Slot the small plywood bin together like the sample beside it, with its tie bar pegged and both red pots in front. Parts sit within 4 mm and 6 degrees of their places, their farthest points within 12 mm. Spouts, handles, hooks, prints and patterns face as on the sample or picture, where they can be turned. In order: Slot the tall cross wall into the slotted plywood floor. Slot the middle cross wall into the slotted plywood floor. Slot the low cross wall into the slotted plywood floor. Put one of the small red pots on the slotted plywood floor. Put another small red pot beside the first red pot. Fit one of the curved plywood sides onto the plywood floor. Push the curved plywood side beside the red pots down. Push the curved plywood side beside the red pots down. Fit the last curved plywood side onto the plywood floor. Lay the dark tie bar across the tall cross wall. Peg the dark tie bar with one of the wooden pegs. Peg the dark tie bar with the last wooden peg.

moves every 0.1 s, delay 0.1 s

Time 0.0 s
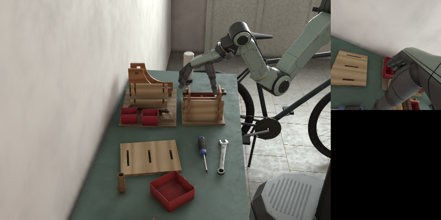C533 R530683572492599489406496534115t519487648i527625649m505626650r484626645e613693600

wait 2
Ri501500500m501500500r500488501
Ri502500500m502500500r500451492
Ri503500500m502500500r502430465
Rm502500500r503440438
Rr504472445
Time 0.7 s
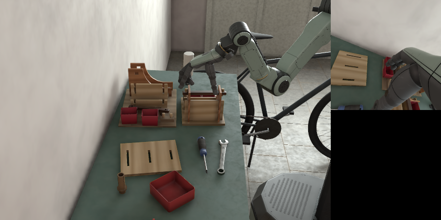C533 R530683572492599489406496534115t519487648i529625649m507626650r483576636e613693600

hold
Rr500500491
hold
R500498500
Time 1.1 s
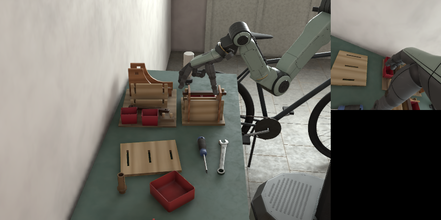C533 R530683572492599489406496534115t519487647i530625649m508626650r487548581e613693600

R500494500e500494500
R500488500e501488500
R500483500e501483500
R501479500e500480500
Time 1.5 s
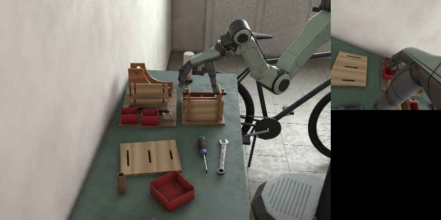C533 R530680572492599489406496534115t519487647i530625649m508626650r487548580e613690600

R501474500e498477499
R500475500e498477499
R500479500e499479500
R500480501e500480500
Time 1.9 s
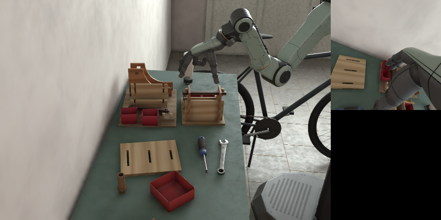C533 R530668572492599489406496534115t519487647i530625649m508626650r487548580e613678600

R500480501e500480500
R500479500e500480500
R500481500e500480500
R500481500e500480500
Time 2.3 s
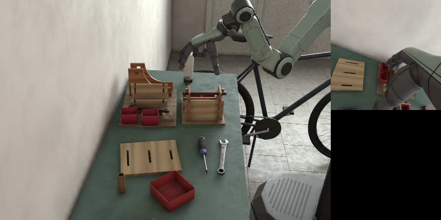C533 R530659572492599489406496534115t519487647i530625649m508626650r487548580e613669600

R500480500e500480500
R500479500e500480500
R500480500e500480500
R500480500e500480500
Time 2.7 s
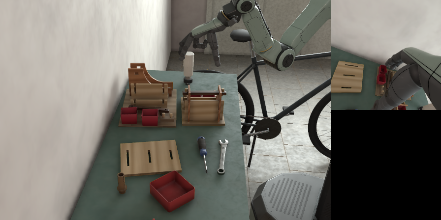C533 R530651572492599489406496534115t519487647i530625649m508626650r487548580e613662600

R500481500e500481500
R500482500e501482501
R500481501e501481501
R500482501e501481501
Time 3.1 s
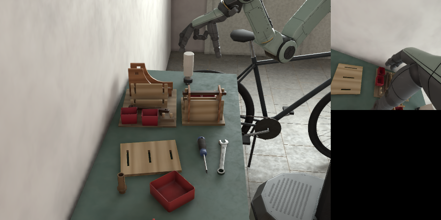C533 R530643572492599489406496534115t519487647i530625649m508626650r487548580e613653600

R501487500e503484502
R501492500e502491501
R500497500
hold
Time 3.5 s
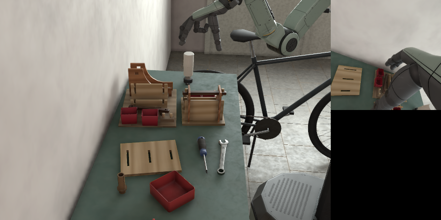C533 R530637572492599489406496534115t519487647i530625649m508626650r487548580e613646600

hold
hold
hold
B501500501
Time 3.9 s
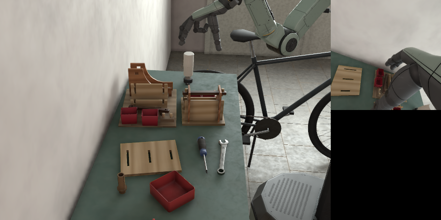C533 R530637572492599489406496534115t519487647i530625649m508626650r487548580e613646600

B503500506
B508500514
B513500523
R499501500 B517500531
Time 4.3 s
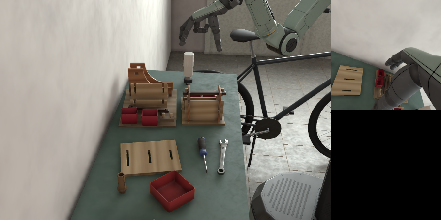C533 R530636568492599489405496531115t519487647i530625649m508626650r487548580e611646599

B521501539
R500500499 B525501545
B528501550
B531502555
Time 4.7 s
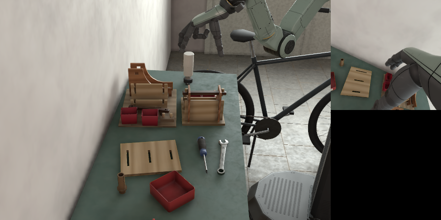C533 R530637552493599488402496519115t519487647i530625649m508626650r487548580e607646592

B533502559
R500500499 B534502561
B535502563
B536502565
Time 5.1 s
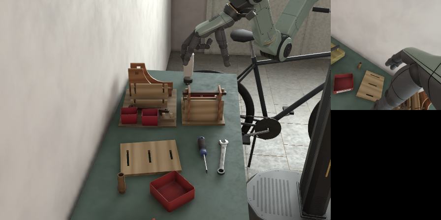C533 R533637528496599487400496500115t519487647i530625649m508626650r487548580e602646581

B536502564
B536502563
B534502561
B532502557
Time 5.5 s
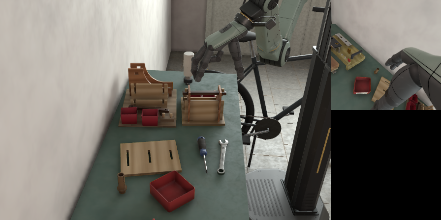C533 R542637503499599487402496480115t519487647i530625649m508626650r487548580e598646570

B529502552
B526502546
B523501540
R500499501 B520501533
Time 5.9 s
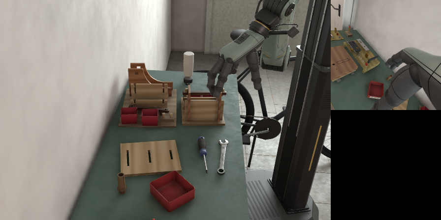C533 R552637486501599487406496465115t519487647i530625649m508626650r487548580e597646561

B515501526
R499500501 B510501519
B506501511
R501499501
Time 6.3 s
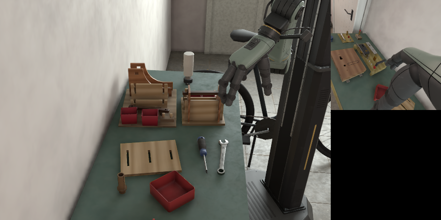C533 R557637478502599487409496458115t519487647i530625649m508626650r487548580e597646557

hold
hold
hold
hold
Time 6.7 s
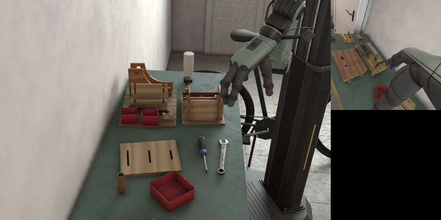C533 R557637478502599487409496458115t519487647i530625649m508626650r487548580e597646557

R496496509500498500500t500503501i500495501m500497500 B500500500
R491493520501496501500t500506501i500491501m500494500
R485501531501495502500t500509501i500489500m500491500
R481512540502493502500t500510500i500490500m500490500
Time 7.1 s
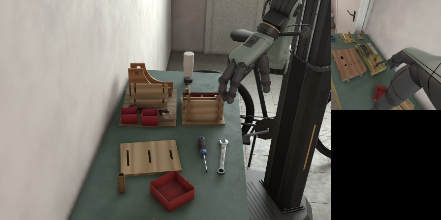C533 R555635482501599487411495455112t520490648i530620650m508623650r487548580e595647559

R479518545502492502500t500510500i500490500m500489500
R478520545502492502500t500510500i500490500m500489500
R479521545503491502500t500511500i500489500m500489500
R479521545503491502500t500511500i500489500m500489500
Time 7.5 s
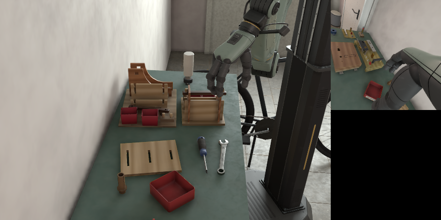C533 R545643504499599490418493444083t520504649i530604650m508608650r487548580e589660577

R479521545502492502500t500511500i500489500m500489500
R479520545502492503500t500510500i500489500m500489500
R479520545502492503500t500510500i500489500m500489500
R479521544502492502500t500509500i500489500m500489500
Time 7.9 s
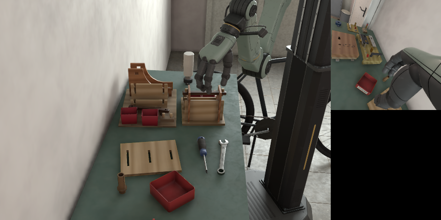C533 R536653524496600493426492433055t520517649i530590650m508594650r487548580e588669594

R479521545503492502500t500509500i500495500m500490500
R479521545503492502500t500509500i500496500m500495500
R479521545502492502500t500503500m500496500
R478521545502492503500t500504500
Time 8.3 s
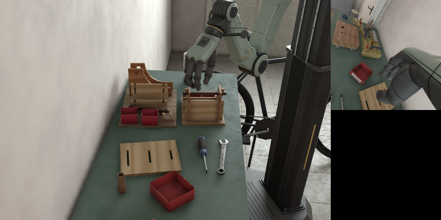C533 R526662544493600495436492424035t520528649i530582650m508583650r487548580e589674610

R479521545503492503500t500505499i500497499m500496499r500500499
R479521545503492502500t500501500i501500500m501500500
R479521545502492502500t500501500m500501500
R479521545502492503500t500499500
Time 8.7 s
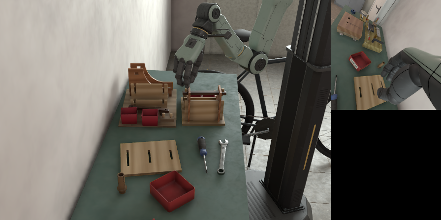C533 R517671565490599497447492416030t520531648i531580650m508581650r487548579e592676620

R479521545503492503500i500501500
R479521545503492502500
R479520545503492502500
R479520544503491503500
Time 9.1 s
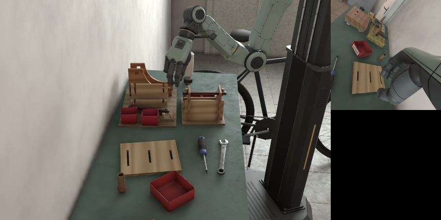C533 R507681585487599498459493409032t520531648i531581650m508582650r487548579e591676627

R479521544502491503500
R479521545502492502500
R479520545503492502500
R479520545503492503500
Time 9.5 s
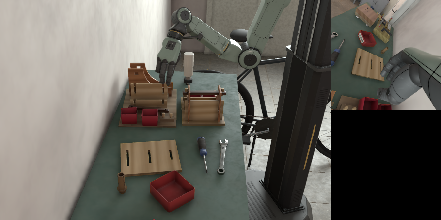C533 R499689603483599498470494405032t520531648i531581650m508582650r487548579e588675631

R479521545503492503500
R479521545503492503500
R479520545503492503500
R479520545503492502500
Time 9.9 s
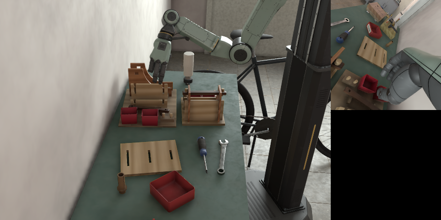C533 R488700625479598499485496401032t520531648i531581650m508582650r487548579e578671639

R481520542503492502500
R483520536502493503500
R488519526502496502500
R493517515502498501500
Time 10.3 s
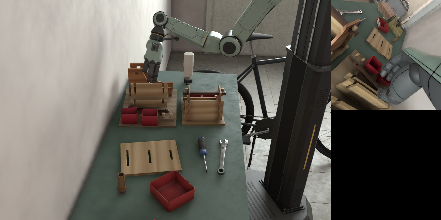C533 R480709643476597499496498400032t520531648i531581650m508582650r487548579e569666647

R498510506
hold
hold
hold
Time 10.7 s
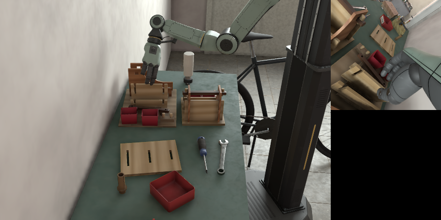C533 R479712646475597500497499400032t520531648i531581650m508582650r487548579e569666647

R499507500t500501500i500498500m500498500
R498515500t500504500i500495500m500495500
R499519500i500495500
R500519500t500504500i500495500m500495500
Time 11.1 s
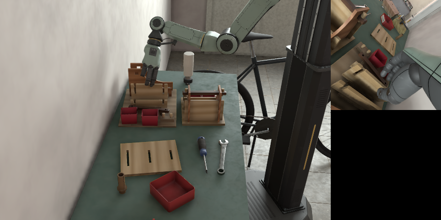C533 R478716646476597500497500400029t520532648i531580650m508580650r487548579e569666647

R501516500t500503500i500495500m500495500
R501512500t500503500i500495500m500495500
R500507500t500503500i500494500m500495500
Rt500504500i500494500m500495500
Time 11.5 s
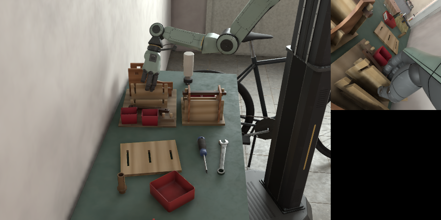C533 R478724646476597500497500400017t520537648i531572650m508573650r487548579e569666647

Ri500494500m500495500
Rt500504500i500494500m500495500
Rt499504500i500494500m500495500
Rt499504500i499497500m500495500
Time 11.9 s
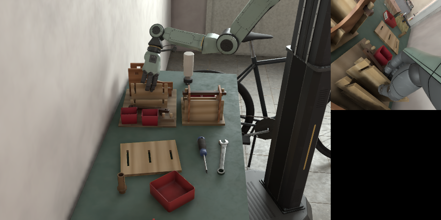C533 R478724646475597500497500400007t520540648i531566650m508567650r487548579e569666647

Rt500504499i499497499m500498499
Rt501513496i498493497m500496497r500501497
R500498500t503520492i498490495m499493495r500500496
R500488500t503521492i497489495m499492495
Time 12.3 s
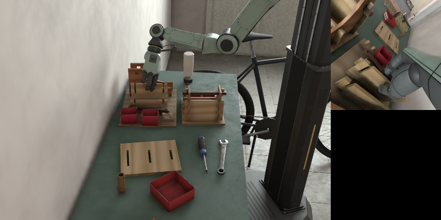C533 R478724646475597500497500400003t520542649i531564651m508565650r487549578e569666647

R500475499t502521492i497487495m499490495r500500497
R499463496500501500500r500500497
R498457491500503500500t502520493r500500497
R496464477500509500500r500501497
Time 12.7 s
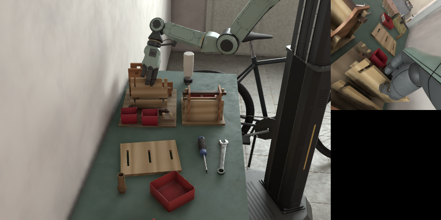C533 R478711645475597501496500400002t519543648i531564650m508565649r487548574e569666646

R494477463500515500500t503521493r500501497
R493490455500517500500
R492497453500517500500r500501497
R492500454500518500500
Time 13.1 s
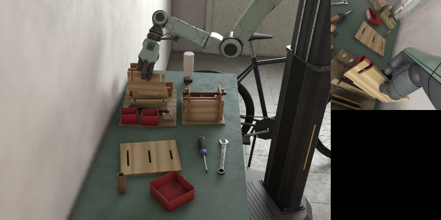C533 R476702631476597506477500403002t519543648i532563650m508565649r487549570e572669640

R492500455500518500500
R492501454500518501500r499502499
R492502453500518501500
R492504453499518501500
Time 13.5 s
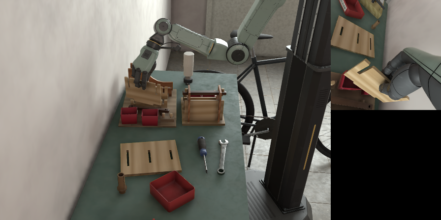C533 R472702611479597513451501413002t519543648i532563650m508565650r487551568e576671631

R491505454499518501500
R492507455500518501500
R491507455500518501500
R491508454500518501500
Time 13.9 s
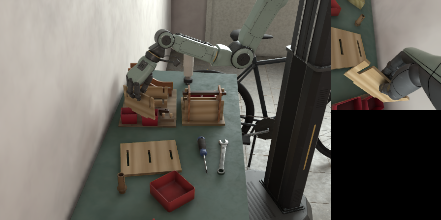C533 R468705588484597518426501433002t519543648i532563650m508565650r486552568e577671619

R492510454500517501500
R491512454500517501500
R491513454500518500500
R491513454500518500500
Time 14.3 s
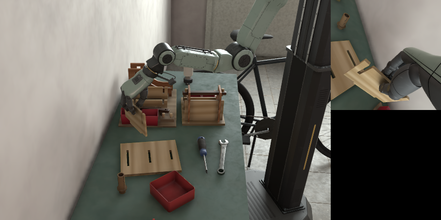C533 R464710568489597522411500455002t519543648i532563650m508565650r486552568e571666607

R491513455500518501500
R493512460501516501500
R494512466501513500500
R495513474500510500500
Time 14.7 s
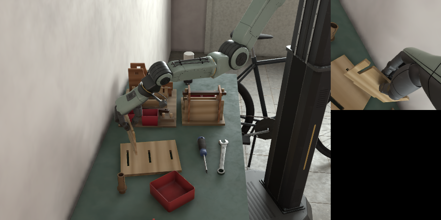C533 R461715551495597524403500477002t519543648i532563650m508565650r486552568e565659596

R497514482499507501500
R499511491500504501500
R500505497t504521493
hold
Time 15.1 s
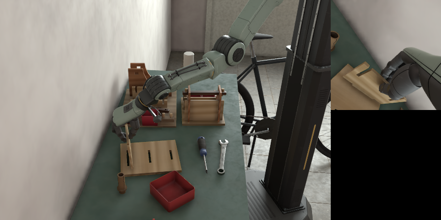C533 R460720542497597525401500489002t519543648i532563650m508565649r486552568e559650587

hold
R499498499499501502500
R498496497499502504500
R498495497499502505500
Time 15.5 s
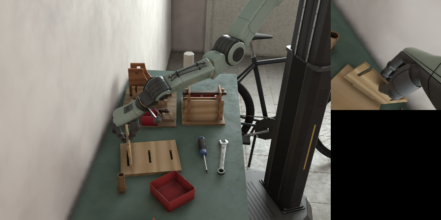C533 R460720542496597524401499490002t520542649i531563650m508565649r486552568e559651587

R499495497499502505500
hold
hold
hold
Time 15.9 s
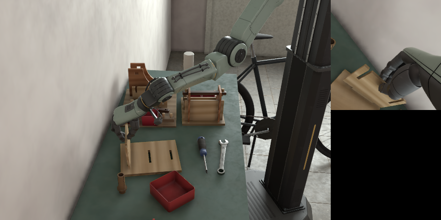C533 R459718541491597523401492493002t520542649i532563650m508564649r486552568e561652587

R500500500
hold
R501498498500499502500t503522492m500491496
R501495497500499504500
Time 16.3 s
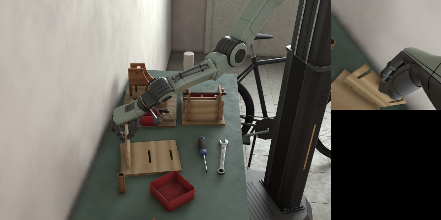C533 R459718541491597523401493493002t520542649i531563650m508564649r486552568e561652587

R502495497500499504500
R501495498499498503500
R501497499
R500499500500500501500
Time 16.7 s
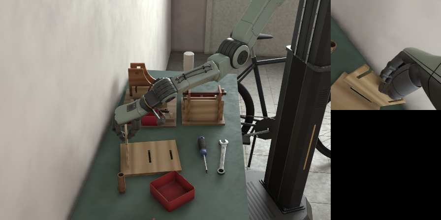C533 R459717539485596523401487490002t520542648i532563650m509565650r486552568e564654588

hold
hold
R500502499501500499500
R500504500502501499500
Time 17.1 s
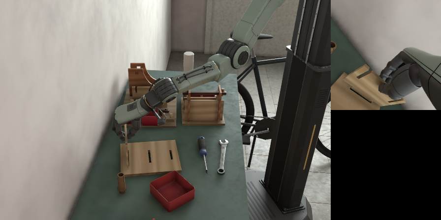C533 R459717539485596523401487490002t520542648i532563650m509565650r486552568e564654587

R500505500502501499500
R501507500
R501508500
R501507500
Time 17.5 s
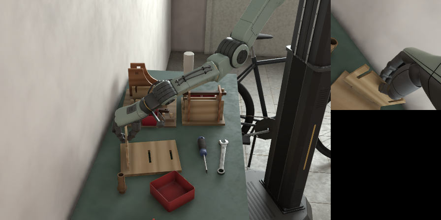C533 R459719539486596525401488491002t520542648i532563650m509565650r486552568e563652586

R501507500
R500507501
R500506501
hold
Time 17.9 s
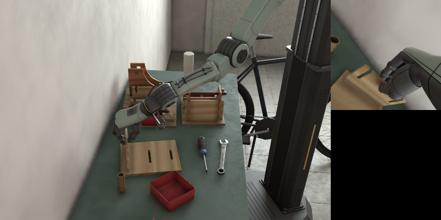C533 R459721539486596525401488491002t520543648i532563650m509565650r486552568e562652586

hold
R500503500t502511497i498494498m499495498
R500501500500501500500t501500500i500499500m500499500
R500500500t500499500i500501500m500501500
hold
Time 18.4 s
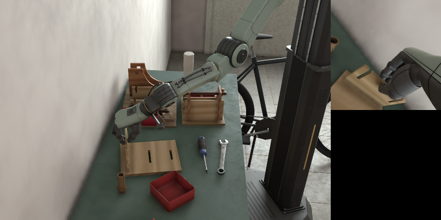C533 R459721539486596525401488492005t520540649i532564651m509565650r486552568e562652585

Rt500500499i500501500m500501500
Ri500501500m500501500
Rt500496500i500506500m500505500r500500501
Rt500491500i499512499m500511499r500498505
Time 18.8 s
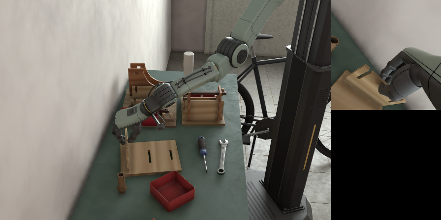C533 R459721539486596525401488492008t520539648i532566650m509568650r486552568e562652585

Ri499513500r500499506
R500493502500499500500t500499500i500503500m499502500r500499506
R501482504500498500500t500499500i500502500m499501500r501499506
R502477511501496500500t500497500i500503499m500504500r501498505
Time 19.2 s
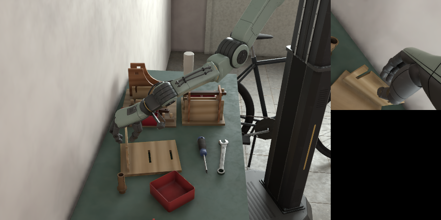C533 R459719540486596525401488491023t520533648i531576650m508575650r486551574e563653586

R504481521501493500500t500495500i500506500m500506500r501498504
R505486529501491500500t500497500r500499502
R507493538502487501500t500500501
R508500547503484501500t500502500
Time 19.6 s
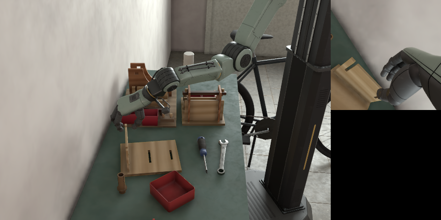C533 R461711552481595524404487475032t520529649i531581650m508581650r487548579e571664599

R509505552503482500500
R509505553503482500500
R509505553504482501500
R509505551504482501500
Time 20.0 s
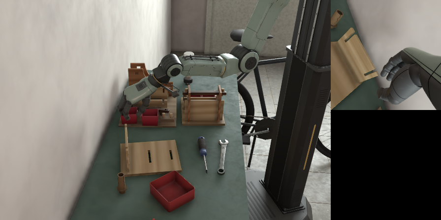C533 R465712572475594523413488452031t520531648i531581650m508581650r487548579e580671612

R509505549503483500500
R508504548503483500500
R508504549503483500500
R508505550503483501500
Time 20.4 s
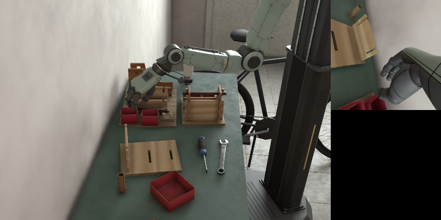C533 R468714594468593519429489430031t520531648i531581650m508581650r487548579e588675623

R509505551503483501500
R509504551504482500500
R509505552504481500500
R508505553504482500500
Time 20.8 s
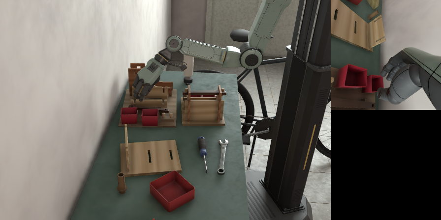C533 R472716617461591513451492413031t520531648i531581650m508581650r487548579e591676631

R508505553504482500500
R508505553504482500500
R509506552504482499500
R508506549504483499500
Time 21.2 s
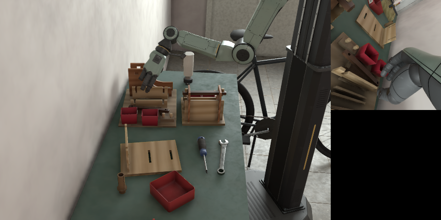C533 R477718643457590505481497402031t520531648i531581650m508581650r487548579e583673642

R506508541503486499500
R504512527502490499500
R502512515502495499500
R501506505
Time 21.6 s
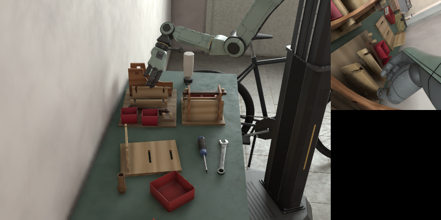C533 R479723656456590500497499400031t520531648i531581650m508581650r487548579e578670649

R500501501501500499500
hold
hold
R500507500t500502500i500496500m500497500
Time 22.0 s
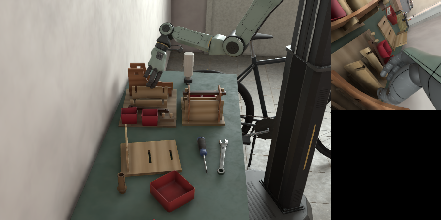C533 R479723656457590501497500400031t520531648i531581650m508581650r487548579e577670649

R500514499500499500500t500504500i500494500m500495500
R500517499
R500517500t499504500i500494500m500495500
R500516500t499503500i500494500m500495500
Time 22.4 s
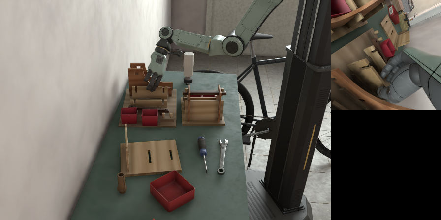C533 R479729656457590501498500400022t520535648i531575650m508576650r487548579e577669649

R500512500t500503500i500494500m500495500
R500506500t500504500i499494500m500495500
Rt500504500i499494500m500495500
Rt500504500i500494499m500495500
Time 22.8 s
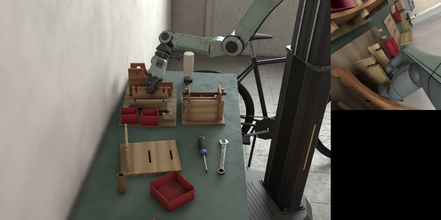C533 R479733656457590501498500400011t519539648i531568650m508570650r487548579e576669649

Rt500504500i500495499m500495500
Rt500499500i500499499m500495500
Rt500503499i499497499m500499499
Rt501512497i498494498m500497498r500500498
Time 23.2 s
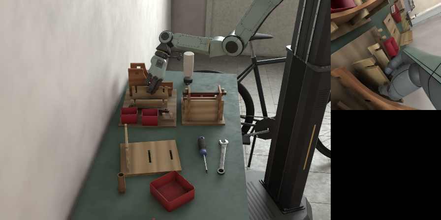C533 R479733656457590501498500400006t519540649i531565650m508564650r487548579e576669649

Rt502521493i498491497m499494496r500500496
R500498500t502522493i498489496m499492496
R500488500i498487495m499490495r500500496
R500476498500501500500t502520493r500500497
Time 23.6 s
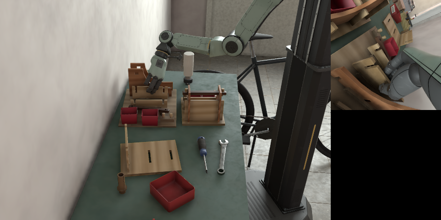C533 R479732656457590501498500400003t520543648i531565650m508565649r487548575e576669649

R501467491501504500500r500500497
R501465481500507500500i496489496r500501497
R501473466500511500500
R501485455500515500500r500501497
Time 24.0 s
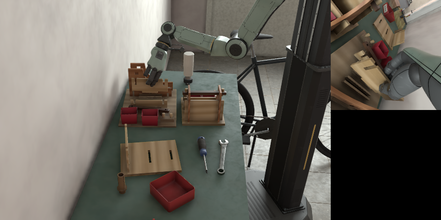C533 R479717648457590506487501401002t519543648i531564650m508565649r487549571e582673643

R501492450500517500500
R501495450500518501500i498488495r500501497
R501497451499518501500
R501497451499517501500
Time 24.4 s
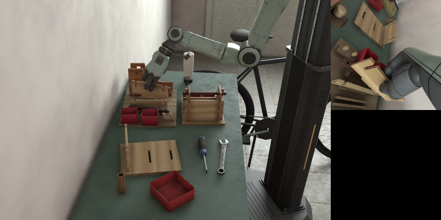C533 R479715629460590517463501407002t519543648i531564650m508565649r487550568e591676635

R501498450500517501500r500501499
R501500450500518501500
R501501451499518501500
R501502452499517501500
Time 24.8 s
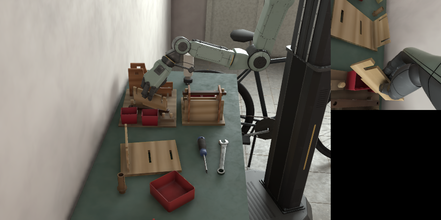C533 R480714605467590528436501423002t519543648i531563650m508565649r487551567e598678627

R500503453500516500500
R500503453500516500500
R500505452499517500500
R500507451499518501500
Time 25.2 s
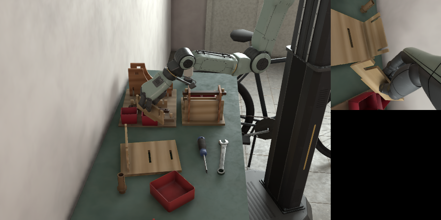C533 R480716587474590535421501439002t519543648i531563650m508565649r487551567e596677622

R501508451500518501500
R501508451500518500500
R500508452499517500500
R499508453499517500500
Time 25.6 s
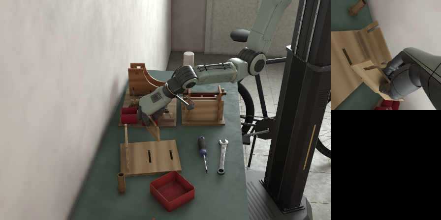C533 R481720562486590542406500466002t519543648i531563650m508565649r487551567e584671605

R500510459499515500500
R500512465499512500500
R501515473500510500500
R500516483500507500500
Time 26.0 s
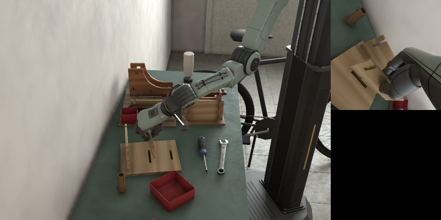C533 R481725548494590543401500484002t519543648i531563650m508565649r487551567e577664593

R500516492499503500500t504521493m499491496
R500509497
R501503500
hold
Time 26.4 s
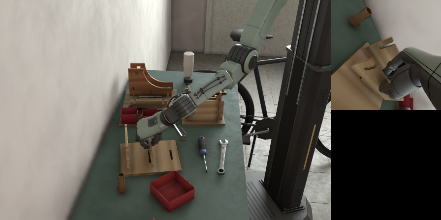C533 R481730544496590544401500489002t519543648i531564650m508565650r487551567e573659586

hold
R499499500500501502500
R499499500499502503500
R499500500499502502500
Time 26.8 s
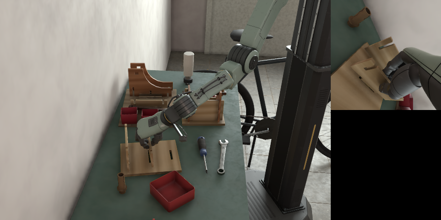C533 R481730544494590543400498490002t519543648i531564650m508565650r487551567e574660587

R499499500500502502500
hold
hold
hold
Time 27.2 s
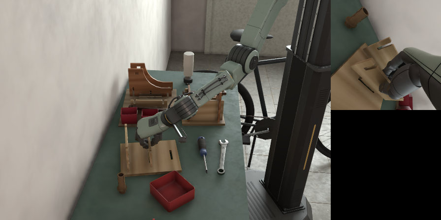C533 R481730544493590543400496492002t519543648i531564650m508565650r487551567e573659586

R500503501
R500506501500501501500
R500507501
R500507500
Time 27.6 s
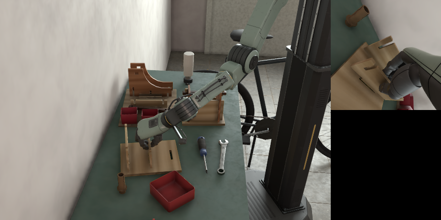C533 R481732544493590543400495493002t519543648i531564650m508565650r487551567e573659586

R500507500
R501508501
R500508501
R500507501
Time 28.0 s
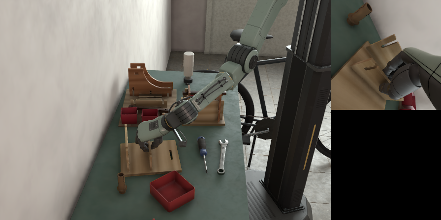C533 R481735544492590543400495493002t519543648i531563650m508565650r487551567e572658585

R501506501
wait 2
R500504500t502511497i498494498m500495498
R500501500t501500500i500501500m500499500
Rt500499500m500501500
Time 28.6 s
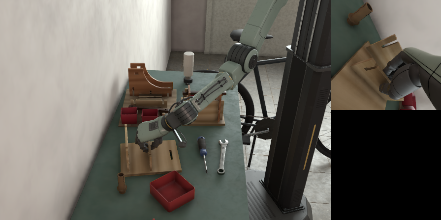C533 R481735544492590543400495493002t519543648i531563650m508565650r487551567e572658584

R500501500
Rt500500499i500501500m500501500
Rt500500499m500501500
Rt500496500i500506500m500506500r500500501
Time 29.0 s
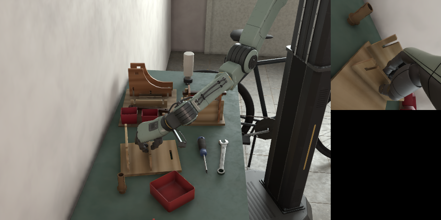C533 R481735544493590543400495493007t519540648i531566650m508567650r487551567e572658585

Rt501491500i500512499m500510499r500498506
Rt501495501i500509500m500507500r500497508
R500492500t501499500i500503500m500502500r500497508
R500481501t500499500i500502500m500502500r500499506
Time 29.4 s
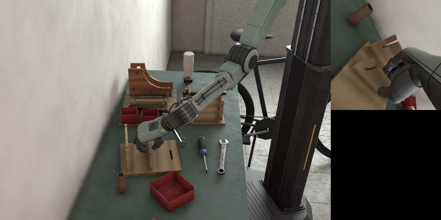C533 R481735544493590543400495493022t519534649i531575650m508575650r487549574e572658585

R500471505499502501500t500495500i500505500m500506500r500500504
R499464512498506502500i500507500r500500503
R499472521497510503500t500497500r500500502
R499486528495513504500
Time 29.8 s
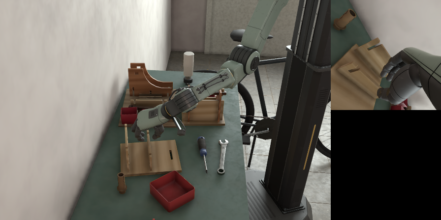C533 R480720549493591540400492501032t519530649i531581650m508581650r487548579e576662590

R499497532494516504500t500501500
R498501533495516505500
R498502533495516505500
R499503534494516505500
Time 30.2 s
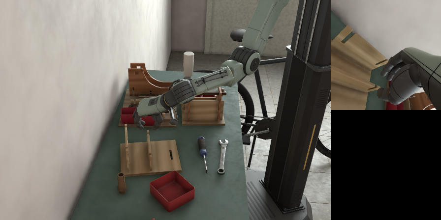C533 R480720563495594533405486526031t519531649i531582650m508581650r487548580e578666597

R499502533494516505500
R499502533495516505500
R499502533495516505500
R499503533495516505500
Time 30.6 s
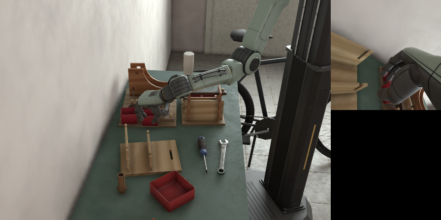C533 R480721578495597525415483550031t519531649i531582650m508581650r487548580e580669603

R499502533495516504500
R499502533494516505500
R499503533494516505500
R500503533495516505500
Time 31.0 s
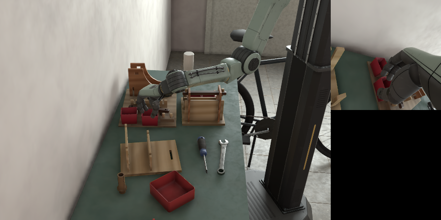C533 R479722592493598517432483571031t519531649i531582650m508581650r487548580e581671608

R500502533495515505500
R499502533494515505500
R499502532494516505500
R500503532495516505500
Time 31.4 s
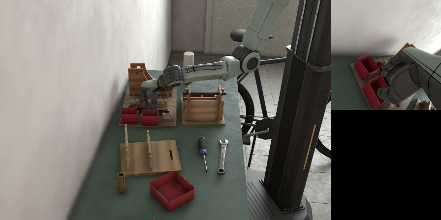C533 R479723605489599510450485585031t519531649i531582650m508581650r487548580e582672612

R500503533495516505500
R499502533494516505500
R499502532494516505500
R500502532494516504500
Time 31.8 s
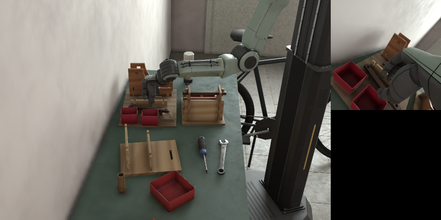C533 R478725621482598504477492597031t519531649i531582650m508581650r487548580e581672618

R500503531495515504500
R500504529496514505500
R500508523496511504500
R500512515497507502500
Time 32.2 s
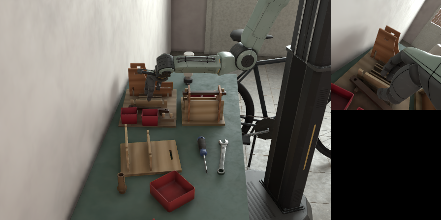C533 R478726633477597501496498600031t519531649i531582650m508581650r487548580e581673621

R500510508499504501500
hold
hold
R500499500
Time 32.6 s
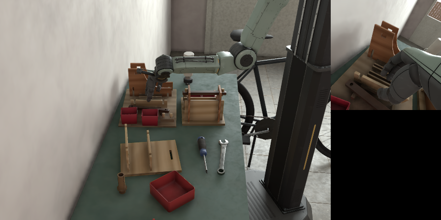C533 R478730636475597500501500600031t519531649i531582650m508581650r487548580e580673622

hold
hold
R499506501t500502500i499498500m500498500
R499513501500501500500t500505500i500495500m500495500
R500517500t500505500i500495500
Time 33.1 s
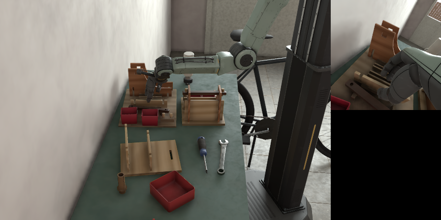C533 R478732636475597500502500600027t519533649i531580650m508579650r487548580e580672622

R500517500t500505500i500495500m500495500
R500515500t500504500i500495500m500495500
R500512500t500504500i500495500m500495500
R501506500t500504500i500495500m500495500
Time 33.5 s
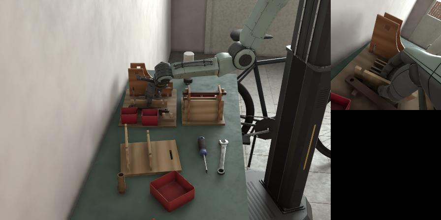C533 R477739636475597500502500600015t520539649i531573650m508573650r487548580e579672622

Rt500504500i500495500m500495500
Rt500504500i500495500m500495500
Rt500504500i500494500m500495500
Rt500505500i500494500m500500499
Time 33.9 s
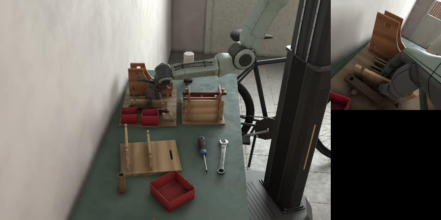C533 R478739636475597500502500600006t520543649i531568650m509569651r487548580e579672622

R500501499t500503499i499498499m500497498
Rt501511496i498495497m499493496r500501498
Rt502519493i497491496m499489496r500500496
R500498500t502520492i498489495m499487494
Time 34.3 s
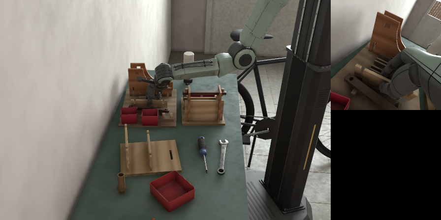C533 R478739636475597501502500600004t520545648i531568650m508568650r487549578e579672622

R500487499m499488495r500500496
R500474497500499500500t502518493i498488495r500500497
R502465492500496500500r500500497
R505461486500492500500t502519493r500501497
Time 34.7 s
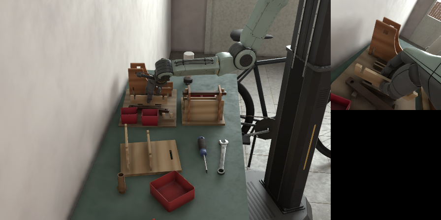C533 R478729634475597500499500600002t520545648i531566649m508566650r487548573e581673622

R507469477500487500500
R509481470500483500500r500501497
R509488468500481500500
R510490467500481500500r500501497
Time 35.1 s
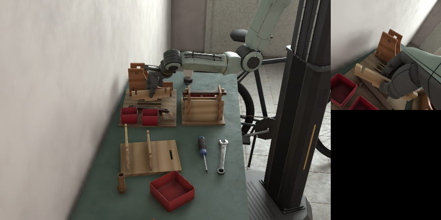C533 R482719622476597494475500597002t520545648i531566649m508566650r487550570e589675622

R510491467500481500500
R509491468500481500500
R510493468500482500500r500501499
R509495467499482500500
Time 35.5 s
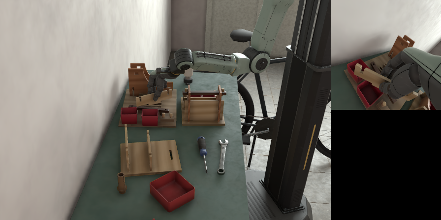C533 R485715609478597489451499587002t520545648i531566649m508566650r487551568e595677622

R509498467499481499500
R509499467499481500500
R510502468499481500500
R509504468500481500500
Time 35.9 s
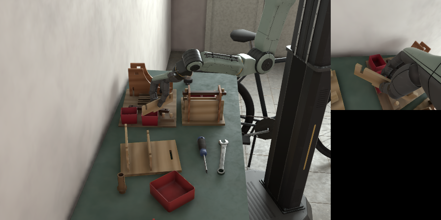C533 R490715592484597482426500567002t520545648i531566649m508566650r487551567e601678622

R509506468500482500500
R510509467499482500500
R509511467499481500500
R509513467499481500500
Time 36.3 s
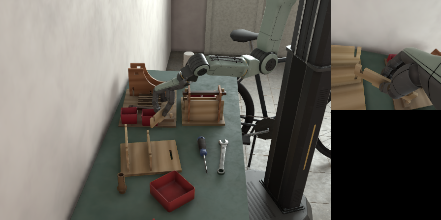C533 R495719577489597479410499543002t520545648i531566649m508566650r487551567e604678623

R509515468499482500500
R509516467499481500500
R509517467499481500500
R509517467500482500500
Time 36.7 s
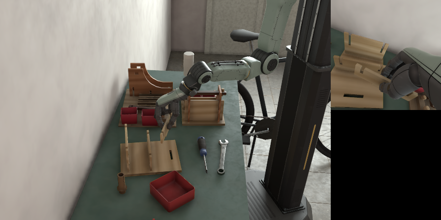C533 R499725564495597476402500519002t520545648i531566649m508566650r487551567e604678622

R508518469500483500500
R507518472499484500500
R505518480499488499500
R503517488499493499500
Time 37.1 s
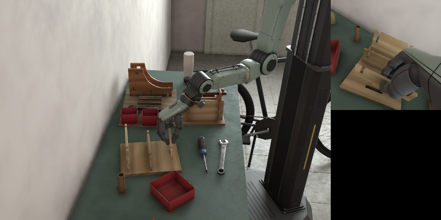C533 R503734550502597476400500492002t520545648i531566649m508566650r487551567e602678620

R501511495499497500500
hold
hold
R500499500
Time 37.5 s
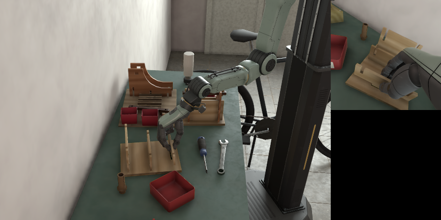C533 R503736548503597476401500489002t520545648i531566649m508566650r487551567e601678620

hold
R500501500500500502500
R500502499501500503500
R501503499501500503500
R501502499501500503500
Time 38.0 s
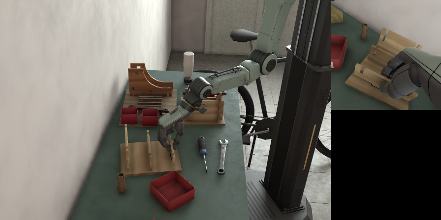C533 R503737548501597476401498489002t520545648i531566649m508566650r487551567e602678620

R501505500
R500507500500500501500
R500508501
R500508501
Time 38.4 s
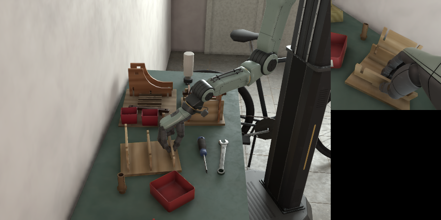C533 R503739548498597477401495489002t520545648i531566649m508566650r487551567e603678620

R500507500
R501506500
R501506501
hold
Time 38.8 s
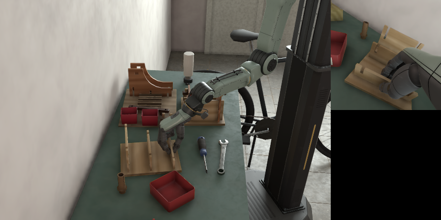C533 R503741548497597477401494489002t520545648i531566649m508566650r487551567e603678620

hold
R501503500t501510497i499495498m499496498
R501501500t500501500i500500501m500499500
R500501500t500499500i500501500m500501500
hold
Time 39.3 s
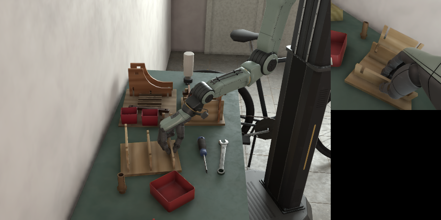C533 R503741548497597477401495489004t520544648i531568650m508567650r487551567e603678620

Rt500500499i500501499m500501499
Rt500499500
Rt500495500i500505500m500505500r500500501
Rt500490500i500509500m500511500r500498506
Rt500495500i500505500m500506500r500499506
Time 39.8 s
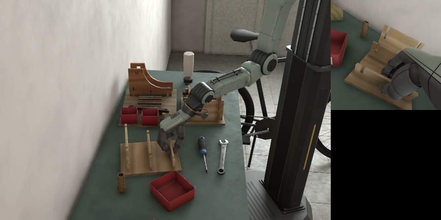C533 R503741548498597477401495489012t519540648i531571649m508571650r487551568e603678620

R500492500m500502500r500499506
R500480500r500499506
R500468501500499501500i499500500r500499505
R499458503501498501500r500499504
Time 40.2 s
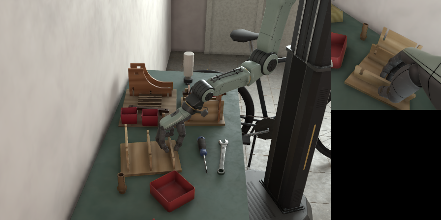C533 R503737548497597477401495489020t519536648i531575649m508576650r487549575e603678620

R496461508503494502500
R493473514505488504500
R491487518506485505500
R491496519506484505500
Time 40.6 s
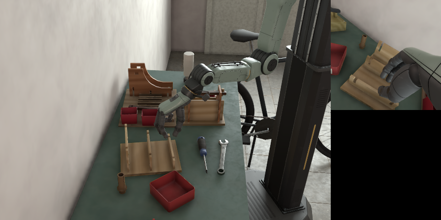C533 R501722552495598481403491479020t520537648i530575649m508575650r487548579e603678621

R491501520506484505500
R491502520506485505500
R492502519507485506500
R492502519507484506500
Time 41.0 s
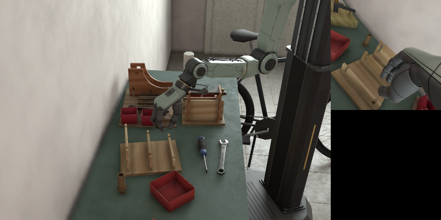C533 R497721562491599489413487452019t519537648i530575649m508575650r487548579e603678624

R492502520507484505500
R491502520506484505500
R492502520506484505500
R492502520507485506500
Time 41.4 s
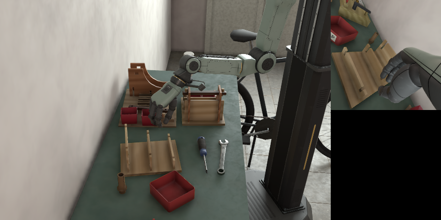C533 R493722570485599496427486433019t519537648i530575649m508575650r487548579e602678625

R492502519507485506500
R492502519507484505500
R492502520507484505500
R491502520506484505500
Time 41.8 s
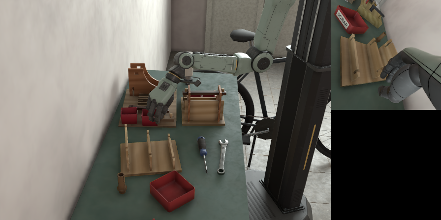C533 R490723579477597501446488416020t519537648i530575649m508575650r487548579e598678626

R492502521506484505500
R492502521507485505500
R492502520507485505500
R492502520507484506500
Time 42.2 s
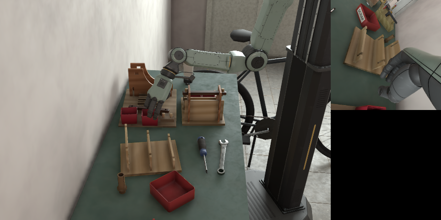C533 R485724589467594504472494404019t519537648i530575649m508575650r487548579e592676627

R492503519506485505500
R493505518506486504500
R494508515505489504500
R496511511504493503500
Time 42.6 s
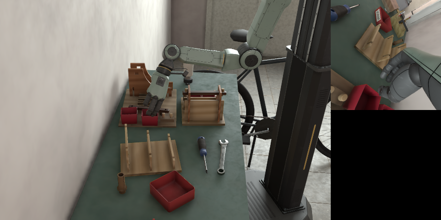C533 R482725597460591504493501400019t519537648i530575649m508575650r487548579e588675629

R498510505502496501500
hold
R500500500
hold
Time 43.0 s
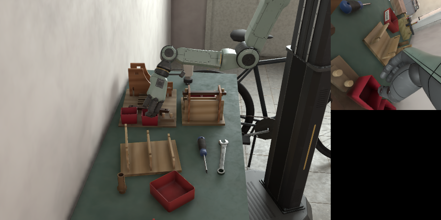C533 R480728600457590504500504400019t519537648i530575649m508575650r487548579e586675629

Rt500499500i500501500
R500503500t500502500i500498500m500497500
R501509500t500503500i500497500m500495500
R501513500
R500515500t500503500i500497500m500495500
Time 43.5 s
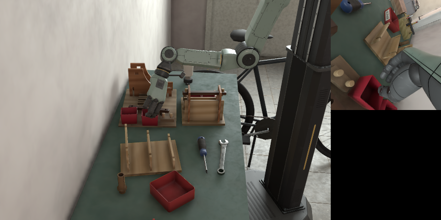C533 R481730600457590504500504400016t520538648i530574650m508573650r487548579e586675629

R500514500t500503500i500497500m500495500
R500511501i500497500m500495500
R500507501t500503500i500496500m500495500
R500502500t500503500i500496500m500495500
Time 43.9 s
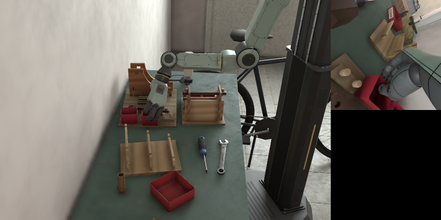C533 R481737600457590504500504400007t520542648i530570650m508566650r487548579e586675629

Rt500503500i500496500
Rt500503500i500496500
Rt500498500i500496500m500500499
Rt500501500i500501500m500498499
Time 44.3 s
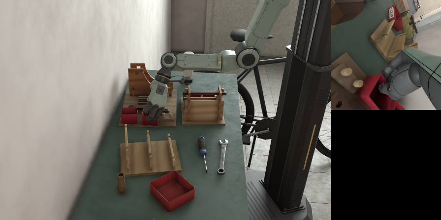C533 R481737600457590504500504400001t520544649i530565650m509563650r487548579e586675629

Rt500507498i500499499m499496498r500500499
Rt501514496i499496498m499494498r500500496
Rt501515495i499494498m499493497
R500492499r500500496
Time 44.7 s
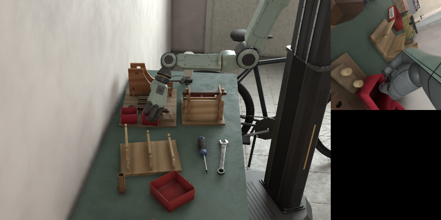C533 R481737600457590504500504400000t520545648i531565649m508562649r487549578e586675629

R501481497i499494498m499493497r500500497
R502472490r500500497
R504468482500499500500r500501497
R507469471500498500500
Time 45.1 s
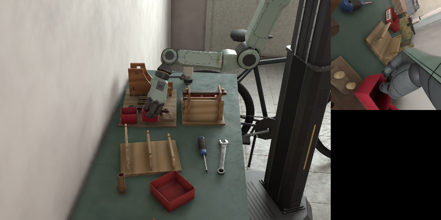C533 R481727597457590504500504400000t520545648i531564649m508561650r487549573e587675628

R509473462500497500500r500501497
R511478455500497500500
R511482452500497500500m500493496r500501497
R512487450500497500500
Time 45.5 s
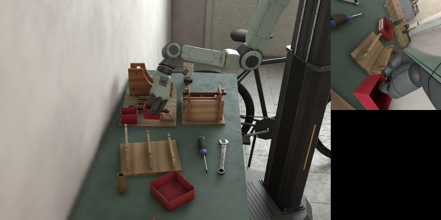C533 R485717582457590503503505400000t520545648i531564649m507561650r487550570e588675625

R512492449499497500500
R512498451499496500500r500501499
R511502454499496500500
R509507463
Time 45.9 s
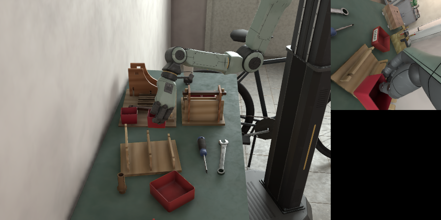C533 R491714557457590500509505401000t520545648i531564649m508561649r487551568e586674617

R507510475499498500500
R503508488
R501503496
R500501500
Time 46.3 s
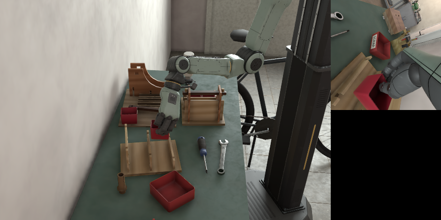C533 R493717547456590499511504401000t520545648i531564649m508561649r487551567e586674615

hold
hold
R500500500500499500500
R500501501500497500500
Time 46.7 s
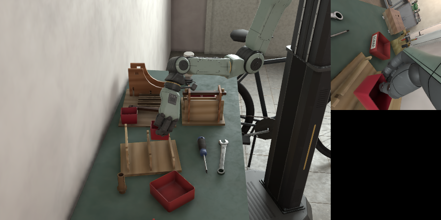C533 R493717547456590499511504401000t520545648i531564649m508561649r487551567e586674615

R500501501501495500500
R500501500501495500500
R500501500500495500500
R501502500500495500500
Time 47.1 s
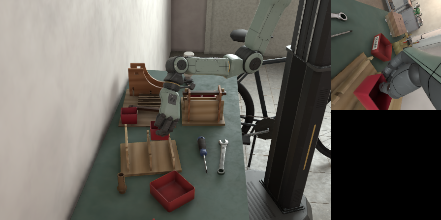C533 R493718547456590496518505402000t520545648i531564649m508561649r487551567e585673615

R501501500501495500500
R500501500501495500500
R500506500
R500513500500499499500
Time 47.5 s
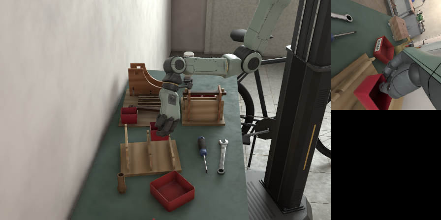C533 R493719547457590494526506403000t520545648i531564649m508561649r487551567e583673615

R500520500
R500524500
R500526501
R500524501
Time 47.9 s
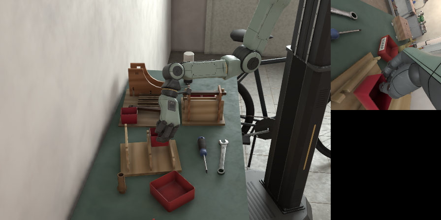C533 R493728547458590494526505404000t520545648i531564649m508561649r487551567e583673615

R500519500
R500514500
R500508500
hold
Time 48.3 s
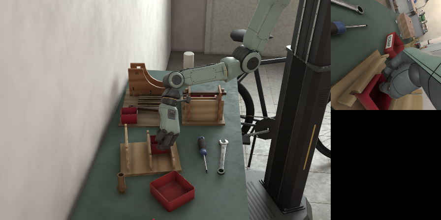C533 R493736547458590493526505404000t520545648i531564649m508561649r487551567e583673615

hold
Rt501513496
R500501500t500506498i499497499m500497499
R501500500t500499500i500501500m500500501
Rm500501500
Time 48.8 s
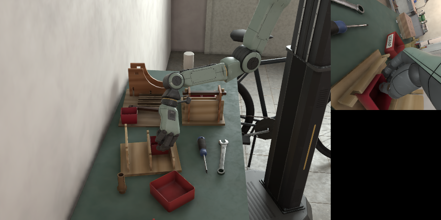C533 R493736547457590493526505404000t520545648i530564649m509561649r487551567e583673615

Ri500501500
Rt500500499i500501500m500501499
Rt500499500i500502500m500502500
Rt500495500i500506500m500507500r500499501
Rt500492500i500508500m500512500r500498506
Rt500494500r500497508
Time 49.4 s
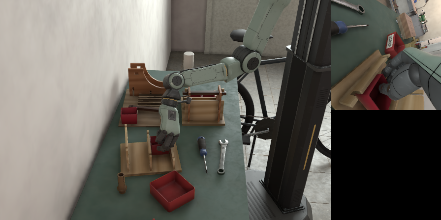C533 R493736547458590494526505404008t520541648i531569649m509567649r487551568e583673615

R499494500t500499500i500502500m500504500r500498508
R499482501t500499501i500502501m500502501r500499506
R497472505500500501500r500500504
R492466513500501501500t500500501i500502500
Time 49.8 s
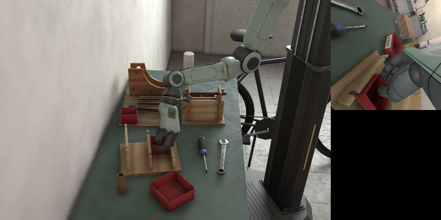C533 R493732547457590494526505404018t520537648i531574650m509574650r487548577e583673615

R485471524499503502500t500501500
R477485535499504502500r500500501
R473498543500504503500
R471503545500504503500
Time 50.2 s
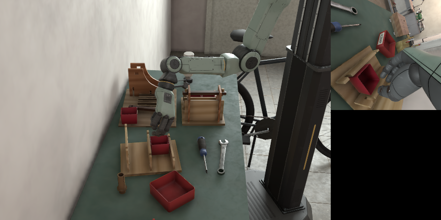C533 R485721560454589494522505403019t520537649i531575650m509575650r487548579e581673619

R471504544499504503500
R471503544499504504500
R472504544500505504500
R472504545500505503500
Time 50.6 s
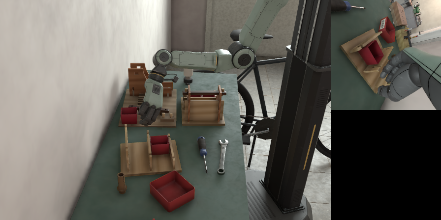C533 R474722577450586495516504401019t520537649i531576650m509575650r487548580e578672623

R473504543500504503500
R475506540500504503500
R479508533500504503500
R485511523
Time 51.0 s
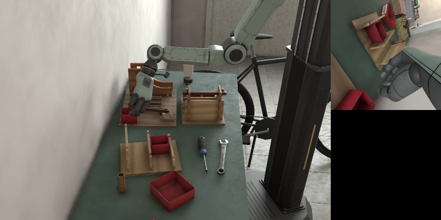C533 R461724597446584498510504401019t520537649i531576650m509575650r487548580e571669629

R492510512500501501500
R498505504500501501500
hold
hold
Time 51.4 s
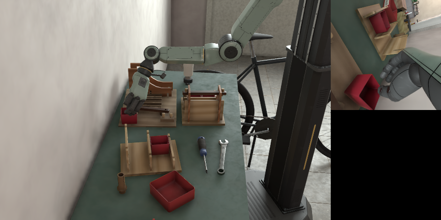C533 R457728604444583499507504400019t520537649i531576650m509575650r487548580e568667631

R500500500
R499503500t500504500i500498500m500496500
R499508500t500506500i500496500m500494500
R500513500501501500500m500494500
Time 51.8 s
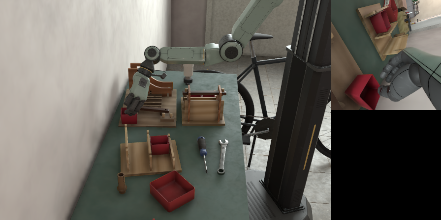C533 R457729604444583499507504400018t520538649i531575650m509574650r487548580e568667631

R500515500t500505499i500495500m500494499
R500515499t500505500i500496500m500494500
R500512500i500495500m500494500
R501508500t500504500i500495500
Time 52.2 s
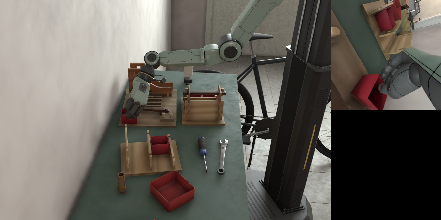C533 R457735604444583501506505400004t520544649i531570650m509566650r487548580e567667631

R501504500t500499500i500495500m499499499
R501502500i500495500
Rt501507498i500499499m499496498r500500499
Rt501514496i499498498m500493498r500500497
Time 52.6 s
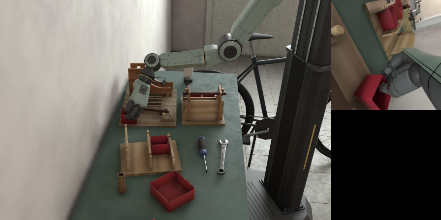C533 R457737604444583501506505400001t519544649i531564650m508564650r487548580e567667631

Rt502519494i498496497m500492497r500500496
Rt502517494i498494497
Rt501515495m499492496r500500497
Rr500500497
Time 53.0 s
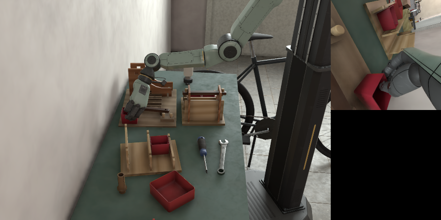C533 R457737604444583501506505400000t520547649i530565649m509563650r487548576e567667631

R500495499i499493498r500500497
R501485498r500501497
R503476494r500501497
R507472487
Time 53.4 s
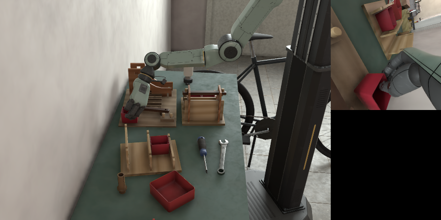C533 R457733603444583500506505400000t520547649i530565650m509563650r487549572e569668631

R511472478500499500500r500501497
R516478469
R519482463
R521485460500499500500r500502499
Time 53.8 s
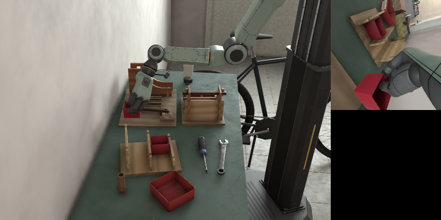C533 R463722592444583500507505400000t520547649i530565650m509563650r487550569e576671626

R522485458
R522487458499499500500
R523490459499499500500
R522492458
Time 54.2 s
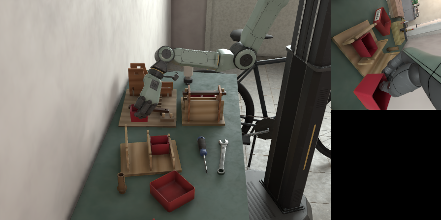C533 R472716575444583500508505400000t520547649i530565650m509563650r487552568e581673623

R523495457500499500500
R523497457
R523499457499498500500
R523500458
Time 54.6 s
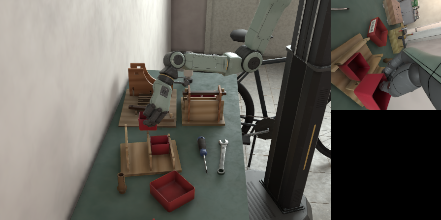C533 R483714554444583499509505401000t520547649i530565650m509563650r487552568e587674617

R522502460
R520503462
R517505468499499500500
R512508478
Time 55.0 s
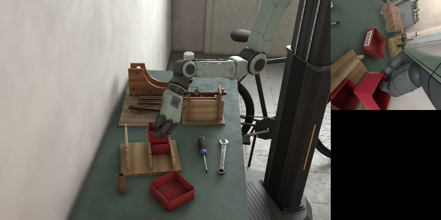C533 R493715536444583498510505401000t520547649i530565650m509563650r487552568e589674612

R506509489500499500500
R503505496
hold
hold
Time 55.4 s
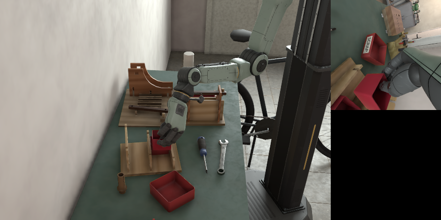C533 R495718531444583498511505401000t520547649i530565650m509563650r487552568e590674612

hold
R499500500500498500500
R499501501500496500500
R499501501500496500500
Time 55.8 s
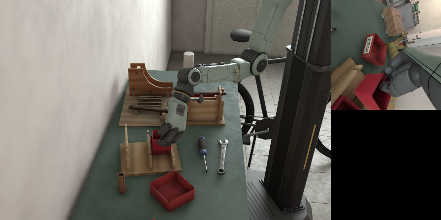C533 R495718531444583496513505401000t520547649i530565650m509563650r487552568e589674612

R500501501500496500500
R500501500500496501500
R499503500500496501500
R499509501
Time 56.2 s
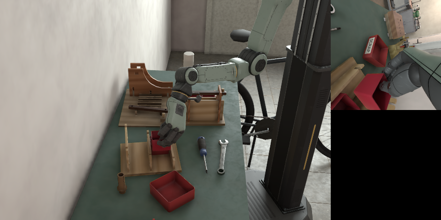C533 R495718531443582493519505402000t520547649i530565650m509563650r487552568e589674612

R500516501
R500522500
R500526500
R500525500
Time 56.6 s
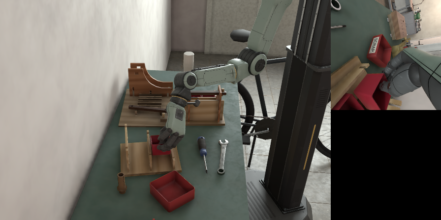C533 R495726532444582492521505402000t520547649i530565650m509563650r487552568e588674612

R501522500t500515495
R501517500
R500512501
R500505501
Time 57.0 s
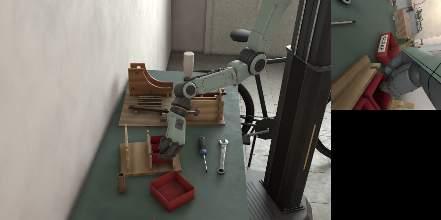C533 R495735532443582492521505402000t520547649i530565650m509563650r487552568e588674612

R500501500
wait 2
R500500500t500508498i499497499m499496499
Rt501500500i500501500m500499500
Rt500499500m500501500
R500500500i500501500
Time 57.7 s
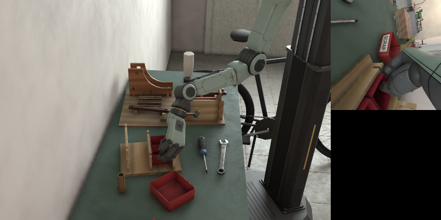C533 R495736532443582492521505402000t520546649i530566650m508564651r487552568e588674612

Rt500500499i500501500m500501500
Rt500499500i500501500m500501500
Rt500495500i500505500m500506500r500500501
Rt500492500i500508500m500511499r500498505
Rm500509499r500497508
Rt500497500r500497508
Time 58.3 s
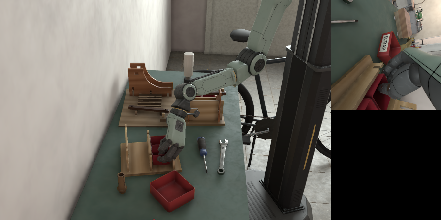C533 R495736532443582492521505402014t519539649i530573650m508572650r487551571e588674612

R500498500i501500500m499500500r500499506
R500491500t500497500i500503500m500503500r500500504
R500485500t500494500i500506500m500506500
R500483500
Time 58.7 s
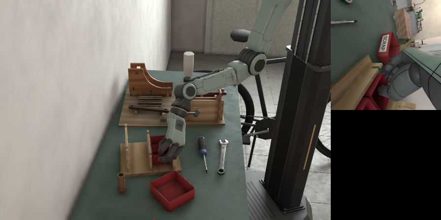C533 R495733532443582492521505402021t519536649i531576650m508576650r487549579e588674612

R500486500
R500492500
hold
hold
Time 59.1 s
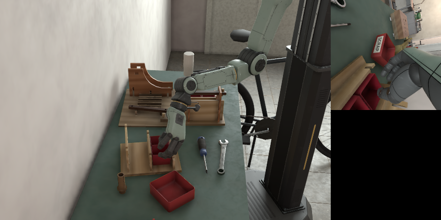C533 R495729532443582492521505402030t519532649i531581650m508581650r487549579e589674612

hold
Rt500499500i500502501
Rt500489502i500513503m500507502r500498506
Rt500474502i499529503m499522503r499502531
Rt500464500i497534500m498530502r498526557
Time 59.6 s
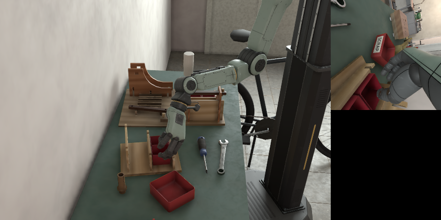C533 R495729532443582492521505402053t519521651i531595653m508589652r487546590e589674612

Rt501469497i497530496m497533499r496569557
Rt500479496m498523498r498568534
Rm499514498r500550508
Rr501520498
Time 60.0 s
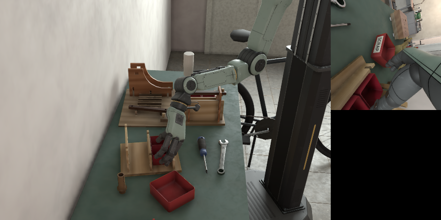C533 R495729532443582492521505402114t519490648i528624650m506622651r483612647e589674612

Rr500509498
Rt500502500i500499500r500502499
R499494504t500509501i500496500m500497499r500497500
R497485511t500512501i500493500m500493499r500492500
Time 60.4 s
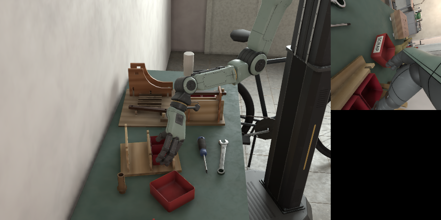C533 R494728532443582492521505402112t519491648i527620651m506624650r484624645e589674612

R494483523500500499500t500512501i500494499m500491500r500490500
R491486535501501499500t500511500i500494498m500490500r500489500
R489488543501502499500t500511500i500493499m500489500r500490500
R487490547501502499500t500511500i500491500m500489500r500489500
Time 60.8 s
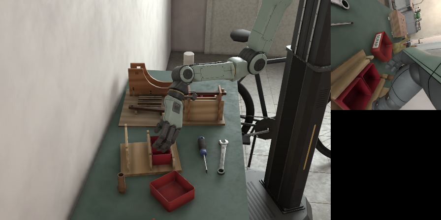C533 R492721544444582493520505402090t519504649i527612650m506614650r484612645e590675615

R487491548501502499500t500511500i500490500m500489500r500489500
R487492549502502499500t500511500i500489500m500489500r500489500
R487492549502502499500t500510500i500489500m500489500r500489500
R487491549502503499500t500509500i500489500m500489500r500489500
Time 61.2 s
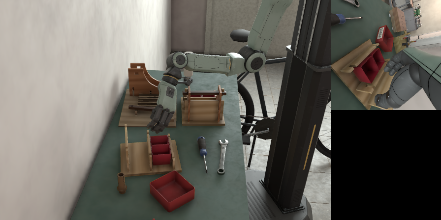C533 R486717566445583495518506402063t519517649i527599650m506599650r484599645e590676621

R486491549t500508500i500489500m500489500r500489500
R486491549502502499500t500508500i500489500m500489500r500489500
R486491549502502499500t500509500i500489500m500489500r500489500
R486492549502502499500t500499500i500499500m499500500r500496500
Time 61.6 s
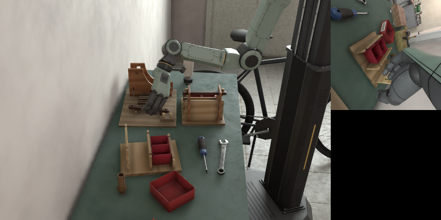C533 R481713588446584498515507401039t519528649i527585650m506585650r484584645e587675626

R487492548501503499500t501509498i500495499m500497499r500496500
R487491549501503499500t501500500i500499500m500498500
R487491549502502499500t500503500i500496500m500496500
R486491549502502499500t500498501i500500501m500500501
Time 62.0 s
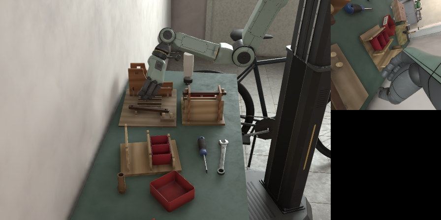C533 R475709610447585501512508401030t520533648i527581650m505581649r484579645e582674632

R487491549502502499500t501514497i500493498m500497499
R487491548502502499500t500501500i500499500m500499500
R487491548501502499500t500504499i500497499m500498499
R487491548501502499500t501510497i500493499m500496499
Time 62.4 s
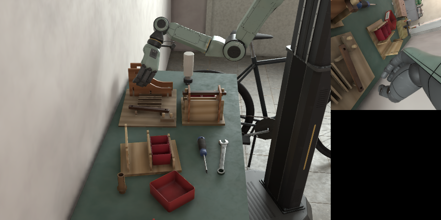C533 R469705634448585503509510401023t520537648i527577649m505579649r484579645e572669641

R487491548502503499500t500499500i500501500m500500501
R487491548t500506499i500498500m500498500
R488492546501502499500t499491503i500505502m500501501
R489494543501502499500t499493502i500503501
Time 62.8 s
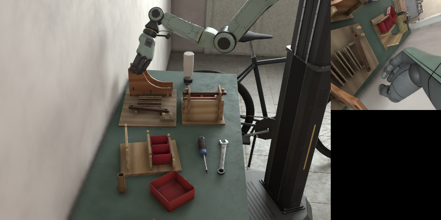C533 R464702653449586506507511401016t520542647i527575649m505578649r484579645e566664648

R491499534502502499500
R494506523
R497507512
hold
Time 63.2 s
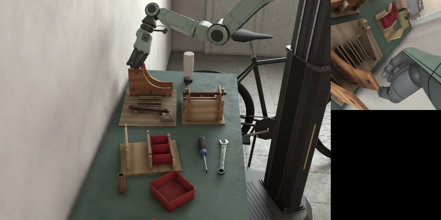C533 R460703667450586508505512401025t519534649i527578650m505578650r484579645e560658656

hold
R501500499
Rt500501500
R500504500t500504500i500496500m500496500r500496500
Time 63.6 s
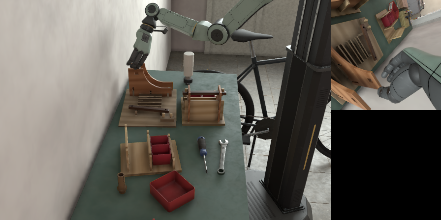C533 R460703667450586508505512401025t519534649i527578650m505578650r484579645e560658656

R500509500t500506500i500495500m500495500r500495500
R501513500i500495500m500495500r500495500
R501516500t500505500i500495500m500495500r500495500
R500514500t500504500i500495500m500495500r500495500
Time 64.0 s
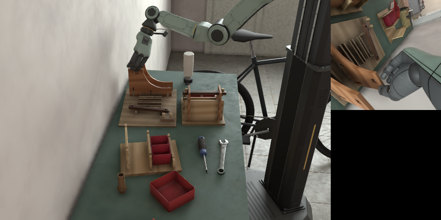C533 R460707667450586508505512401015t519540649i527573650m505573650r484574645e560659656

R500511500t500504500i500495500m500495500r500495500
R500507500t500504500i500495500m500495500r500495500
Rt500505500m500495500r500495500
Rt500499500i500500499m500495500r500495500
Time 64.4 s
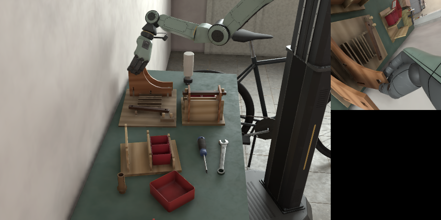C533 R460712667450586508505512401005t519543649i527568650m505567650r484567646e561659656

Rt501509497i500495498m500498498r500495500
Rt502523491i499487495m500495496
Rt504535484i499481492m501492495
Rt504535484i499480491m501490495
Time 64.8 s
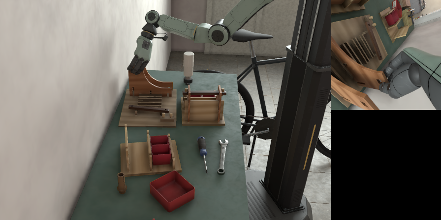C533 R460712667450586508505512401001t519546648i527567650m505566649r484562646e561659656

R500492499t504533484r501494497
R500480499t504532485m500489495
R501470494m500488494
R501464487r500497499
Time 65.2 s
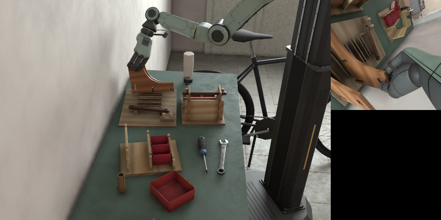C533 R460706667450586509505512401000t520548648i529566649m505567650r484560644e560659656

R501466475500499501500
R501474463501499501500
R502482454501499500500
R502486451501498501500
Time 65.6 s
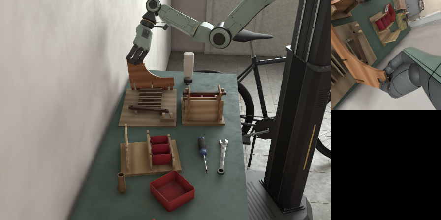C533 R461692651449586509506514401000t520548648i529566649m505567650r484559645e561661649

R502488450501498501500
R502489450501498501500
R502489450501498501500
R503490450500498501500
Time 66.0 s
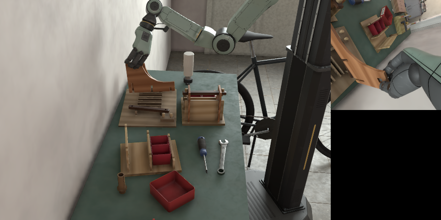C533 R462686629447584510508516402000t520548648i529566649m505567650r484559645e563664639

R503490449500498501500
R502490449501497501500
R502491450
R502492450501498501500
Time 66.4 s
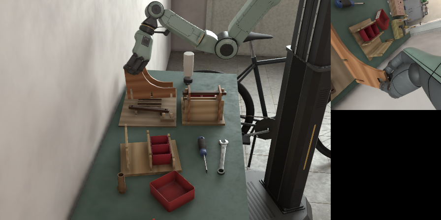C533 R463682606446584509511518402000t520548648i529566649m505567650r484559645e563664630

R502493449501498501500
R502493449501498501500
R502494449501498501500
R503496449500497501500
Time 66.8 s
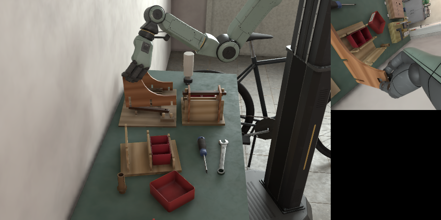C533 R463679583445583510513521403000t520548648i529566649m505567650r484559645e561663620

R503497449500497501500i497480491m501487494r500499499
R502497449501498501500
R503497449501498501500
R503498449501498501500
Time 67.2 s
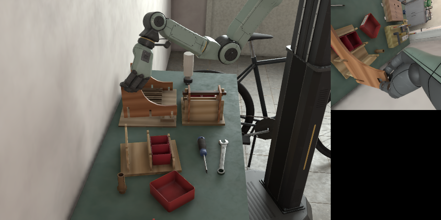C533 R464678563443582510516522404000t520548648i529566649m504566650r484559644e560661612

R502498449501498502500
R503499449500498502500
R503500451500498501500
R502501455501498501500
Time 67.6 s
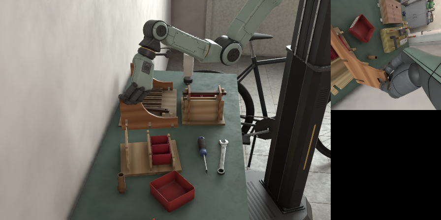C533 R465678540441580510518524405000t520548648i529566649m504566650r484559644e559657601

R502505465500498501500
R501510477
R500509489500499500500
R500503497
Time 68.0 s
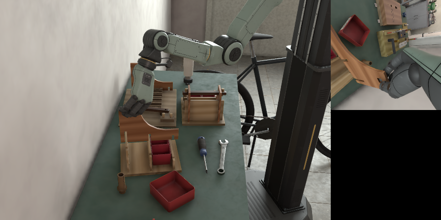C533 R466681526441580509520526405000t520548648i529566649m504566650r484559644e558652592

Rt503531486i497479491m502487493
hold
hold
R500501501498500500500t502533484i491482490m502485492r501498499
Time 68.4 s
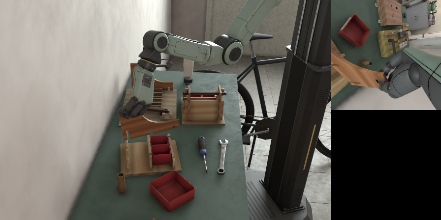C533 R466681526441580509520525405000t521546648i536561648m505568650r484559644e558652592

R500501502496500499500
R499501503495500499500
R499501503495500499500t506532485i499483492m500486493r500501501
R500502503495500499500
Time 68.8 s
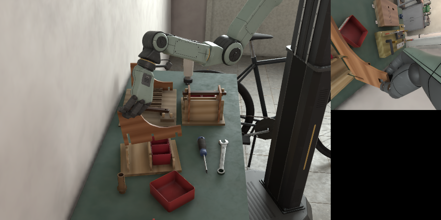C533 R465682526441581504520520404000t518547648i525564649m506566649r485556642e558654594

R499501503495501499500
hold
R500500500499500500500
hold
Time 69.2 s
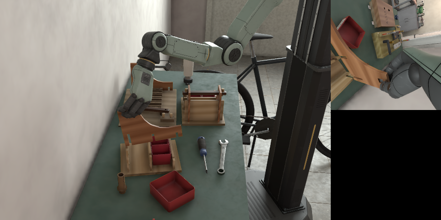C533 R465682527442582500520514403000t519547648i527564649m504566649r485557643e559655596

hold
hold
R501500500499500502500
R502500500499500504500
R502501500499501505500
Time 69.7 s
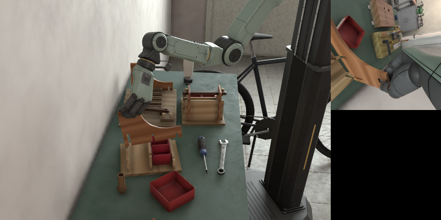C533 R465682527440580499519513403000t519547648i527564649m504566649r485557643e560657597

R502500500499501506500
R502500500500500506500t506532485m502486493r500499500
R502501500500500505500
hold
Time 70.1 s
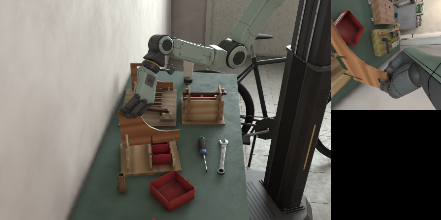C533 R466682527434575499517514403000t519547648i527564649m505566649r485557643e565660598

Rm501487493r499501501
hold
Rr500503501
Rt506532485r500504501
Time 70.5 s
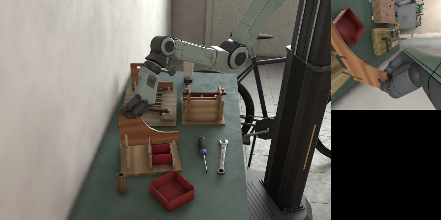C533 R466683527433574499517514403000t519547648i528564649m506566649r484557644e565660598

R499501500
R499504500500501500500r500499499
R499507500
R500509500
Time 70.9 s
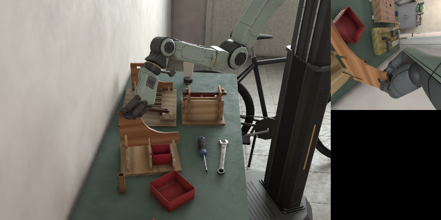C533 R465684527433574500516514402000t519547648i528564649m507566649r484558644e565660599

R500513501
R500516501
R501519501
R500521501
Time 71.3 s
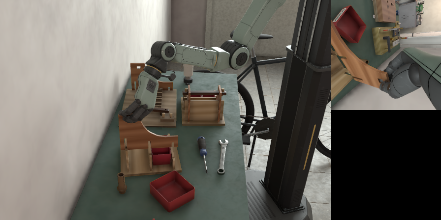C533 R466687527432573499516514402000t519547648i527564649m507566649r484557643e566661599

R499518500
hold
hold
Rt507532485i499484493m500488494
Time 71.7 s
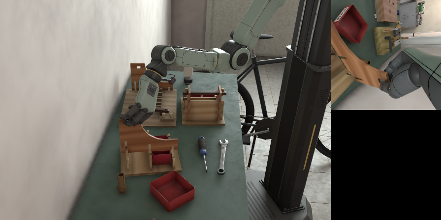C533 R466691526432573499516514402000t519547648i527564649m507566649r484557643e567661599

hold
R499512501501499498500
R499516501501499497500
R499520501
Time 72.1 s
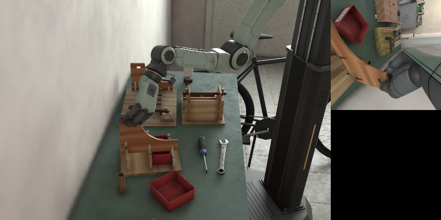C533 R466692527433574499517514402000t519547648i528564649m507566649r484557643e566661600

R499521501
R500517501
hold
hold
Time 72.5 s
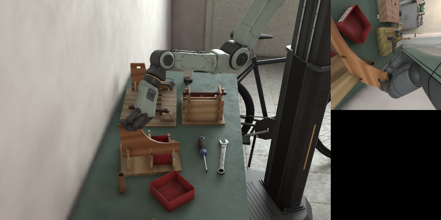C533 R465696527433574499517514402000t519547648i528564649m507566649r484557643e567661600

hold
R500503500t505525490i499488495m500490496
R500500499t502509497i499496498m500497498
Rt500499500i499500500m500500499
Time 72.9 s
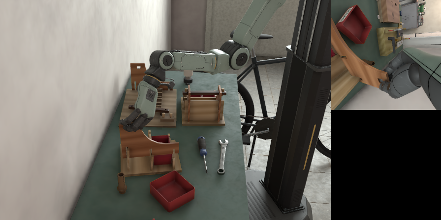C533 R465696527434575499517514403000t519547648i528565649m507567650r484557643e566661600

Ri500501500m500501500r500501500
Rt500499500r500502500
Ri501501500m500501500r500502500
Rt500498500i500503500m500503500r500504500
R500497500t500493500i500508500m500508500r500510501
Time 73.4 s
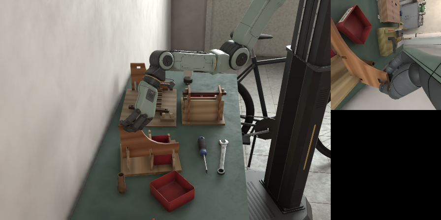C533 R465696526434575499517514403005t519544648i528567649m507568649r484559643e566661600

R500488500t500491500i499512500m499508500r500514502
R500480500t500493500i500508500m499505500
R500479500t500497500i500503500r499509501
R500482500i500500501
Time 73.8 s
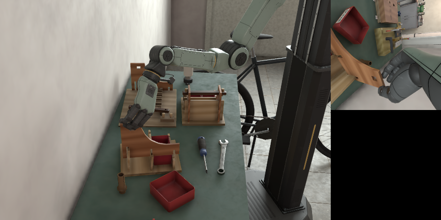C533 R465689526434575499517514403022t519536648i528577649m506576649r484574645e565660599

R500490500
hold
hold
R501500500496505499500t500501501i500498500m500499501r500499500
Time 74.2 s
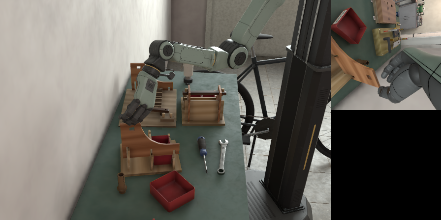C533 R465687526434575499517514403022t519535648i527577650m506576649r483577645e565660599

R502500499493510498500t500504501i500494500m500496501r500496500
R503500499491513498500t500505500m500495500
R502499499490514498500t500506500i500494500m500494500r500496500
R503501499490514498500t500506500i500494500m500494500r500496500
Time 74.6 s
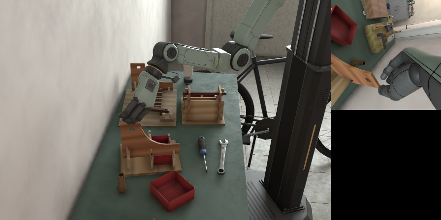C533 R466687526437577501499501400012t519540649i527571650m506571650r483573645e569663600

R503500498490514498500t500505500i500494500m500495500r500496500
R503501498490514497500t500505500i500494500m500494500r500496500
R503499499490515497500t500506500i500494500m500494500r500496500
R503500499491515498500t500505500r500496500
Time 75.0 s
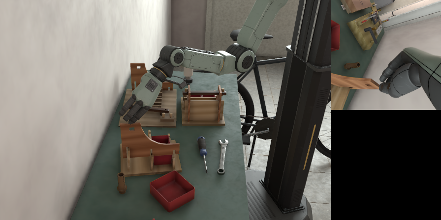C533 R468687525440580502479488403000t519545649i527565651m506565650r483568645e572665601

R503501499491514498500t500505499i500495499m500498499r500495500
R503500499490514498500t501510496i499494497m500497498
R503500499490515498500t501509497
R503500499490515498500t501509497
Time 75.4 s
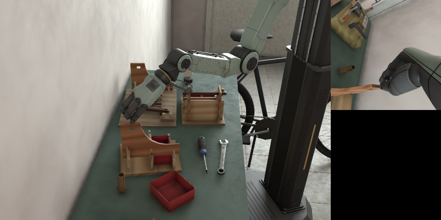C533 R469687525444583504455473415000t519550648i527562650m506561649r483563645e578668601

R503500499490514498500t501504499i500497499m500499500
R503500499490514497500t501503499i500497499
R503500499490515497500
R502500499490515498500i500497499
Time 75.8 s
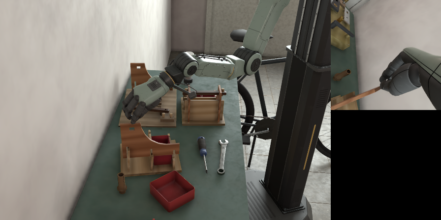C533 R470687525448586502438465430000t519550648i527563650m505561649r483563645e580668601

R503501499491514498500
R503500499491514497500
R503500499490515497500
R502500499490515498500
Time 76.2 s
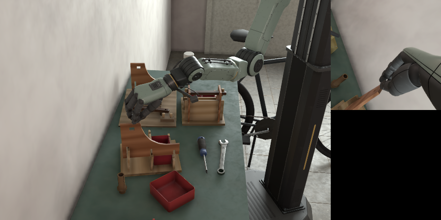C533 R472688524453588500422458454000t519550648i527563650m505561649r483563645e583669599

R502500499490514498500
R503500499490514497500
R503501500491514497500t500503499
R503502500492512498500
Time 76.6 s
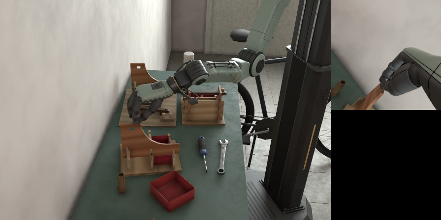C533 R473688524456590496413456479000t519550648i527563650m505561649r483563645e583668596

R502503499494509498500
R501502500497505499500
R500500500
Rt501503499
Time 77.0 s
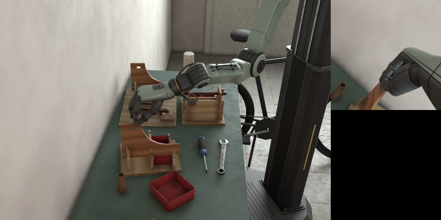C533 R474689524457590495411456490000t519550648i527563650m505561649r483563645e583668595

hold
R501500500
R503502500
R504505501
R501507501
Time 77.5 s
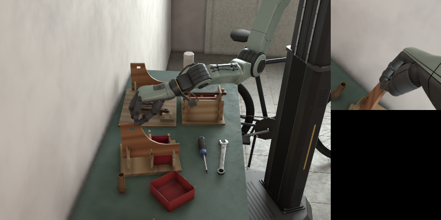C533 R475689524457590495411456490000t519550648i527563650m505561649r483563645e584668595

R498509500
R498512500
R499518501m500500501
R499521501
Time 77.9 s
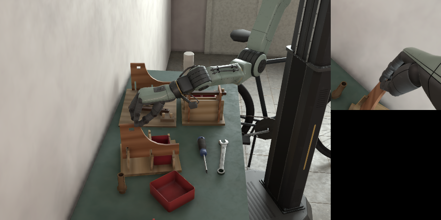C533 R474691523456589495411455490000t519550648i527563650m505561649r483563645e584668596

R499521501m500499500
R500519501
R498512500
R498508500
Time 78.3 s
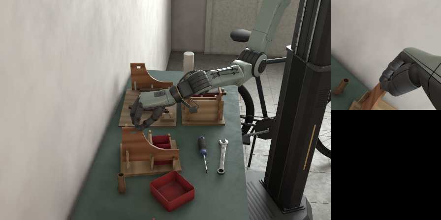C533 R475695524456590495411456489000t519549648i527563650m506559647r483563645e584668596

hold
R499507501
R499502500
R500496500
R503487505
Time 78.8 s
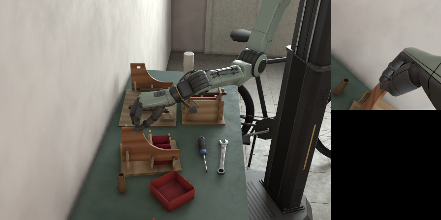C533 R475695524456590495411456489000t519549648i527563650m506560648r483563645e584668596

R508482512
R516492522
R521507529
R519527526
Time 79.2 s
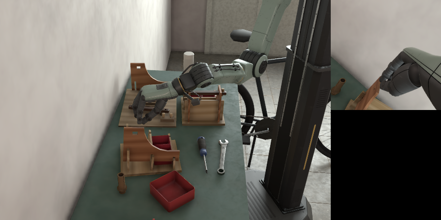C533 R480691530457590495411456489000t519549648i527563650m505561649r483563645e590672603

R514543520
R510549515
R508547512
R507542509
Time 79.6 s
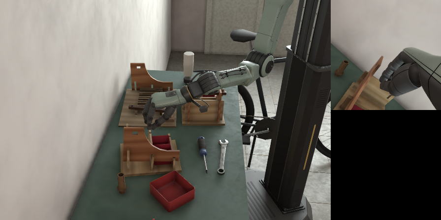C533 R486709539457590495411456489000t519549648i527563650m505561649r483563645e598676611

R505537507
R503530504
R501523501
R500513500
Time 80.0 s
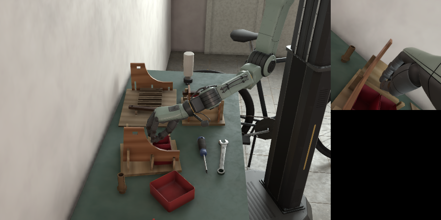C533 R488724541457590495411456490000t519549648i527563650m505561649r483563645e599676613

hold
hold
hold
hold
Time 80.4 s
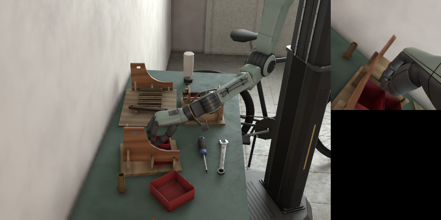C533 R488726541457590495411456490000t519549648i527563650m505561649r483563645e599676613

R498503499
R496505499
R494504499
R494503499
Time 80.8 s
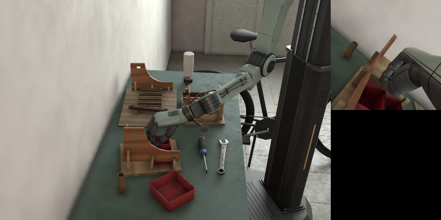C533 R487727541457590495411456490000t519549648i527563650m505561649r483563645e598676612

hold
R499502500
hold
hold
R500499500
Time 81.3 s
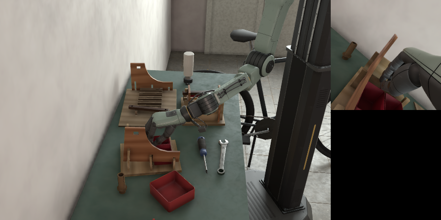C533 R485727541456590495411456490000t519549648i527563650m505560649r483563645e597676611

R501493500
R500482500
R500473500
R499462498
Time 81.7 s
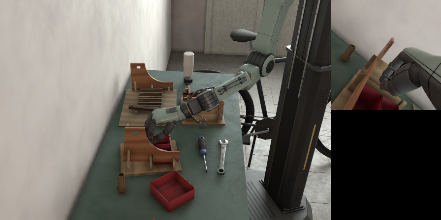C533 R485720541457590495411456490000t519549648i527563650m505561649r483563645e598676612

R497454496
R493451492
R490451488
R487452483
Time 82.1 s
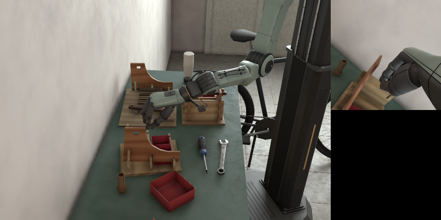C533 R482699538457590495411456490000t519549648i527563650m505561649r483563645e594675608

R483458478
R479479474
R477502472
R482515478
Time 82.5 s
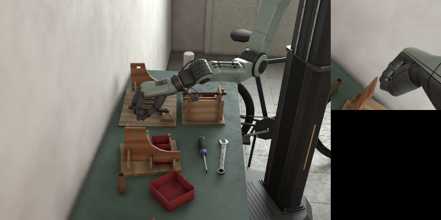C533 R475688528457590495411457489000t519549648i527563650m505561649r483563645e586670600

R489517486
R496511495
R499503500
hold
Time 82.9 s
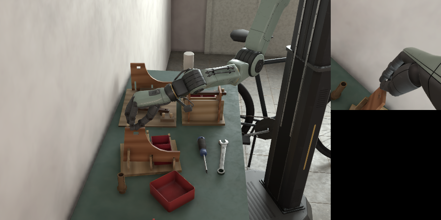C533 R471694523457590495411457490000t519549648i527563650m505561649r483563645e581667594

hold
R500501500
hold
R500501500
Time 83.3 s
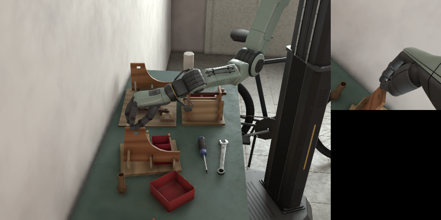C533 R471694523457590495411456490000t519549648i527563650m505561649r483563645e582667594

R500503501
R499505501
R498509500
R496511500
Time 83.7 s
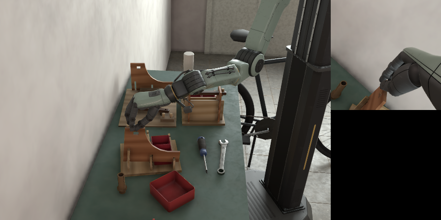C533 R470695523456590495411456490000t519549648i527563650m505560649r483563645e582667595

R493513500
R490513499
R491515499
R493512499
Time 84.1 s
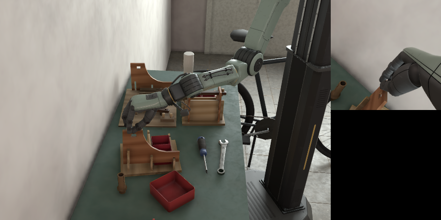C533 R467698523456590495411456490000t519549648i527563650m505560648r483563645e580666594

hold
hold
hold
hold
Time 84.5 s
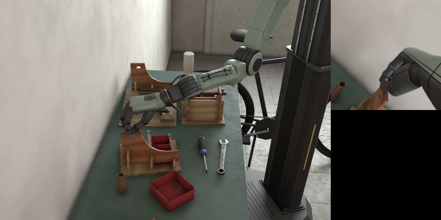C533 R466699522456590495411456489000t519549648i527563650m505561648r483563645e579665593

R498513500
R498517500
R499519500
R499520500
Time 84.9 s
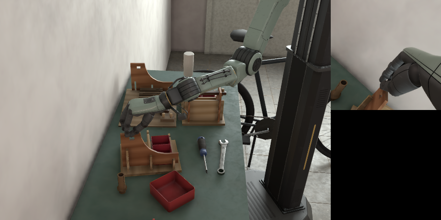C533 R466702522456590495411455489000t519550648i527563650m505561648r483563645e578665593

R500521501
R500519501
R500515501
hold
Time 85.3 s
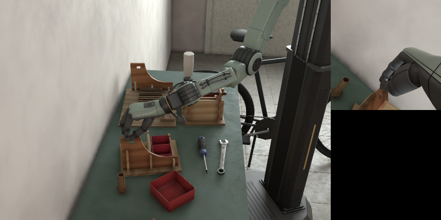C533 R465705522455589495411455489000t519550648i527563650m505561648r483563645e578665593

R500514501
hold
R500513501
R500509501
R500504500
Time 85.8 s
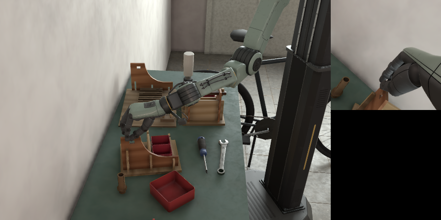C533 R466705522455589495411455489000t519550648i527563650m505561648r483563645e578665593

R500500500
R500497499
R500496499
hold
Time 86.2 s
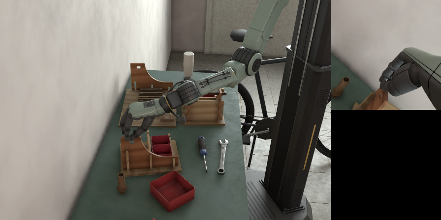C533 R466704522457590495411456489000t519550648i527563650m505561649r483563645e578665593

hold
hold
R500489505501499500500
R499479513502497500500t500498500i500502500m500504501r500504501
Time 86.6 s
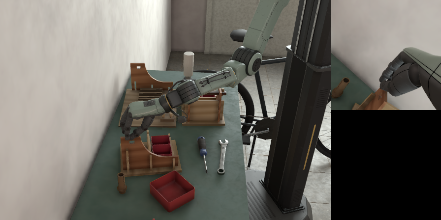C533 R466702523457590496411456489000t519550648i527563650m505561649r483563645e579665593

R499481528504494500500t500490500i500510500m500512501r500510501
R499489541506490500500t500485500i500515500m500514500r501509499
R499496549507488500500t500486500i500513500m500513500r501509499
R498499553507487500500t500492500r500508500
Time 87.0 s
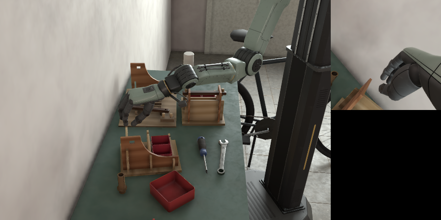C533 R465696539457590497413458473020t519537648i528576650m505575649r484573645e583670605

R498501553508487500500
R498501552508488501500
R498502551508488501500
R498502551508487500500
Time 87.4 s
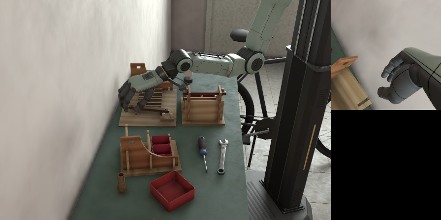C533 R465697560457590499420461455026t519534648i528579650m505578650r484578645e587674614

R499501552508487500500
R498501553508487500500
R498502554508487500500
R498502554508487500500
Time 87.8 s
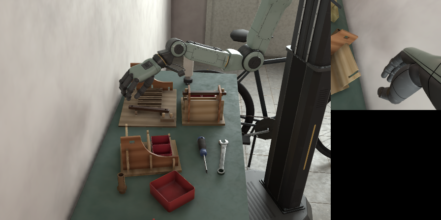C533 R464697586456590501433468433026t519533648i528579650m505578650r484579645e588675625

R499502554509487500500
R498501554509487500500
R498501553508487500500
R498501553508488500500
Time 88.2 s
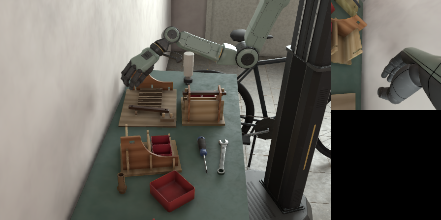C533 R464698608455589503447476419026t519533648i528579650m505578650r484579645e586675630

R498502554509488500500
R498502554509487500500
R498502554509487499500
R498501554509487499500
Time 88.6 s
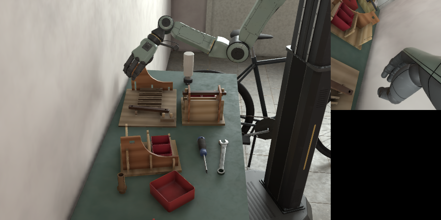C533 R463698632453588504465486408026t519533648i528579650m505578650r484579645e578672638

R498501554509487500500
R498501554509487500500
R498501553508488499500
R498501554508488499500
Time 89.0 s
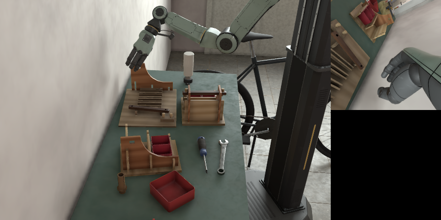C533 R462698656451587506485498401026t519533648i528579650m505578650r484579645e569666649

R499502551509488500500
R499504547508489500500
R499508536506492500500
R500510523504495500500
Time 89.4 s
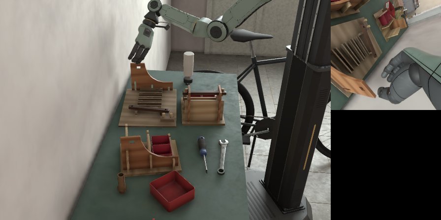C533 R462701680450586507503510401026t519533648i528579650m505578650r484579645e559655663

R500508510503497499500
R500503502
hold
hold
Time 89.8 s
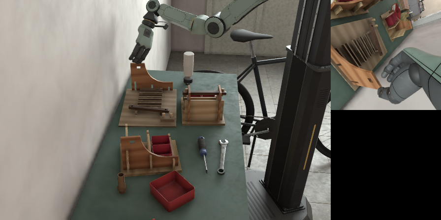C533 R462703683450586507507512401026t519533648i528579650m505578650r484579645e557653665

R500505500500501500500i500498500m500499500r500499500
R500511500500502501500t500504501i500494500m500496500r500495500
R500515500m500495500
R501515500t500505500i500494500m500495500r500495500
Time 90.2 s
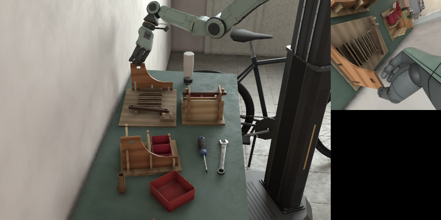C533 R462706683450586508505512401021t519535649i528575650m505576650r484576646e558654664

R500512500500500500500t500506500i500494500m500495500r500495500
R500510500t500506500i500494500m500495500r500495500
R500505500t500505500i500493500m500495500r500495500
Rt500506500i500493500m500495500r500495500
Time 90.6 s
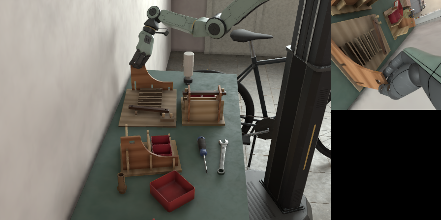C533 R462712683450586508505512401007t519542649i528567651m505569650r484569646e558654664

Rt500501499i500498499m500495500r500495500
Rm500495500r500495500
Rt501510497i499492497m500499499r500494500
Rt503524492i499485495m500497497r500494500
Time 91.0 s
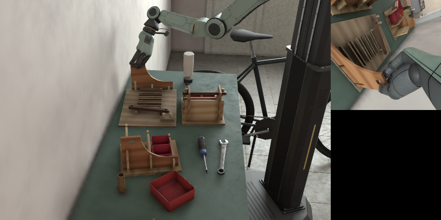C533 R462712683450586508505512401004t519542649i528566650m505565650r484563646e559654664

R500498500t504536485i498478491m500493495
R500487500t505537483i498476490m501490495r501494497
R500475498r501494497
R500467490
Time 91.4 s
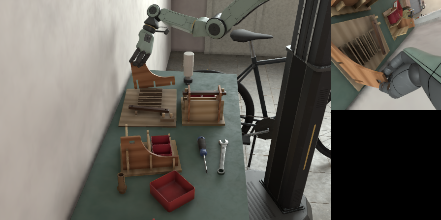C533 R462706682450586508505512401000t520545648i530563651m506565649r484559645e559654664

R500464480500499500500
R500471467500498501500i496477489
R500482456500498501500
R500489449500498501500
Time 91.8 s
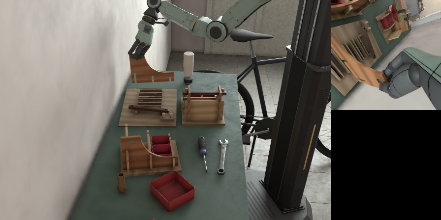C533 R462694671449585508506513401000t520545648i529564651m506565649r484558645e559657660

R500491448501498501500
R501493448501498501500
R501493448500498502500
R500493448500498502500
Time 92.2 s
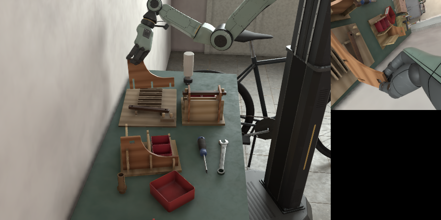C533 R462690648447584508509515401000t520545648i529564651m506565649r484558645e562662649

R500492448500497501500
R501493449500497501500
R500493449500498502500
R500492448500498502500
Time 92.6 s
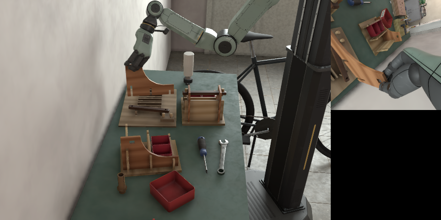C533 R462687625445583507511516402000t520545648i529564651m506565649r484558645e564664639

R501492448500497501500
R501492449500498501500
R501492448500498502500
R501493448500497502500
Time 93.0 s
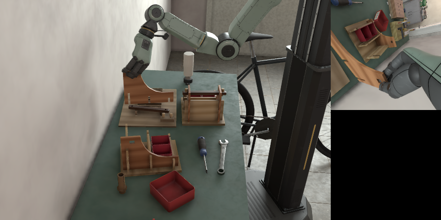C533 R462683599442582506514517403000t520545648i529564651m506565649r484558645e564665627

R500492448500497502500
R500492449500498501500
R500492449500498501500
R501494451500498502500
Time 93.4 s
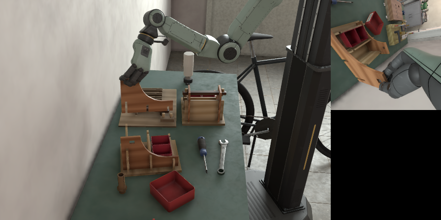C533 R462680578441581505517518403000t520545648i529564651m506565649r484558645e562664620

R501497457500498502500
R501503469500498501500
R501507480
R500507492
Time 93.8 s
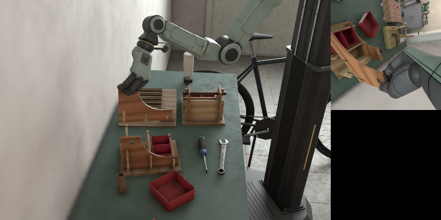C533 R462680561439579504519519404000t520545648i529564651m506565649r484558645e561661612

hold
hold
hold
R501500500501501499500
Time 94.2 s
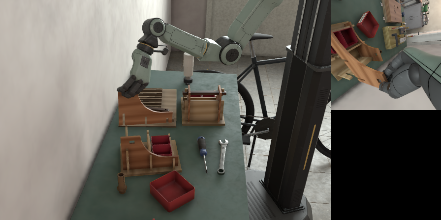C533 R462681560439579504519519404000t520545648i529564651m506565649r484558645e561661611

R500501499502503497500
R500501499502504497500
R500501499502503497500
hold
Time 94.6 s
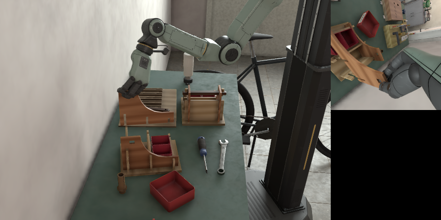C533 R462682560443582509515521403000t520545648i529564651m506565649r484558645e560660610

hold
hold
R500502501500501500500
R500504501
R500506500
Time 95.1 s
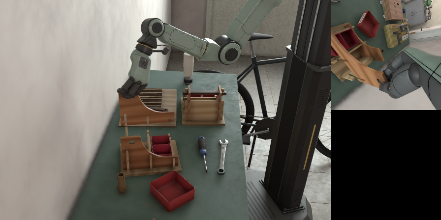C533 R462682560443582509515521403000t520545648i529564651m506565649r484558645e560660610

R500507500
R501510500
R501513500
R501517500
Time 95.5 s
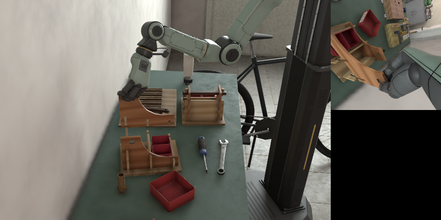C533 R462685560443582509514521403000t520545648i529563651m506565649r484558645e561661610

R501520501
R501521501
R500518500
R500512500
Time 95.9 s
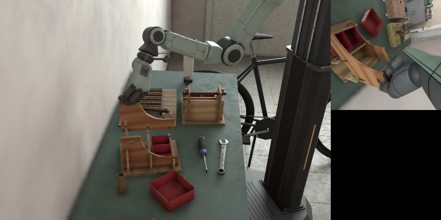C533 R462692560442581509514521403000t520545648i529563650m506564649r484557645e563663611

hold
hold
hold
R499510500
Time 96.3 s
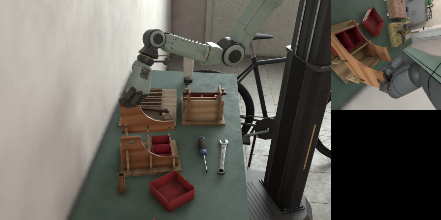C533 R462693560442581509514521403000t520545648i529563650m506564649r484557645e563663611

R499514500501500498500
R499516501
R499516501
R500516500
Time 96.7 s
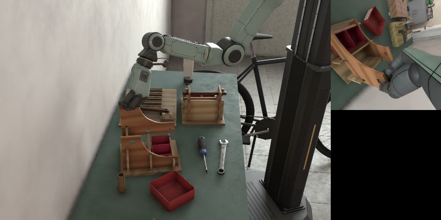C533 R462696560443582510514521403000t519545648i529563650m506564649r484557645e563663611

R501516501
R502513501
hold
hold
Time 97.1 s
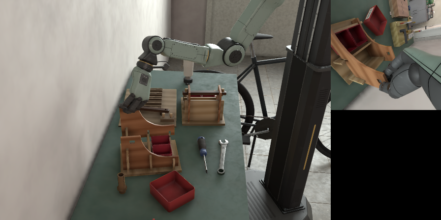C533 R462699560443582510514521403000t519545648i528563650m506564649r484557645e564663611

hold
R502507501500499500500
R502508501500499501500
R502510501
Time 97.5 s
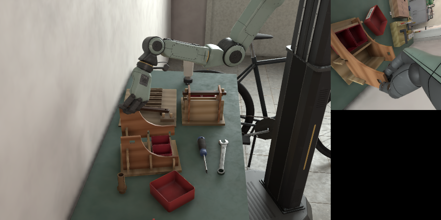C533 R462700560442581509515521403000t519545648i528563650m506564649r484557645e565664611

R501512500
R500511500
hold
hold
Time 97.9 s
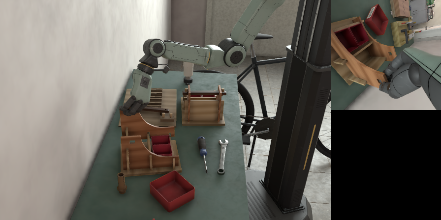C533 R462702560442581509515521403000t519545648i528563650m506564649r484557645e565664612

R501506501
hold
R501506500501499501500
hold
R500506501500500501500
R500507501500500502500
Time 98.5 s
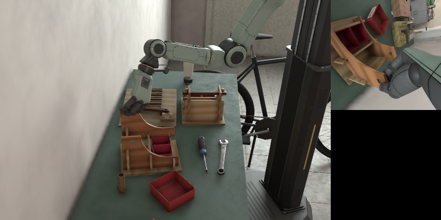C533 R462702560441580509515522404000t519545648i528563650m506564649r484557645e566664612

hold
R501506500500500502500
R500507500
R500507501501500502500
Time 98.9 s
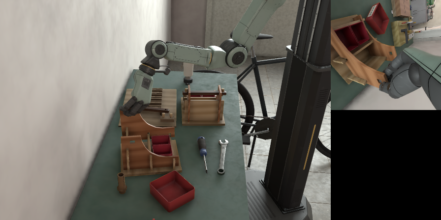C533 R462702560438578508514521403000t519545649i528562650m506564649r484557645e568666612

R500509501
R500512501
hold
hold
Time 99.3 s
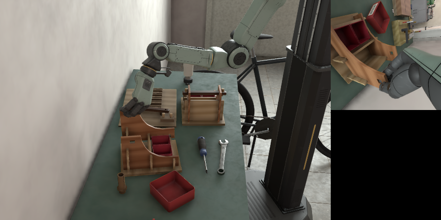C533 R462704560437577508513521403000t519545649i528562650m506564649r484557645e569666612

hold
R500506501
hold
R500510501
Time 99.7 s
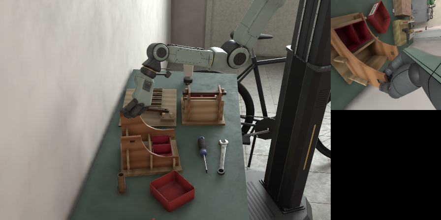C533 R462705560437577508513521403000t519545649i528562650m506564649r484557645e569666612

R500515501
R500519501
R500520501
R500520502
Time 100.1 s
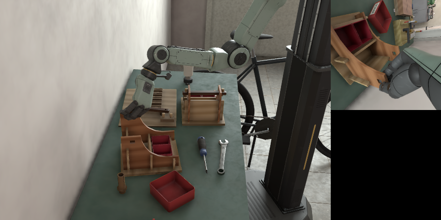C533 R462707560437577508513521403000t519545649i528562650m506564649r484557645e569666613

R500519502
R500515501
R500509501
hold
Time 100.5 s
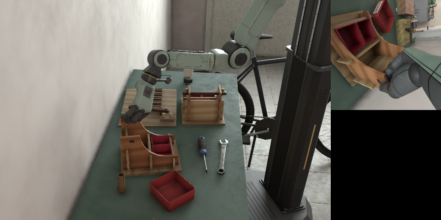C533 R462711560437577508513522403000t519545649i528562650m506564649r484557645e570667613

hold
R500505500t502519493i498489496m500496498r500499499
R500501500t500501500i500499500m500499500r500501500
Rt500499500i500501500m500501500
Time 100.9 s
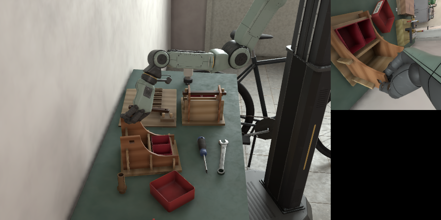C533 R462711560437577509513522403000t519544649i528562650m506564649r484557645e570667613

R500500500
Rt500500499i500501500m500501500r500502500
Ri500501500m500502500
Rt500496500i500506500m500505500r500506500
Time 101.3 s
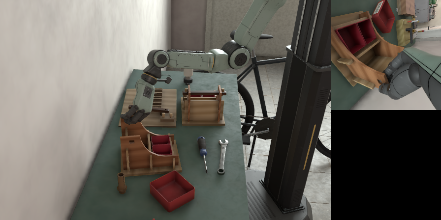C533 R462711560437577509514522403004t519542649i528564650m506566649r484558644e570667613

R500499500t501493500i500513500m500509500r500512501
R500489500t501491500i500518500m500511501r500518501
R501477499499501499500t501496500i499510500m499507501
R505471498496505499500t500499500i499502499
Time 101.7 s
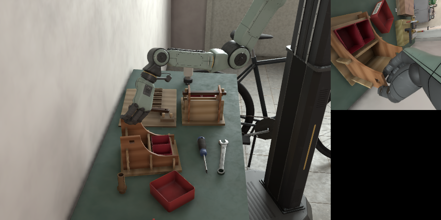C533 R462706560437578509513521403026t520534649i528580650m506577650r484576645e570667613

R510473497494509498500i499498500
R515484496492512497500i500498500
R516496495491514496500
R517503495491515496500
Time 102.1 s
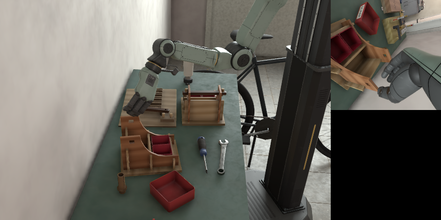C533 R468699558441581510499511401024t519534649i527578650m505577650r484578645e573668613

R517504494490515497500
R517504495490514497500
R517504495491514497500
R517505495490515497500
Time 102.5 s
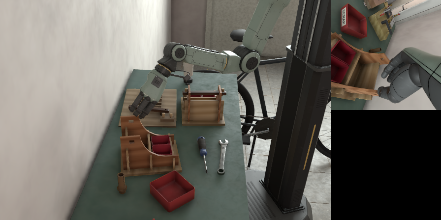C533 R476701556449586510474496403024t519534649i527578650m505577650r484578645e584673615

R517506495490515496500
R517506495490515496500
R517507495490515497500
R518509495491514497500
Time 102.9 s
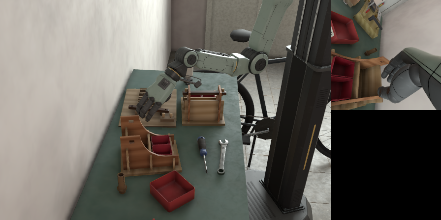C533 R484704553456590507452483414024t519534649i527578650m505577650r484578645e594676618

R517508496491514497500
R517509496490515496500
R517511495490515496500
R517512495490515497500
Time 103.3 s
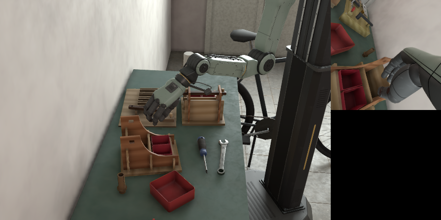C533 R492708551463593503433475431024t519534649i527578650m505577650r484578645e602678620

R517512495490515497500
R518513496491515496500
R518514496491515496500
R517515496490515497500
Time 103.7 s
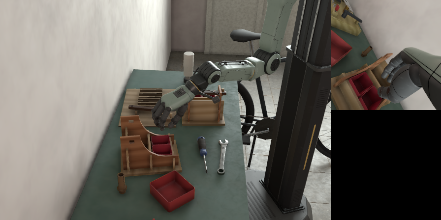C533 R500714549468595497417470452024t519534649i527578650m505577650r484578645e608679623

R517515495490515497500
R518516496490515496500
R517516496490514496500
R515522497492512497500
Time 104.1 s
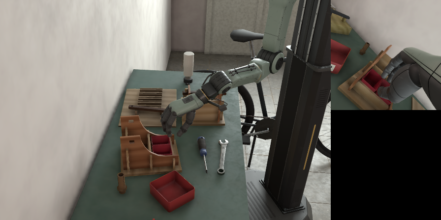C533 R507720547471595490408469474024t519534649i527578650m505577650r484578645e611679625

R512528497493510497500
R507528498495507498500
R503523499
R501513499
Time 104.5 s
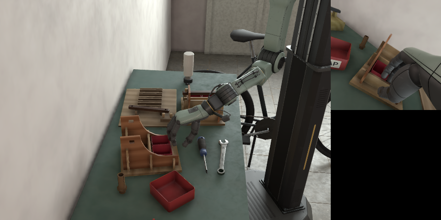C533 R512733545472595486405470489024t519534649i527578650m505577650r484578645e612679626

hold
hold
hold
R498500500
R495500499
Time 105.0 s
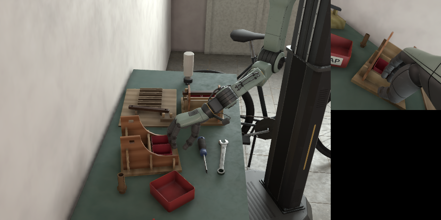C533 R512733545472595486405470489024t519534649i527578650m505577650r484578645e612679626

R494499499
R495499500
R497499500
hold
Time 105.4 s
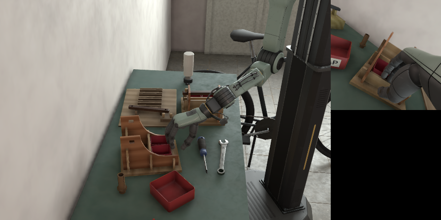C533 R510733545472595486405471489024t519534649i527578650m505577650r484578645e611679625

hold
hold
R503498501t500497500i500503500m500504500r500504500
R505495502500501500500t500494500i500506500m500506500r500506500
R504489505499503499500
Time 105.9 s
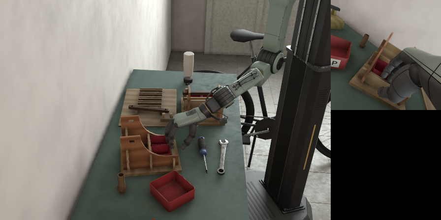C533 R510732545472595486405471489027t519533649i527579650m505579650r484580645e612679625

R500485509499507499500t500497500
R497488515498511499500
R495494520497514498500
R495498524497517497500
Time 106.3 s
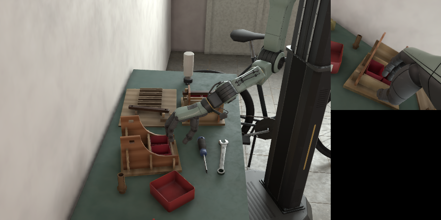C533 R510727551472595487404472503036t519529649i527584650m505583650r484584645e613679626

R495499525497518497500
R495500525497518497500
R495500525497517497500
R495500525497517497500
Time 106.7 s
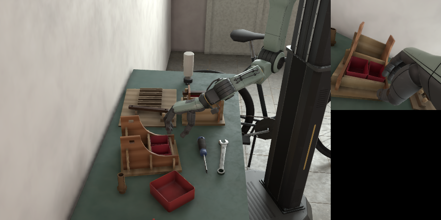C533 R508727561473596488406477527036t519529649i527584650m505583650r484584645e612679626

R495500525497518498500
R495500525497518498500
R495500525497517497500
R495500525497518497500
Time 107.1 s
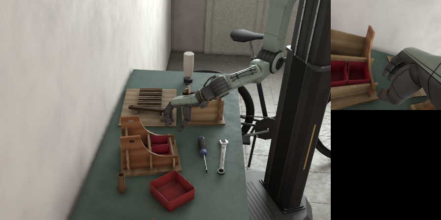C533 R506727572474596490416483552036t519529649i527584650m505583650r484584645e611679625

R495499524497518497500
R495499525498517497500
R495500525498517497500
R495500525497518497500
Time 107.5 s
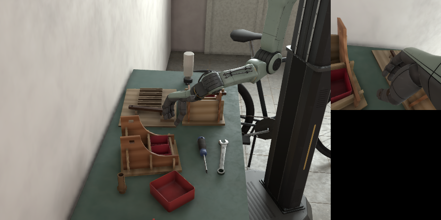C533 R504727583476597492433489573036t519529649i527584650m505583650r484584645e608679623

R494499525497518497500
R495500525497517497500
R495500525497517497500
R495499525497517497500
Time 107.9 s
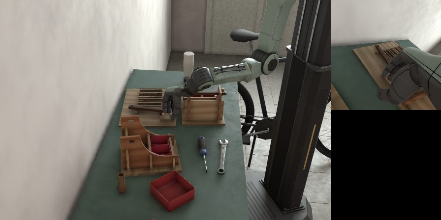C533 R502727595478597493455497589036t519529649i527584650m505583650r484584645e603678621

R495500525497518497500
R495500525497518497500
R495500525497517497500
R495499525498517497500
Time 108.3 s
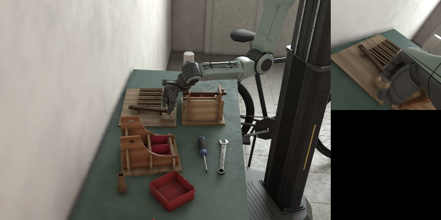C533 R500727607481598493484504599036t519529649i527584650m505583650r484584645e596677620

R495500525498517497500
R495504524497517498500
R496508521497515498500
R497513514498510498500
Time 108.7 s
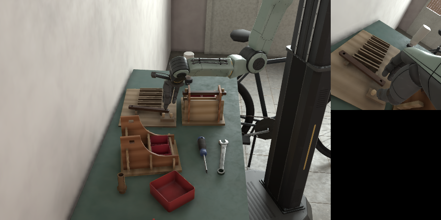C533 R498728618483598493511509599036t519529649i527584650m505583650r484584645e589675620

R499517508500505499500
R500511503
R500503500
R500500499500500500500
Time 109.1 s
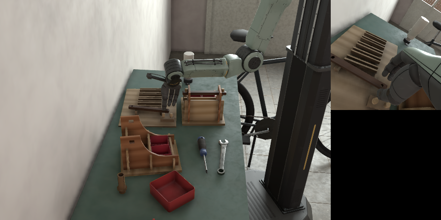C533 R497733621483598493518510598036t519529649i527584650m505583650r484584645e587675621

hold
Rt500503500i500498500m500497500r500498500
R499504500t500506500i500495500m500494500r500495500
R499508500i500495500r500495500
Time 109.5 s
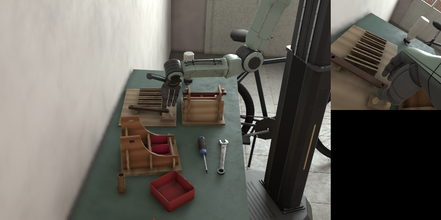C533 R497734621484598493518510598031t519531649i527582650m505581650r484582645e587675620

R500510500t500505500i500494500m500494500r500495500
R500510500t500504500i500494500m500494500r500495500
R500509500t500504500i500494500m500494500r500495500
R500507500t500504500i500494500m500494500r500495500
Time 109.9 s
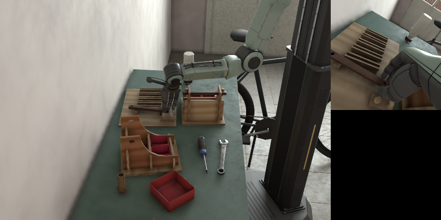C533 R497739621484598493518510598017t520537649i527574650m505573650r484575645e587675620

R500504500t500504500i500494500m500494500r500495500
Rt500501500i500499500m500498500r500495500
Rt501514496i500493497m501496498r500493500
Rt503528490i499486494m501493496
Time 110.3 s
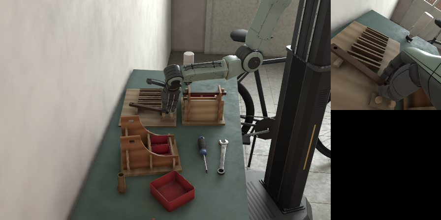C533 R497740621483598493518510598014t520538649i527572650m505570651r484569646e587675620

Rt504537484i499480491m501490494
Rt504534485i499480492
R500498500t504534485i499479491m500488494r500499500
R498489500500498500500t504533486m500487494
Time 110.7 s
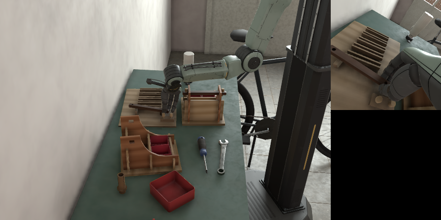C533 R497739621484598493518510598011t520541648i527572650m505571650r484565646e587675620

R495480499500494500500i500477491
R492477498499489500500
R490479497499485500500
R488481497500484500500
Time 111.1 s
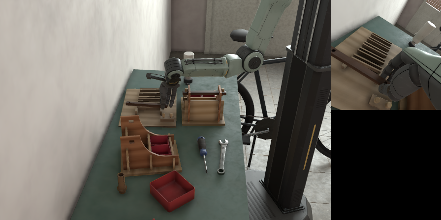C533 R494731620485598490505511599011t520541648i529571650m504571650r484565646e587675621

R487483496500483501500
R486483496500482501500
R487483496500482501500
R487483496500483501500
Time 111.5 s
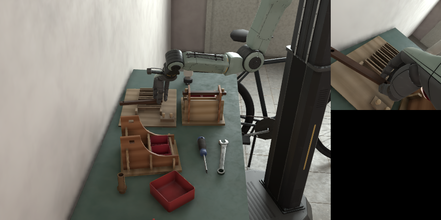C533 R488723619488598487478511597011t520541648i529571650m504571650r484565646e588675621

R487483497500483500500
R487483496499482500500
R487485496499482501500
R487486496500483501500
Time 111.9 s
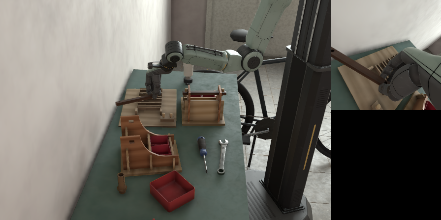C533 R482715617492598483450511586011t520541648i529571650m504571650r484565646e587675623

R487485496500483501500
R486486496499483501500
R486487496499483501500
R487488496500482500500
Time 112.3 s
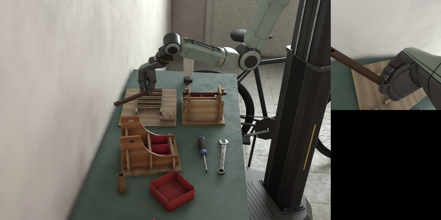C533 R477710615496598481431511572011t520541648i529571650m504571650r484565646e585674623

R487489497500482500500
R487490496499483501500
R487490496499483501500
R487491496499483501500
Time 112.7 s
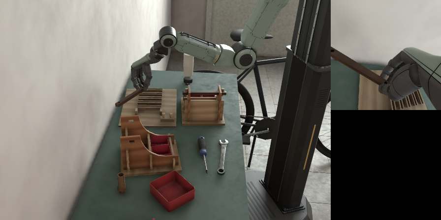C533 R471705613502598480412511547011t520541648i529571650m504571650r484565646e579672625

R486491496499483501500
R487492496500482500500
R487492496500482500500
R487493495499483500500
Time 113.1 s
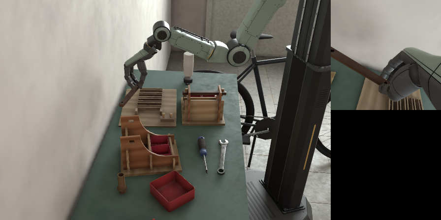C533 R465701611507598482403511521011t520541648i529571650m504571650r484565646e573670626

R487492496499483501500
R487496496499483501500
R488503496499484500500
R491517497500488500500
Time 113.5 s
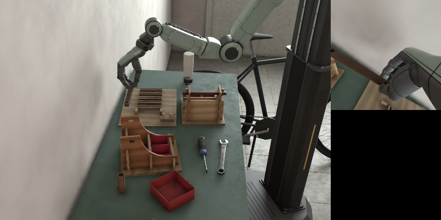C533 R459700609511598483401511495011t520541648i529571650m504571650r484565646e565666628

R494531498500492501500
R498532499499496501500
R500524500
R501512500
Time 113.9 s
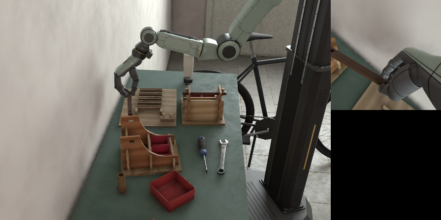C533 R457711609513598483401510487011t520541648i529571650m504571650r484565646e564665629

hold
R500500500
Rt504533486i497477490m502486494
R500500500501500500500
R502499500503500501500
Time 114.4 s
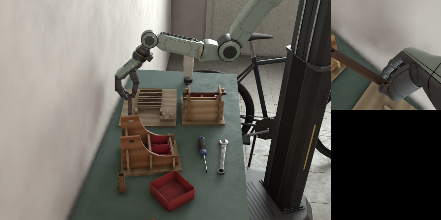C533 R457713609512598484401510487011t520541648i529571650m505571650r484565646e565666628

R503498500504500503500
R503499499503500502500
hold
hold
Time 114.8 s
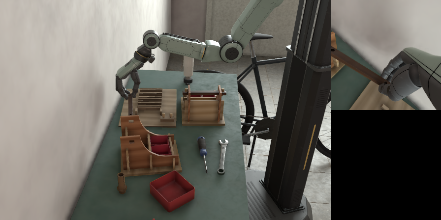C533 R458712609509599488401508488011t520541648i528571650m506571650r484565646e567667628

hold
R500501498
R500500495500500501500
R501500492
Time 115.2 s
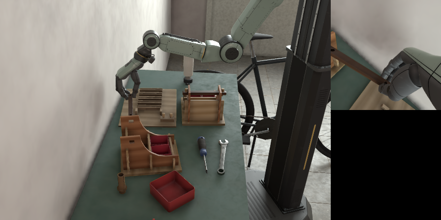C533 R458713608510599488401508488011t520541648i528571650m506571650r484565646e567667627

R501500490
R501500487t505532486
R501500484
R503499476
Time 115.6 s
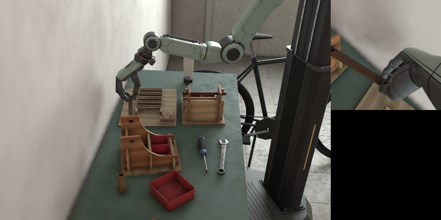C533 R459713604509599488401507488011t520541648i528571650m506571650r484565646e568667626

R504499467
R504500464
R503500462
R503500463
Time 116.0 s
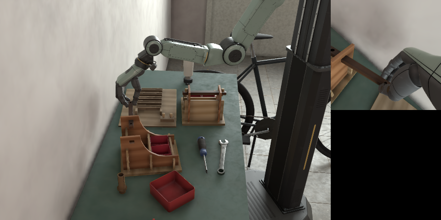C533 R460713589509599488401507488011t520541648i528571650m506571650r484565646e568667619

R504500466
R503500474
R502500481
R501500490
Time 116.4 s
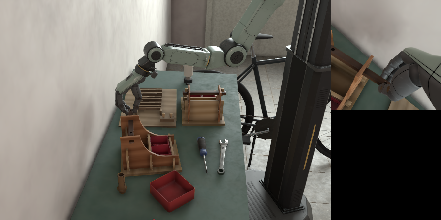C533 R461713576509599488401507488011t520541648i528571650m506571650r484565646e568666615

hold
R500500500
hold
R500500499
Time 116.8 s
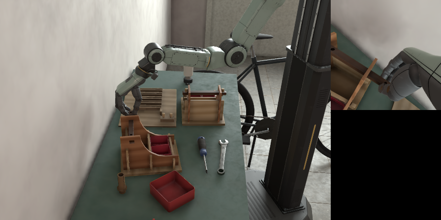C533 R462713574509599488401507488011t520541648i528571650m506571650r484565646e567666614

R500499497501499500500
R500499494502498500500
R501499493
R501500493501500499500
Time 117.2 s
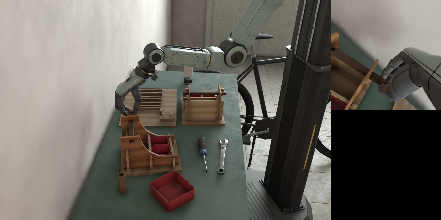C533 R462712572509599490401507486011t521541648i528571650m506571650r484565646e567665613

R501500492
R501500491
R501500491
R501500491
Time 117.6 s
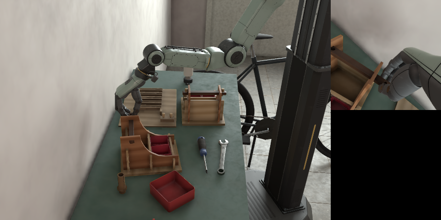C533 R462712569509599491401508486011t521541648i528571650m506571650r484565646e566665612

R501500494
hold
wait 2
R500499500t502517495i499488496m500493497
Rt499500500i500499500m500499500
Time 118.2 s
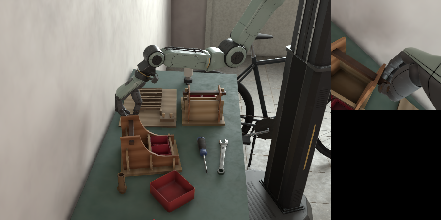C533 R462712567509599491401508486011t521541648i528571650m506571650r484565646e566664611

Rt500499500i500501500m500501500r500501500
hold
Rt500500499i500501499m500501499r500502500
Rm500501500r500502500
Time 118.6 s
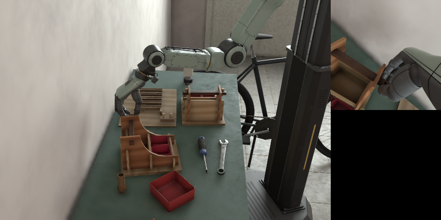C533 R462712567509599491401508486016t520538648i528573650m506573651r484566646e566664611

Rt500496500i500505500m500505500r500506500
Rt500493500i499507500m500507500r500510500
R500499503t500495500i499505500r500510500
R499499511t499498500m499502499r500508500
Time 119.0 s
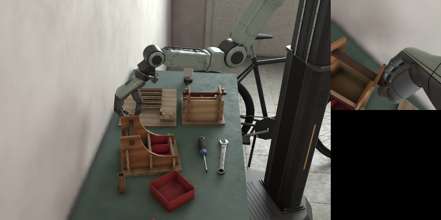C533 R462712567509599491401508486028t520533648i527580650m506579650r484575645e566664611

R498500519
R499501523i500499500
R502501522r500501500
R509501513
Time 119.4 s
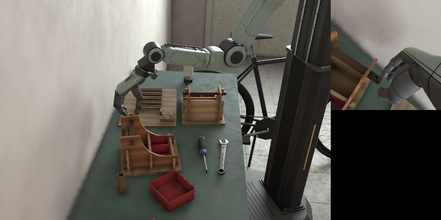C533 R462712575509599490401508486027t519533648i527579650m505579650r484579645e567665614

R514501504
R512501496
R506500491
R502501490
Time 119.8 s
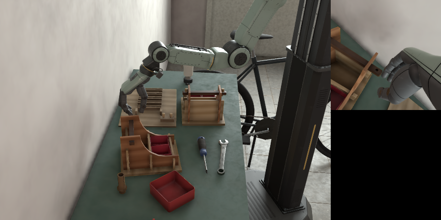C533 R467712576509599490401508486027t519533648i527579650m505579649r484580645e571668616

R501501491500500500500
R501500495
hold
hold
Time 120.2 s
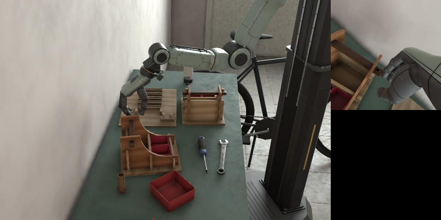C533 R467713573509599491401508486027t519533648i527579650m505579649r484580645e571668615

hold
R499498504t500499500i500502500m500501500r500501500
R499496507
R502491509501497501500m500501500r500501500
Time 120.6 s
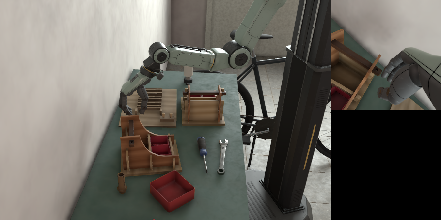C533 R467712575509599491401508486029t519532648i527580650m505580650r484580646e571668615

R506488509501493503500
R510495512501489505500
R513504516501486506500
R515510517502484506500
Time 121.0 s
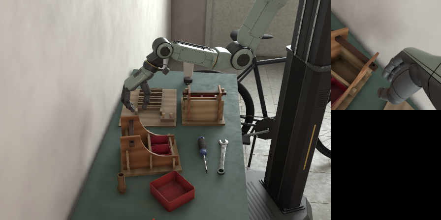C533 R470709579504600493404503474030t519532648i527581650m505580650r484581646e575670618

R516512518502484506500
R515512519502484506500
R515512519502483506500
R515512519501483506500
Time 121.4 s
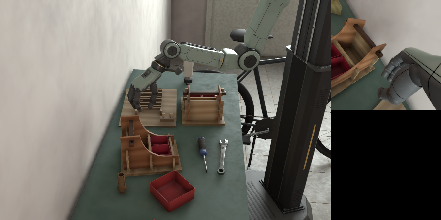C533 R477715589495600497415494447030t519532648i527581650m505580650r484581646e587675625

R515512519501484506500
R516512519502484507500
R516512519502483507500
R515512519502483506500
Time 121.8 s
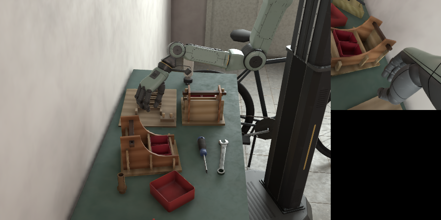C533 R483719596486599496430487430030t519532648i527581650m505580650r484581646e593677628

R515513519502484506500
R515513519502484506500
R515513519502483506500
R514512519502484506500
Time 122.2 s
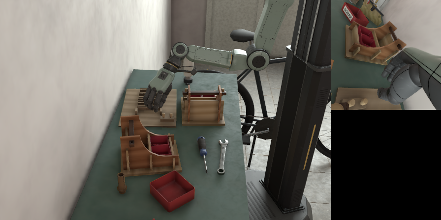C533 R490726605476597494455483412030t519532648i527581650m505580650r484581646e599678631

R513514517502486505500
R509516512502490504500
R506516507501494502500
R503509503501497501500
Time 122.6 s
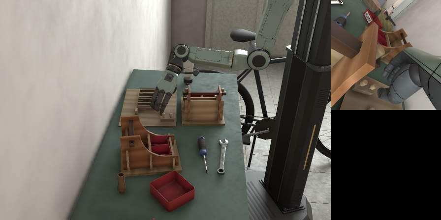C533 R494732611470595491471482406030t519532648i527581650m505580650r484581646e600678632

R501503501
hold
hold
R500506500i500499500m500499500r500498500
R499512500t500504500i500496500m500496500r500495500
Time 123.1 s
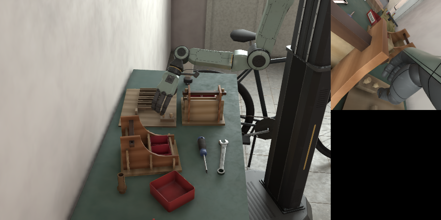C533 R495733611470595492472483406030t519532648i527581650m505580650r484581646e600678632

R499513500r500495500
R500511501i500495500m500496500r500495500
R501507500t500503500i500495500m500496500r500495500
Ri500495500m500496500r500495500
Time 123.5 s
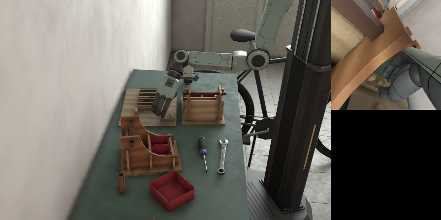C533 R495739612470595492472483406021t519536648i527576650m505576650r484575646e600678632

Rt500503500i500495500m500495500r500495500
Rt500503500i500495500m500495500r500495500
Rt500503500i500495500m500495500r500495500
Rt500503500i500495500m500495500r500494500
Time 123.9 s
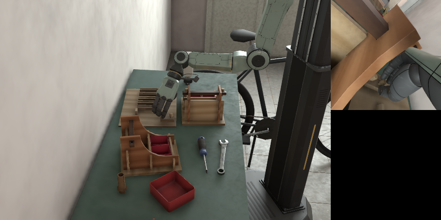C533 R495739611470595492472483406013t520538648i527570650m505570650r484569646e600678632

Rt500501500i500499500m500495500r500495500
Rt500499500m500495500
R500498501t500503500i500496499m500500499r500497500
R499487501t501510498i500492498m500500499
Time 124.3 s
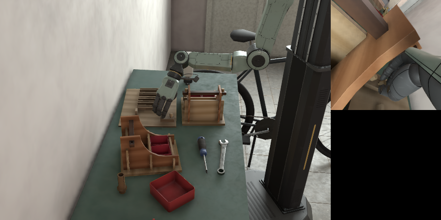C533 R495739611470595492472483406008t519539649i527569650m505564650r484563646e600678632

R499475500t502517495i499488496m500498498
R498463497t502518494i499488495
R496456492499499499500i499486495m500496499r500499500
R488458482499498499500r500498500
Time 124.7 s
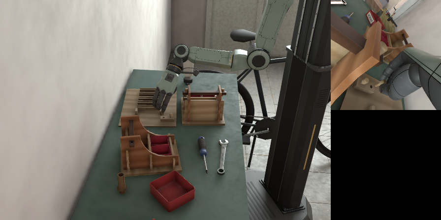C533 R494726611470595492472483406003t518543648i527568651m505562648r484561646e599678632

R480465472498498499500t505514496i499485495
R474474465498497499500
R472480461498497499500
R472482459497497500500
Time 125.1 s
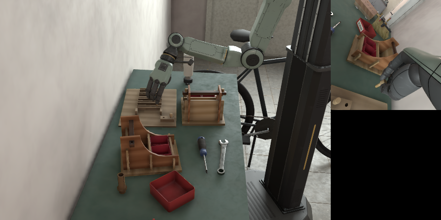C533 R485712597472595489475482405001t517544648i528568651m505560648r484559646e586675630

R472482459497496500500
R472482459497496500500
R472483460497497500500
R473485462497497500500
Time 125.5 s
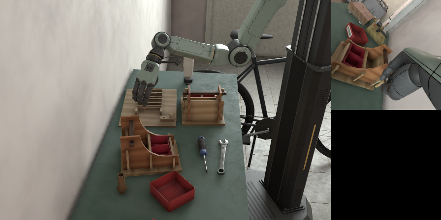C533 R472704579474595484480478404001t517544648i528568651m505560648r484559646e571669625

R476489465498497500500
R482497474498498500500t507514496i499484494
R489504484
R495505493
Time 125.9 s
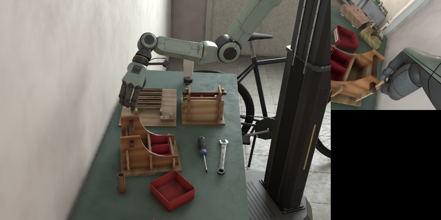C533 R464700566476595481483476404002t517544648i528568651m505560648r484559646e562663621

hold
hold
hold
R500500500500499500500
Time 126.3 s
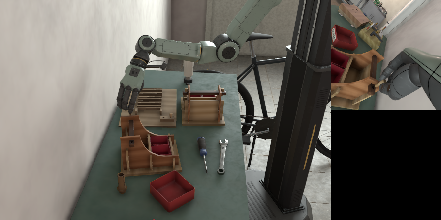C533 R462701564475595480483476404002t518543648i528568651m505560648r484559646e561663620

R500501500501499500500
R500503500504500500500
R500503500505500500500
hold
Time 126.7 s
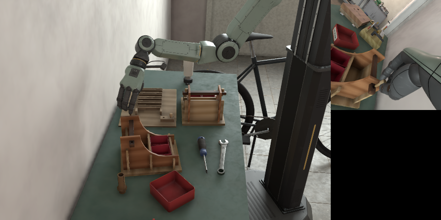C533 R462702564475595484484479404002t518543648i528568651m505560648r484559646e560662619

hold
hold
R501501499500500499500
R502502498
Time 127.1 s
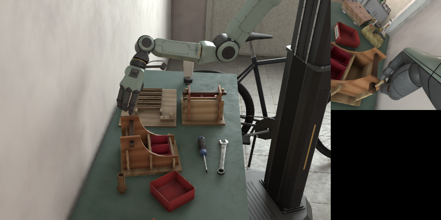C533 R462702564475596485484480403002t518543648i528568651m505560648r484559646e560662619

R502504499
R501506500
R500506500
R500507500t507514496i498483494
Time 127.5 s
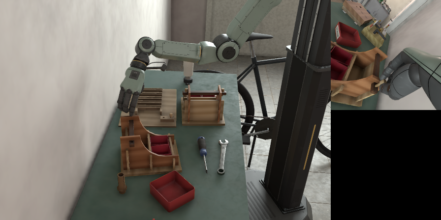C533 R463704564476596485484481403002t518543648i528568651m505560648r484559646e561662619

hold
hold
Ri500484494
hold
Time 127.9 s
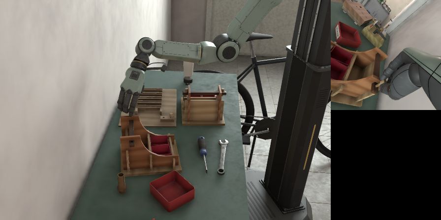C533 R463704564476596484484480403002t518544648i526569651m505560648r484559646e561662619

Rt506510497i500488496
R500503501499500499500t502503499i499496499
R500501501498500499500t499499500i499500500
Ri499500500m500501500r500501500
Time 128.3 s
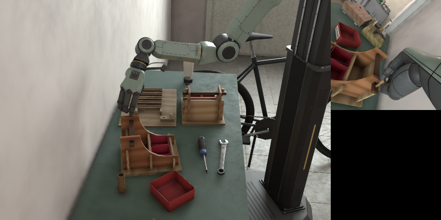C533 R463704564476596483484479404003t518543648i527570652m505560648r484559646e560662620

Rt500499500i499501500m500502500r500502500
hold
Rt501497500i499503499m500504500r500504500
Rt501493500i500507498m500510501r500508500
Rt501490500i501510498m500513502r501509499
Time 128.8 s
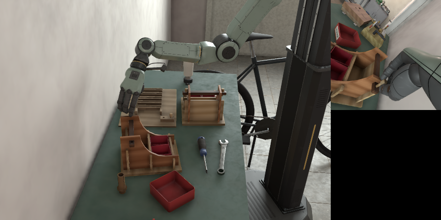C533 R463705564477596483484479404009t518540648i526572651m505563647r484563646e560662620

R500495500t501494500i501506499m500511502r501509499
R500488500t501498500i501501500r500510500
R500486500t501502500m500503500
R500487500i500498500
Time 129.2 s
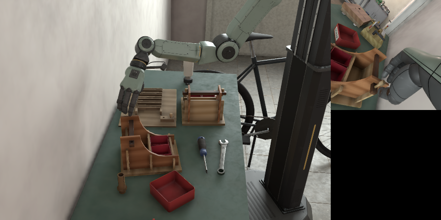C533 R463701564476596483484479404025t519533648i527579650m505576650r484575645e560662620

R500492500m500501500
hold
hold
R500500500503497497500r500499500
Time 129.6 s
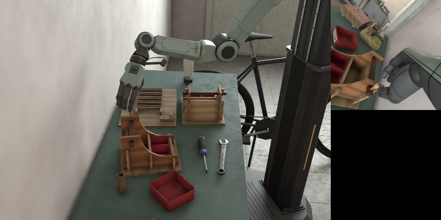C533 R463699564476596483484479404024t520535648i527578650m505577649r484577645e560662620

R500500500507494494500t500503500i500496500m500496500r500496500
R499500499509493493500r500495500
R499501498509492492500t500503500i500495500m500495500r500495500
R500500498510491491500t500503500i500495500m500495500r500495500
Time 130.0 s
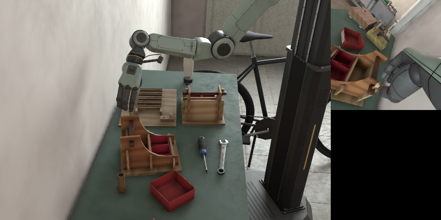C533 R463699565484598490490488401019t520537648i527575650m505574650r484574645e554657617

R500501499510491491500i500495500r500495500
R500502499508493493500t500503500i500495500m500495500r500495500
R501503499506495495500i500495500m500495500r500495500
R501502500503498497500t499503500i500495500m500495500r500495500
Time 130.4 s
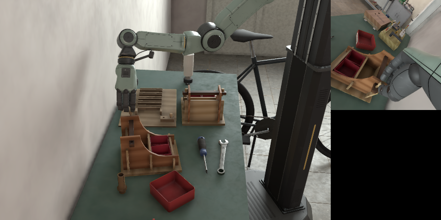C533 R464700564498600504503504400009t520540648i527568650m505568650r484567645e541645612

Rt499503501i500495500m500495500r500496500
Rt500503501i500496500m500496500
Rt500504500
Rt500506500
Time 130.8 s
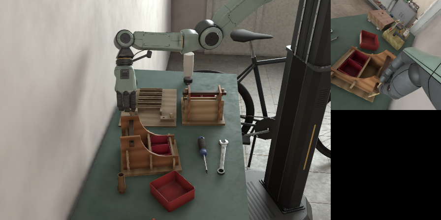C533 R464700564500600505504505400001t519543649i527563650m505563650r484563646e541644612

Rt500506500
Rt500503499i500498499m500499500
R501501500t501513495i500492497m500496498
R501502500t502514495i500491497
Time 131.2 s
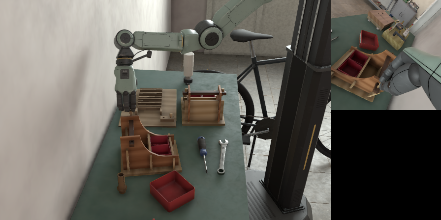C533 R464700564500600505504505400000t519548649i527562650m505561650r484563645e541644612

R501504500t501509497i500494498m500498499
R500506501t503519493i499488495m501496498
R500508501t503522491i498483494m501493498r500496500
R500512501t502517493i498486495m501495498
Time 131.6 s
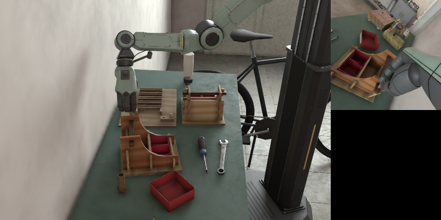C533 R464701565500600505504505400000t519551648i528562650m505559648r484563646e541644612

R500516501t502513495i499490496m500497499r500498500
R501520501t502510497m500499500r500499500
R501523501t501506498i500496498m500501501r500499500
R501524500
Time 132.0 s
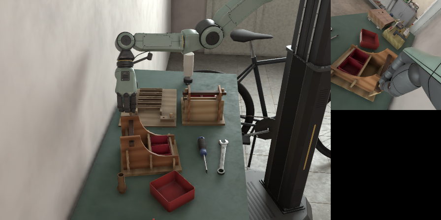C533 R464704565499600505504505400000t519548649i527558649m505556647r484559646e541644612

R501520499
hold
hold
hold
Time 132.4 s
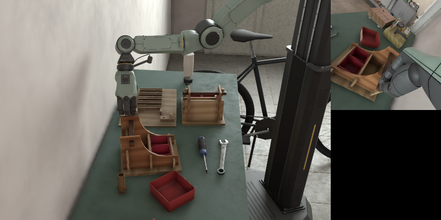C533 R464706565499600505504505400000t519546649i527557649m506555647r484558646e541644612

R502515500
R502517500
R502517501
R502517501
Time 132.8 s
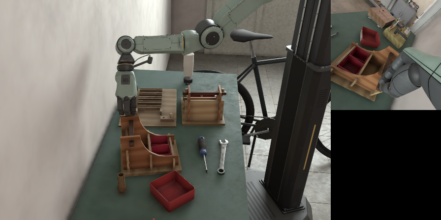C533 R464707565499600504503505400000t518545649i527557649m506555647r484558646e541644612

hold
hold
R501507500
R501498500
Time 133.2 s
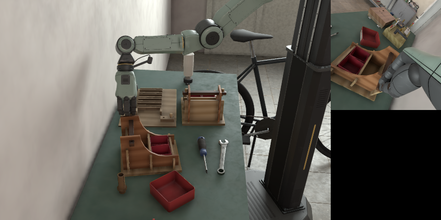C533 R464707565499600505503505400000t518545649i527557649m506555647r484558646e541644612

R498495502498500499500
R497493506495500500500t502510498m500501501
R497495509493500500500t502510497i500497499
R497499510493500500500t502507498i500501500m500503501r500504500
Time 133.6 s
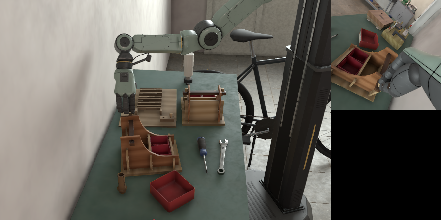C533 R463704567500600499504499400000t518547649i527558649m505557649r484558646e540645615

R496501509493500499500t501505499i500502500
R495502508493500499500t502507498i499500499
R495504508493500500500t502509498m500501500
R497505507494500500500i500499499
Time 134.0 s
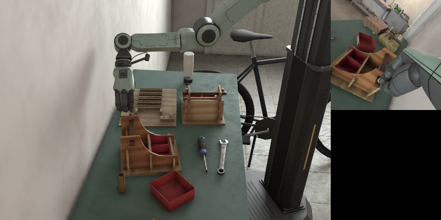C533 R461706570501599488504488401000t518547649i527559650m505560649r484562646e539643619

R499506505
R500506500499500500500t502504499i500501500m500501500
R501505496t501501499i500503500
R500502494
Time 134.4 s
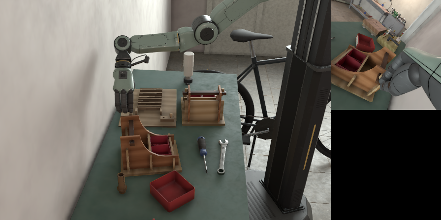C533 R460708571501599485504485401000t518547649i527559650m505561649r484562646e538642620

Rt501503499
R501500499t502505499i501502500
R501500500i501502500
hold
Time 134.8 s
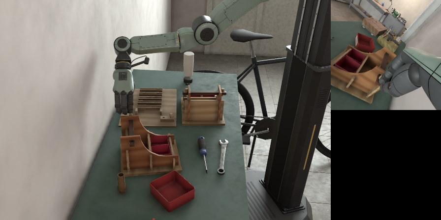C533 R461708570501599485504485401000t518547649i527559650m505561649r484562646e538642619

Rt501503499
Ri500503500
Ri500503500
Rt501504499i500503500
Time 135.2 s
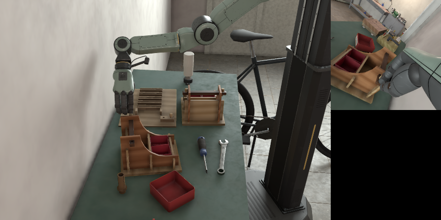C533 R460708570501599485504485401000t518547649i528559650m505561649r484562646e538642619

Ri500503500
Ri500503500
Ri501503500
Rt501503499i501503500
Ri501503500
Ri500503500
Ri500503500
Rt501504499i500503500
Ri500503500
Ri500503500
Ri501503500
Rt501503499i501503500
Ri501503500
Ri500503500
Ri500503500m500499500
R500500499i500503500
R500500498i500503500
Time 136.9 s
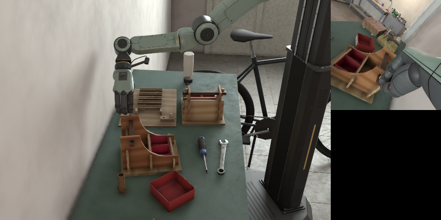C533 R460708570501599485504485401000t517547648i528559650m505561649r484562646e538642619

R500500498i501503500
Ri501503500
Ri501503500
Ri500503500
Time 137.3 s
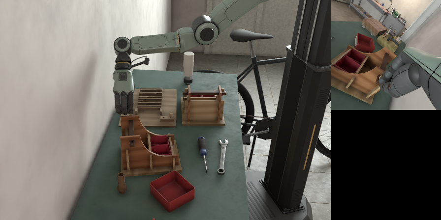C533 R460708569501599485504485401000t517547648i528559650m505561650r484562646e538642619

Ri500503500
Ri500503500
Ri500503500
Ri500503500
hold
Ri501503500
Ri501503500
Ri501503500
Ri500503500
Ri500503500
Ri500503500
hold
hold
Ri501503500
Ri501503500
Ri500503500
Ri500503500
Ri500503500
hold
Ri501503500
Ri501503500
hold
Ri500503500
Ri500503500
Ri500503500
Ri500503500
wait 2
Ri501503500
Ri501503500
Ri501503500
Ri500503500
Ri500503500
Ri500503500
hold
Ri501503500
Ri501503500
Ri500503500
hold
Rt501503499
Ri501503500
Ri501503500
Ri501503500
R500499501t501501499i501506501m500502500r500502500
R500497504t501494500i501512502m500509501r500509500
R500490505t501485500i501519502m500513500r500516500
R501479503500501500500t501484500i500521500m500513499r500512499
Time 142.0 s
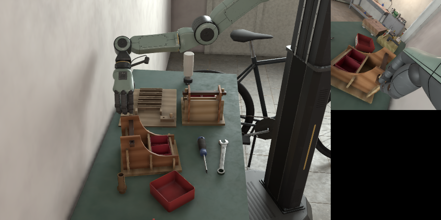C533 R460706570501599485504485401007t518541648i529567652m505568650r484571645e538643620

R503477503501505500500t500489500i499516499m500512500r500510500
R506483505501509501500i499508498
R510491507501513501500
R512499509502516501500t501500500
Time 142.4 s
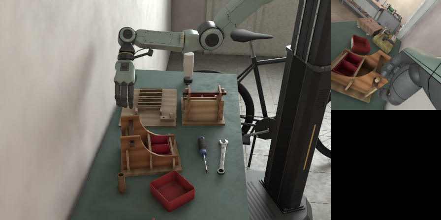C533 R463698573497599487491486401031t518530648i528582650m505580650r484580645e547652621

R513506510502518501500i500499500r500501500
R513510511502518501500
R513510511502518501500t500501501i499499500
R513509510503518501500
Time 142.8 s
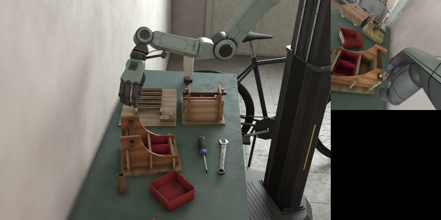C533 R468701578493599491464489407031t519531648i528581650m505580650r484581645e562664623

R513509510503518501500
R513510510502518502500t500501500
R512510510502518502500
R512510511503518501500
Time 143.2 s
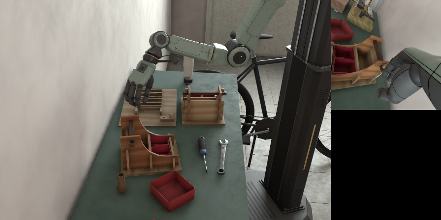C533 R474706582489599497439491421030t519532649i527581650m505580650r484581645e577671624

R512509511503518501500
R513509510503518502500
R513510510503518502500
R512510510502518501500
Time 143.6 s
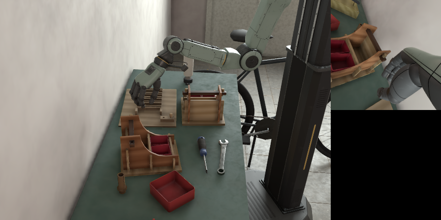C533 R479710588487599505420492441030t519532649i527581650m505580650r484581645e590676624

R512509510502518501500
R512509510503518501500
R512509510503518502500
R512510510503518502500
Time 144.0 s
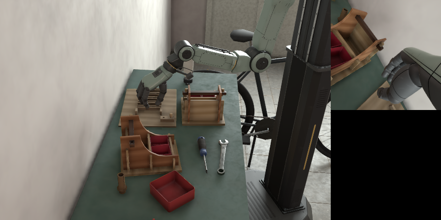C533 R485714593487599511406492466030t519532649i527581650m505580650r484581645e599678625

R512510510503518501500
R512509510503518501500
R511509510503519501500
R511510510502519501500
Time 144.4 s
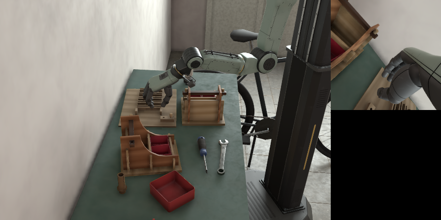C533 R490718598490598519401491494030t519532649i527581650m505580650r484581645e604678625

R512510510502518501500
R512509511503518501500
R511509510503518501500
R511510510503518501500
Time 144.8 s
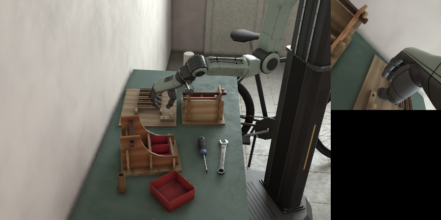C533 R496722603494597524403488521030t519532649i527581650m505580650r484581645e606679625

R511509510503518501500
R511509510503518501500
R511510511502518501500
R511510510502517501500
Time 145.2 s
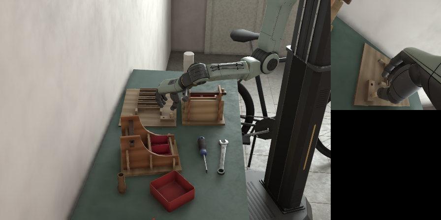C533 R500726607498596528411485544030t519532649i527581650m505580650r484581645e605678624

R510511509502516501500
R507514506502512500500
R504514504501507500500
R502509502
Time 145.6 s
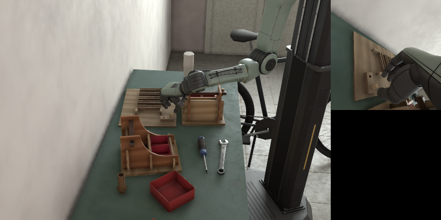C533 R504731610503595531423483561030t519532649i527581650m505580650r484581645e603678622

hold
hold
R500501500t500501500
R500506500t500504500i500497500m500496500r500496500
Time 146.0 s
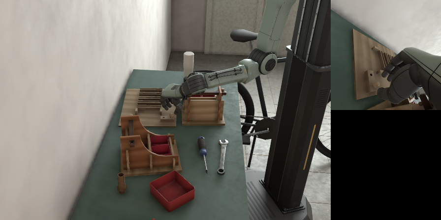C533 R504733611504595531424483562030t519532649i527581650m505580650r484581645e602678621

R499511499t500506500i500496500m500495500r500495500
R499513499i500496500m500495500r500495500
R500511500t500505500i500495500m500495500r500495500
R501506500t500505500i500495500m500495500r500495500
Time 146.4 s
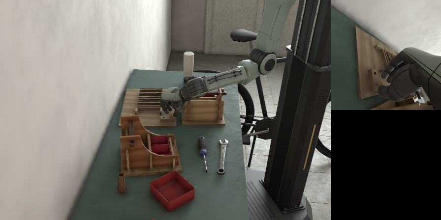C533 R504738611504595531424483562018t519538649i527576650m505574650r484575645e602678621

R500502500t500505500i500495500m500495500r500495500
Rt500505500i500495500m500495500r500495500
Rt500505500i500495500m500495500r500495500
Rt500500499i501500500m500495500r500495500
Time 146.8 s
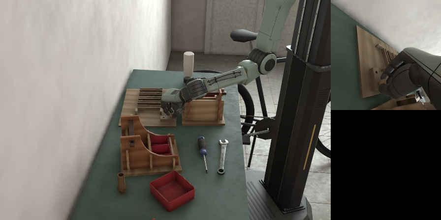C533 R504739611504595531424483562009t519542649i527572650m505569650r484570646e602678621

Ri500501500m500495500r500495500
Rt501505499i500496499m500499500r500495500
Rt501512497i499491497m500499498
R500498500501500500500t502519495i500488497m500498498
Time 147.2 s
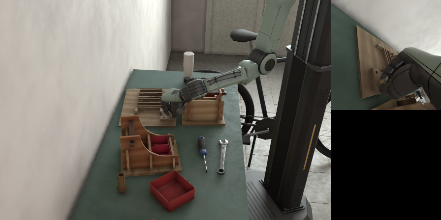C533 R504739611504595531424483562006t519543649i527571650m505564650r484564646e602678621

R500488500t502519494i499487496m500497498
R500476499
R498467494500499500500i499484495r500499500
R495464487500498500500t504515495
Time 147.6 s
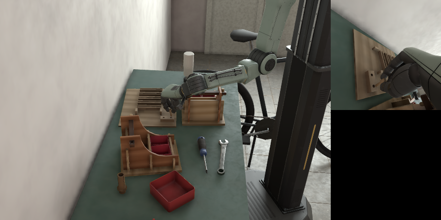C533 R504731610503595531423482562001t517547648i527572651m505562648r484562646e602678621

R490467476500496500500
R485473466500494501500
R483478460500493501500
R483482457500493501500t505516495
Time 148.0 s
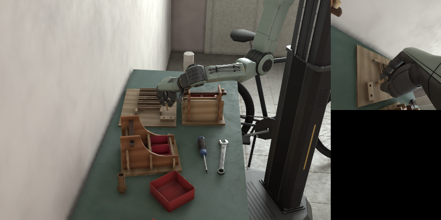C533 R498717596499595531419481555001t517547648i528572651m505562648r484562646e595676615

R482483456500492501500
R482484457499492501500
R483484457499492501500
R483483456499492501500
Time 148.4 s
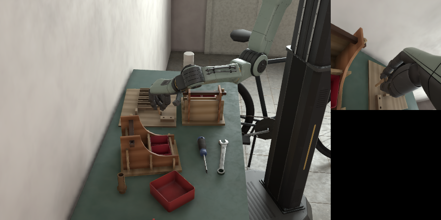C533 R490709576494595531413480545001t518547648i528572651m505562648r484562646e586671604

R482483457499492501500
R482483456499492502500t506516494i499484494
R482483457499493502500
R482483457499493501500
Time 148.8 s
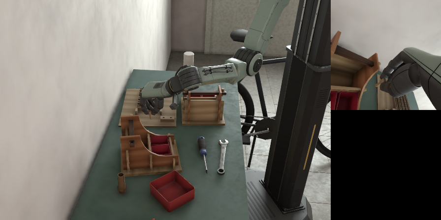C533 R482702559489595530409479536000t518547648i528572651m505562648r484562646e580667596

R483483457499492501500
R483483456499492502500
R482485457499492502500
R483488458499492501500
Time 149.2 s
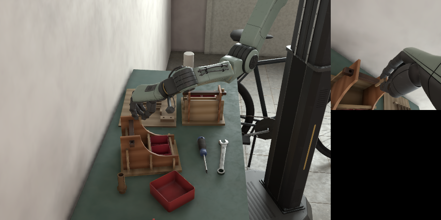C533 R474695539484595528406477525000t518547648i529572651m505562648r484562646e572657584

R485500464499493501500
R488513473499495501500t506515495i498484494
R494521485499497501500
R498520494
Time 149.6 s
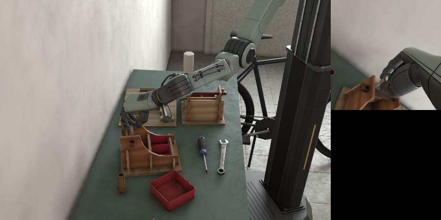C533 R468698524481595526404476516001t519547648i528572651m505562648r484562646e566646573

R500513500
hold
hold
hold
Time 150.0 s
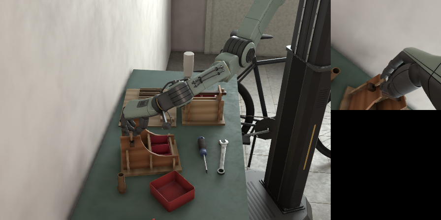C533 R468701524480595526404476516001t519547648i528572651m505562648r484562646e566646573

R501502499
R501503498501500501500
hold
hold
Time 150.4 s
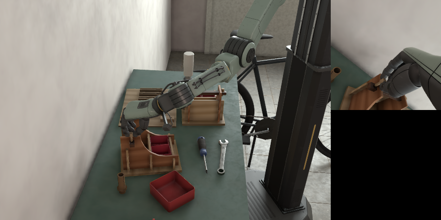C533 R468702524480594526405475516001t519547648i528572651m505562648r484562646e566645572

hold
R501501502
Rt506516494
R501503501
R500505500
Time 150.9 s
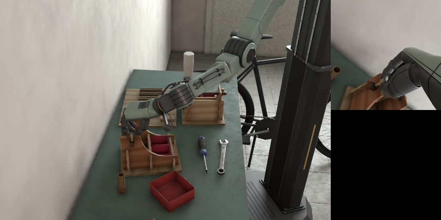C533 R468703524480594526405475516001t519547648i528572651m505562648r484562646e566646573

R500506500
R500505500
R501506501
R500507501
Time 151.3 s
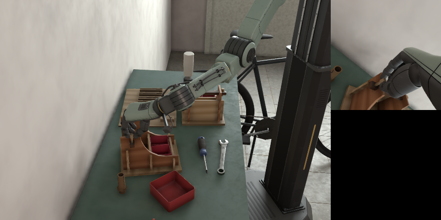C533 R468704524479594526405475516001t520547648i528572651m505562648r484562646e566646572

R500507501
hold
hold
R500504500502500500500t503507498i499492498
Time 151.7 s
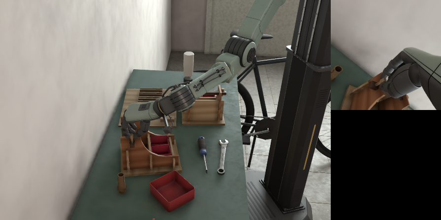C533 R468704524479594526405474516000t519548648i528573651m505562648r484562646e566645572

R501501499504500501500t501500500i500499500
R501501499503500501500t500499500i500501500m500501500r500501500
R500501500
Rt501499500i500500499m500502500r500502500
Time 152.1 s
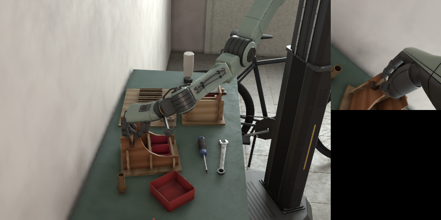C533 R469704523478593530405473515003t519546648i528575652m505562648r484562646e566644571

Ri500500499m500502500r500502500
Rt501494500i500504499m500506500r500506500
Rt500488500i500506499m500511501r500509499
Rt500486500i499506499m500511502r500509499
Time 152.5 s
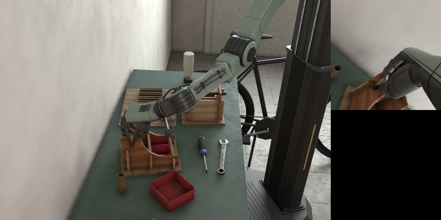C533 R469704524478593530405473515009t520543648i528577650m505566648r484566645e566644571

R500496500t500493501i499501500m500508502r500510500
R500489500t500499501i500497500m500504501
R500486500
R500487500
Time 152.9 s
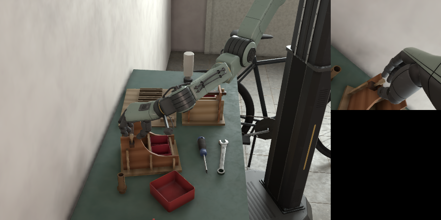C533 R468702524478593530405473515025t519533649i527580650m505576650r484577645e566645571

R500491500i500499500
R500496500
hold
hold
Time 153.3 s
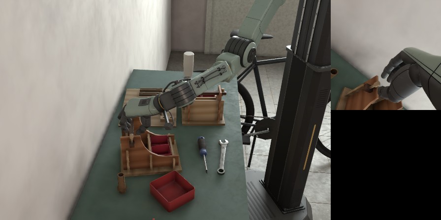C533 R469698523478593530405473515023t519535649i528577650m505577650r484578645e567645572

R499499500496499497500t500505500i500497500m500497500r500497500
R498499500492499493500t500506500i500495500m500496500r500495500
R497500501490499490500t500506500i500495500m500496500
R497501501489498489500t500506500i500495500m500495500r500495500
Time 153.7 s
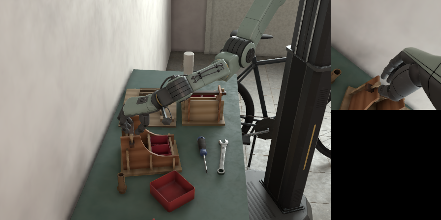C533 R468698523487597520403483516014t519540649i528573650m505573650r484574645e565646574

R496502501488498489500t500505500i500495500m500496500r500495500
R497502500488498489500t500505500i500495500m500495500r500495500
R498502500490499491500t500505500i500494500m500495500r500495500
R498503500493499493500t500505500i500494500m500495500r500495500
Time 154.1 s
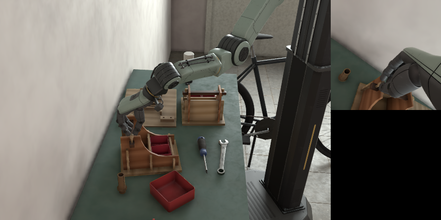C533 R468699523500600505401500515004t520545649i528568650m505568650r484568645e561646578

R499502500496499496500t500504500i500495500m500495500r500495500
Rt500505499i500497499m500499500r500496500
Rt501515494i499491496m500496498
Rt502522491i499487494m500494497
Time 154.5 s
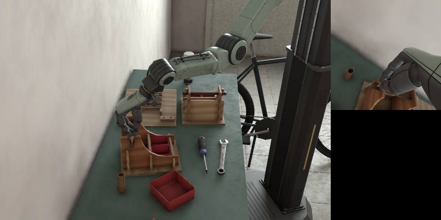C533 R468700522506600500401506514000t519551649i528563650m505563649r484562645e559646580

R500501500t505536482i498478490m501490495
R500504500t505534483
R500507499
R501511500t505530484
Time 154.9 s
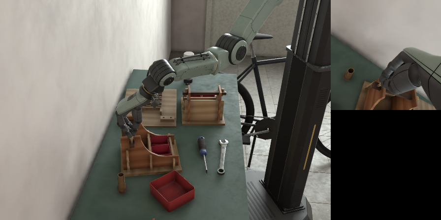C533 R467701522505600499401505514000t519555647i529563650m506561648r484562645e559646580

R501515502t505529485i497479490
R501519502
R501522502t505531484i497478490
R501520503r500496500
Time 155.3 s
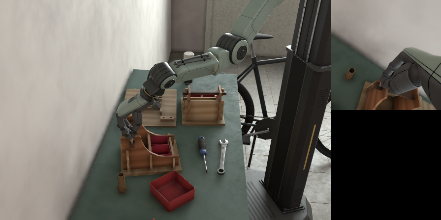C533 R468703522504600499401504514000t519555647i527564651m506561648r484562645e559646580

Rr500499500
R501513502t505529485i496479491r500501500
Ri495480491m500493497
R500512502t504528486i496480491
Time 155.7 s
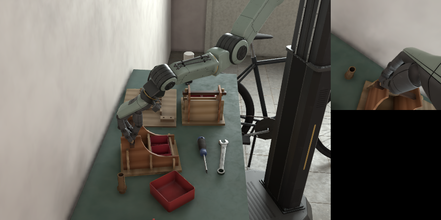C533 R468705522504600499401504514000t519556647i529563651m506561648r484561645e560646580

R500505501t504526487i497481491m500494497
R500497500t504525488i496482492
R500495497502500499500t505524488i497482492m500494497
R500495494504500500500t504522490i496484493
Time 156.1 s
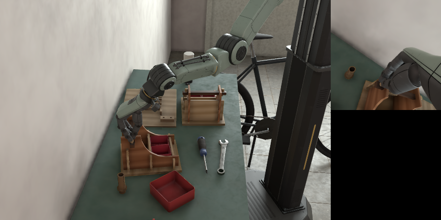C533 R468704521506600501401506514000t518556647i530562650m505561648r484562645e559645579

R500497493505500500500t504523490
R500499493505500499500t505524489i497483492
Rt505521491i500484493m501495498
Rt505518492i500485494m501496498
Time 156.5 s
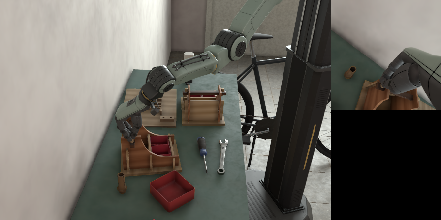C533 R467703519506600507401505514000t517556647i528563650m504561649r484562645e557639574

Rt505519492i499485494m501495498
Rt504517492i498486494m501496498
R501500500t503511495i499489496m500497499
Rt502506497i499493497m500499500
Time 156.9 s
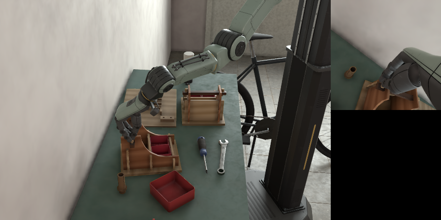C533 R468703519506600507401505514000t518556647i528563651m505562649r484562645e557640574

Rt501503498i500495498m500500501
Rt501497500i500499500m500502501
R501500500
R501500500
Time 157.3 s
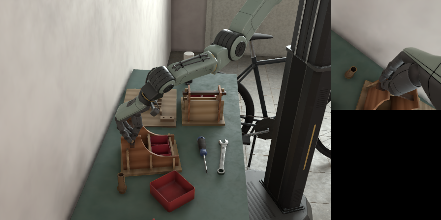C533 R468703519506600507401505514000t518552647i529563651m504563650r484562645e557640574

hold
hold
R500505500m500499500
R501510500i500499499
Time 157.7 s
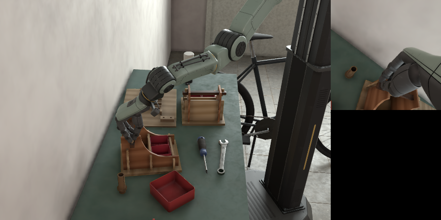C533 R468704519506600507401505514000t518551647i529563651m504563650r484562645e557640574

R502513500
R502516500
R502515500m500503502
hold
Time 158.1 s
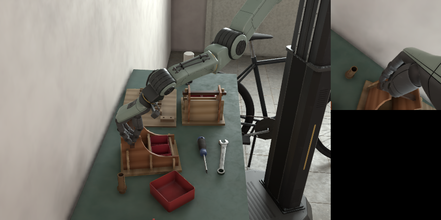C533 R468705519505600507401504514000t518550647i529563650m505558646r484562645e557639573

Ri499499500
hold
Ri499498500m499506504
hold
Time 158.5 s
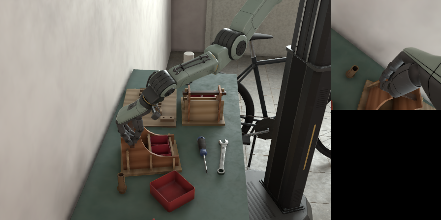C533 R468706518506600507401505514000t519550648i528563650m505558646r484562645e557639573

R501508501502500499500t500502499
R501507500503500499500
R501506500503500499500
R501505500503500499500
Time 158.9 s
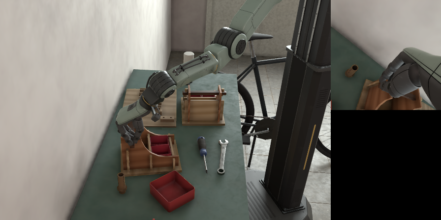C533 R468706518506599510401505514000t518549647i528562651m505558646r484562645e556637572

R501503500503500499500
R500502500503500499500
R500502502
R499502504
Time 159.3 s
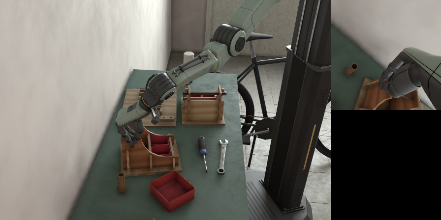C533 R468706518507599515401505514000t518549647i528562651m505559647r484562645e555633570

hold
hold
Ri500498499
hold
hold
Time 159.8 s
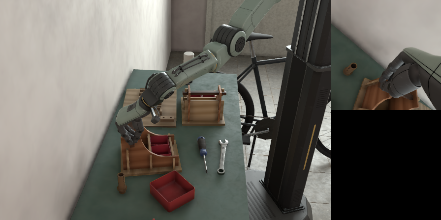C533 R468706519507599515401505514000t518549647i528562650m505559647r484562645e555634570

R503490503
R506479505t500495501i500506501m499510503r500507501
R512478509t501480501i501516502m500515501r500513500
R517481512t501471501i501523501m501526501r500527501
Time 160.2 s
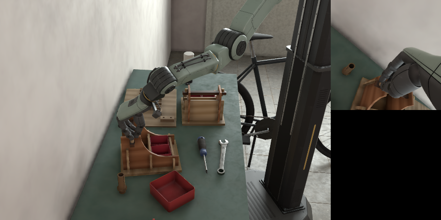C533 R471699521507599514401505514006t518544648i528568651m504569650r484569646e559641573

R520484514i499522500m501520500r500520500
R523484516i499515499m501514500r500514499
R527485519r500505499
R527485519t500499500
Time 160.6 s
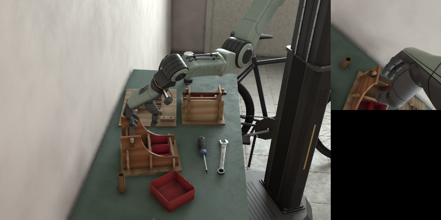C533 R479693527506599514401504514050t519521648i528589651m505590650r484589645e565649578

R524487517i499501499
R517491512r500501500
R508496506t501501500
R502499501501500499500
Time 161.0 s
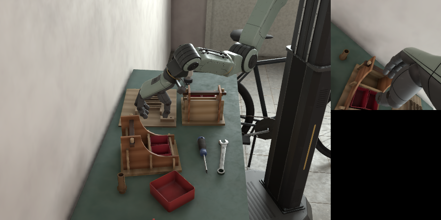C533 R489688533506599514401504514052t519520648i527591650m505591650r484591645e572657584

hold
hold
hold
hold
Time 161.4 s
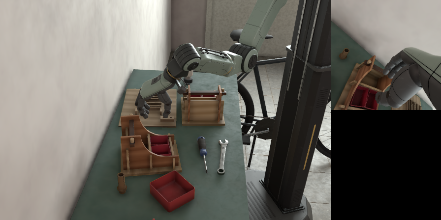C533 R489688533507599515401505514051t520521648i527591650m505591650r484591645e572657584

R499499501
hold
hold
hold
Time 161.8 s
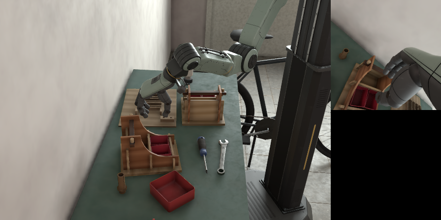C533 R488688533507599515401505514051t520521648i527591650m505591650r484591645e571657584

hold
hold
hold
hold
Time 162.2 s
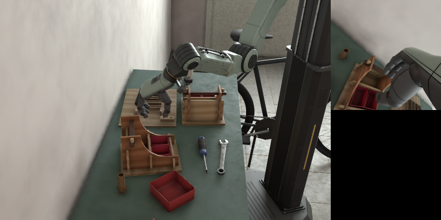C533 R488688533507599515401505514051t520521648i527591650m505591650r484591645e571657584

hold
hold
hold
hold
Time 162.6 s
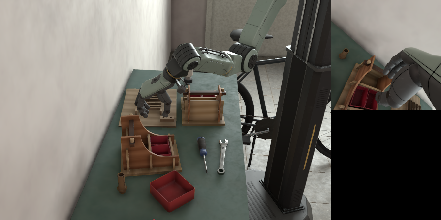C533 R488688533507599515401505514051t520521648i527591650m505591650r484591645e571657584

done
